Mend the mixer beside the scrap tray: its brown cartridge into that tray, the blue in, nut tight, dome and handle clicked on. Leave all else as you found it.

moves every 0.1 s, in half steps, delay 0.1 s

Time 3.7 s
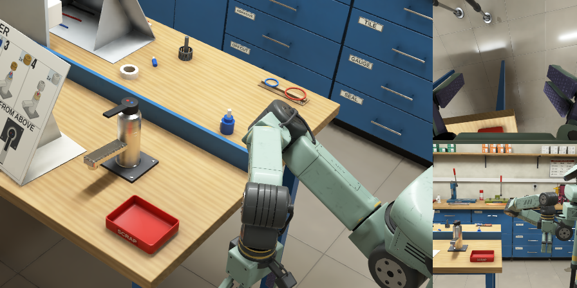C539 R538757459500600500428500431120e552722544

hold
B505500500
B516500500
B532500500
B546500500
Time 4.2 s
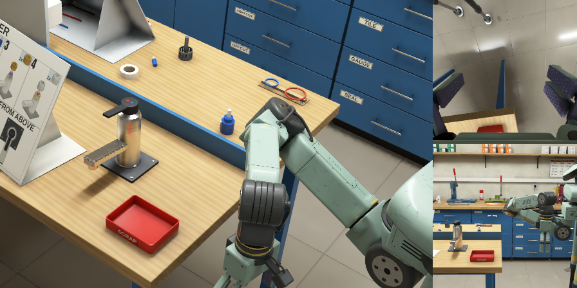C539 R534757463500600501428500431120e548722548

B555500500
B559500500
B558499500
B550499499
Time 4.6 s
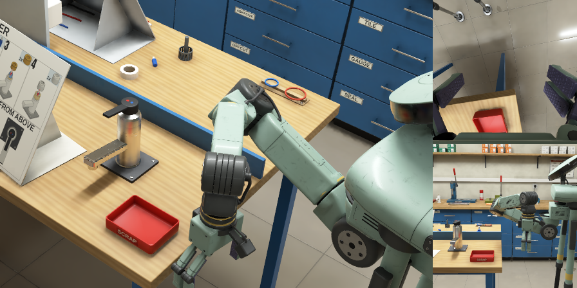C539 R519757478500600500428500431120e536722561

B538500499
B522500500
hold
hold
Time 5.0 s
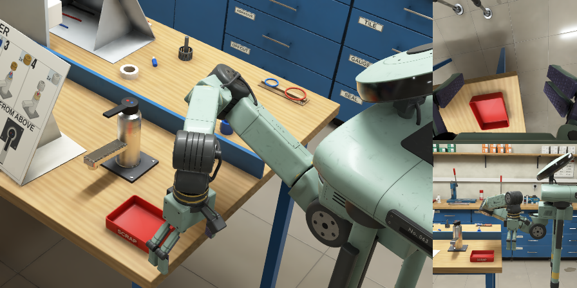C539 R509758489500600500428500431120e524722574

hold
hold
hold
hold
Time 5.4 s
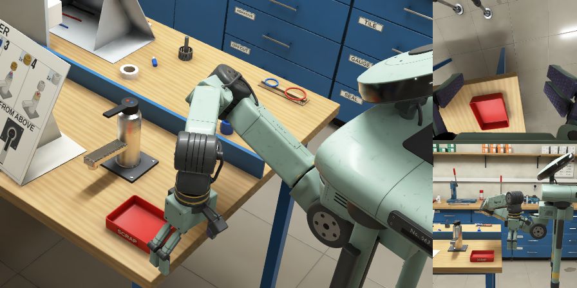C539 R510757488500600500428500431120e524722573

R499478502500508500500
R497452507500516500460
R490428524500526500460
R484420545500534500460
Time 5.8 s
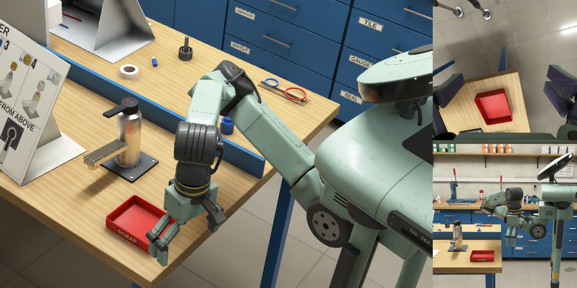C539 R509751489500600500423500436119e526719573

R475434570500538500460
R467456588500538500460
R462476597500538500460
R459486602500538500462
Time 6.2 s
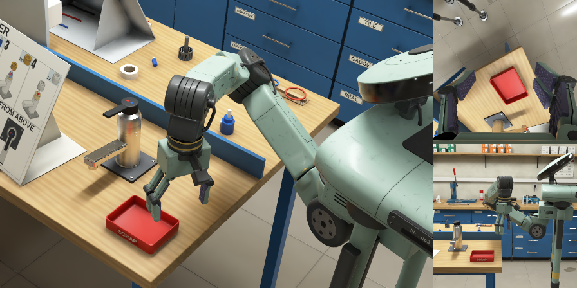C539 R503738507500600499407500462083e537715582

R460490605500538500500
R460490605503538499500
R459490602503538499500
R460490600502538501500
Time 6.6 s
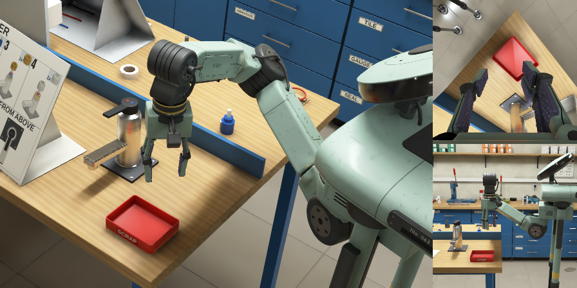C539 R496736526501600500401501486054e544716589

R459490602502538501500e541494521
R460490605502538501500e539486516
R461490603502538501500e533484509
R459490602502538501500e526486504
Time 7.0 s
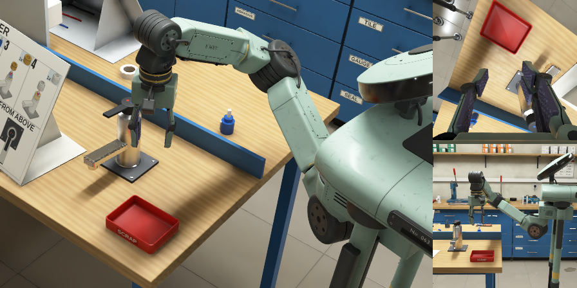C539 R487733550501600499401501517054e554715594

R460492600502536501500e518486498
R460490600502536501500e510486496
R461490599502536501500e501486492
R462490597502536501500e494486489
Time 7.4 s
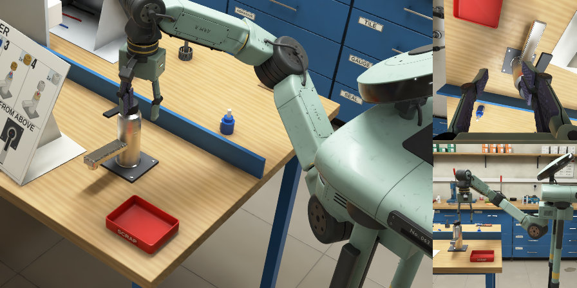C539 R480732569501600499408501540054e556713593

R468492575502530501500e492488488
R475496557502522501500e489494489
R487498527503510503500e496496494
Re501496498
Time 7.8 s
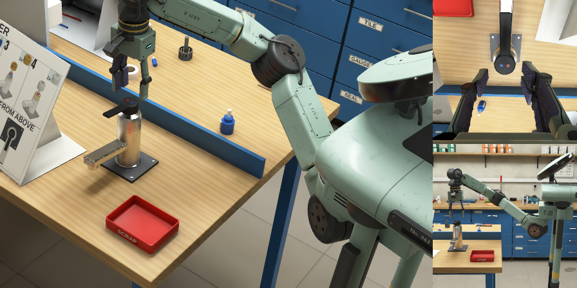C539 R474730584500600499418501557054e554711591

R498498499502500501500
R500500500
hold
hold
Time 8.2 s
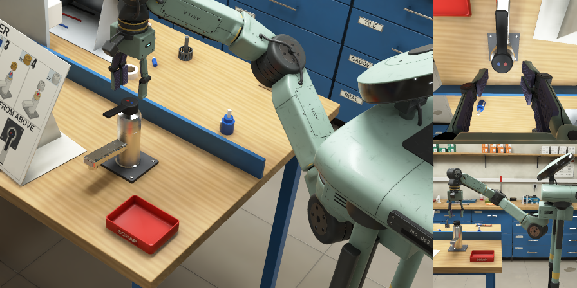C539 R474730584500600500418500557054e554710590

hold
R499500497
hold
hold
hold
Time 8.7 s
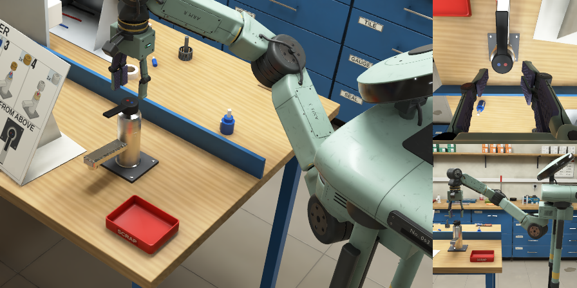C539 R474730584500600500418500557054e554710590

R499512491
R500524485
R500538485
R498540493
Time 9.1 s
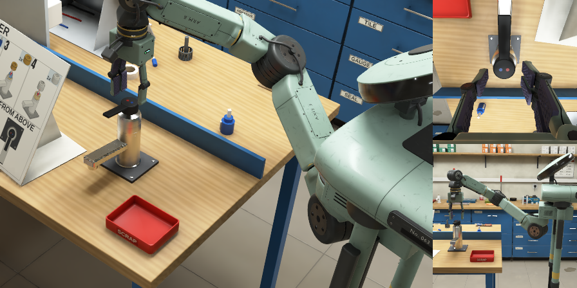C539 R474733582500600500418500557054e554711591

R499538497
R500528500
hold
R500504500
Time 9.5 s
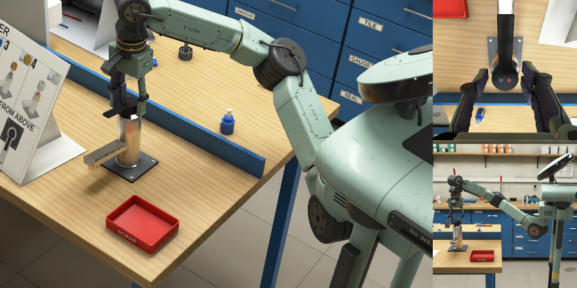C539 R474740581500600500418500557054e556715594

hold
R500500500500500500477
hold
hold
hold
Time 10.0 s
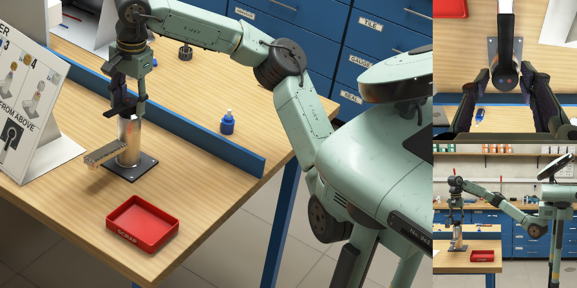C539 R474740581500600500418500557043e556715594

hold
hold
hold
hold
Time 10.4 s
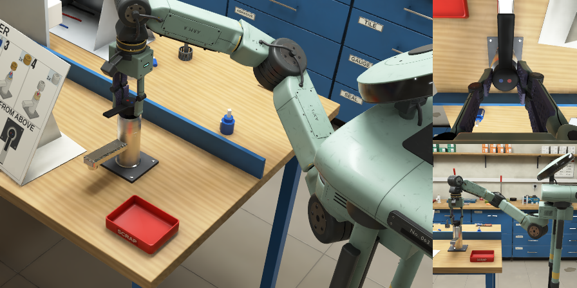C539 R474740581500600500418500557038e556715594

R500500500500500500490
hold
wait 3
R500490500
R500480500
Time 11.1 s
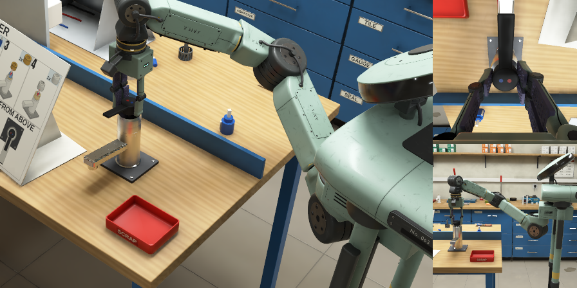C539 R474740581500600500418500557038e556715594

R500466500
R500466500
R501476498
hold
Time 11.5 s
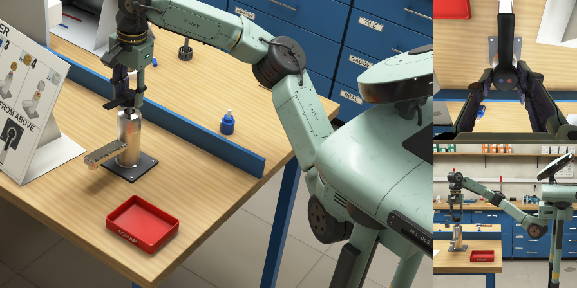C539 R474734581500600500418500557038e555712592

hold
hold
hold
R514498491
R532500478
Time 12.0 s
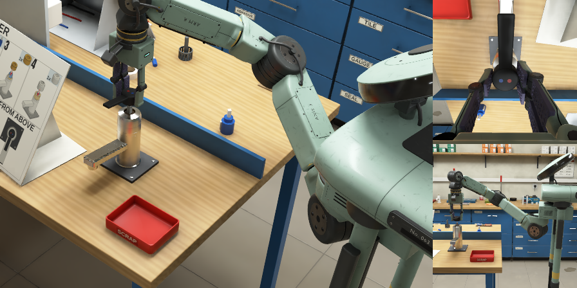C539 R474734581500600500418500557038e554712592

R555518464
R572542455
R577562453
R572576455
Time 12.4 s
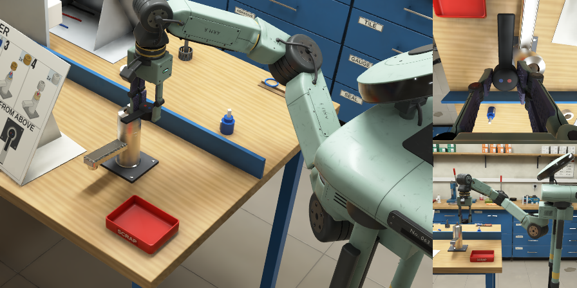C539 R486740573500600501418499557038e564713596

R555588464
R538600474
R520608487
R509608495
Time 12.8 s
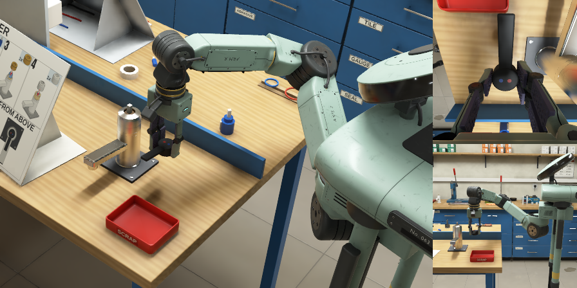C539 R497759566500600501418500557038e575720603

R503596499
R501572498
R501548498
R500528500
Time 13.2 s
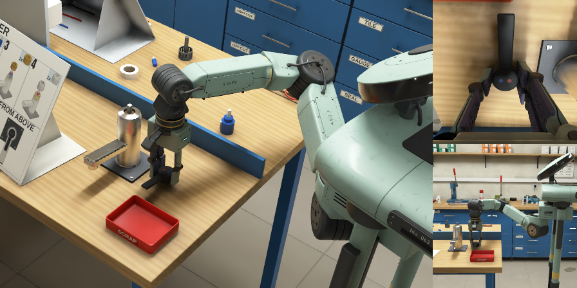C539 R497778566500600500418500557038e576730608

R500512500
hold
R500500500
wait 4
R499500502
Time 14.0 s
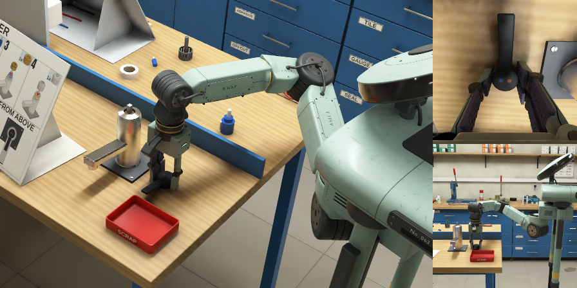C539 R497780566500600500418500557038e576731608

hold
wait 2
R500500500500500500516
hold
hold
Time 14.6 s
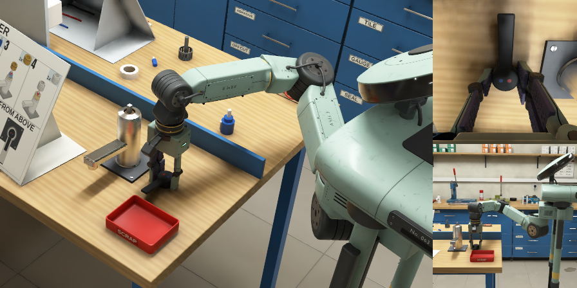C539 R497780566500600500418500557045e576731608

hold
hold
hold
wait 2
R500478500
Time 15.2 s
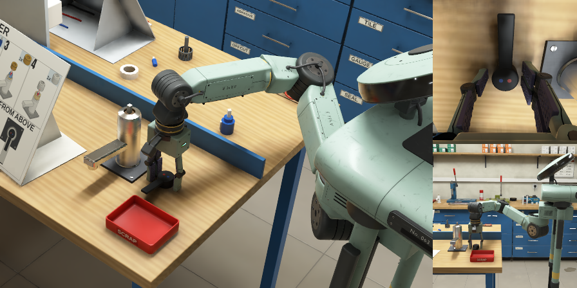C539 R497780566500600500418500557054e576731608

R500454500500504500500
R500424500500518500500
R500404500500536500500
R497394501500546500500
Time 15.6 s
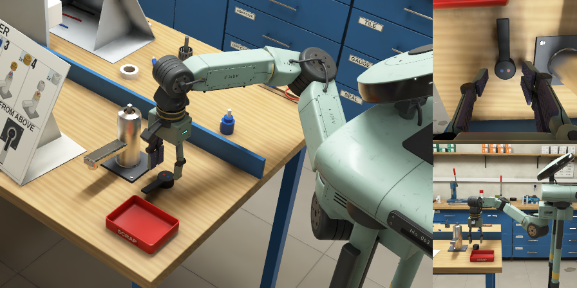C539 R497765566500600500426500567054e577723605

R494396504500550500515
R480400512500554500500e480458475
R465408523500554500500e463468474
R445424536500554500500
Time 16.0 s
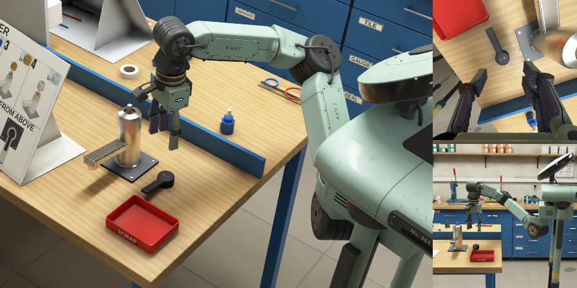C539 R493744569500600500456500590065e573712599

R430444545501552498500
R421474553501552498500e433494473
R420506554502554501500e430520487
R441550539502552501500
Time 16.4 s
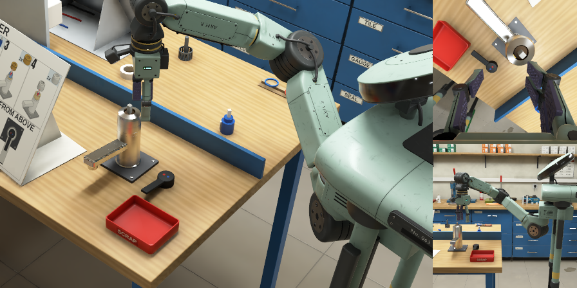C539 R478737579500600499493501600069e560710594

R468576522502548501500
R488574508502532501500
R497554503502516501478
R499528502
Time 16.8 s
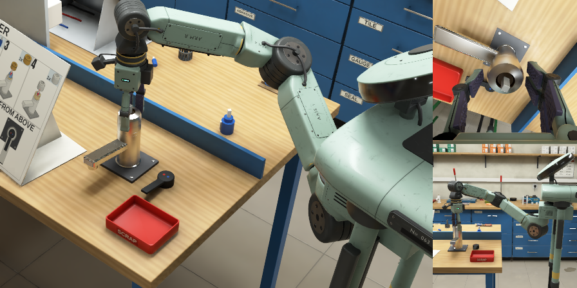C539 R474750581501600500517500599069e559714595

hold
hold
hold
hold
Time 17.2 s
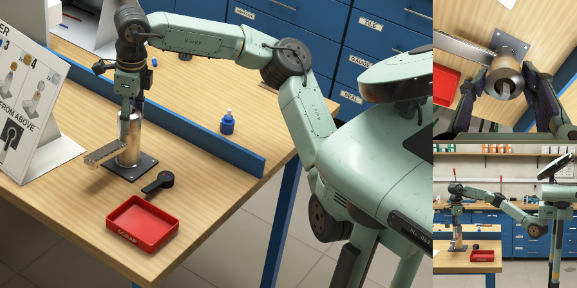C539 R474752582500600500518500598055e559715596

hold
R500500500499500502490
hold
hold
hold
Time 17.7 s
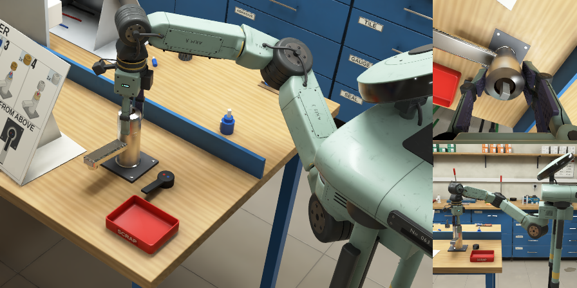C539 R474752582500600500518500598054e560716597

hold
R500486500
R500470500
R500446500
R500428500
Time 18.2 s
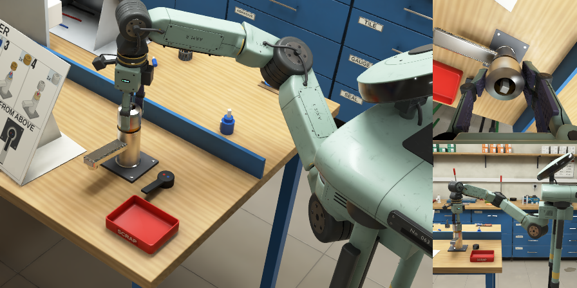C539 R474746582499600500518500598054e559713595

R501428498
R500442500
R500470500
hold
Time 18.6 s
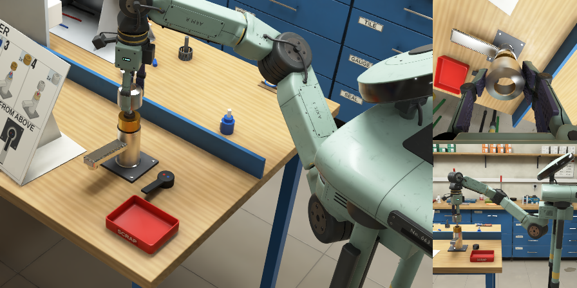C539 R474734582499600500518500598054e557709591

hold
hold
R506496511501512498500
R516494526501528498500
R532508545500546500500
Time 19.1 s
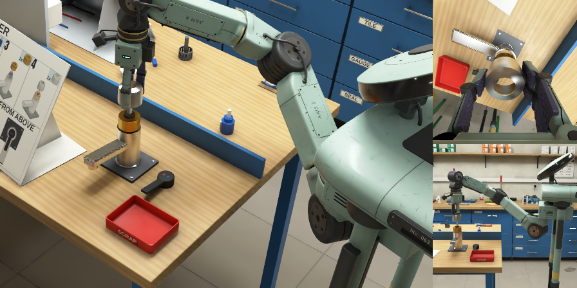C539 R475733583500600500524500597054e558708591

R541528559500558500500
R545544565500564500500e554528539
R542556562500568500500e550538541
R533568552500566500500
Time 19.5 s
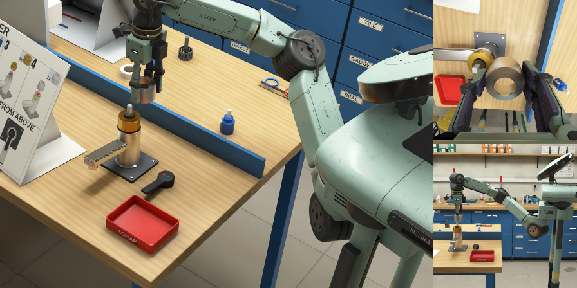C539 R483740595500600500561500579054e569712598

R527578541500568500500
R516584524500566500500
R510592513500566500500e519544527
R505592504500566500500e513548527
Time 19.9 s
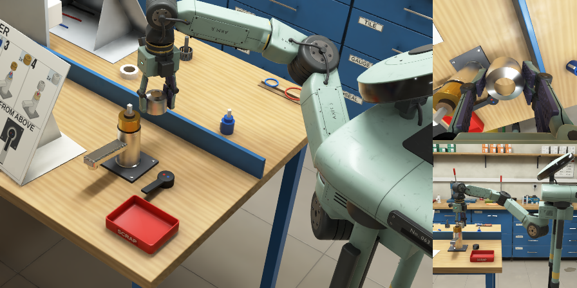C539 R488757602500600500591500541054e576718603

R501594503500566500500
R500576500500554500500
R501564498500542500500
R500544500500524500500
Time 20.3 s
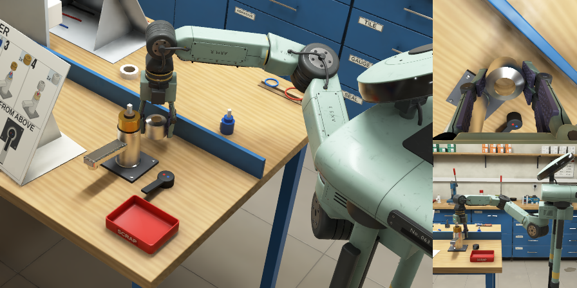C539 R489775602500600500600500499054e578723606

R500528500
R500512500
hold
hold
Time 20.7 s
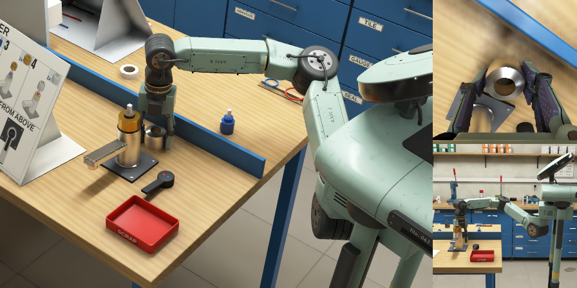C539 R489780602500600500600500492054e578725606

R500502500500500500515
hold
hold
hold
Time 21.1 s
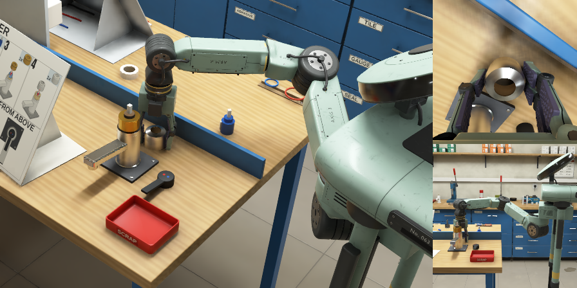C539 R489780602500600500600500492061e579725606

hold
hold
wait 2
R500474500500506500500
R498446499500514500500e497482492
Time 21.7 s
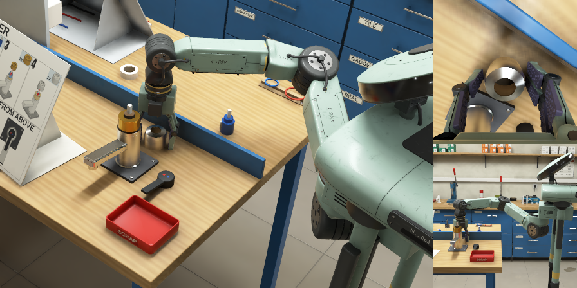C539 R489780602500600500600500492069e579725606

R495418496500528500500e488486491
R493402491500540500493e483474484
R484394476500548500500e472454472
R475396460500550500500e459454469
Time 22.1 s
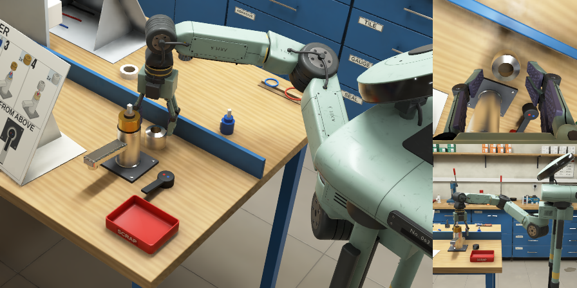C539 R487762601500600500595500469067e575718602

R461412441500550500500e443468469
R453434434498548499500e439470465
R449470428498548499500e442474466
R454504432500546500500e455486473
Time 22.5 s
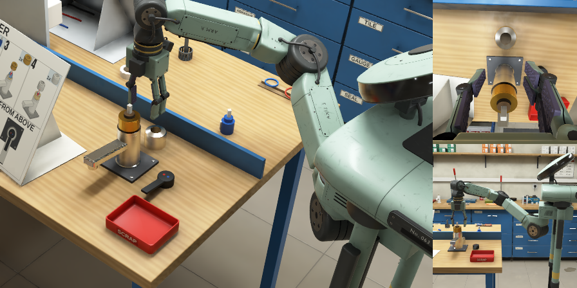C539 R479745589500600499578500438062e563711595

R472532457500530500500
R490538483500514500478
R497526497
hold
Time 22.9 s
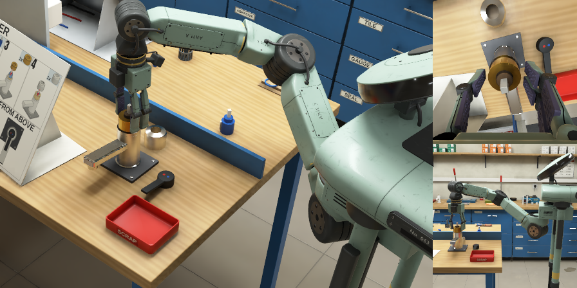C539 R474750581500600500565500424061e560711594

R499502502
hold
hold
hold
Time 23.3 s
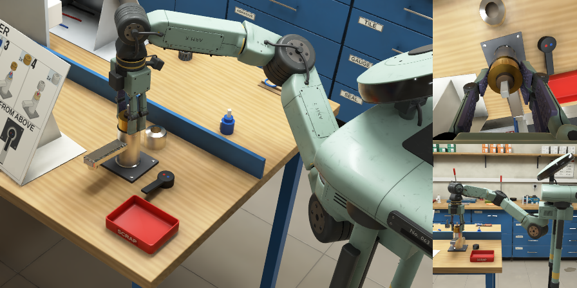C539 R474751581500600500565500424048e560712595

R502500501500500500490
hold
hold
hold
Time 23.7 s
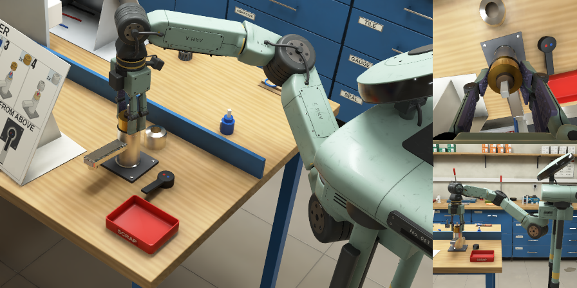C539 R474751581500600500565500424048e560712595

hold
R502500501500454500500
R502500501500406500500
R502500501500384500500
R502500501500386500500
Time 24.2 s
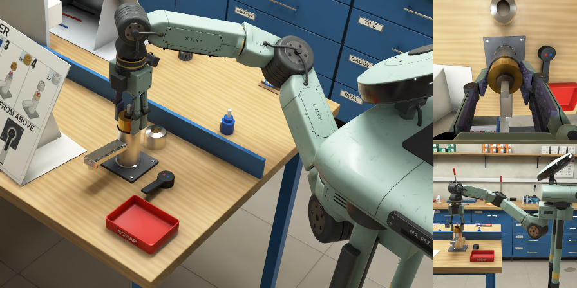C539 R474751581500600500586500448048e560714596

R502500501500386500500
R502500501500386500500
R500500500502384501500
R499500502502382501500e487532510
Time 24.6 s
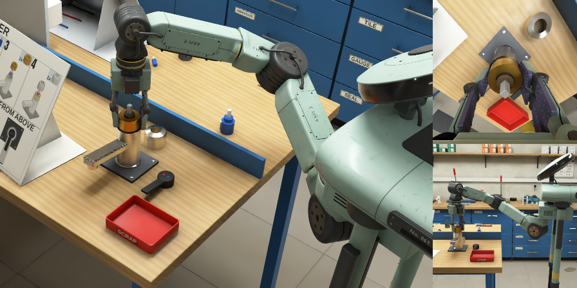C539 R474751581500600500593500538048e557721598

R499500502500382500500
R499500502500386500500e499504502
R499500502500384500500
R499500502500386500500e503496499
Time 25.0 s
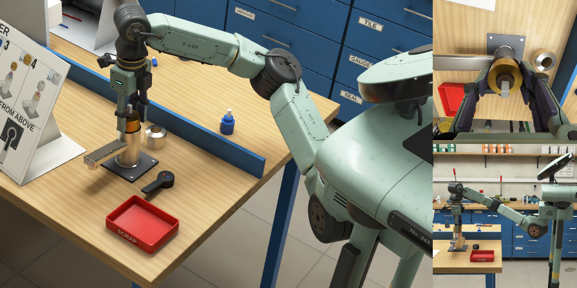C539 R474751581500600500533500594048e555724599

R498500499499384502500e504494500
R498500499499384502500
R498500499499384502500e503496499
R498500499500384500500
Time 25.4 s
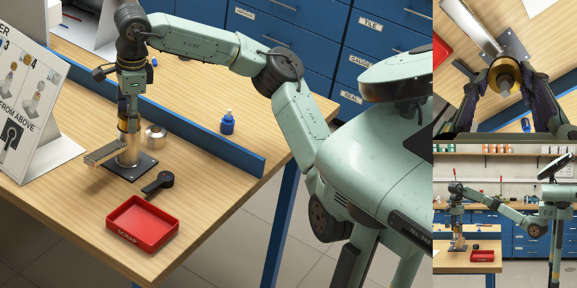C539 R474751582500600500462500592048e556724599

R498500499500384500500e500502500
R498500499500384500500e503494499
R499500497499384502500
R499500497500384500500e502500501
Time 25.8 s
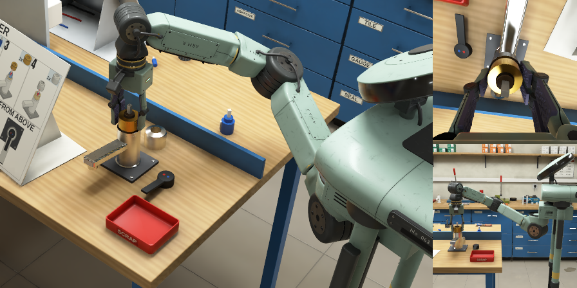C539 R474751582500600500406500533048e556723599

R499500497500384500500e503496499
R499500497500386500500
R501500498500384500500e502502501
R501500498500384500500e504496500
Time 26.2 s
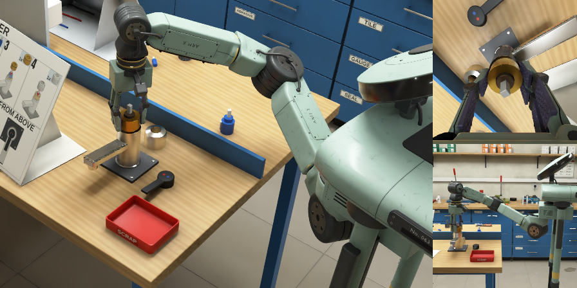C539 R474751582500600500412500452048e555724599

R501500498500382500500
R501500498500390500510
R501500498498432499500
R501500498500476500500
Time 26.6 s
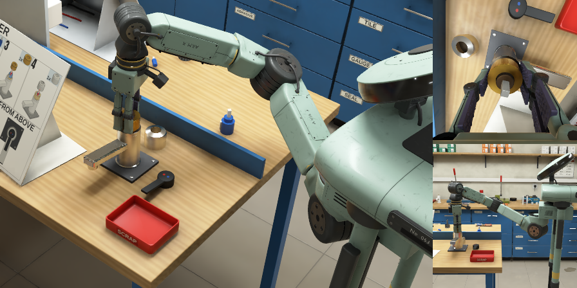C539 R474751581500600500482500402051e555726600

R500500500500496500500
R500500500500508500500
R500500500500546500500
R500500500500588500500
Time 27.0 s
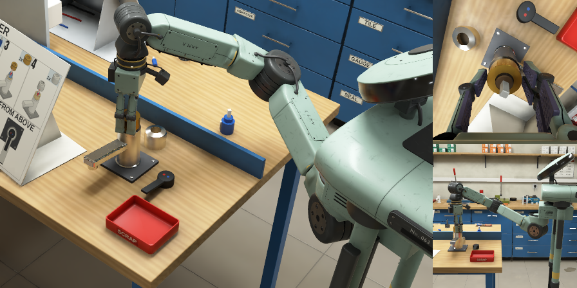C539 R474751581500600500481500402058e555725599

R502500501500610500500
R500500500500618500500
R500500500498616499500
R500500500498614499500
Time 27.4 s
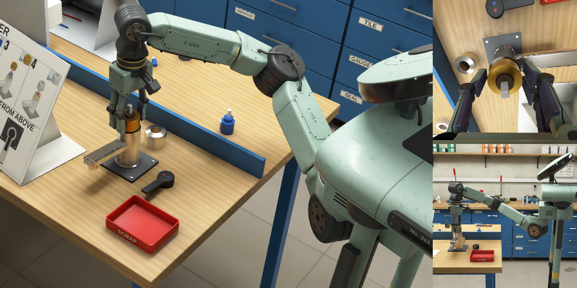C539 R474751581500600500417500445058e557720598

R500500500500614500500
R500500500500616500500e514466486
R500500500500614500500
R500498500500616500500e506490496
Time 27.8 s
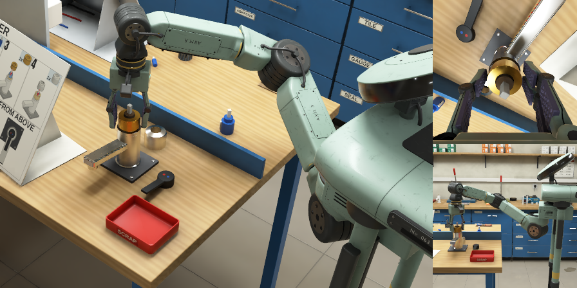C539 R474751581500600500401500514058e559716596

R500498500500616500500e501502503
R500502500499614502500e498508506
R500500500500616500500e502502501
R500500500500616500500e499504502
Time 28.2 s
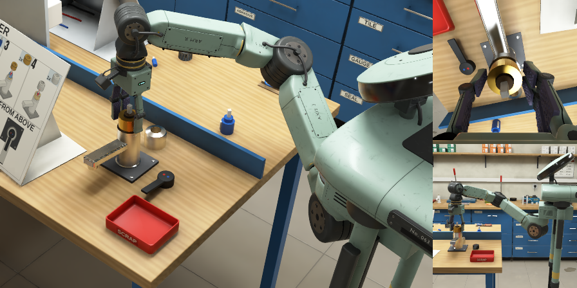C539 R474751581500600500453500588058e559715596

R500500500500616500500
R500500500500614500500e500502500
R500498500500614500500
R500502500500616500500e497508503
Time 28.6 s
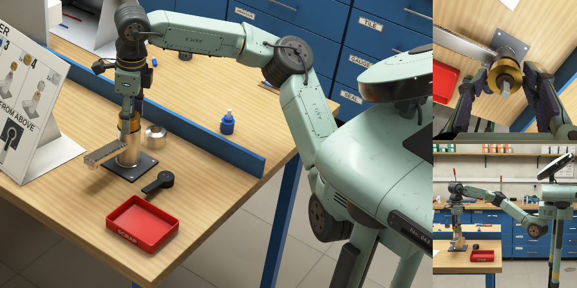C539 R474751581500600500524499597058e559714596

R500500500500616500500
R500502500500616500500e499504502
R500498500500616500500e500500500
R500500500500608500500e499502502
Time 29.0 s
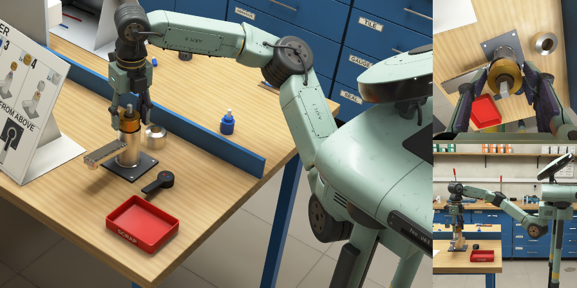C539 R474751581500600500593500538058e559714596

R500500500500570500500
hold
hold
R500500500500500500483
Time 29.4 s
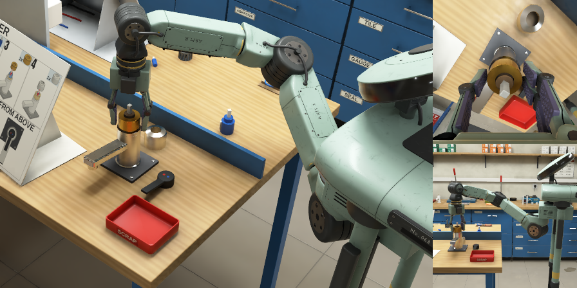C539 R474751581500600500600500497058e560714596

hold
hold
hold
R500500500
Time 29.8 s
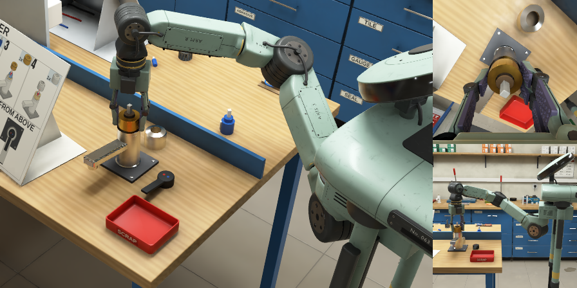C539 R474751581500600500600500497048e560714596

hold
hold
R500500500500498500490
hold
hold
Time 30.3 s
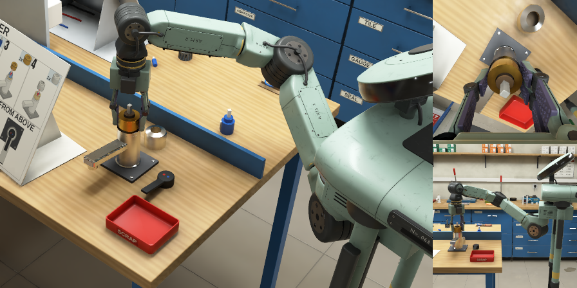C539 R474751581500600500600500497048e560714596

hold
hold
R500500500500454500500
R500500500500408500500
R500500500500388500500
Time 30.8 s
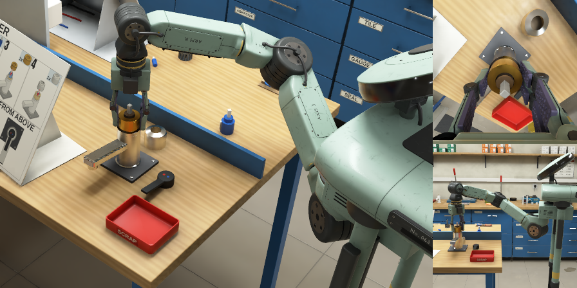C539 R474751581500600500598500519048e559715596

R500500500500384500500e487534512
R500500500500386500500
R500500500500386500500
R500500500500386500500
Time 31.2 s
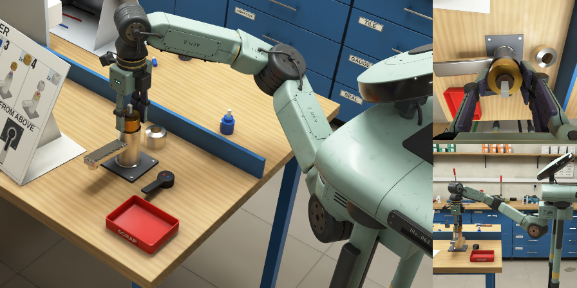C539 R474751581500600500552500586048e557721598

R500500500500384500500e497506501
R498500499500384500500
R498500499500384500500e496506500
R498500499500384500500e503494499
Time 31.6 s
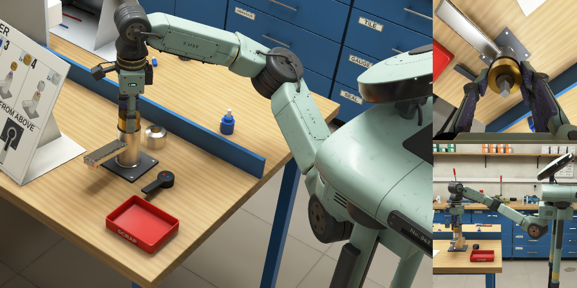C539 R474751582500600500471500596048e556724599

R500500500500386500500
R500500500500384500500e503496499
R499500497500386500500e503496499
R499500497500384500500
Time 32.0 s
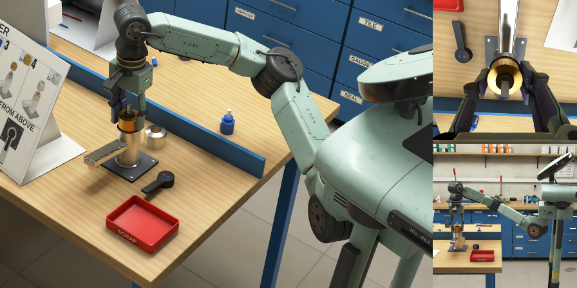C539 R474751582500600500406500533048e556723599

R499500497500384500500e503498499
R501500498500384500500
R501500498500384500500e497508501
R501500498500386500500e502498501
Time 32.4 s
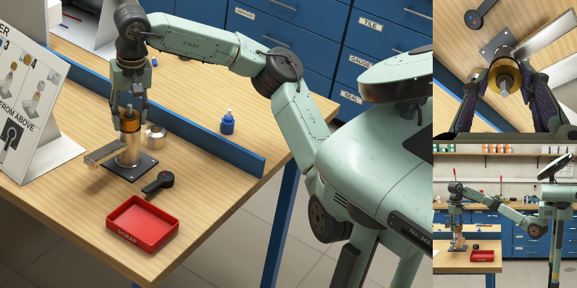C539 R474751582500600500412500453048e555724599

R501500498500382500500e500498500
R501500498500384500500
R501500498500392500510
R501500498500430500500
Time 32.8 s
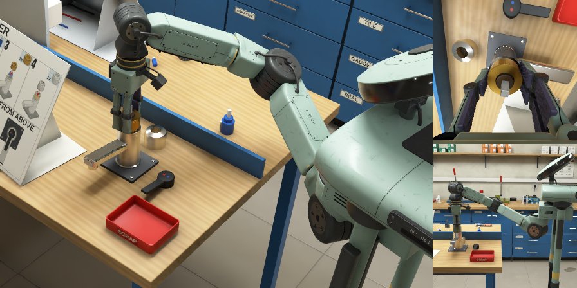C539 R474751582500600500475500403048e554726599

hold
R502500501500496500500
R501500503500508500500
R500500500500546500500
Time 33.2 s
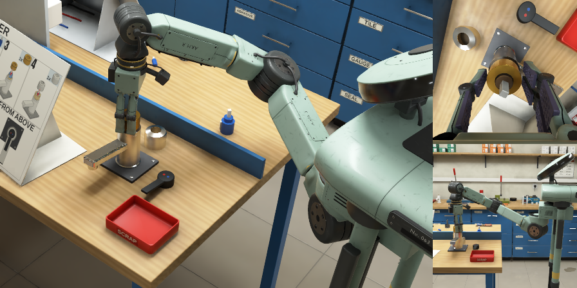C539 R474751581500600500486500401058e554727600

R500500500500590500500
R500500500500614500500
R500500500498616499500
R500500500498616499500
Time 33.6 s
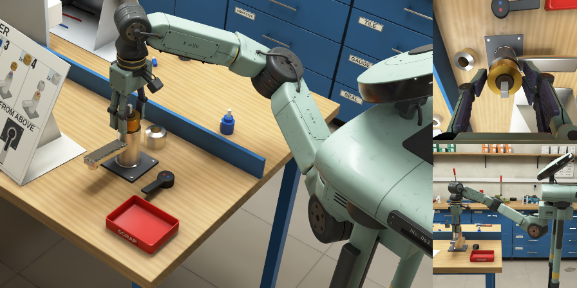C539 R474751581500600500431500428058e556724599

R500498500500616500500e514468491
R500498500500616500500
R500500500500618500500
R500500500500618500500
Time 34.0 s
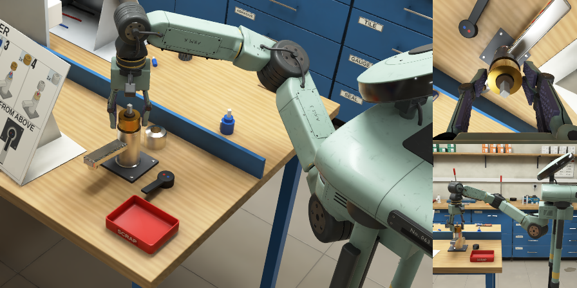C539 R474751581500600500401500514058e558716597

R500500500500616500500e506488496
R500500500500616500500
R500500500499616502500e501506503
R500498500500614500500
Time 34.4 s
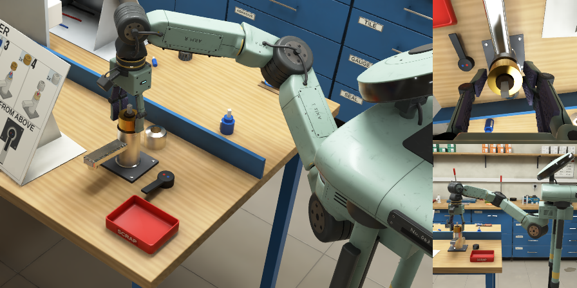C539 R474751581500600500436500577058e559714596

R500500500500616500500e499508504
R500500500500616500500
R500502500500616500500e499504502
R500500500500616500500e500502500
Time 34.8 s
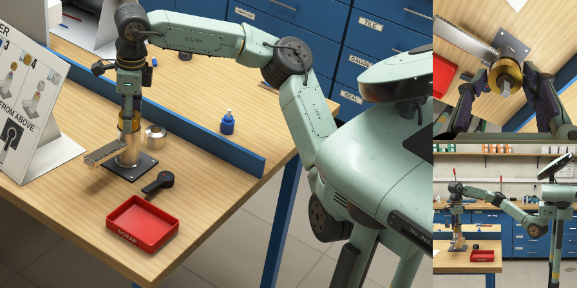C539 R474751582500600500524500597058e559714596

R498500499500614500500e497508503
R500500500500614500500e500500500
R500500500500618500500e503494497
R500500500500616500500e504498500
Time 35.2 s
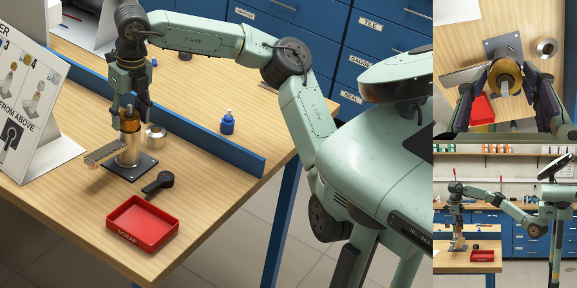C539 R474751582500600500588500548058e559714596

R500498500500610500500
R500500500500570500500
R500500500500528500500
hold
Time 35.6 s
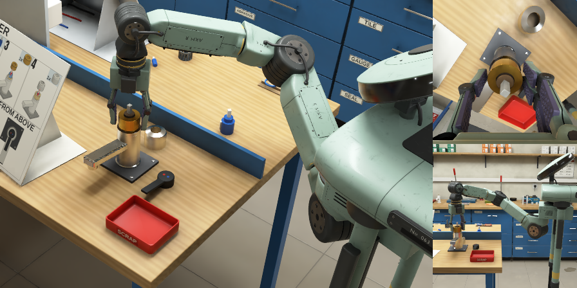C539 R474751581500600500600500497058e560713595

R500500500500500500483
hold
hold
hold
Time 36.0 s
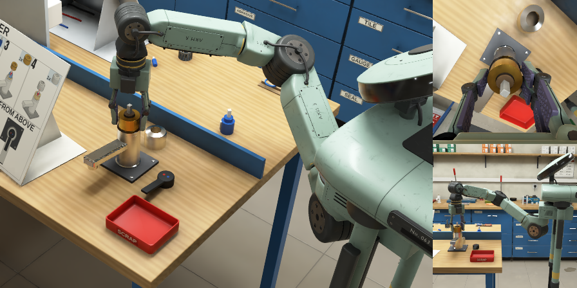C539 R474751581500600500600500497048e560712595

hold
hold
hold
R500500500500498500490
hold
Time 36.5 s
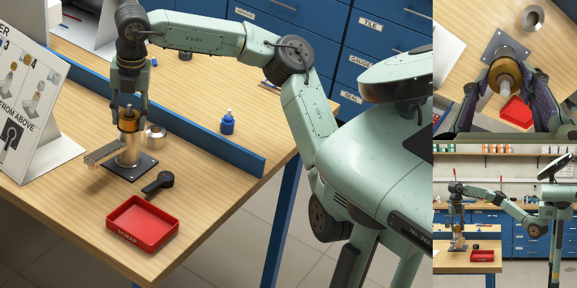C539 R474751581500600500600500497048e560712595

R500500500500500500500
hold
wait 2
R500500500500454500500
R500500500500408500500e488532515
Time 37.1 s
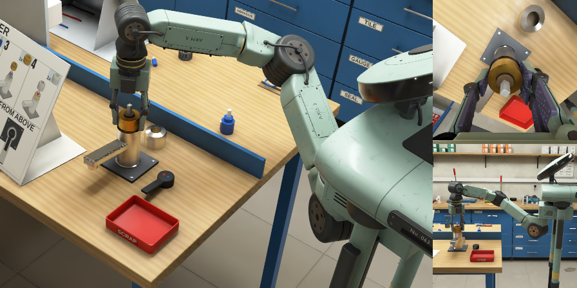C539 R474751581500600500600500497048e560712595

R500500500500384500500
R500500500500384500500
R500500500500384500500
R500500500500386500500
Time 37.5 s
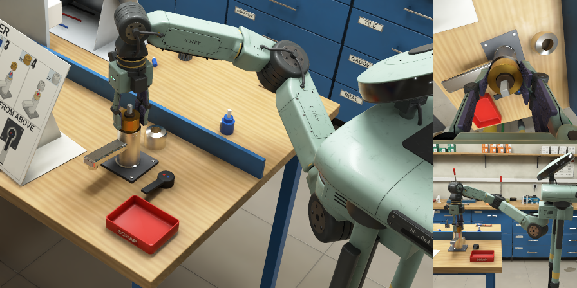C539 R474750581500600500576500566048e558719598

R500500500500384500500
R500500500500384500500
R500500500500384500500e498502499
R498500499500384500500
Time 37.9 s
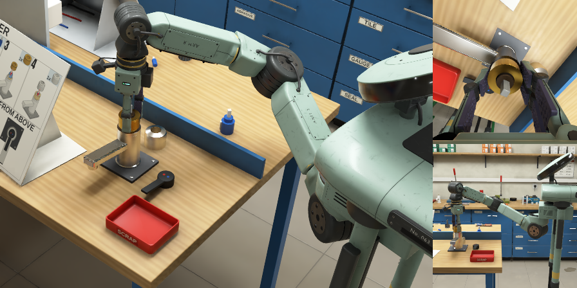C539 R474750581500600500491500600048e556724599

R498500499500386500500e503496499
R498500499500384500500e503496499
R498500499500384500500
R498500499500384500500e503498499
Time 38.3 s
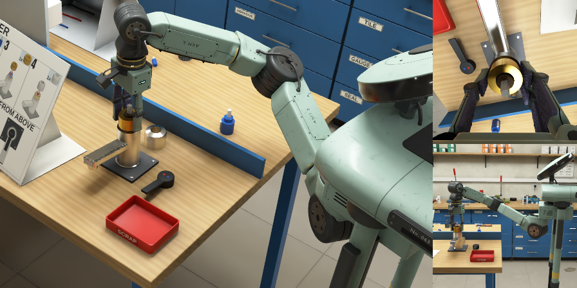C539 R474750582500600500420500560048e555724599

R498500499499384502500
R499500497499386502500e501502503
R499500497499386502500e504494500
R499500497499382502500
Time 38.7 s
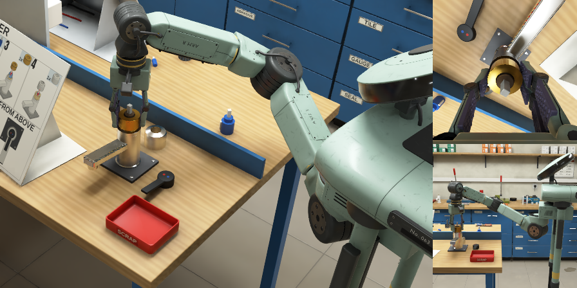C539 R474750582500600500400500493048e555724599

R501500498499384502500e495508502
R501500498500386500500e502498501
R501500498500384500500
R501500498500392500510
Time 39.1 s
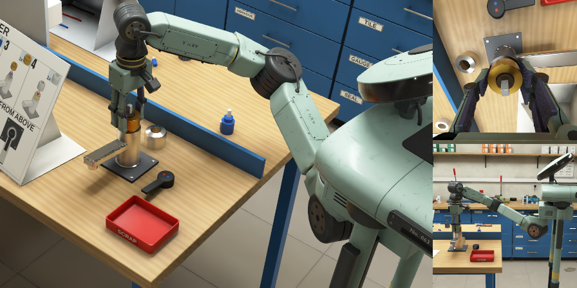C539 R474750582500600500439500420048e555724599

R501500498500432500500
hold
R500500500500496500500
R500500500500508500500
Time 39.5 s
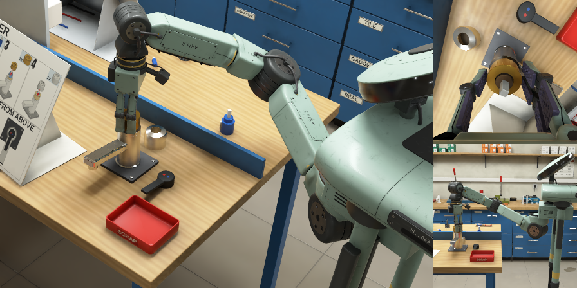C539 R474750581500600500487500401058e554726599

R500500500500546500500
R500500500500588500500
R502500501500612500500e516472493
R502500501498616499500
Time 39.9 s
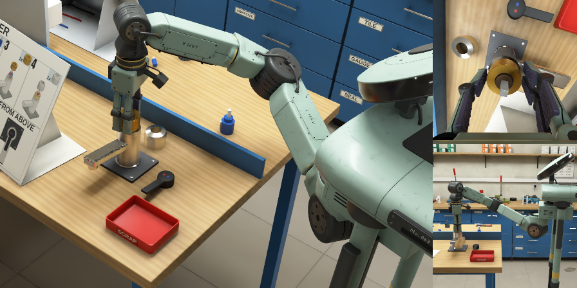C539 R474750581500600500447500415058e556723599

R500498500499616502500
R498500499500616500500
R500500500500616500500
R500500500500616500500
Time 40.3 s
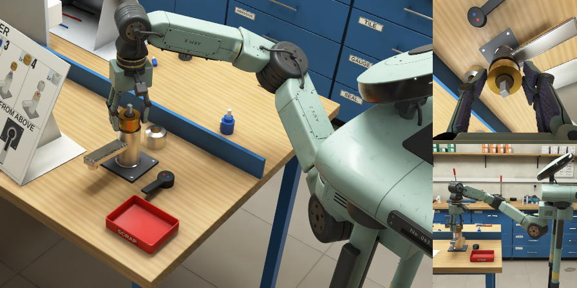C539 R474750581500600500402500482058e558717597

R502500501500616500500e509482493
R500500500499616502500e505490498
R500500500499616502500e502500501
R500498500500618500500e500500500
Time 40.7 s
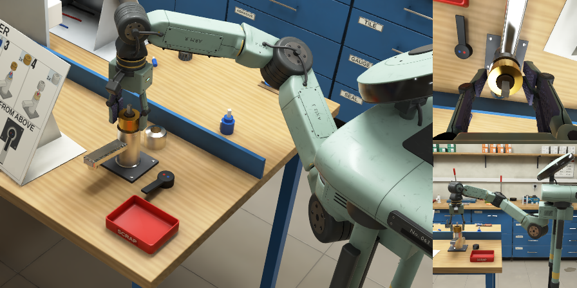C539 R474750581500600500421500562058e560714596

R500500500498614499500e497504501
R500500500500616500500e499502502
R500500500500616500500
R500500500500618500500e500500500
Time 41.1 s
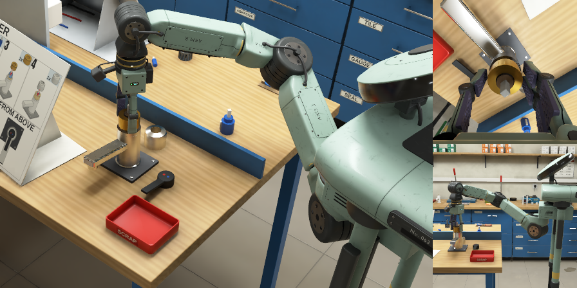C539 R474750581500600500492500600058e559714596

R500500500500616500500e499504502
R500502500500614500500e497508503
R500498500500616500500
R500500500500618500500e500500500
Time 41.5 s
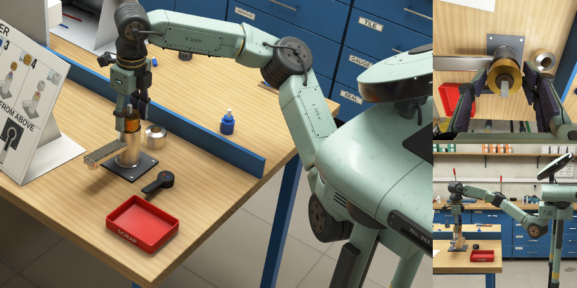C539 R474750582500600500561500579058e559715596

R500500500500616500500e500498500
R498502499500614500500e497508503
R500498500500616500500
R500500500500608500500e501496498
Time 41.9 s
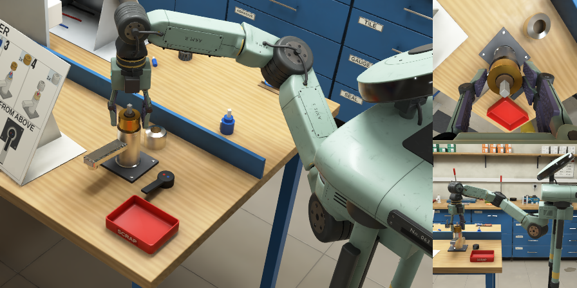C539 R474750582500600500600500508058e559714596

R500500500500568500500
R500502500500528500500
hold
R500498500500500500483
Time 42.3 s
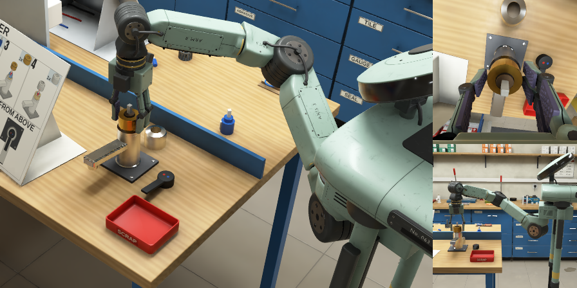C539 R474750581500600500590500456058e560713595

hold
hold
hold
hold
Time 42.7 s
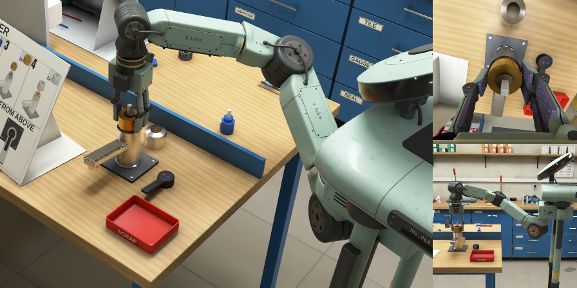C539 R474750581500600500590500456048e560713595

hold
hold
R500502500500498500490
hold
R500502500500500500500
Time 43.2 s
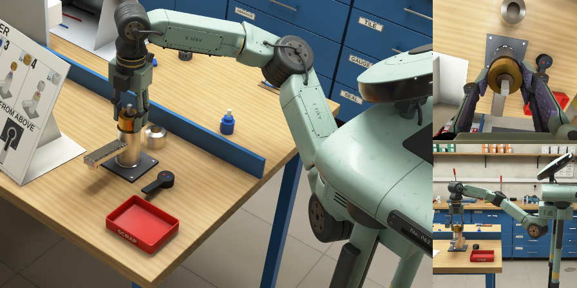C539 R474750581500600500590500457048e560713595

hold
hold
hold
R500500500500456500500
R500500500500410500500
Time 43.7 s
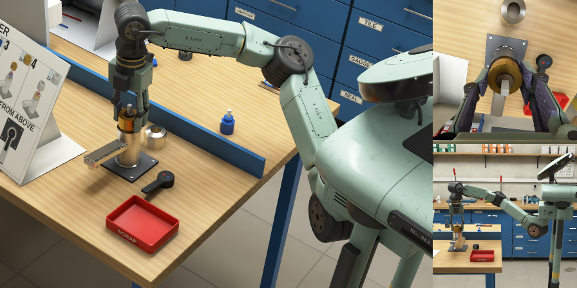C539 R474750581500600500594500467048e559714596

R500500500500390500500e486534514
R500500500500392500500
R500500500500388500500
R500500500500388500500
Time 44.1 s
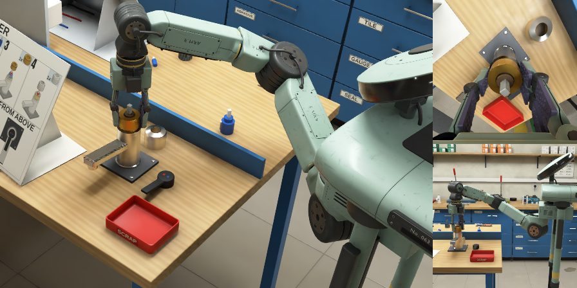C539 R474750581500600500590500544048e557720598

R500500500500388500500
R500500500500390500500e495510502
R500500500500390500500e500500500
R500500500500390500500
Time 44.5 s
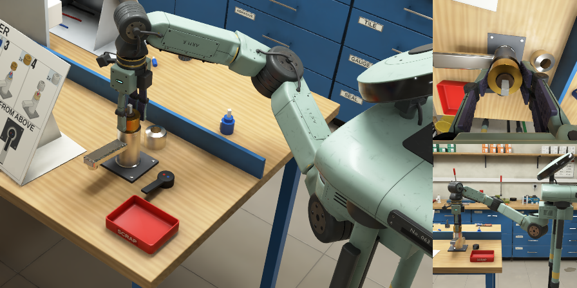C539 R474750581500600500539500592048e556723599

R500498500500390500500e498502499
R500498500500388500500e501496498
R500498500500390500500
R498498499500390500500e503496499
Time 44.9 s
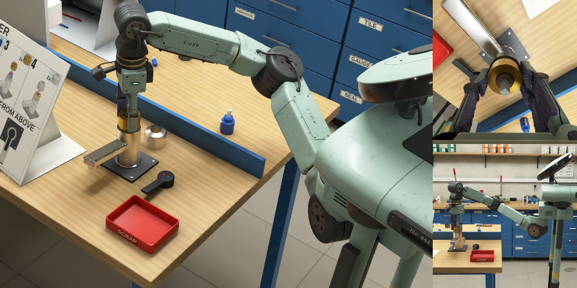C539 R474750582500600500461500592048e556723599

R498498499500390500500
R500498500500388500500
R500498500500388500500e503496499
R501498498500390500500
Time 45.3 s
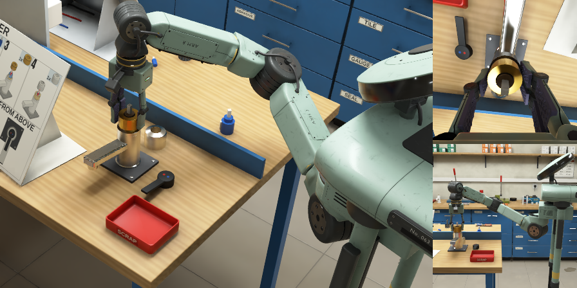C539 R474750582500600500403500526048e555724599

R501498498500392500500e498500499
R501498498500388500500e503492497
R501496498500390500500
R501496498500388500500e497504501
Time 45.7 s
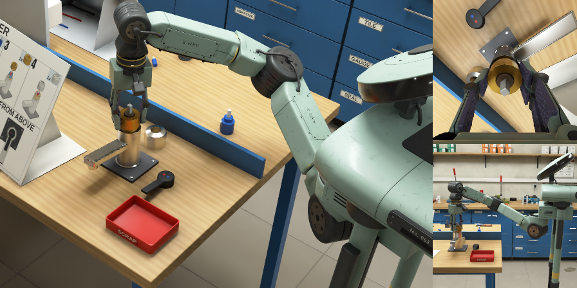C539 R474750582500600501409500459048e556723599

R501496498498386499500e501494498
R501496498500388500500
R501496498500388500500
R500500500500396500500
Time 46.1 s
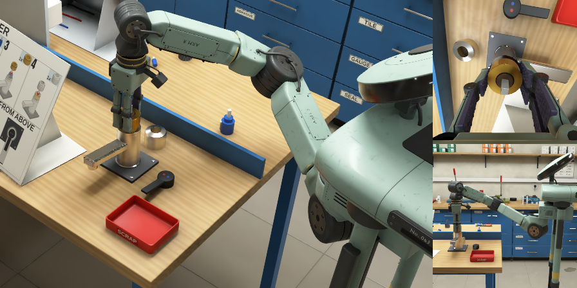C539 R474749581500600500467500406048e555723599

R500500500498432499500
hold
hold
hold
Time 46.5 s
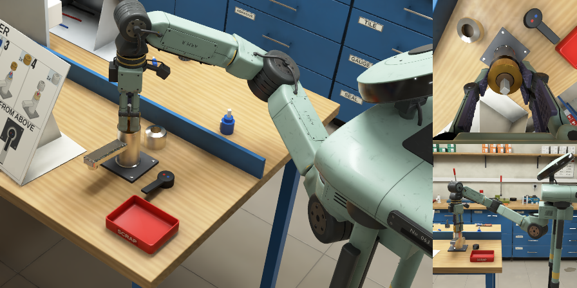C539 R474749581500600500506500400048e554726599

hold
hold
hold
R501498498
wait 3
R500488500
R501474498
R501452498
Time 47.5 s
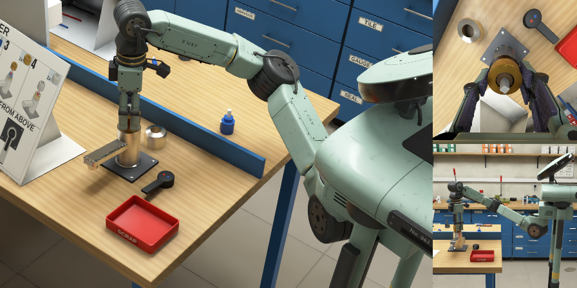C539 R474748581500600500505500400048e554726599

R500438500e499454476
R500438500e502446473
R500450500502500501500e503454475
R499474502e503474486
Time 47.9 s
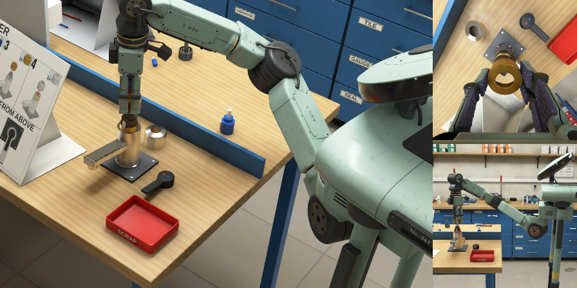C539 R474736581500600500506500400048e553717595

hold
R500500500
hold
R501498503500502500500
R496496520500512500500
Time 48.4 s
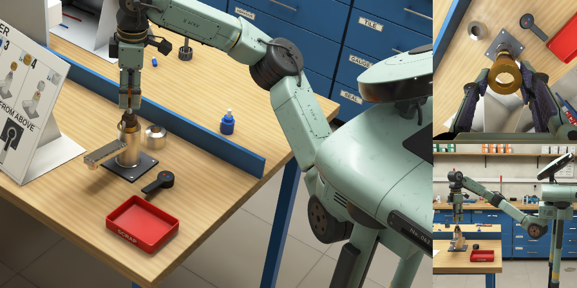C539 R474734581500600500506500400048e553714593

R490496541500524500500
R482512568500538500500
R476534587500548500500
R475556595500554500500
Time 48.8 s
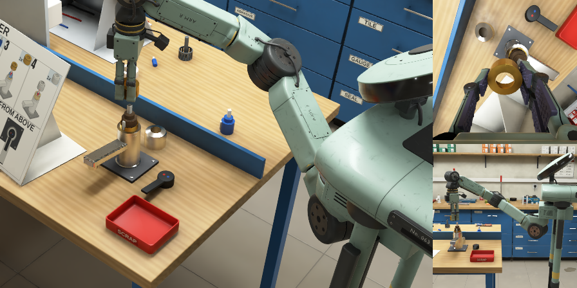C539 R471735592500600500485500401048e552714592

R478570588500554500500
R484586567502554501500
R489602545502556501500
R495612524502554501500
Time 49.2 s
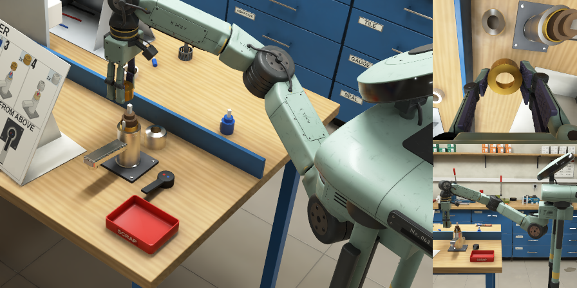C539 R467754609500600500443500418048e551723597

R498612510502552501500
R499602502500546500500e523536524
R499582497499538502500
R501558498499522502500
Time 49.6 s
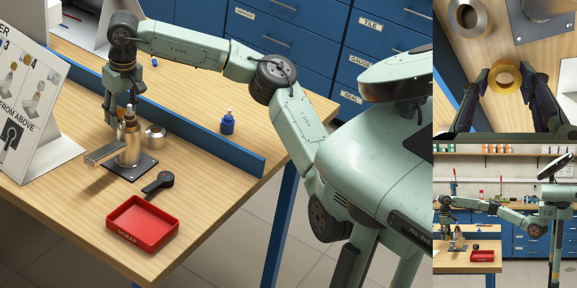C539 R467773610500600500421500438048e554730601

R500534500
R502514501
R500504500500500500500
R500500500
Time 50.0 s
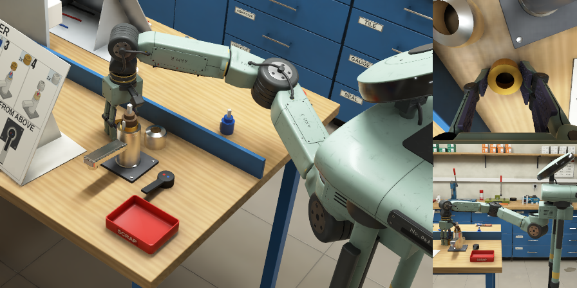C539 R467780610500600500418500443048e556733603

hold
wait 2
R500500500500500500514
hold
hold
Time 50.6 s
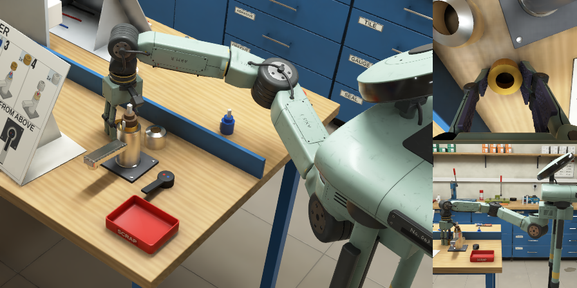C539 R467780610500600500417500444052e556733603

hold
hold
hold
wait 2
R501478498500506500500
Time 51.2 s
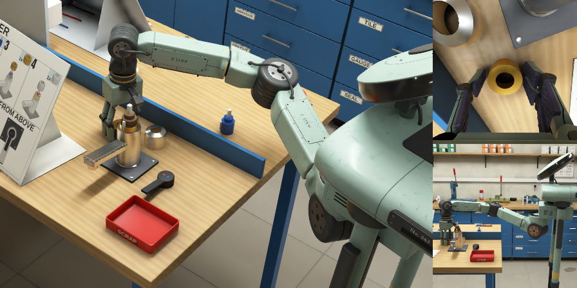C539 R467780610500600500417500444062e556733603

R502454494500514500488
R505424483500530500500
R507412471500546500500
R510408452500556500500
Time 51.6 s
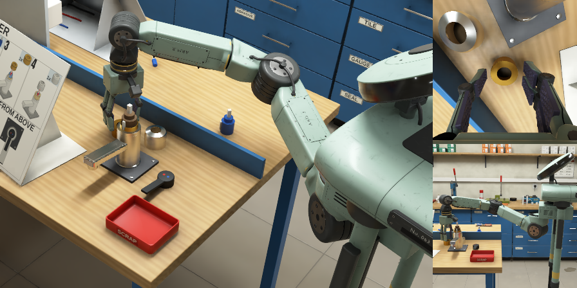C539 R468766607500600500408500461051e556726600

R514416437498558499500
R519426426498556499500
R520430422500554500500
R521446420501546498500
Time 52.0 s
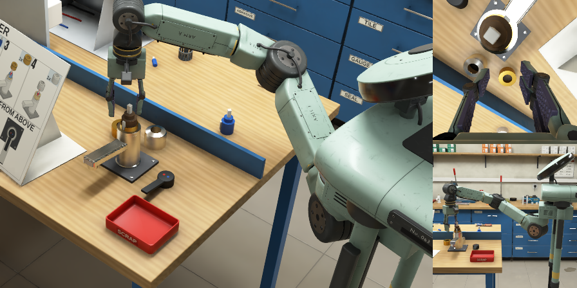C539 R471749592499600501400499502050e558715596

R520470428498532499500e506478490
R512500453498518499500e502510505
R506522481498506499477e499524513
R500524496
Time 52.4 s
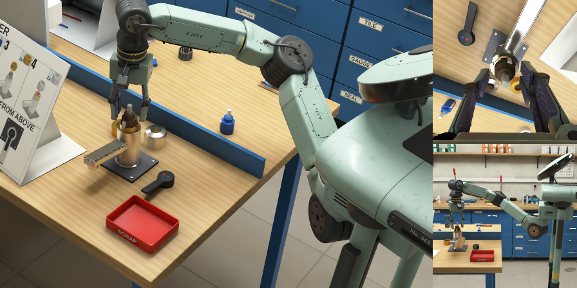C539 R474747582500600501401499517050e559713595

hold
hold
R500500500
hold
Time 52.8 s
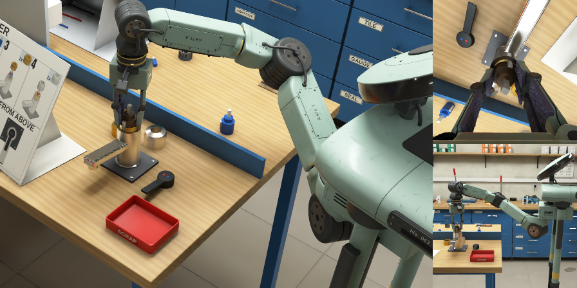C539 R474749581500600500401500517034e559715596

hold
R500500500500500500490
hold
hold
hold
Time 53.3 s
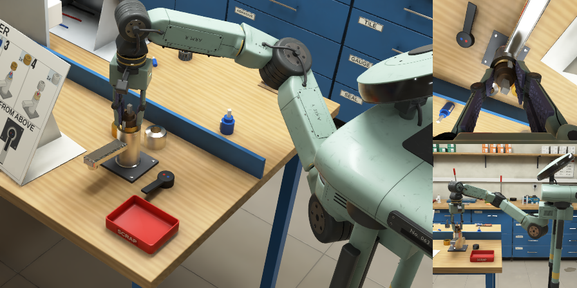C539 R474749581500600500401500517033e559715596

hold
R500480500
R501460496
R506448474
R514456449
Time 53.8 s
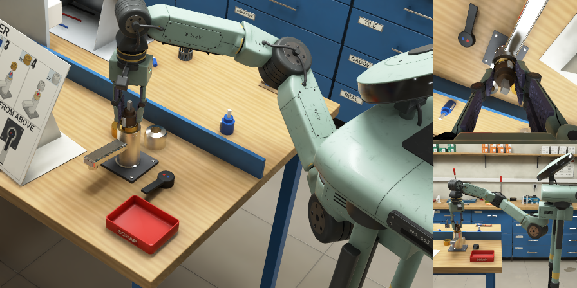C539 R474745581500600500401500517033e558714595

R520490424
R524526406e502510507
R527548401e491530516
R525554400
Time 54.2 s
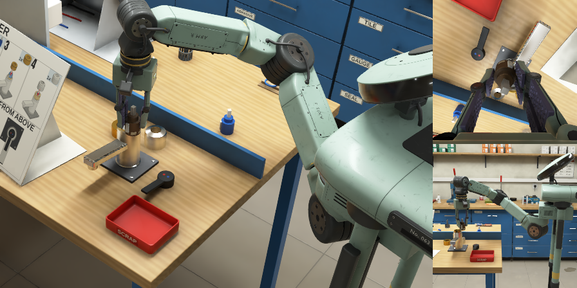C539 R477742567500600501401500517033e559711593

R525554398
R525552398
R527552401e465530501
R525550405e458534498
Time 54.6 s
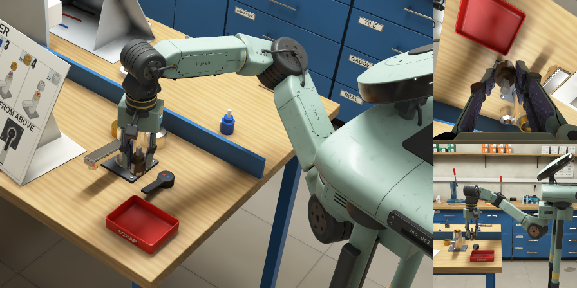C539 R483755543500600501401500517033e553716594

R520540424e466520493
R515530441
R507514471
R502506490
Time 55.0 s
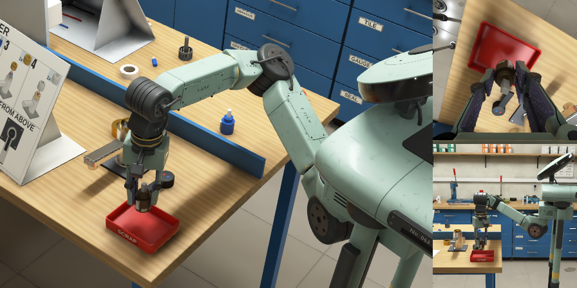C539 R487763528500600501401500517033e548718592

hold
hold
R500516500
R500534500
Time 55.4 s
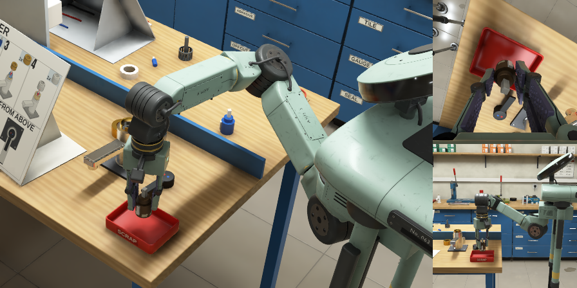C539 R487763528500600500401500517033e548719592

R500544500
R500542500
R500534500
R500524500
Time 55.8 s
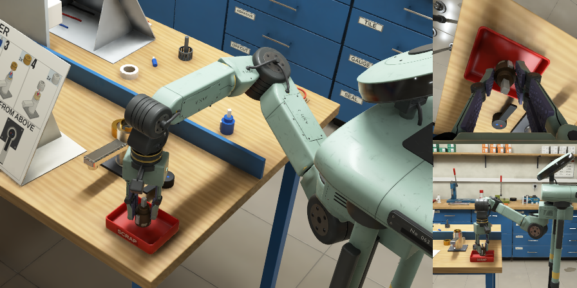C539 R487772528500600500401500517033e547723594

hold
hold
hold
R500500500500500500517
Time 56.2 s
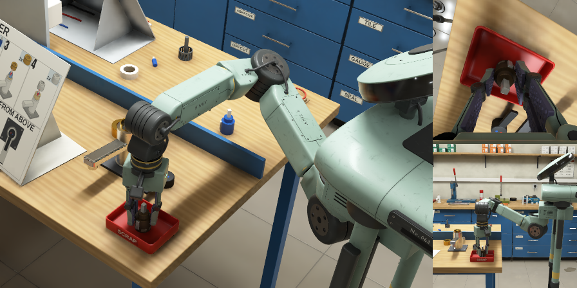C539 R487774528500600500401500517033e547723594

hold
hold
hold
hold
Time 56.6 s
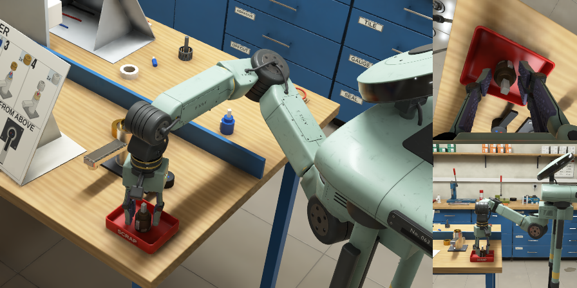C539 R487774528500600500401500517050e547723594

hold
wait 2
R504482510500504500500
R513464527500510500500
R528464559500522500500
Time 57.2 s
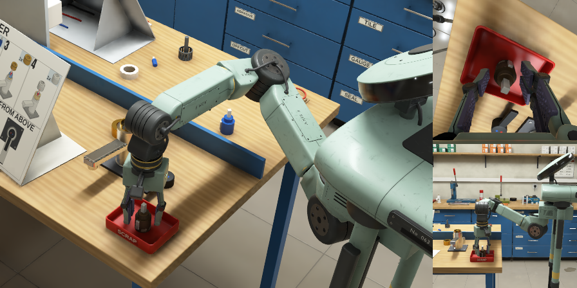C539 R488772529500600500402500519050e550722595

R541478585500532500500
R549488599500536500500
R550488602500536500500
R550488602501538498500
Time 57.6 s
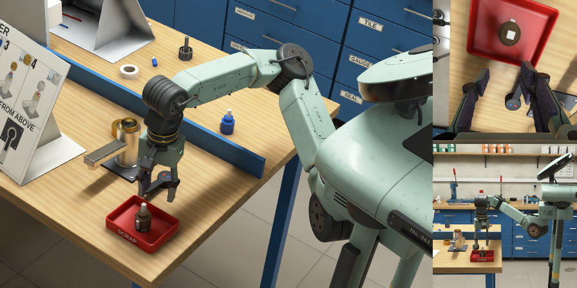C539 R497767547499600500408499540050e569722603

R549488604501538498500
R549490604501536498500
R551490604501538498500
R551490600500538500500
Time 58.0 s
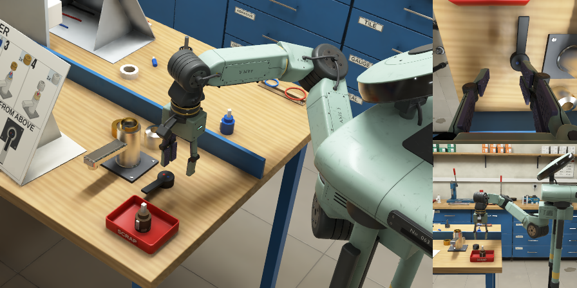C539 R507765568500600500422500563050e589723606

R550488602500538500500
R550488602501536498500
R550488602501536498500
R549488604501536498500
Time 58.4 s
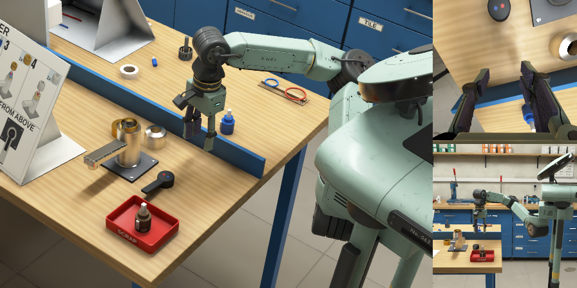C539 R517762587499600499440500580050e602725606

R548490601503536499500
R547490603503538499500
R548490596503536499500
R539490580500528500500
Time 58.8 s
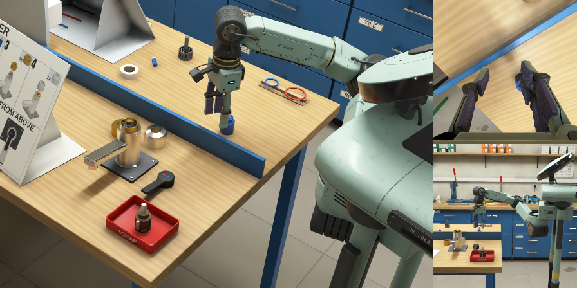C539 R527760608500600500463500593050e614726604

R527494556500520500500
R513498531503512499500
R504500510503504499500
hold
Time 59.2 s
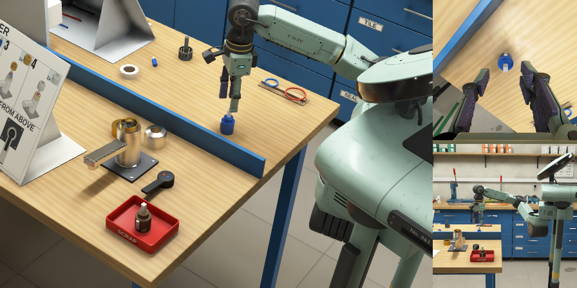C539 R534759621500600499479500598050e618726603

hold
R499518497
R499540497
R498560499
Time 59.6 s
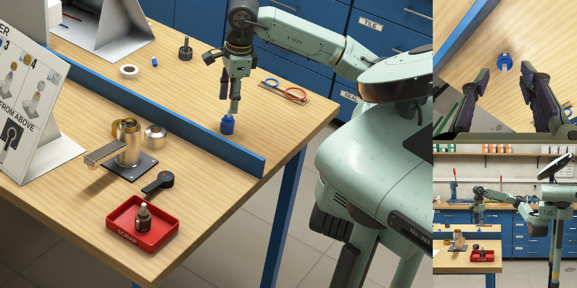C539 R534761621500600500479500598050e618726603

R500566500
R500558500
R500540500
R500518500
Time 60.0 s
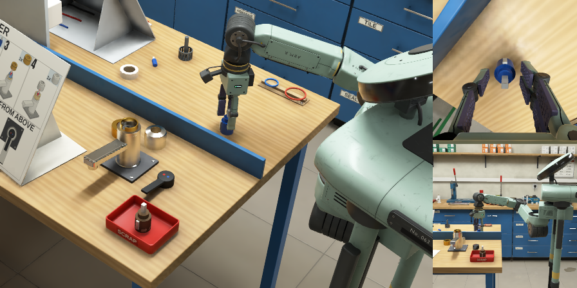C539 R534773621500600500479500598050e620732604

hold
hold
R500500500500500500476
hold
hold
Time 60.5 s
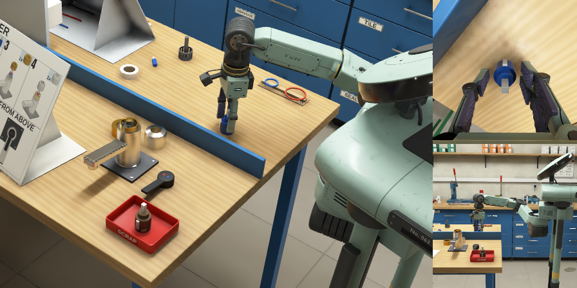C539 R534775621500600500479500598050e620733604

hold
hold
hold
hold
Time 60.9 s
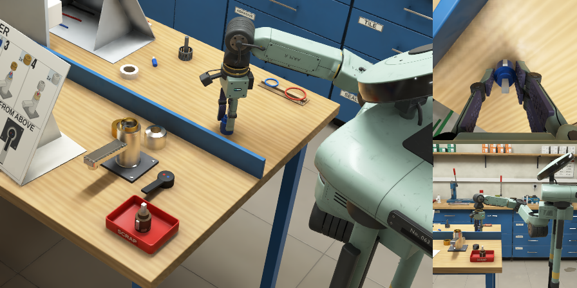C539 R534775621500600500479500598033e620733604

hold
R500500500500500500490
hold
hold
hold
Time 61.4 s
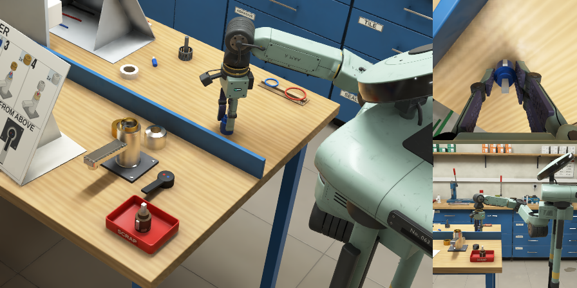C539 R534775621500600500479500598033e620733604

hold
R497478497500496500500
R491456494500492500500
R472438483500486500500
R454434469500480500500
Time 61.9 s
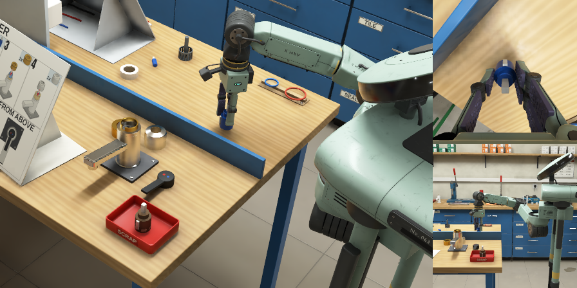C539 R532769620500600500475500597033e619731604

R434440454500474500500
R426452449500472500500
R420458447500472500500
R418460446500474500500
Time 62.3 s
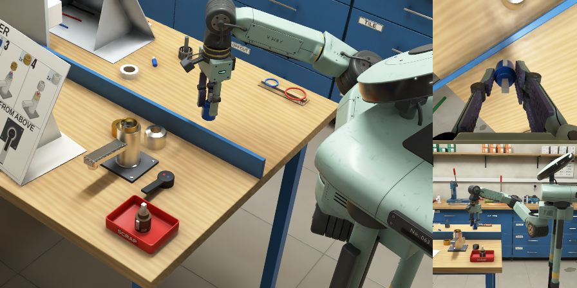C539 R518757611500600500457500591033e606724605

R418460446500474500500
R419460444499472502500
R419460444499472502500
R420460447502472501500
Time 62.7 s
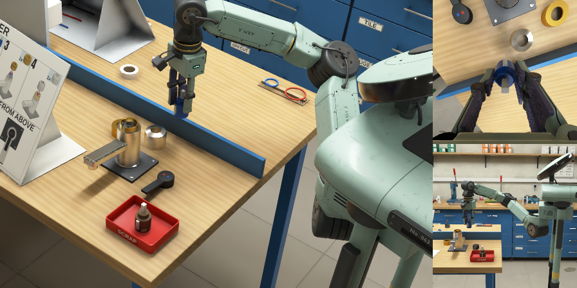C539 R501748599500600500440500580033e588719604

R420460447502474501500
R420460447499474502500
R420460447499474502500
R426468449502474501500
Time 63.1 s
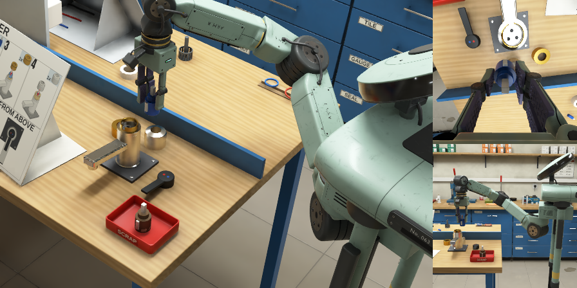C539 R482739587500600499424501565033e564714597

R446494463502480501500
R468516479499486502500
R488520493499492502500
hold
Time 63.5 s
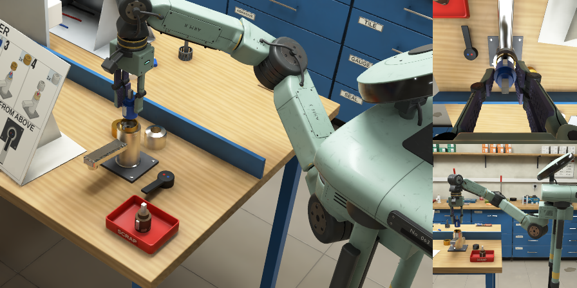C539 R474739581500600500418500557033e556714594

hold
hold
R501512503
R502524501
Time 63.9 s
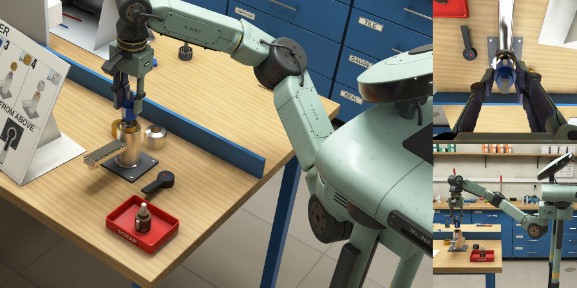C539 R474740581500600500417500556033e556714594

R500528500
R500522500
R500520500
R500520500
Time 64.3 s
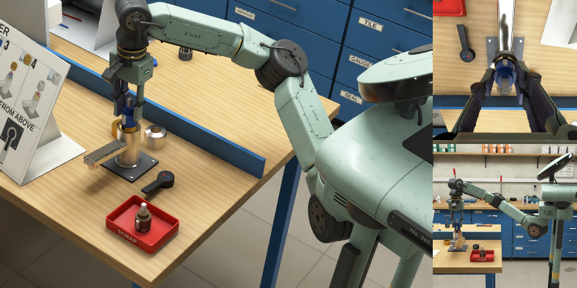C539 R474745581500600500417500556033e557717596

R500522500
R500520500
R500512500
hold
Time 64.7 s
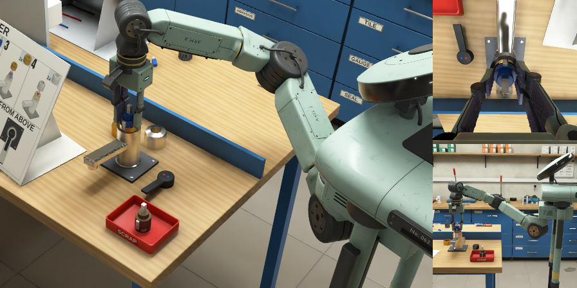C539 R474749581500600500417500556033e557719597

hold
R500504500500502500517
hold
hold
hold
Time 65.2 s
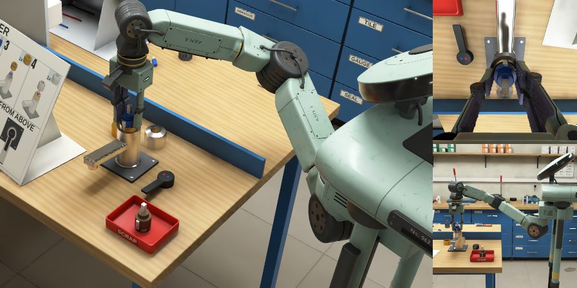C539 R474750581500600500418500557040e558719598

hold
hold
hold
hold
R500482506500494500500
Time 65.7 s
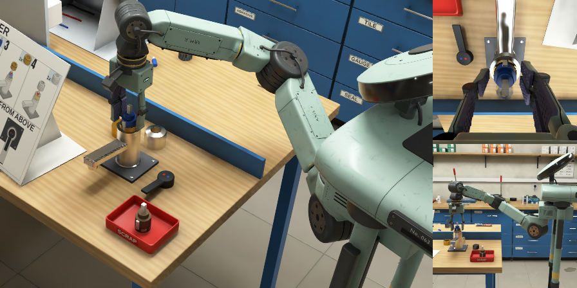C539 R474750581500600500418500557050e558719598

R496468516500486500512
R489478539500468500500
R482502566500450500500
R481524581501440498500
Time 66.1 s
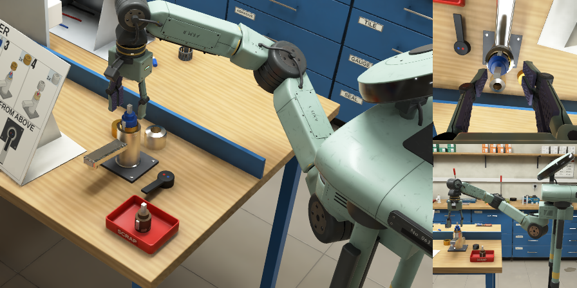C539 R472746589500600500407500538062e555719597

R478534582500438500500
R480544572502438501500
R483558564502438501500
R488570551502438501500
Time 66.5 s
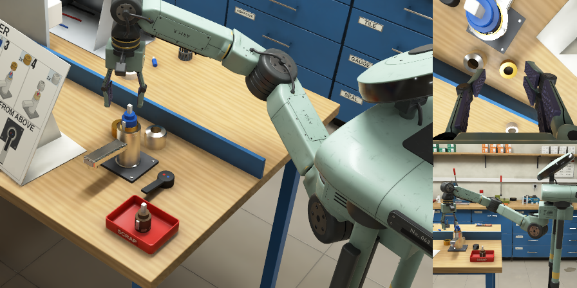C539 R468755605500600499400500494062e552726598

R492576538502442501500
R494564519502454501500e510524513
R497544507502468501500e512504507
R500522500500482500500e510494502
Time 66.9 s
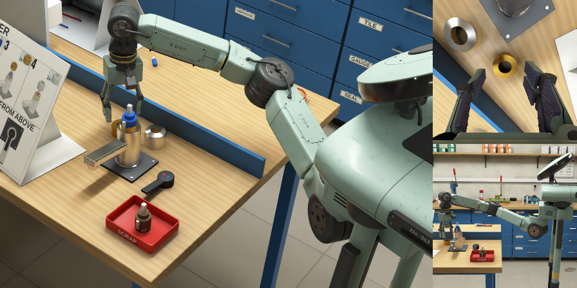C539 R467767610500600500407500463062e552732601

Re506496500
hold
hold
R500512500
R500526500
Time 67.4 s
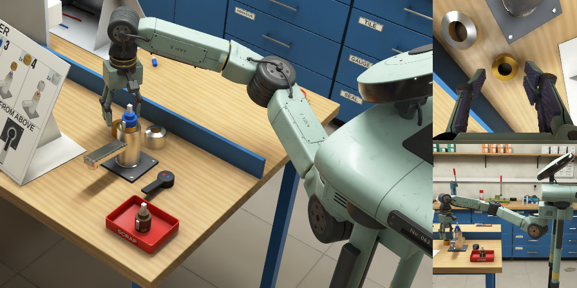C539 R467769610500600500409500458062e554731601

R500540500
R500544500
R500538500
R500528500
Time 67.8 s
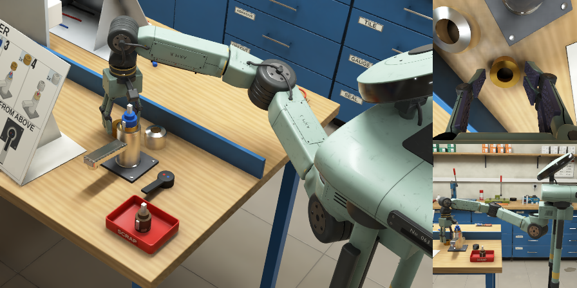C539 R467776610500600500409500458062e555735603

R500514500
hold
hold
R500500500500500500478
hold
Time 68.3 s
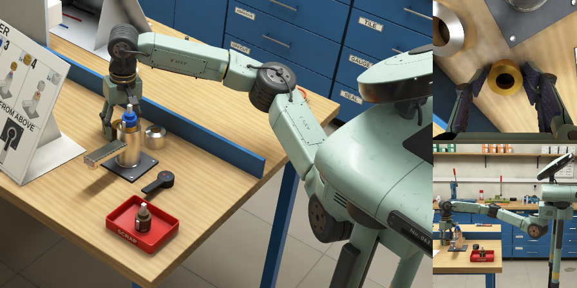C539 R467780610500600500409500458062e555736603

hold
hold
hold
hold
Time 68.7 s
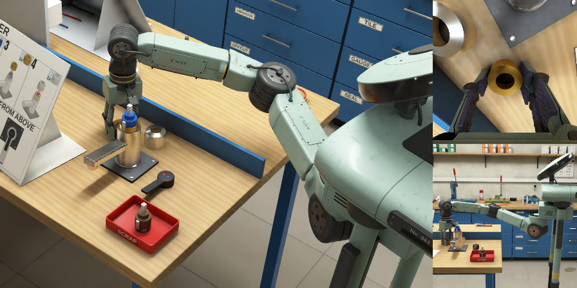C539 R467780610500600500409500458048e555736603

hold
hold
R500478500500496500490
R500452500500490500500
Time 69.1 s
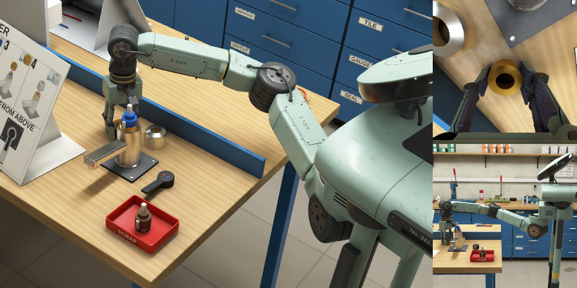C539 R467780610500600500409500458048e555736603

R500424500501476503500
R500406500502462501500
R501396496500456500500
R502396490500454500500
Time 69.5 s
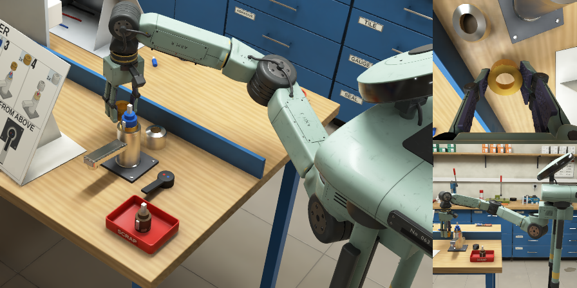C539 R467760610500600500422500437047e552727599

R506400474500454500500
R511406457501452498500
R514422437501452498500
R518436421500454500500
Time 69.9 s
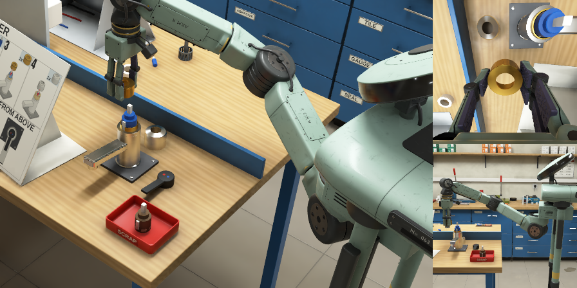C539 R469741601500600500449500414047e550719594

R521450414500456500500e517468490
R523462415500458500500e517468490
R519482430498464499500e515480495
R511502455498474499500e506498502
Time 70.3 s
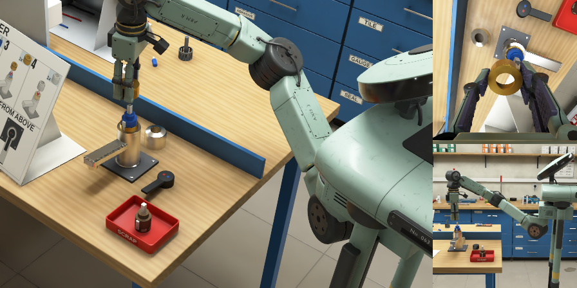C539 R473733584499600501477501403047e554713592

R504508480
R500506494498496499500
hold
hold
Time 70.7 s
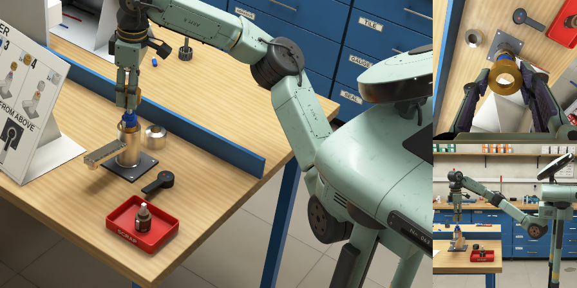C539 R474734581500600500482500402047e554713593

hold
hold
R500518500
R500536500
R499550502
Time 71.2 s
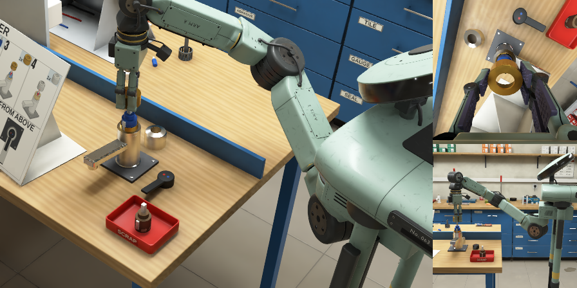C539 R474736581500600500482500402047e554714593

R500552500
R500548500
R500540500
R500530500
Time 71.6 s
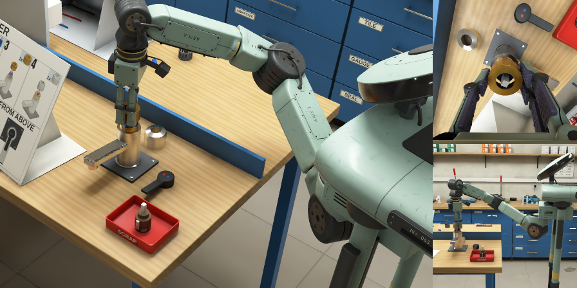C539 R474746582500600500482500402047e556719597

R500524500
hold
hold
R500504500500546500500
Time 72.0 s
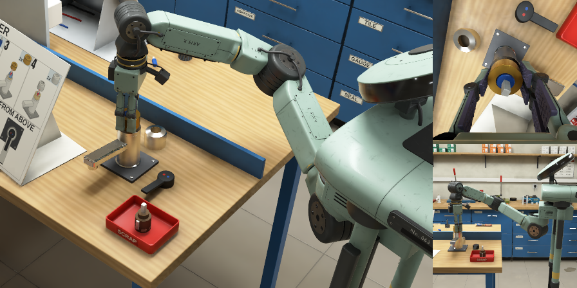C539 R474750582500600500482500402048e556721598

R500504500500594500500
R498504499500614500500
R498504499500618500500
R500504500500616500500e513468488
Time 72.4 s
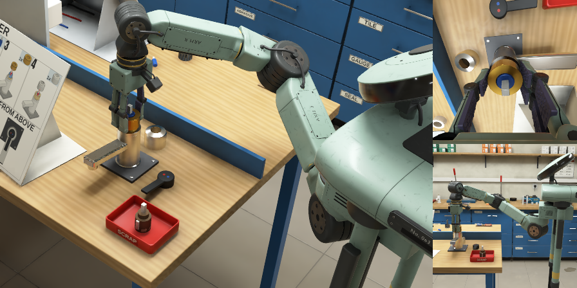C539 R474750582500600500427500431047e558718597

R500504500500616500500e509484495
R500504500500618500500
R500504500500618500500e497506503
R500504500500616500500
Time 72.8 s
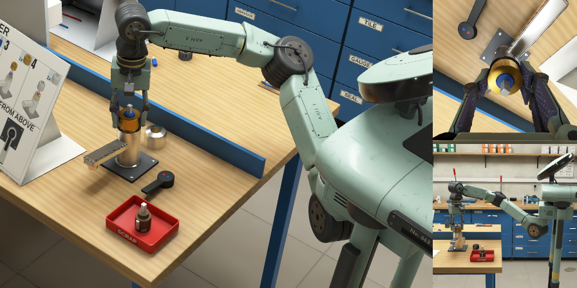C539 R474750581500600500401500517048e559714596

R500504500498618499500e499504502
R500504500500618500500e500502500
R500504500500618500500e499506504
R500504500498616499500e499502502
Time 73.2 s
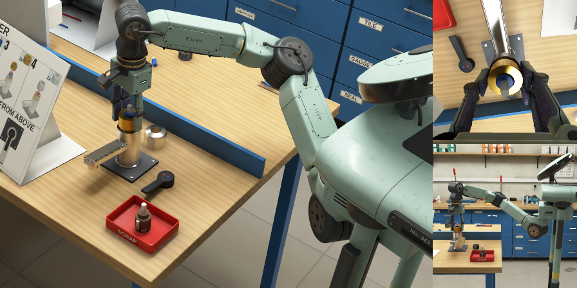C539 R474750581500600500448500585048e559714596

R500504500498616499500e503496499
R500504500498618499500e500502500
R500504500498616499500e499502502
R502504501498618499500e499506504
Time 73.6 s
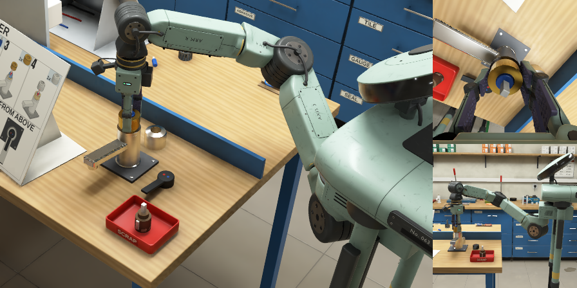C539 R474750581500600500518500598047e559714596

R502504501498614499500e501504503
R502504501498616499500e499508504
R500504500498620499500
R500504500498616499500e501504503
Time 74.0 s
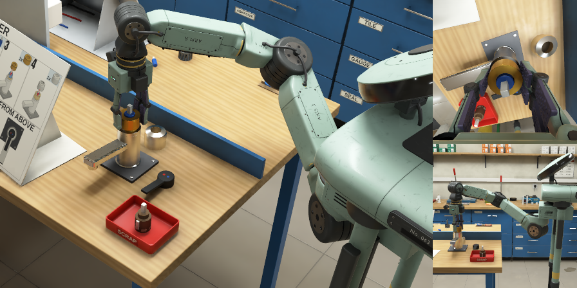C539 R474750582500600500585500553048e559714596

R500504500499616502500e503502503
R501504498500618500500e500510506
R501504498500616500500
R501504498499616502500e509486495
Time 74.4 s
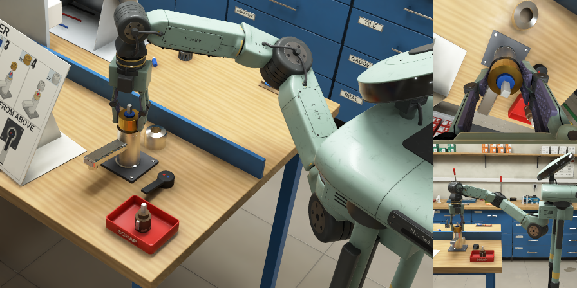C539 R474750582500600500593500463047e559714596

R501504498500610500510
R501504498500570500500
R500502500499528502500
hold
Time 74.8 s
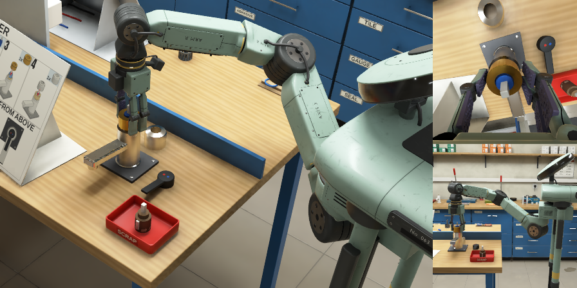C539 R474751581500600500562500421058e560711594

R499498502500492500500
R500498500500452500500
R500500500500412500500
R500502500500390500500
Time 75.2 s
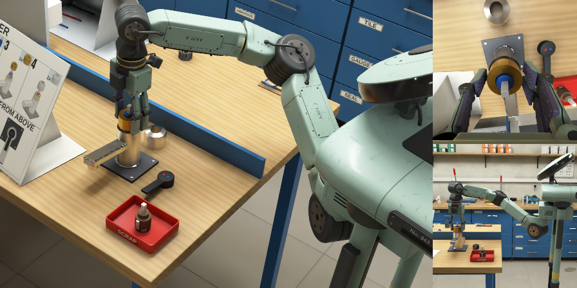C539 R474751581500600500578500437058e560712595

R500500500500386500500
R500498500502382501500
R500500500502386501500
R501500498500386500500
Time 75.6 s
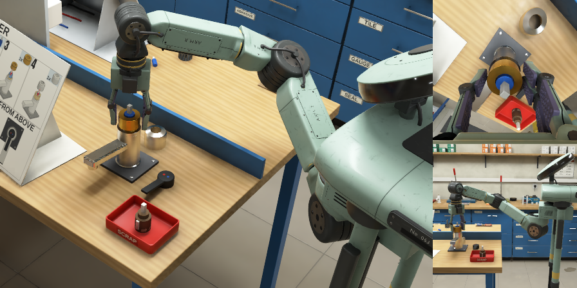C539 R474751582500600500597500525058e558719598

R500500500500386500500
R499500502500386500500
R498500499500382500500e495510502
R500500500500384500500
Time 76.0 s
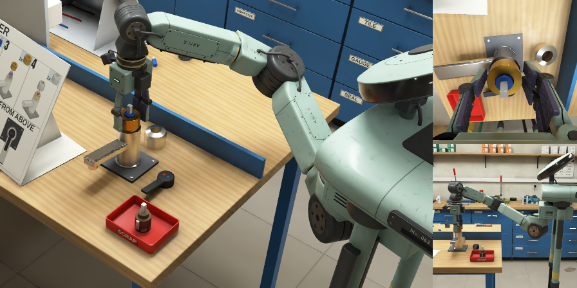C539 R474751582500600500547500588058e556723599

R501500498500384500500
R500500500500384500500e498500499
R500500500500384500500
R502498501502386501500e502498501
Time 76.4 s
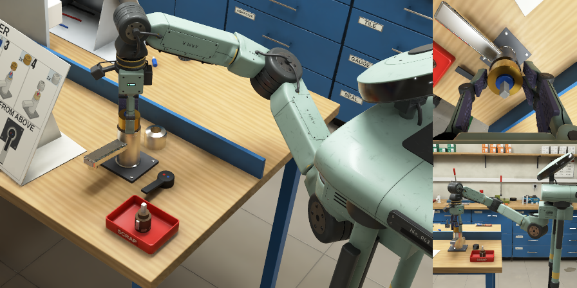C539 R474750582500600500466500594058e555724599

R500500500500384500500e505492498
R500500500500386500500
R500500500500386500500e498500499
R498500499500382500500e503496499
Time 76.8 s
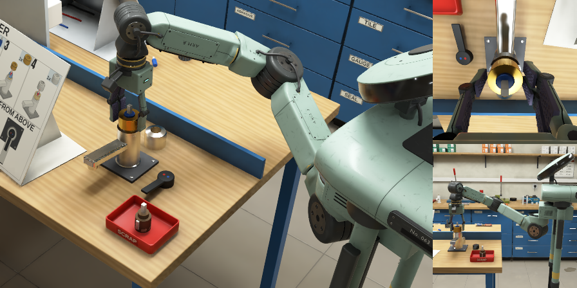C539 R474750581500600500412500548058e556724599

R500500500500382500500
R500498500500382500500e503496499
R500500500500390500500
R500500500500430500500
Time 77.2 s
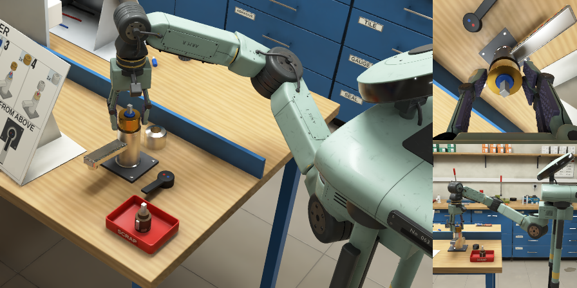C539 R474750582500600500406500466058e555724599

R500500500500474500500
hold
R500500500500500500483
hold
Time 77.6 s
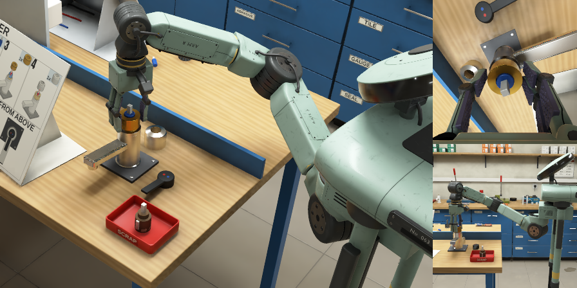C539 R474750581500600500415500447056e555724599

hold
hold
hold
R500500500
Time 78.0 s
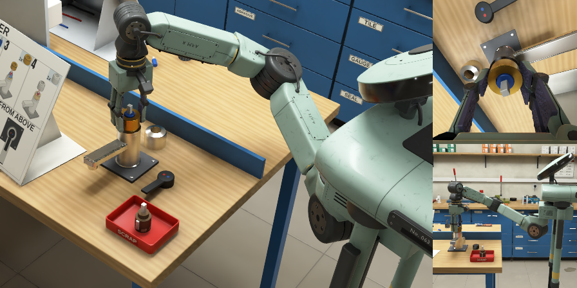C539 R474750582500600500415500447048e555724599

hold
R500500500500502500490
hold
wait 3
R500500500500546500500
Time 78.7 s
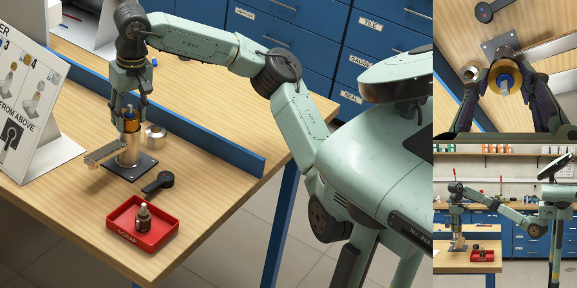C539 R474750582500600500415500448048e555724599

R500500500500592500500e513474494
R500500500500616500500
R500500500500614500500
R500500500500614500500
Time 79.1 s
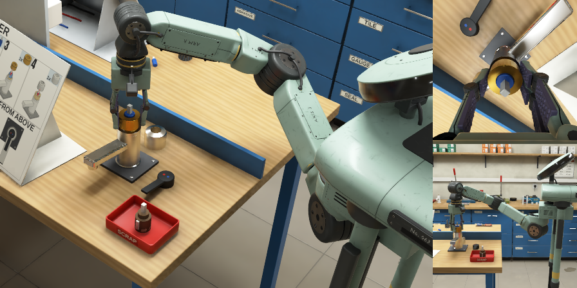C539 R474750581500600500400500498048e557720598

R500500500500616500500
R500500500500616500500
R500500500500616500500e504492495
R500500500500618500500e501500498
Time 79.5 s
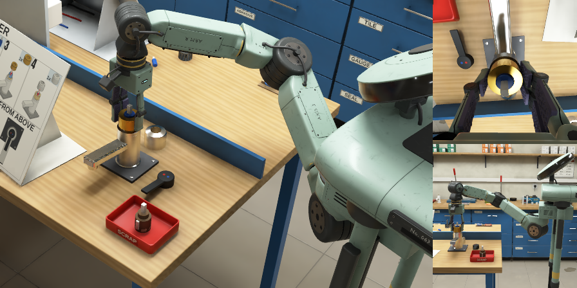C539 R474750581500600500431500572048e559714596

R500500500500616500500e497504501
R500500500500616500500
R500500500500616500500e497502501
R500500500500616500500
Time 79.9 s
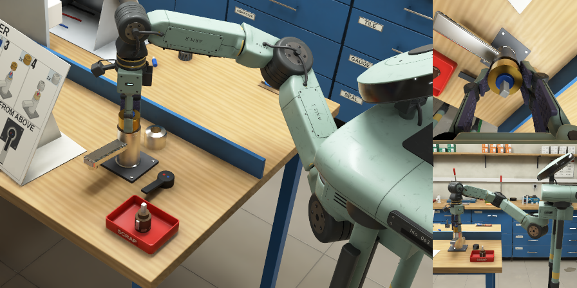C539 R474750581500600500508500600048e560714596

R500500500498616499500e497508503
R500500500498614499500e499502502
R500500500500614500500e499502502
R500500500500616500500e504498500
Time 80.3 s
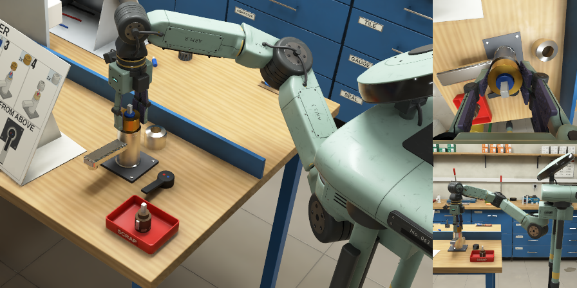C539 R474751582500600500585500552048e559714596

R500500500500614500500e499504502
R500500500500614500500e500502500
R501500498500616500500e503496499
R501500498500616500500e502500501
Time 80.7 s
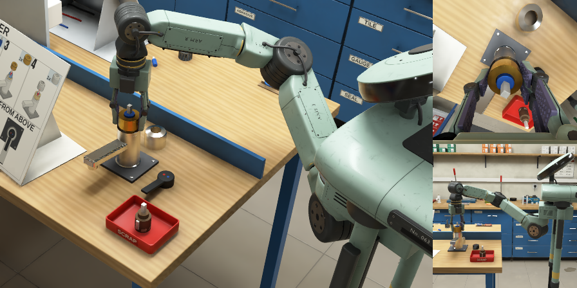C539 R474751582500600500598500482048e559714596

R500500500500610500510
R500500500500568500500
R500500500500526500500
hold
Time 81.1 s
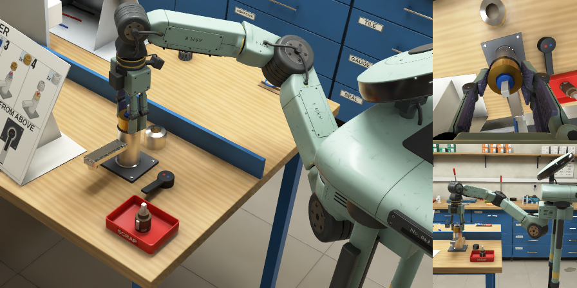C539 R474751581500600500562500421056e560713595

R500500500500492500500
R500500500500454500500
R500500500500412500500
R500502500500388500500
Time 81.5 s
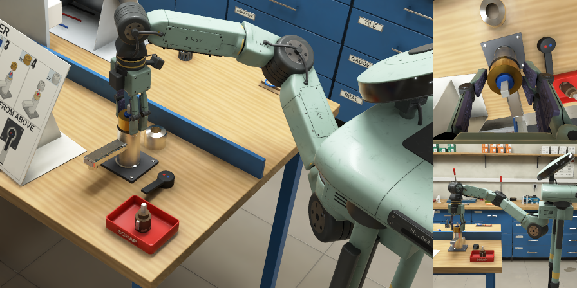C539 R474750581500600500571500429058e560713595

R500500500500382500500e486536514
R500500500500386500500
R500500500500386500500
R500500500500386500500
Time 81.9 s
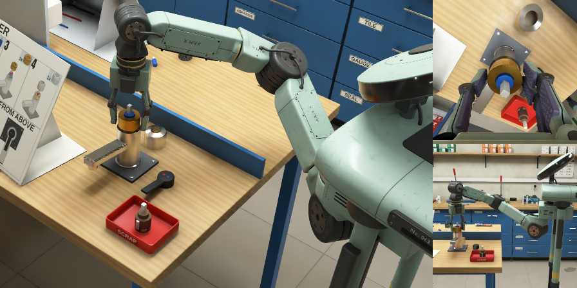C539 R474751582500600500599500514058e557721598

R500500500500384500500
R500502500500384500500e500502500
R500500500500384500500
R500498500500386500500e501498498
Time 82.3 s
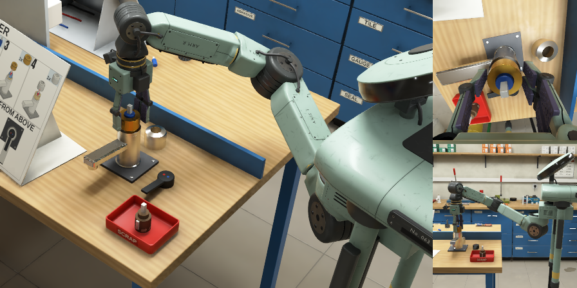C539 R474751582500600500564500577058e556723599

R500500500500384500500e500498500
R500500500502386501500
R501500498500382500500e503498499
R500502500500386500500
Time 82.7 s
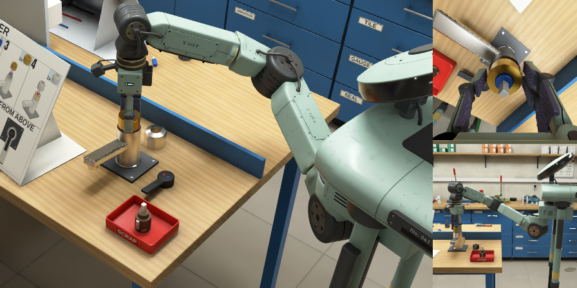C539 R474750581500600500476500597058e556724599

R499500502500384500500
R500500500500386500500e502496501
R500500500500386500500
R502498501500384500500e502498501
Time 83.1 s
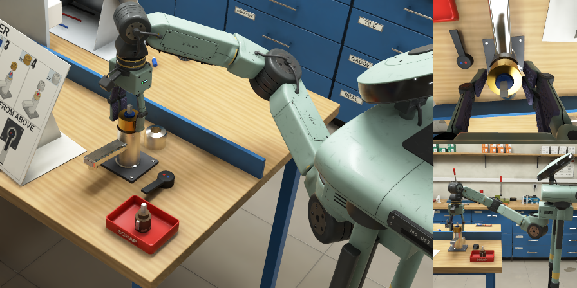C539 R474751582500600500417500556058e555724599

R498502499500382500500e501498498
R500502500500384500500
R500500500500392500500e500502500
R500498500500432500500
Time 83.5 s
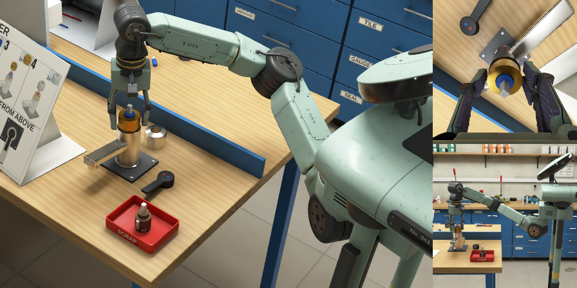C539 R474751581500600500406500466058e555724599

R500500500500474500500
R500500500
R500500500500500500483
hold
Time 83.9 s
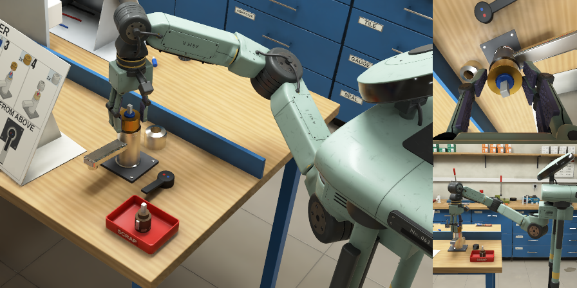C539 R474751581500600500415500447058e555724599

R500500500
hold
hold
hold
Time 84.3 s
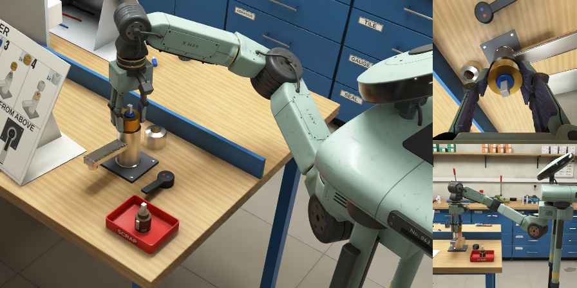C539 R474751581500600500415500447048e555724599

hold
R500500500500500500490
hold
hold
hold
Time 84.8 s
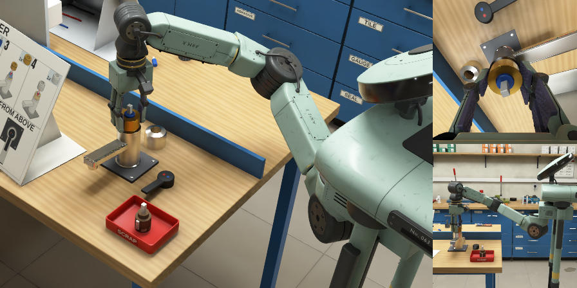C539 R474751581500600500415500447048e555724599

hold
R500500500500546500500
R500500500500594500500
R500502500500616500500
R500502500500614500500
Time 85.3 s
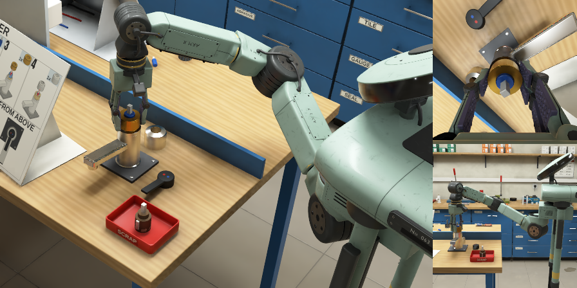C539 R474751581500600500401500487048e557721598

R500500500500618500500
R500500500500614500500e514464486
R500500500500616500500e511470487
R500502500500618500500e503490497
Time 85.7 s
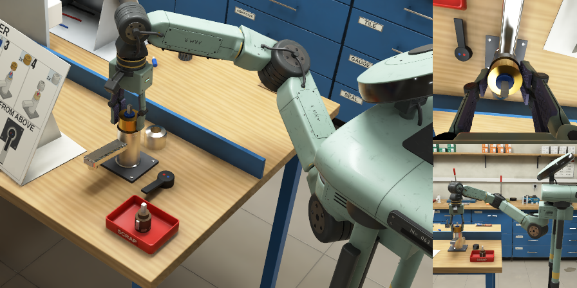C539 R474751581500600500417500556048e559716597

R500500500500618500500
R500500500500616500500e496502500
R500500500500614500500
R502500501498616499500e497506503
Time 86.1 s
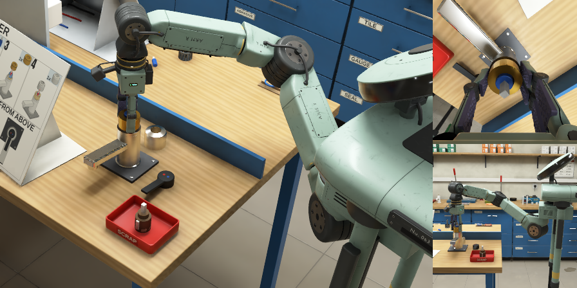C539 R474751581500600500497500600048e560714596

R502500501498618499500e499502502
R502500501498618499500e494510504
R501500498498616499500
R501500498498616499500e500500500
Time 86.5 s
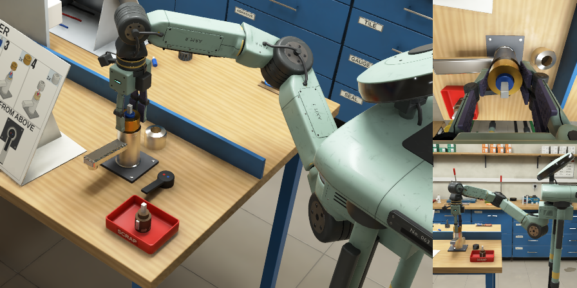C539 R474751582500600500573500569048e559714596

R501500498500616500500e504502501
R501500498500614500500e499508504
R501500498500614500500e501504503
R501500498500616500500e503496499
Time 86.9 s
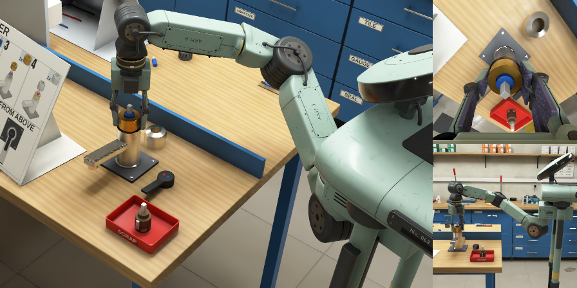C539 R474751582500600500600500503048e559715596

R501500498499614502500e502500501
R501500498499610502510
R501500498499570502500
R500500500500528500500
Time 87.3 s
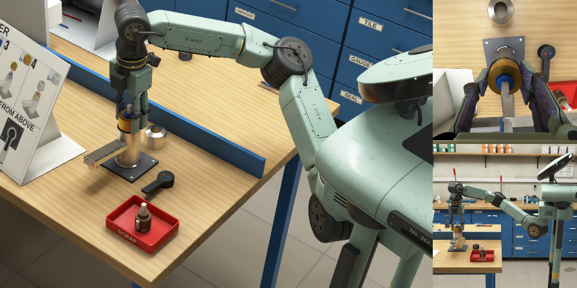C539 R474751581500600500565500424051e560713595

hold
R499500502500492500500
R500500500500452500500
R500500500500410500500
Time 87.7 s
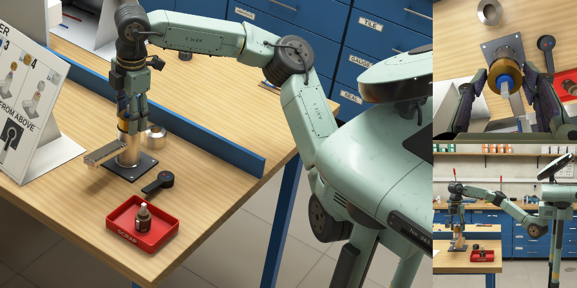C539 R474751582500600500563500422058e560713595

R498502499500388500500
R500500500500386500500e486534514
R500500500500384500500
R500502500500382500500
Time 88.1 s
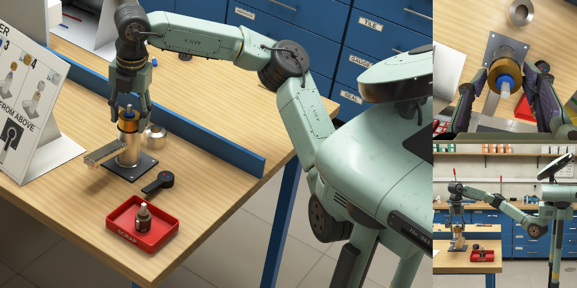C539 R474751581500600500598500482058e558718597

R500502500500384500500
R500500500500384500500
R500500500500384500500e498502499
R498500499500382500500
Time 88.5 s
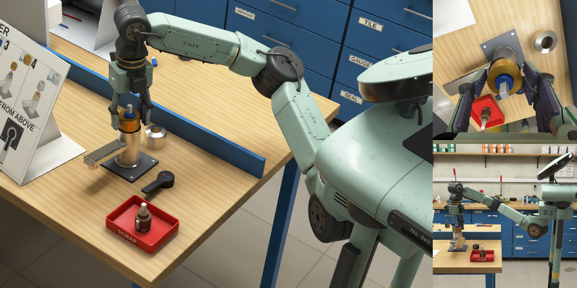C539 R474751582500600500572500569058e556724599

R500498500500384500500e503496499
R500500500500386500500e503496499
R502500501500384500500
R501500498499382502500e502498501
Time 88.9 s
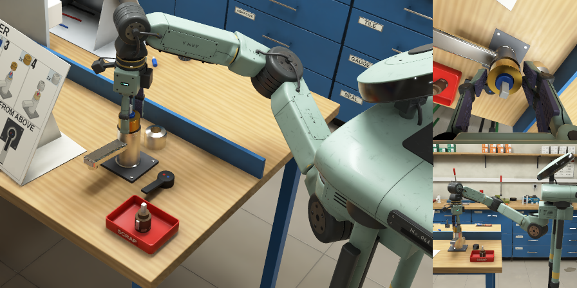C539 R474751582500600500496500600058e555724599

R498500499499384502500
R500500500502384501500e500502500
R500500500500386500500e501494498
R500500500500384500500
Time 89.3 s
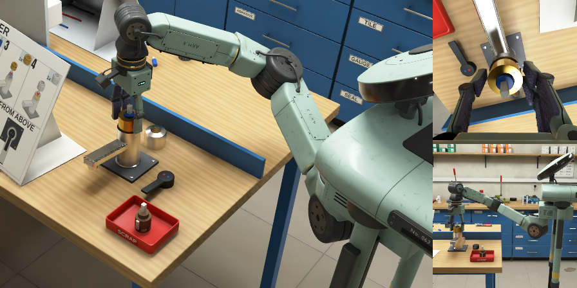C539 R474751581500600500430500572058e555724599

R500498500500386500500e497506501
R500502500500386500500e501498498
R499502502500384500500
R500500500500386500500e502500501
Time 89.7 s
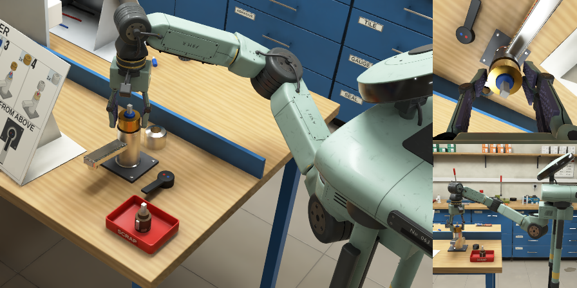C539 R474751582500600500401500486058e555724599

R500500500500386500500e503494499
R500500500502392501500
R500500500500432500500
R500500500500472500500
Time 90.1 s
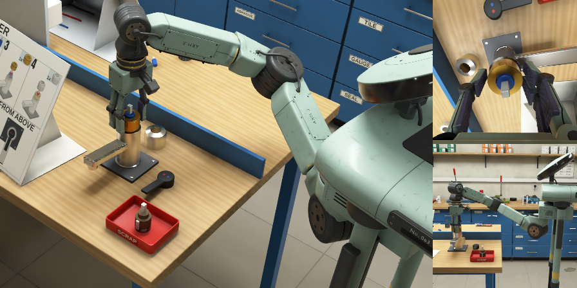C539 R474751582500600500434500425058e556724599

hold
R500500500500500500483
R500500500
hold
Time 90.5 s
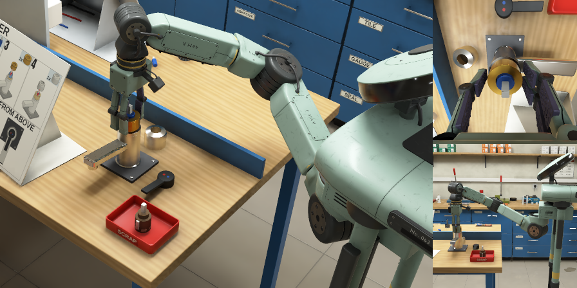C539 R474751582500600500444500417058e555725599

hold
hold
hold
hold
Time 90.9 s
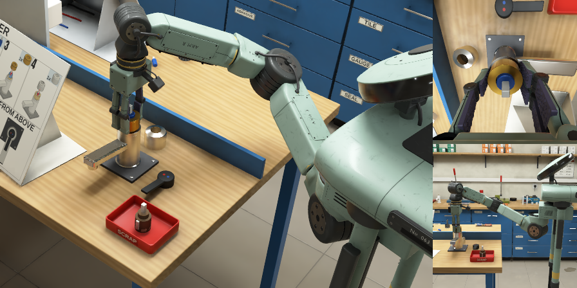C539 R474751582500600500444500417048e555725599

R500500500500500500490
hold
hold
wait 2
R500500500500544500500
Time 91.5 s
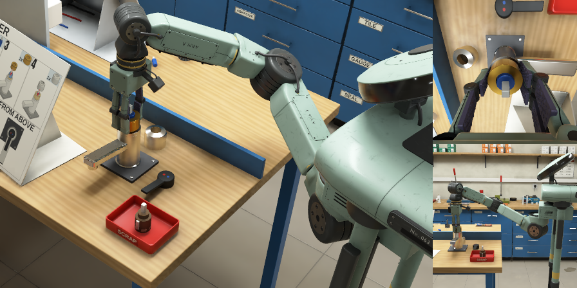C539 R474751582500600500444500417047e555725599

R500500500500588500500
R500500500500608500500
R500500500500610500500
R500500500500610500500
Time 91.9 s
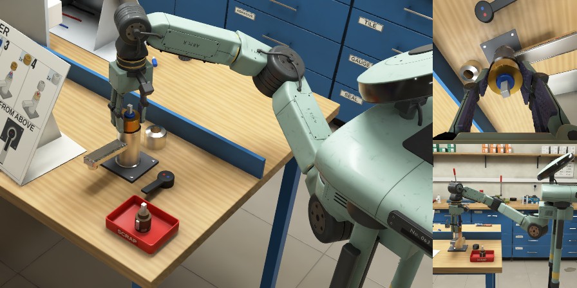C539 R474751582500600500411500455047e557722599

R500500500500610500500
R500500500500610500500
R500500500500610500500
R500500500500608500500e505486493
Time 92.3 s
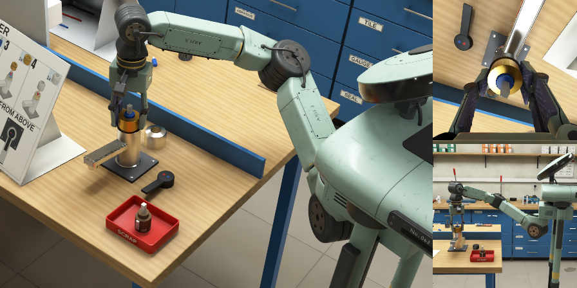C539 R474751582500600500409500542047e559715596

R500500500500608500500
R500500500500612500500e497504501
R500500500500612500500
R500500500500610500500e497504503
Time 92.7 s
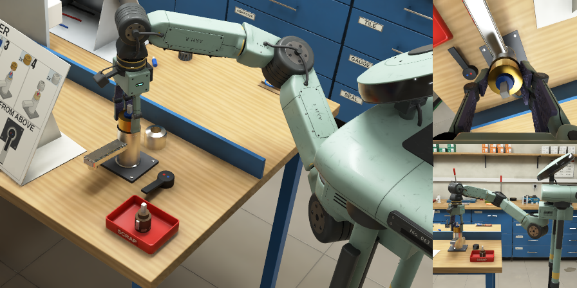C539 R474751581500600500466500594047e560714596

R500500500500610500500e497502501
R500500500498610499500e500498500
R500500500498610499500e500502500
R500500500500610500500
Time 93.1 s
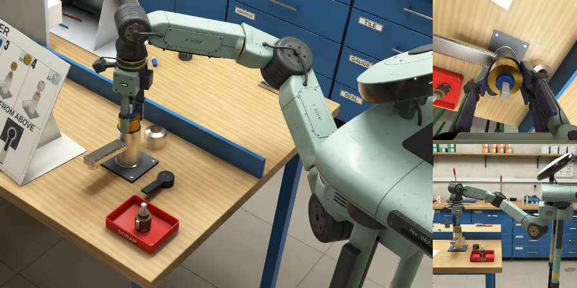C539 R474751581500600500544500590047e559714596

R500500500500608500500e499504502
R500500500500612500500
R500500500500612500500e498510506
R500500500500610500500
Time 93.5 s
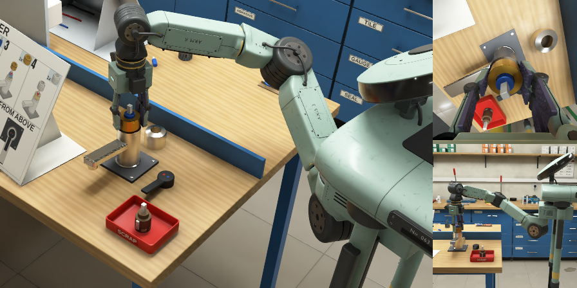C539 R474751582500600500595500532047e559714596

R500500500500610500500e504504501
R502500501499610502500e501504503
R500500500499610502500
R500500500500610500500
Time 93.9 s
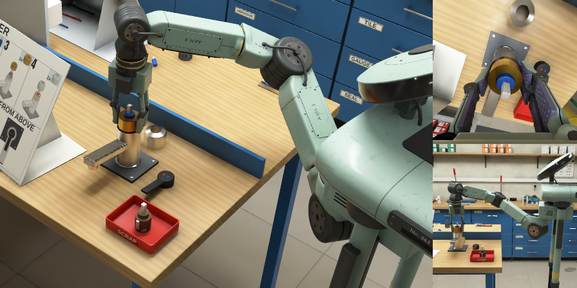C539 R474751582500600500589500454047e560714596

R501500498500600500500
R500500500500568500500
hold
hold
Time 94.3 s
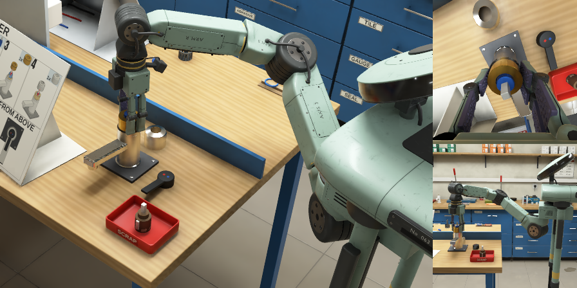C539 R474751582500600500550500413048e561710594

hold
R498500499499502502514
hold
R498500499500502500500
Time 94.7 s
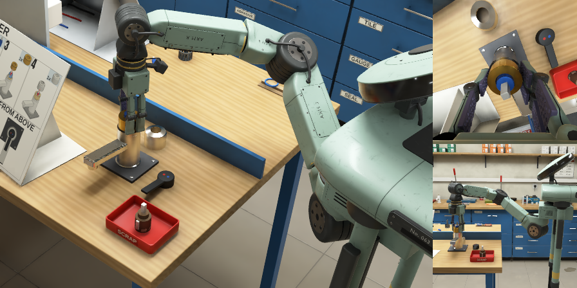C539 R474751581500600500549500413052e561710594

R500500500
hold
hold
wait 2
R503476503500492500500
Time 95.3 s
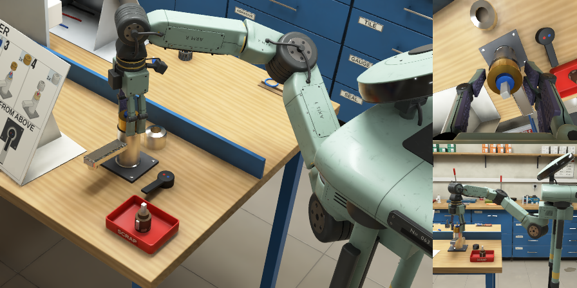C539 R474751581500600500548500413062e561710593

R509458510500480500507
R523468533500460500500
R537496558500440500500
R547528572500430500500
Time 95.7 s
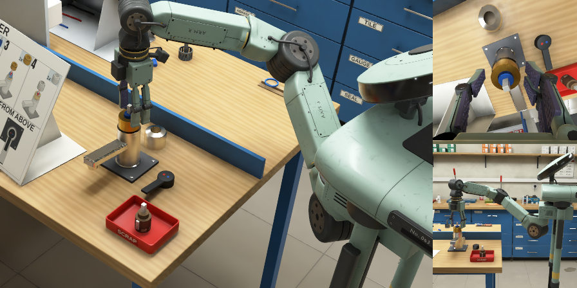C539 R476745584500600500561500421067e562709593

R547550566500430500500e547552544
R543566560500428500500
R534572550500432500500
R522564530500444500500
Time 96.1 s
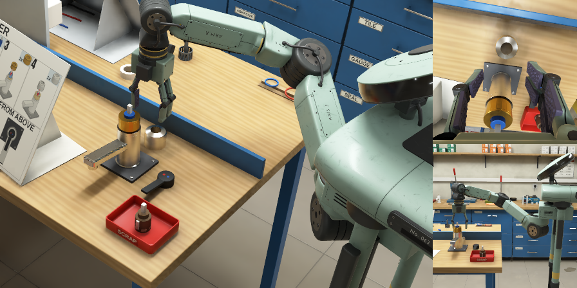C539 R486756600500600500594500467069e574722604

R510552513501460498500
R503530503501478498500
hold
hold
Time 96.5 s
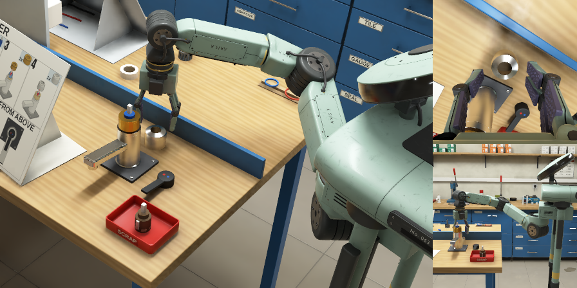C539 R489765602500600500600500491069e576726606

R500498500500500500500
hold
R500502500
R500516500
R499534502
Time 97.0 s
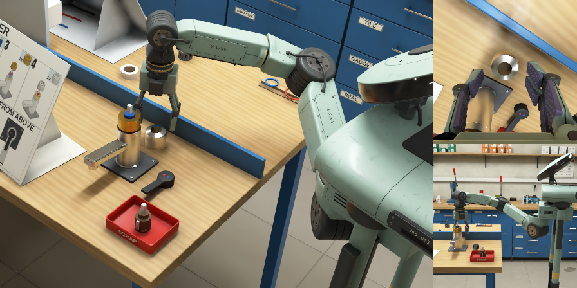C539 R489766602500600500600500491069e576726606

R499552502
R500560500
R500550500
R500536500
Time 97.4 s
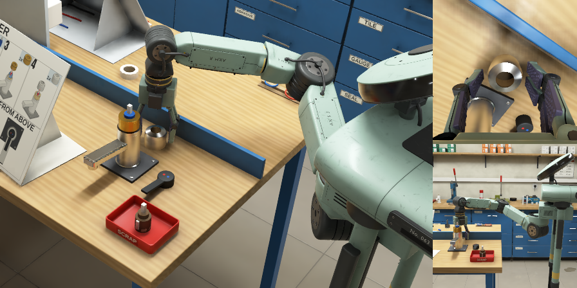C539 R488776603500600500600500491069e577730608

R500516500
hold
hold
R500500500500500500478
hold
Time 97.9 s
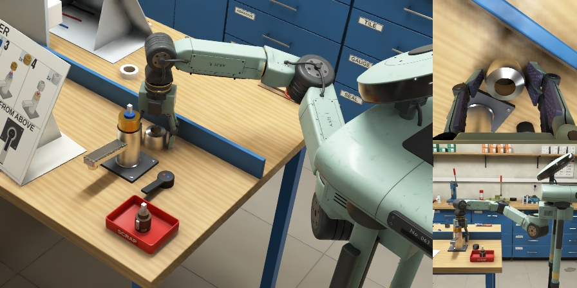C539 R488780603500600500600500491069e577733609

hold
hold
hold
hold
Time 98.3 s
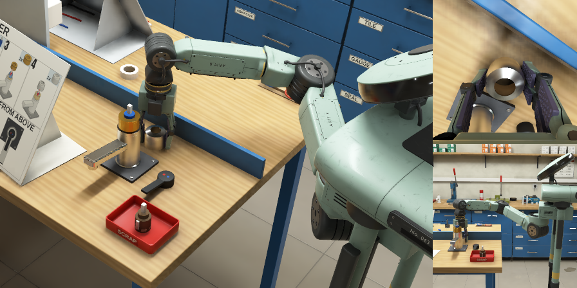C539 R488780603500600500600500491055e577733609

hold
hold
R500476500500492500490
R500450500500480500500
R500424500500460500500
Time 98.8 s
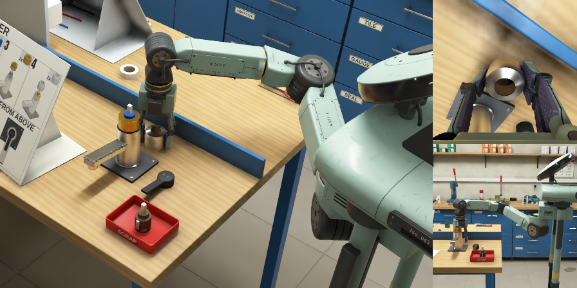C539 R488776603500600500600500495054e577731608

R500410500500442500500
R501400498500432500500
R498396495500428500500e474472483
R490398487500428500500
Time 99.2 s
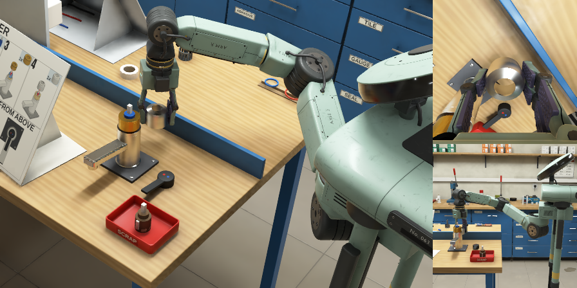C539 R489760603500600500595500530054e575726606

R482406476500428500500
R472416457502428501500
R461434441502430501500e448462464
R450450431500428500500e443460458
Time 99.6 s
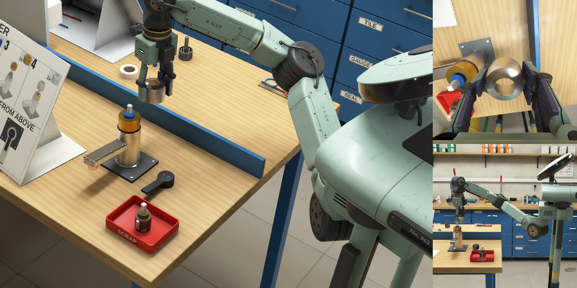C539 R484738596500600500563500578054e563717599

R449466428500432500500e446466457
R461488441502446501500
R473504459500460500500
R488508482499478502500
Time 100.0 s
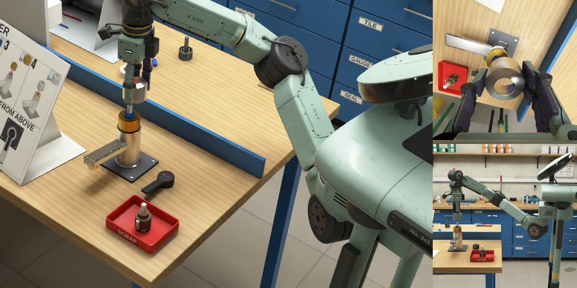C539 R475733583500600501524499597054e554713592

hold
hold
R500518500
R500538500
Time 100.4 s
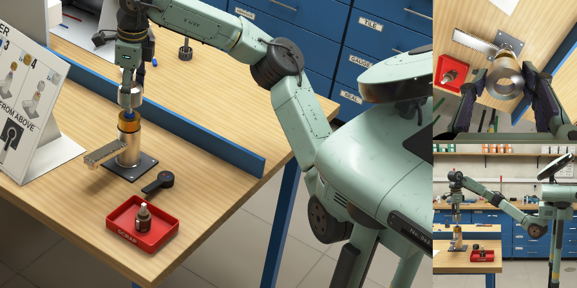C539 R474734581500600500517500599054e554714593

R499550502
R501554503
R500552500
R500548500
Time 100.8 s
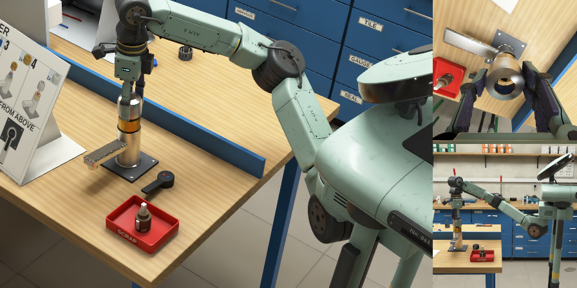C539 R474743581500600500517500599054e555718596

R500536500
R500528500
R500522500
R500520500
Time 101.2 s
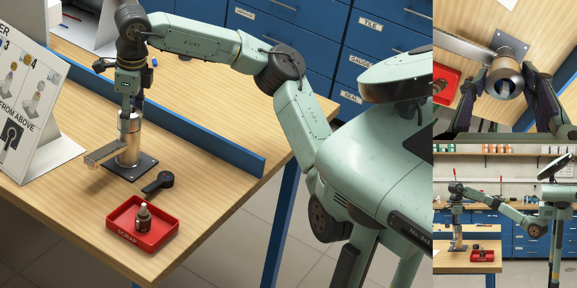C539 R474751581500600500517500599054e557722599

R500522500
R500522500499500497500
hold
hold
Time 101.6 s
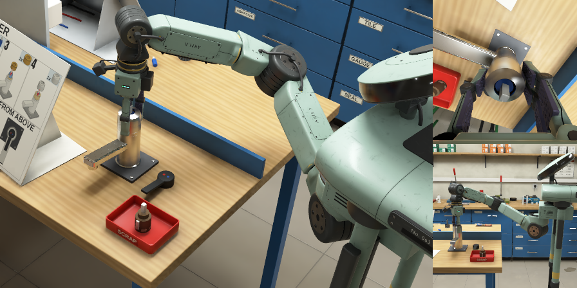C539 R474753582499600500518500598055e557722599

R500506500
R500498500
R500496500
hold
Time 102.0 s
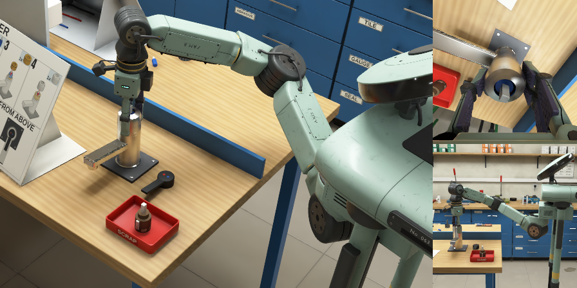C539 R474753582500600500517500598054e557722599

hold
R500496500500500500515
hold
hold
hold
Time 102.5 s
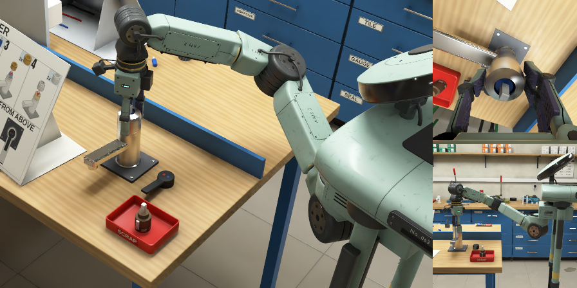C539 R474752582500600500518500598063e557722599

hold
hold
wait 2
R500480500500494500500
R501456498500486500500
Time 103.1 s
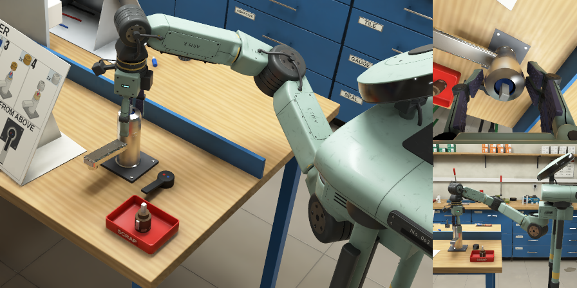C539 R474751582500600500516500599069e557721598

R510428491500472500500
R524420484500456500485
R549444470500448500500
R571484457500446500500
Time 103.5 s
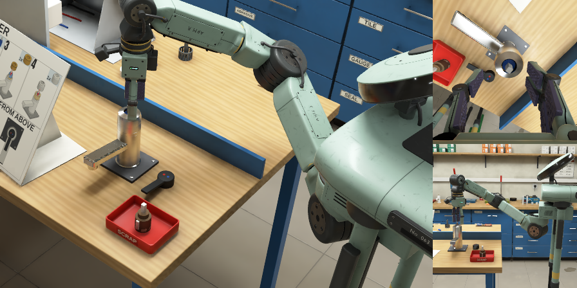C539 R477737579499600500493500600068e556717596

R580522450501444498500
R575548452499444497500e561516531
R560574462499444497500e553526530
R546588471499446497500e545532527
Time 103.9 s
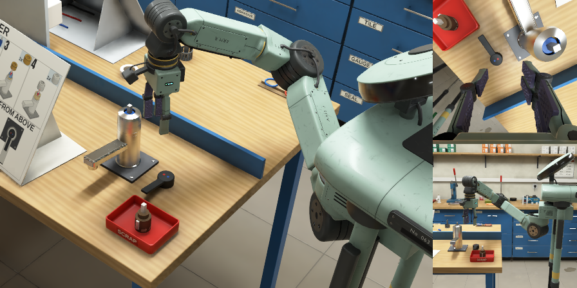C539 R494745568500600501450499587054e569720602

R526600482498446499500e532538523
R511598494498448499500
R503582497498458499500
R501558498498470499500e504526510
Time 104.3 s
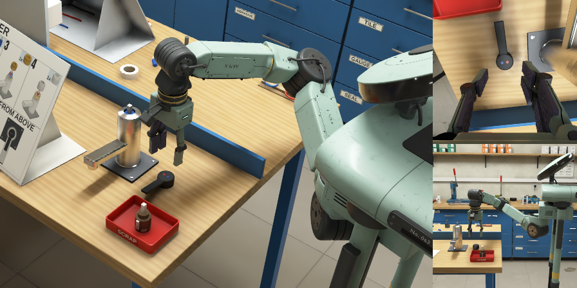C539 R497763566500600500424500565054e574727606

R500528500e507504503
R502508501500496500500e504496500
hold
hold
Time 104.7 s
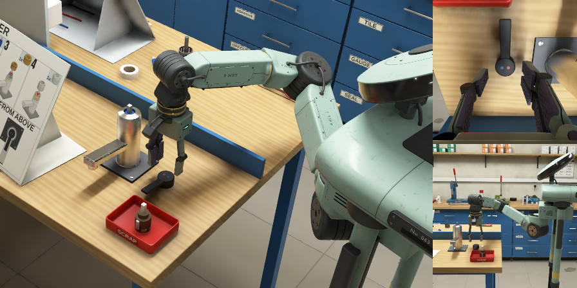C539 R497768566500600500418500558054e574730607

R500514500500500500500
R500530500
R500544500
R498548499
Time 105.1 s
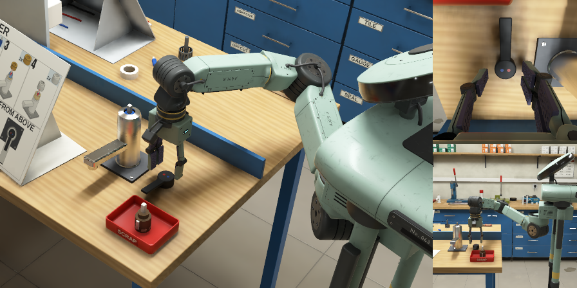C539 R497773566500600500418500558054e575732608

R500542500
R500528500
R500514500
hold
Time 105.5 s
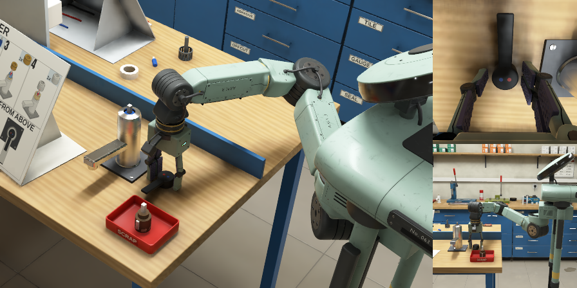C539 R497780566500600500418500558054e575735609

hold
R500500500500498500476
hold
R500500500500500500500
hold
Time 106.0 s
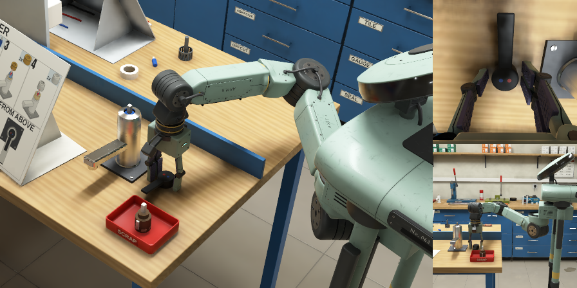C539 R497780566500600500418500557051e575735609

hold
hold
hold
hold
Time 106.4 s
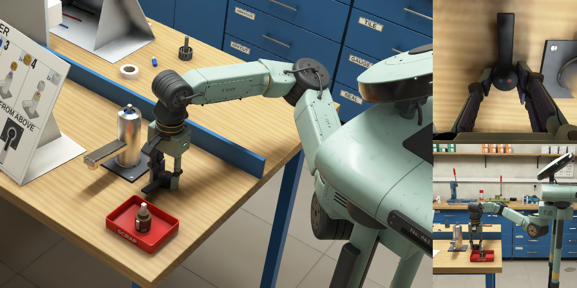C539 R497780566500600500418500557038e575735609

R500500500500500500490
hold
hold
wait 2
R500478500
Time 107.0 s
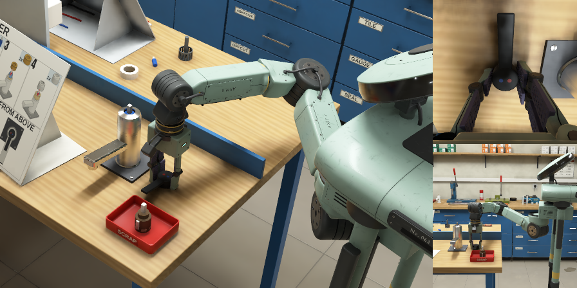C539 R497780566500600500418500557038e575735609

R500454500
R500426500
R500406500
R497396501
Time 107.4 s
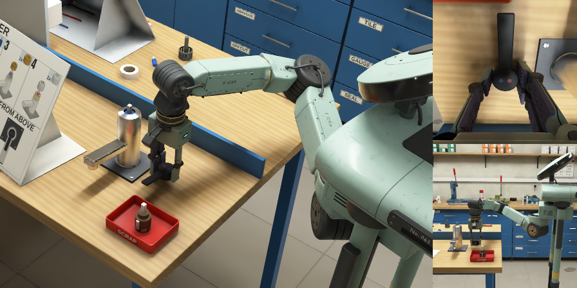C539 R497772566500600500418500557038e575731608

R494396504
R480400513
R465406523
R448420533
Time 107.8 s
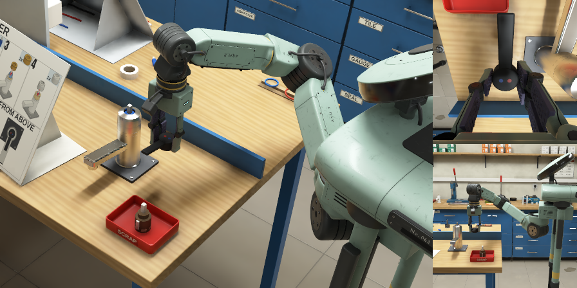C539 R495750567500600500418500557038e572721603

R434436541
R425450548
R424462550
R440486538
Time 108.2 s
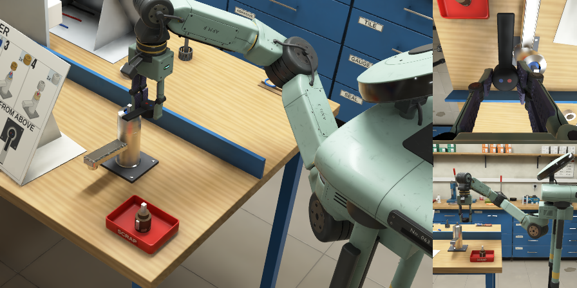C539 R483735575501600499418501557038e560715596

R460506525
R480512513
hold
hold
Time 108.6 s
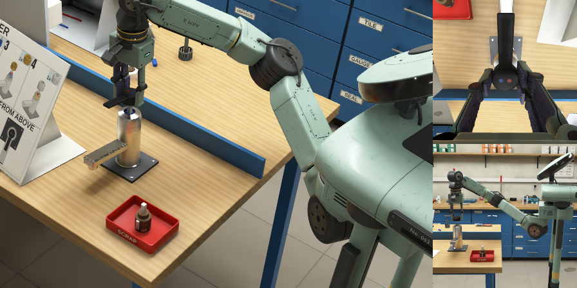C539 R474734581500600500418501557038e553714593

hold
hold
R500516500
R501530498
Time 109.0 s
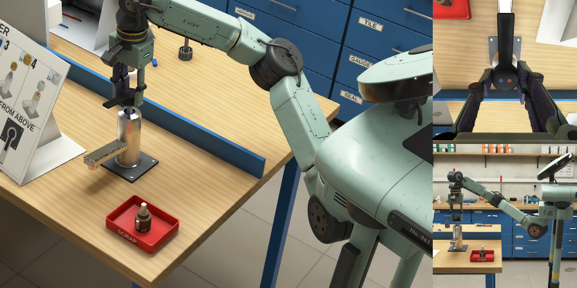C539 R474734581500600500418500557038e553714593

R502532501
R500526500
R500524500
R500522500
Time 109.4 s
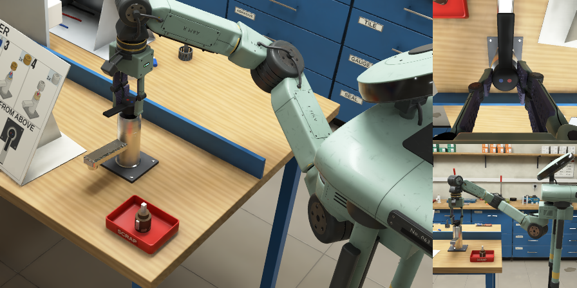C539 R474740581500600500418500557038e554717595

R500522500
hold
hold
R500508500
R500498500
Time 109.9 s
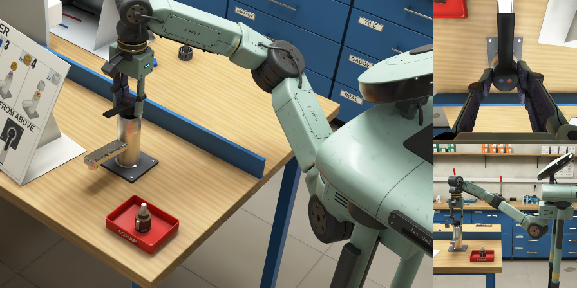C539 R474741581500600500418499557038e555717596

R500496500
hold
hold
R500496500500498500516
hold
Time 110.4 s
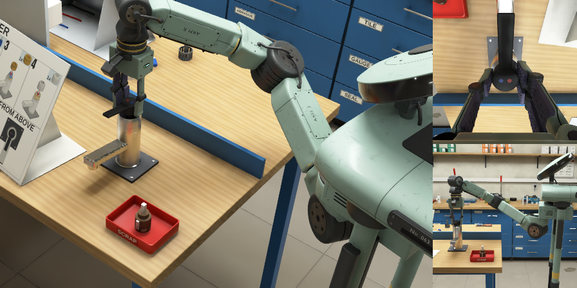C539 R474741581500600500418500557038e555717595

hold
hold
hold
hold
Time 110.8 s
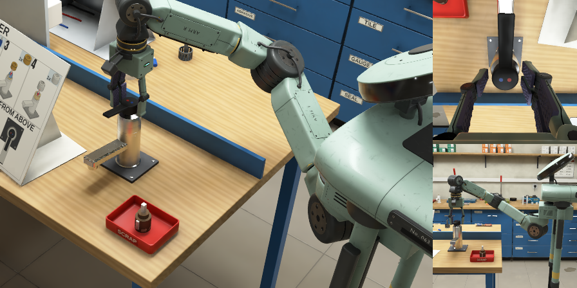C539 R474740581500600500418500557054e555717595

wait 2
R500480496
R499460487
R494446461
R487446435e477456456
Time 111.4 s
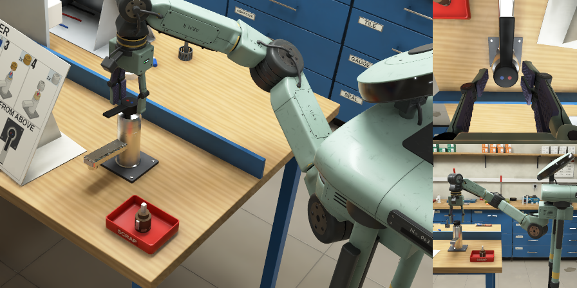C539 R474735579500600500418500557054e552714592

R483454414e472458452
R483468412e469470458
R486480426e475480466
R491488447e479488477
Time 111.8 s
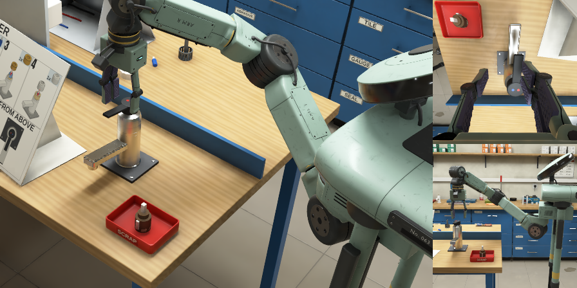C539 R471727564500600500418500557054e548708585

R496494473e489496489
hold
hold
hold
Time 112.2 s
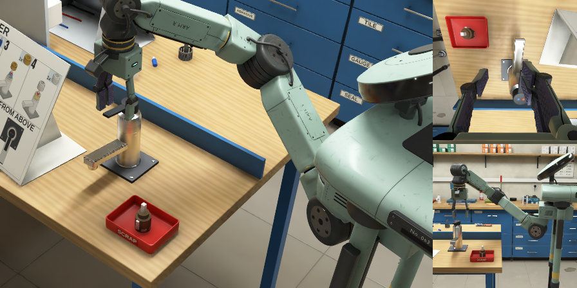C539 R469725557500600500418500557054e545706582

hold
hold
hold
hold
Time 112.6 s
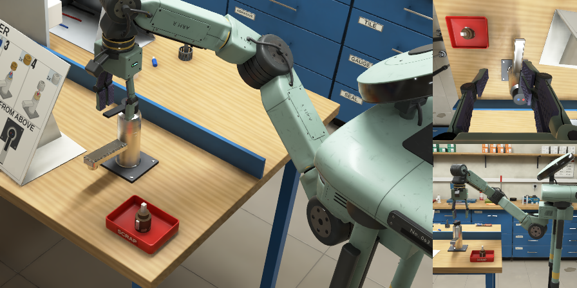C539 R469725557500600500418500557054e545706582

hold
hold
hold
hold
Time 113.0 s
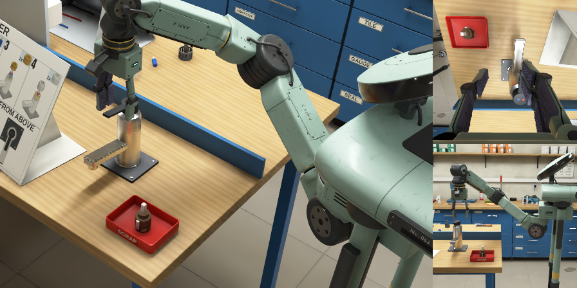C539 R469725557500600500418500557054e545706582

done
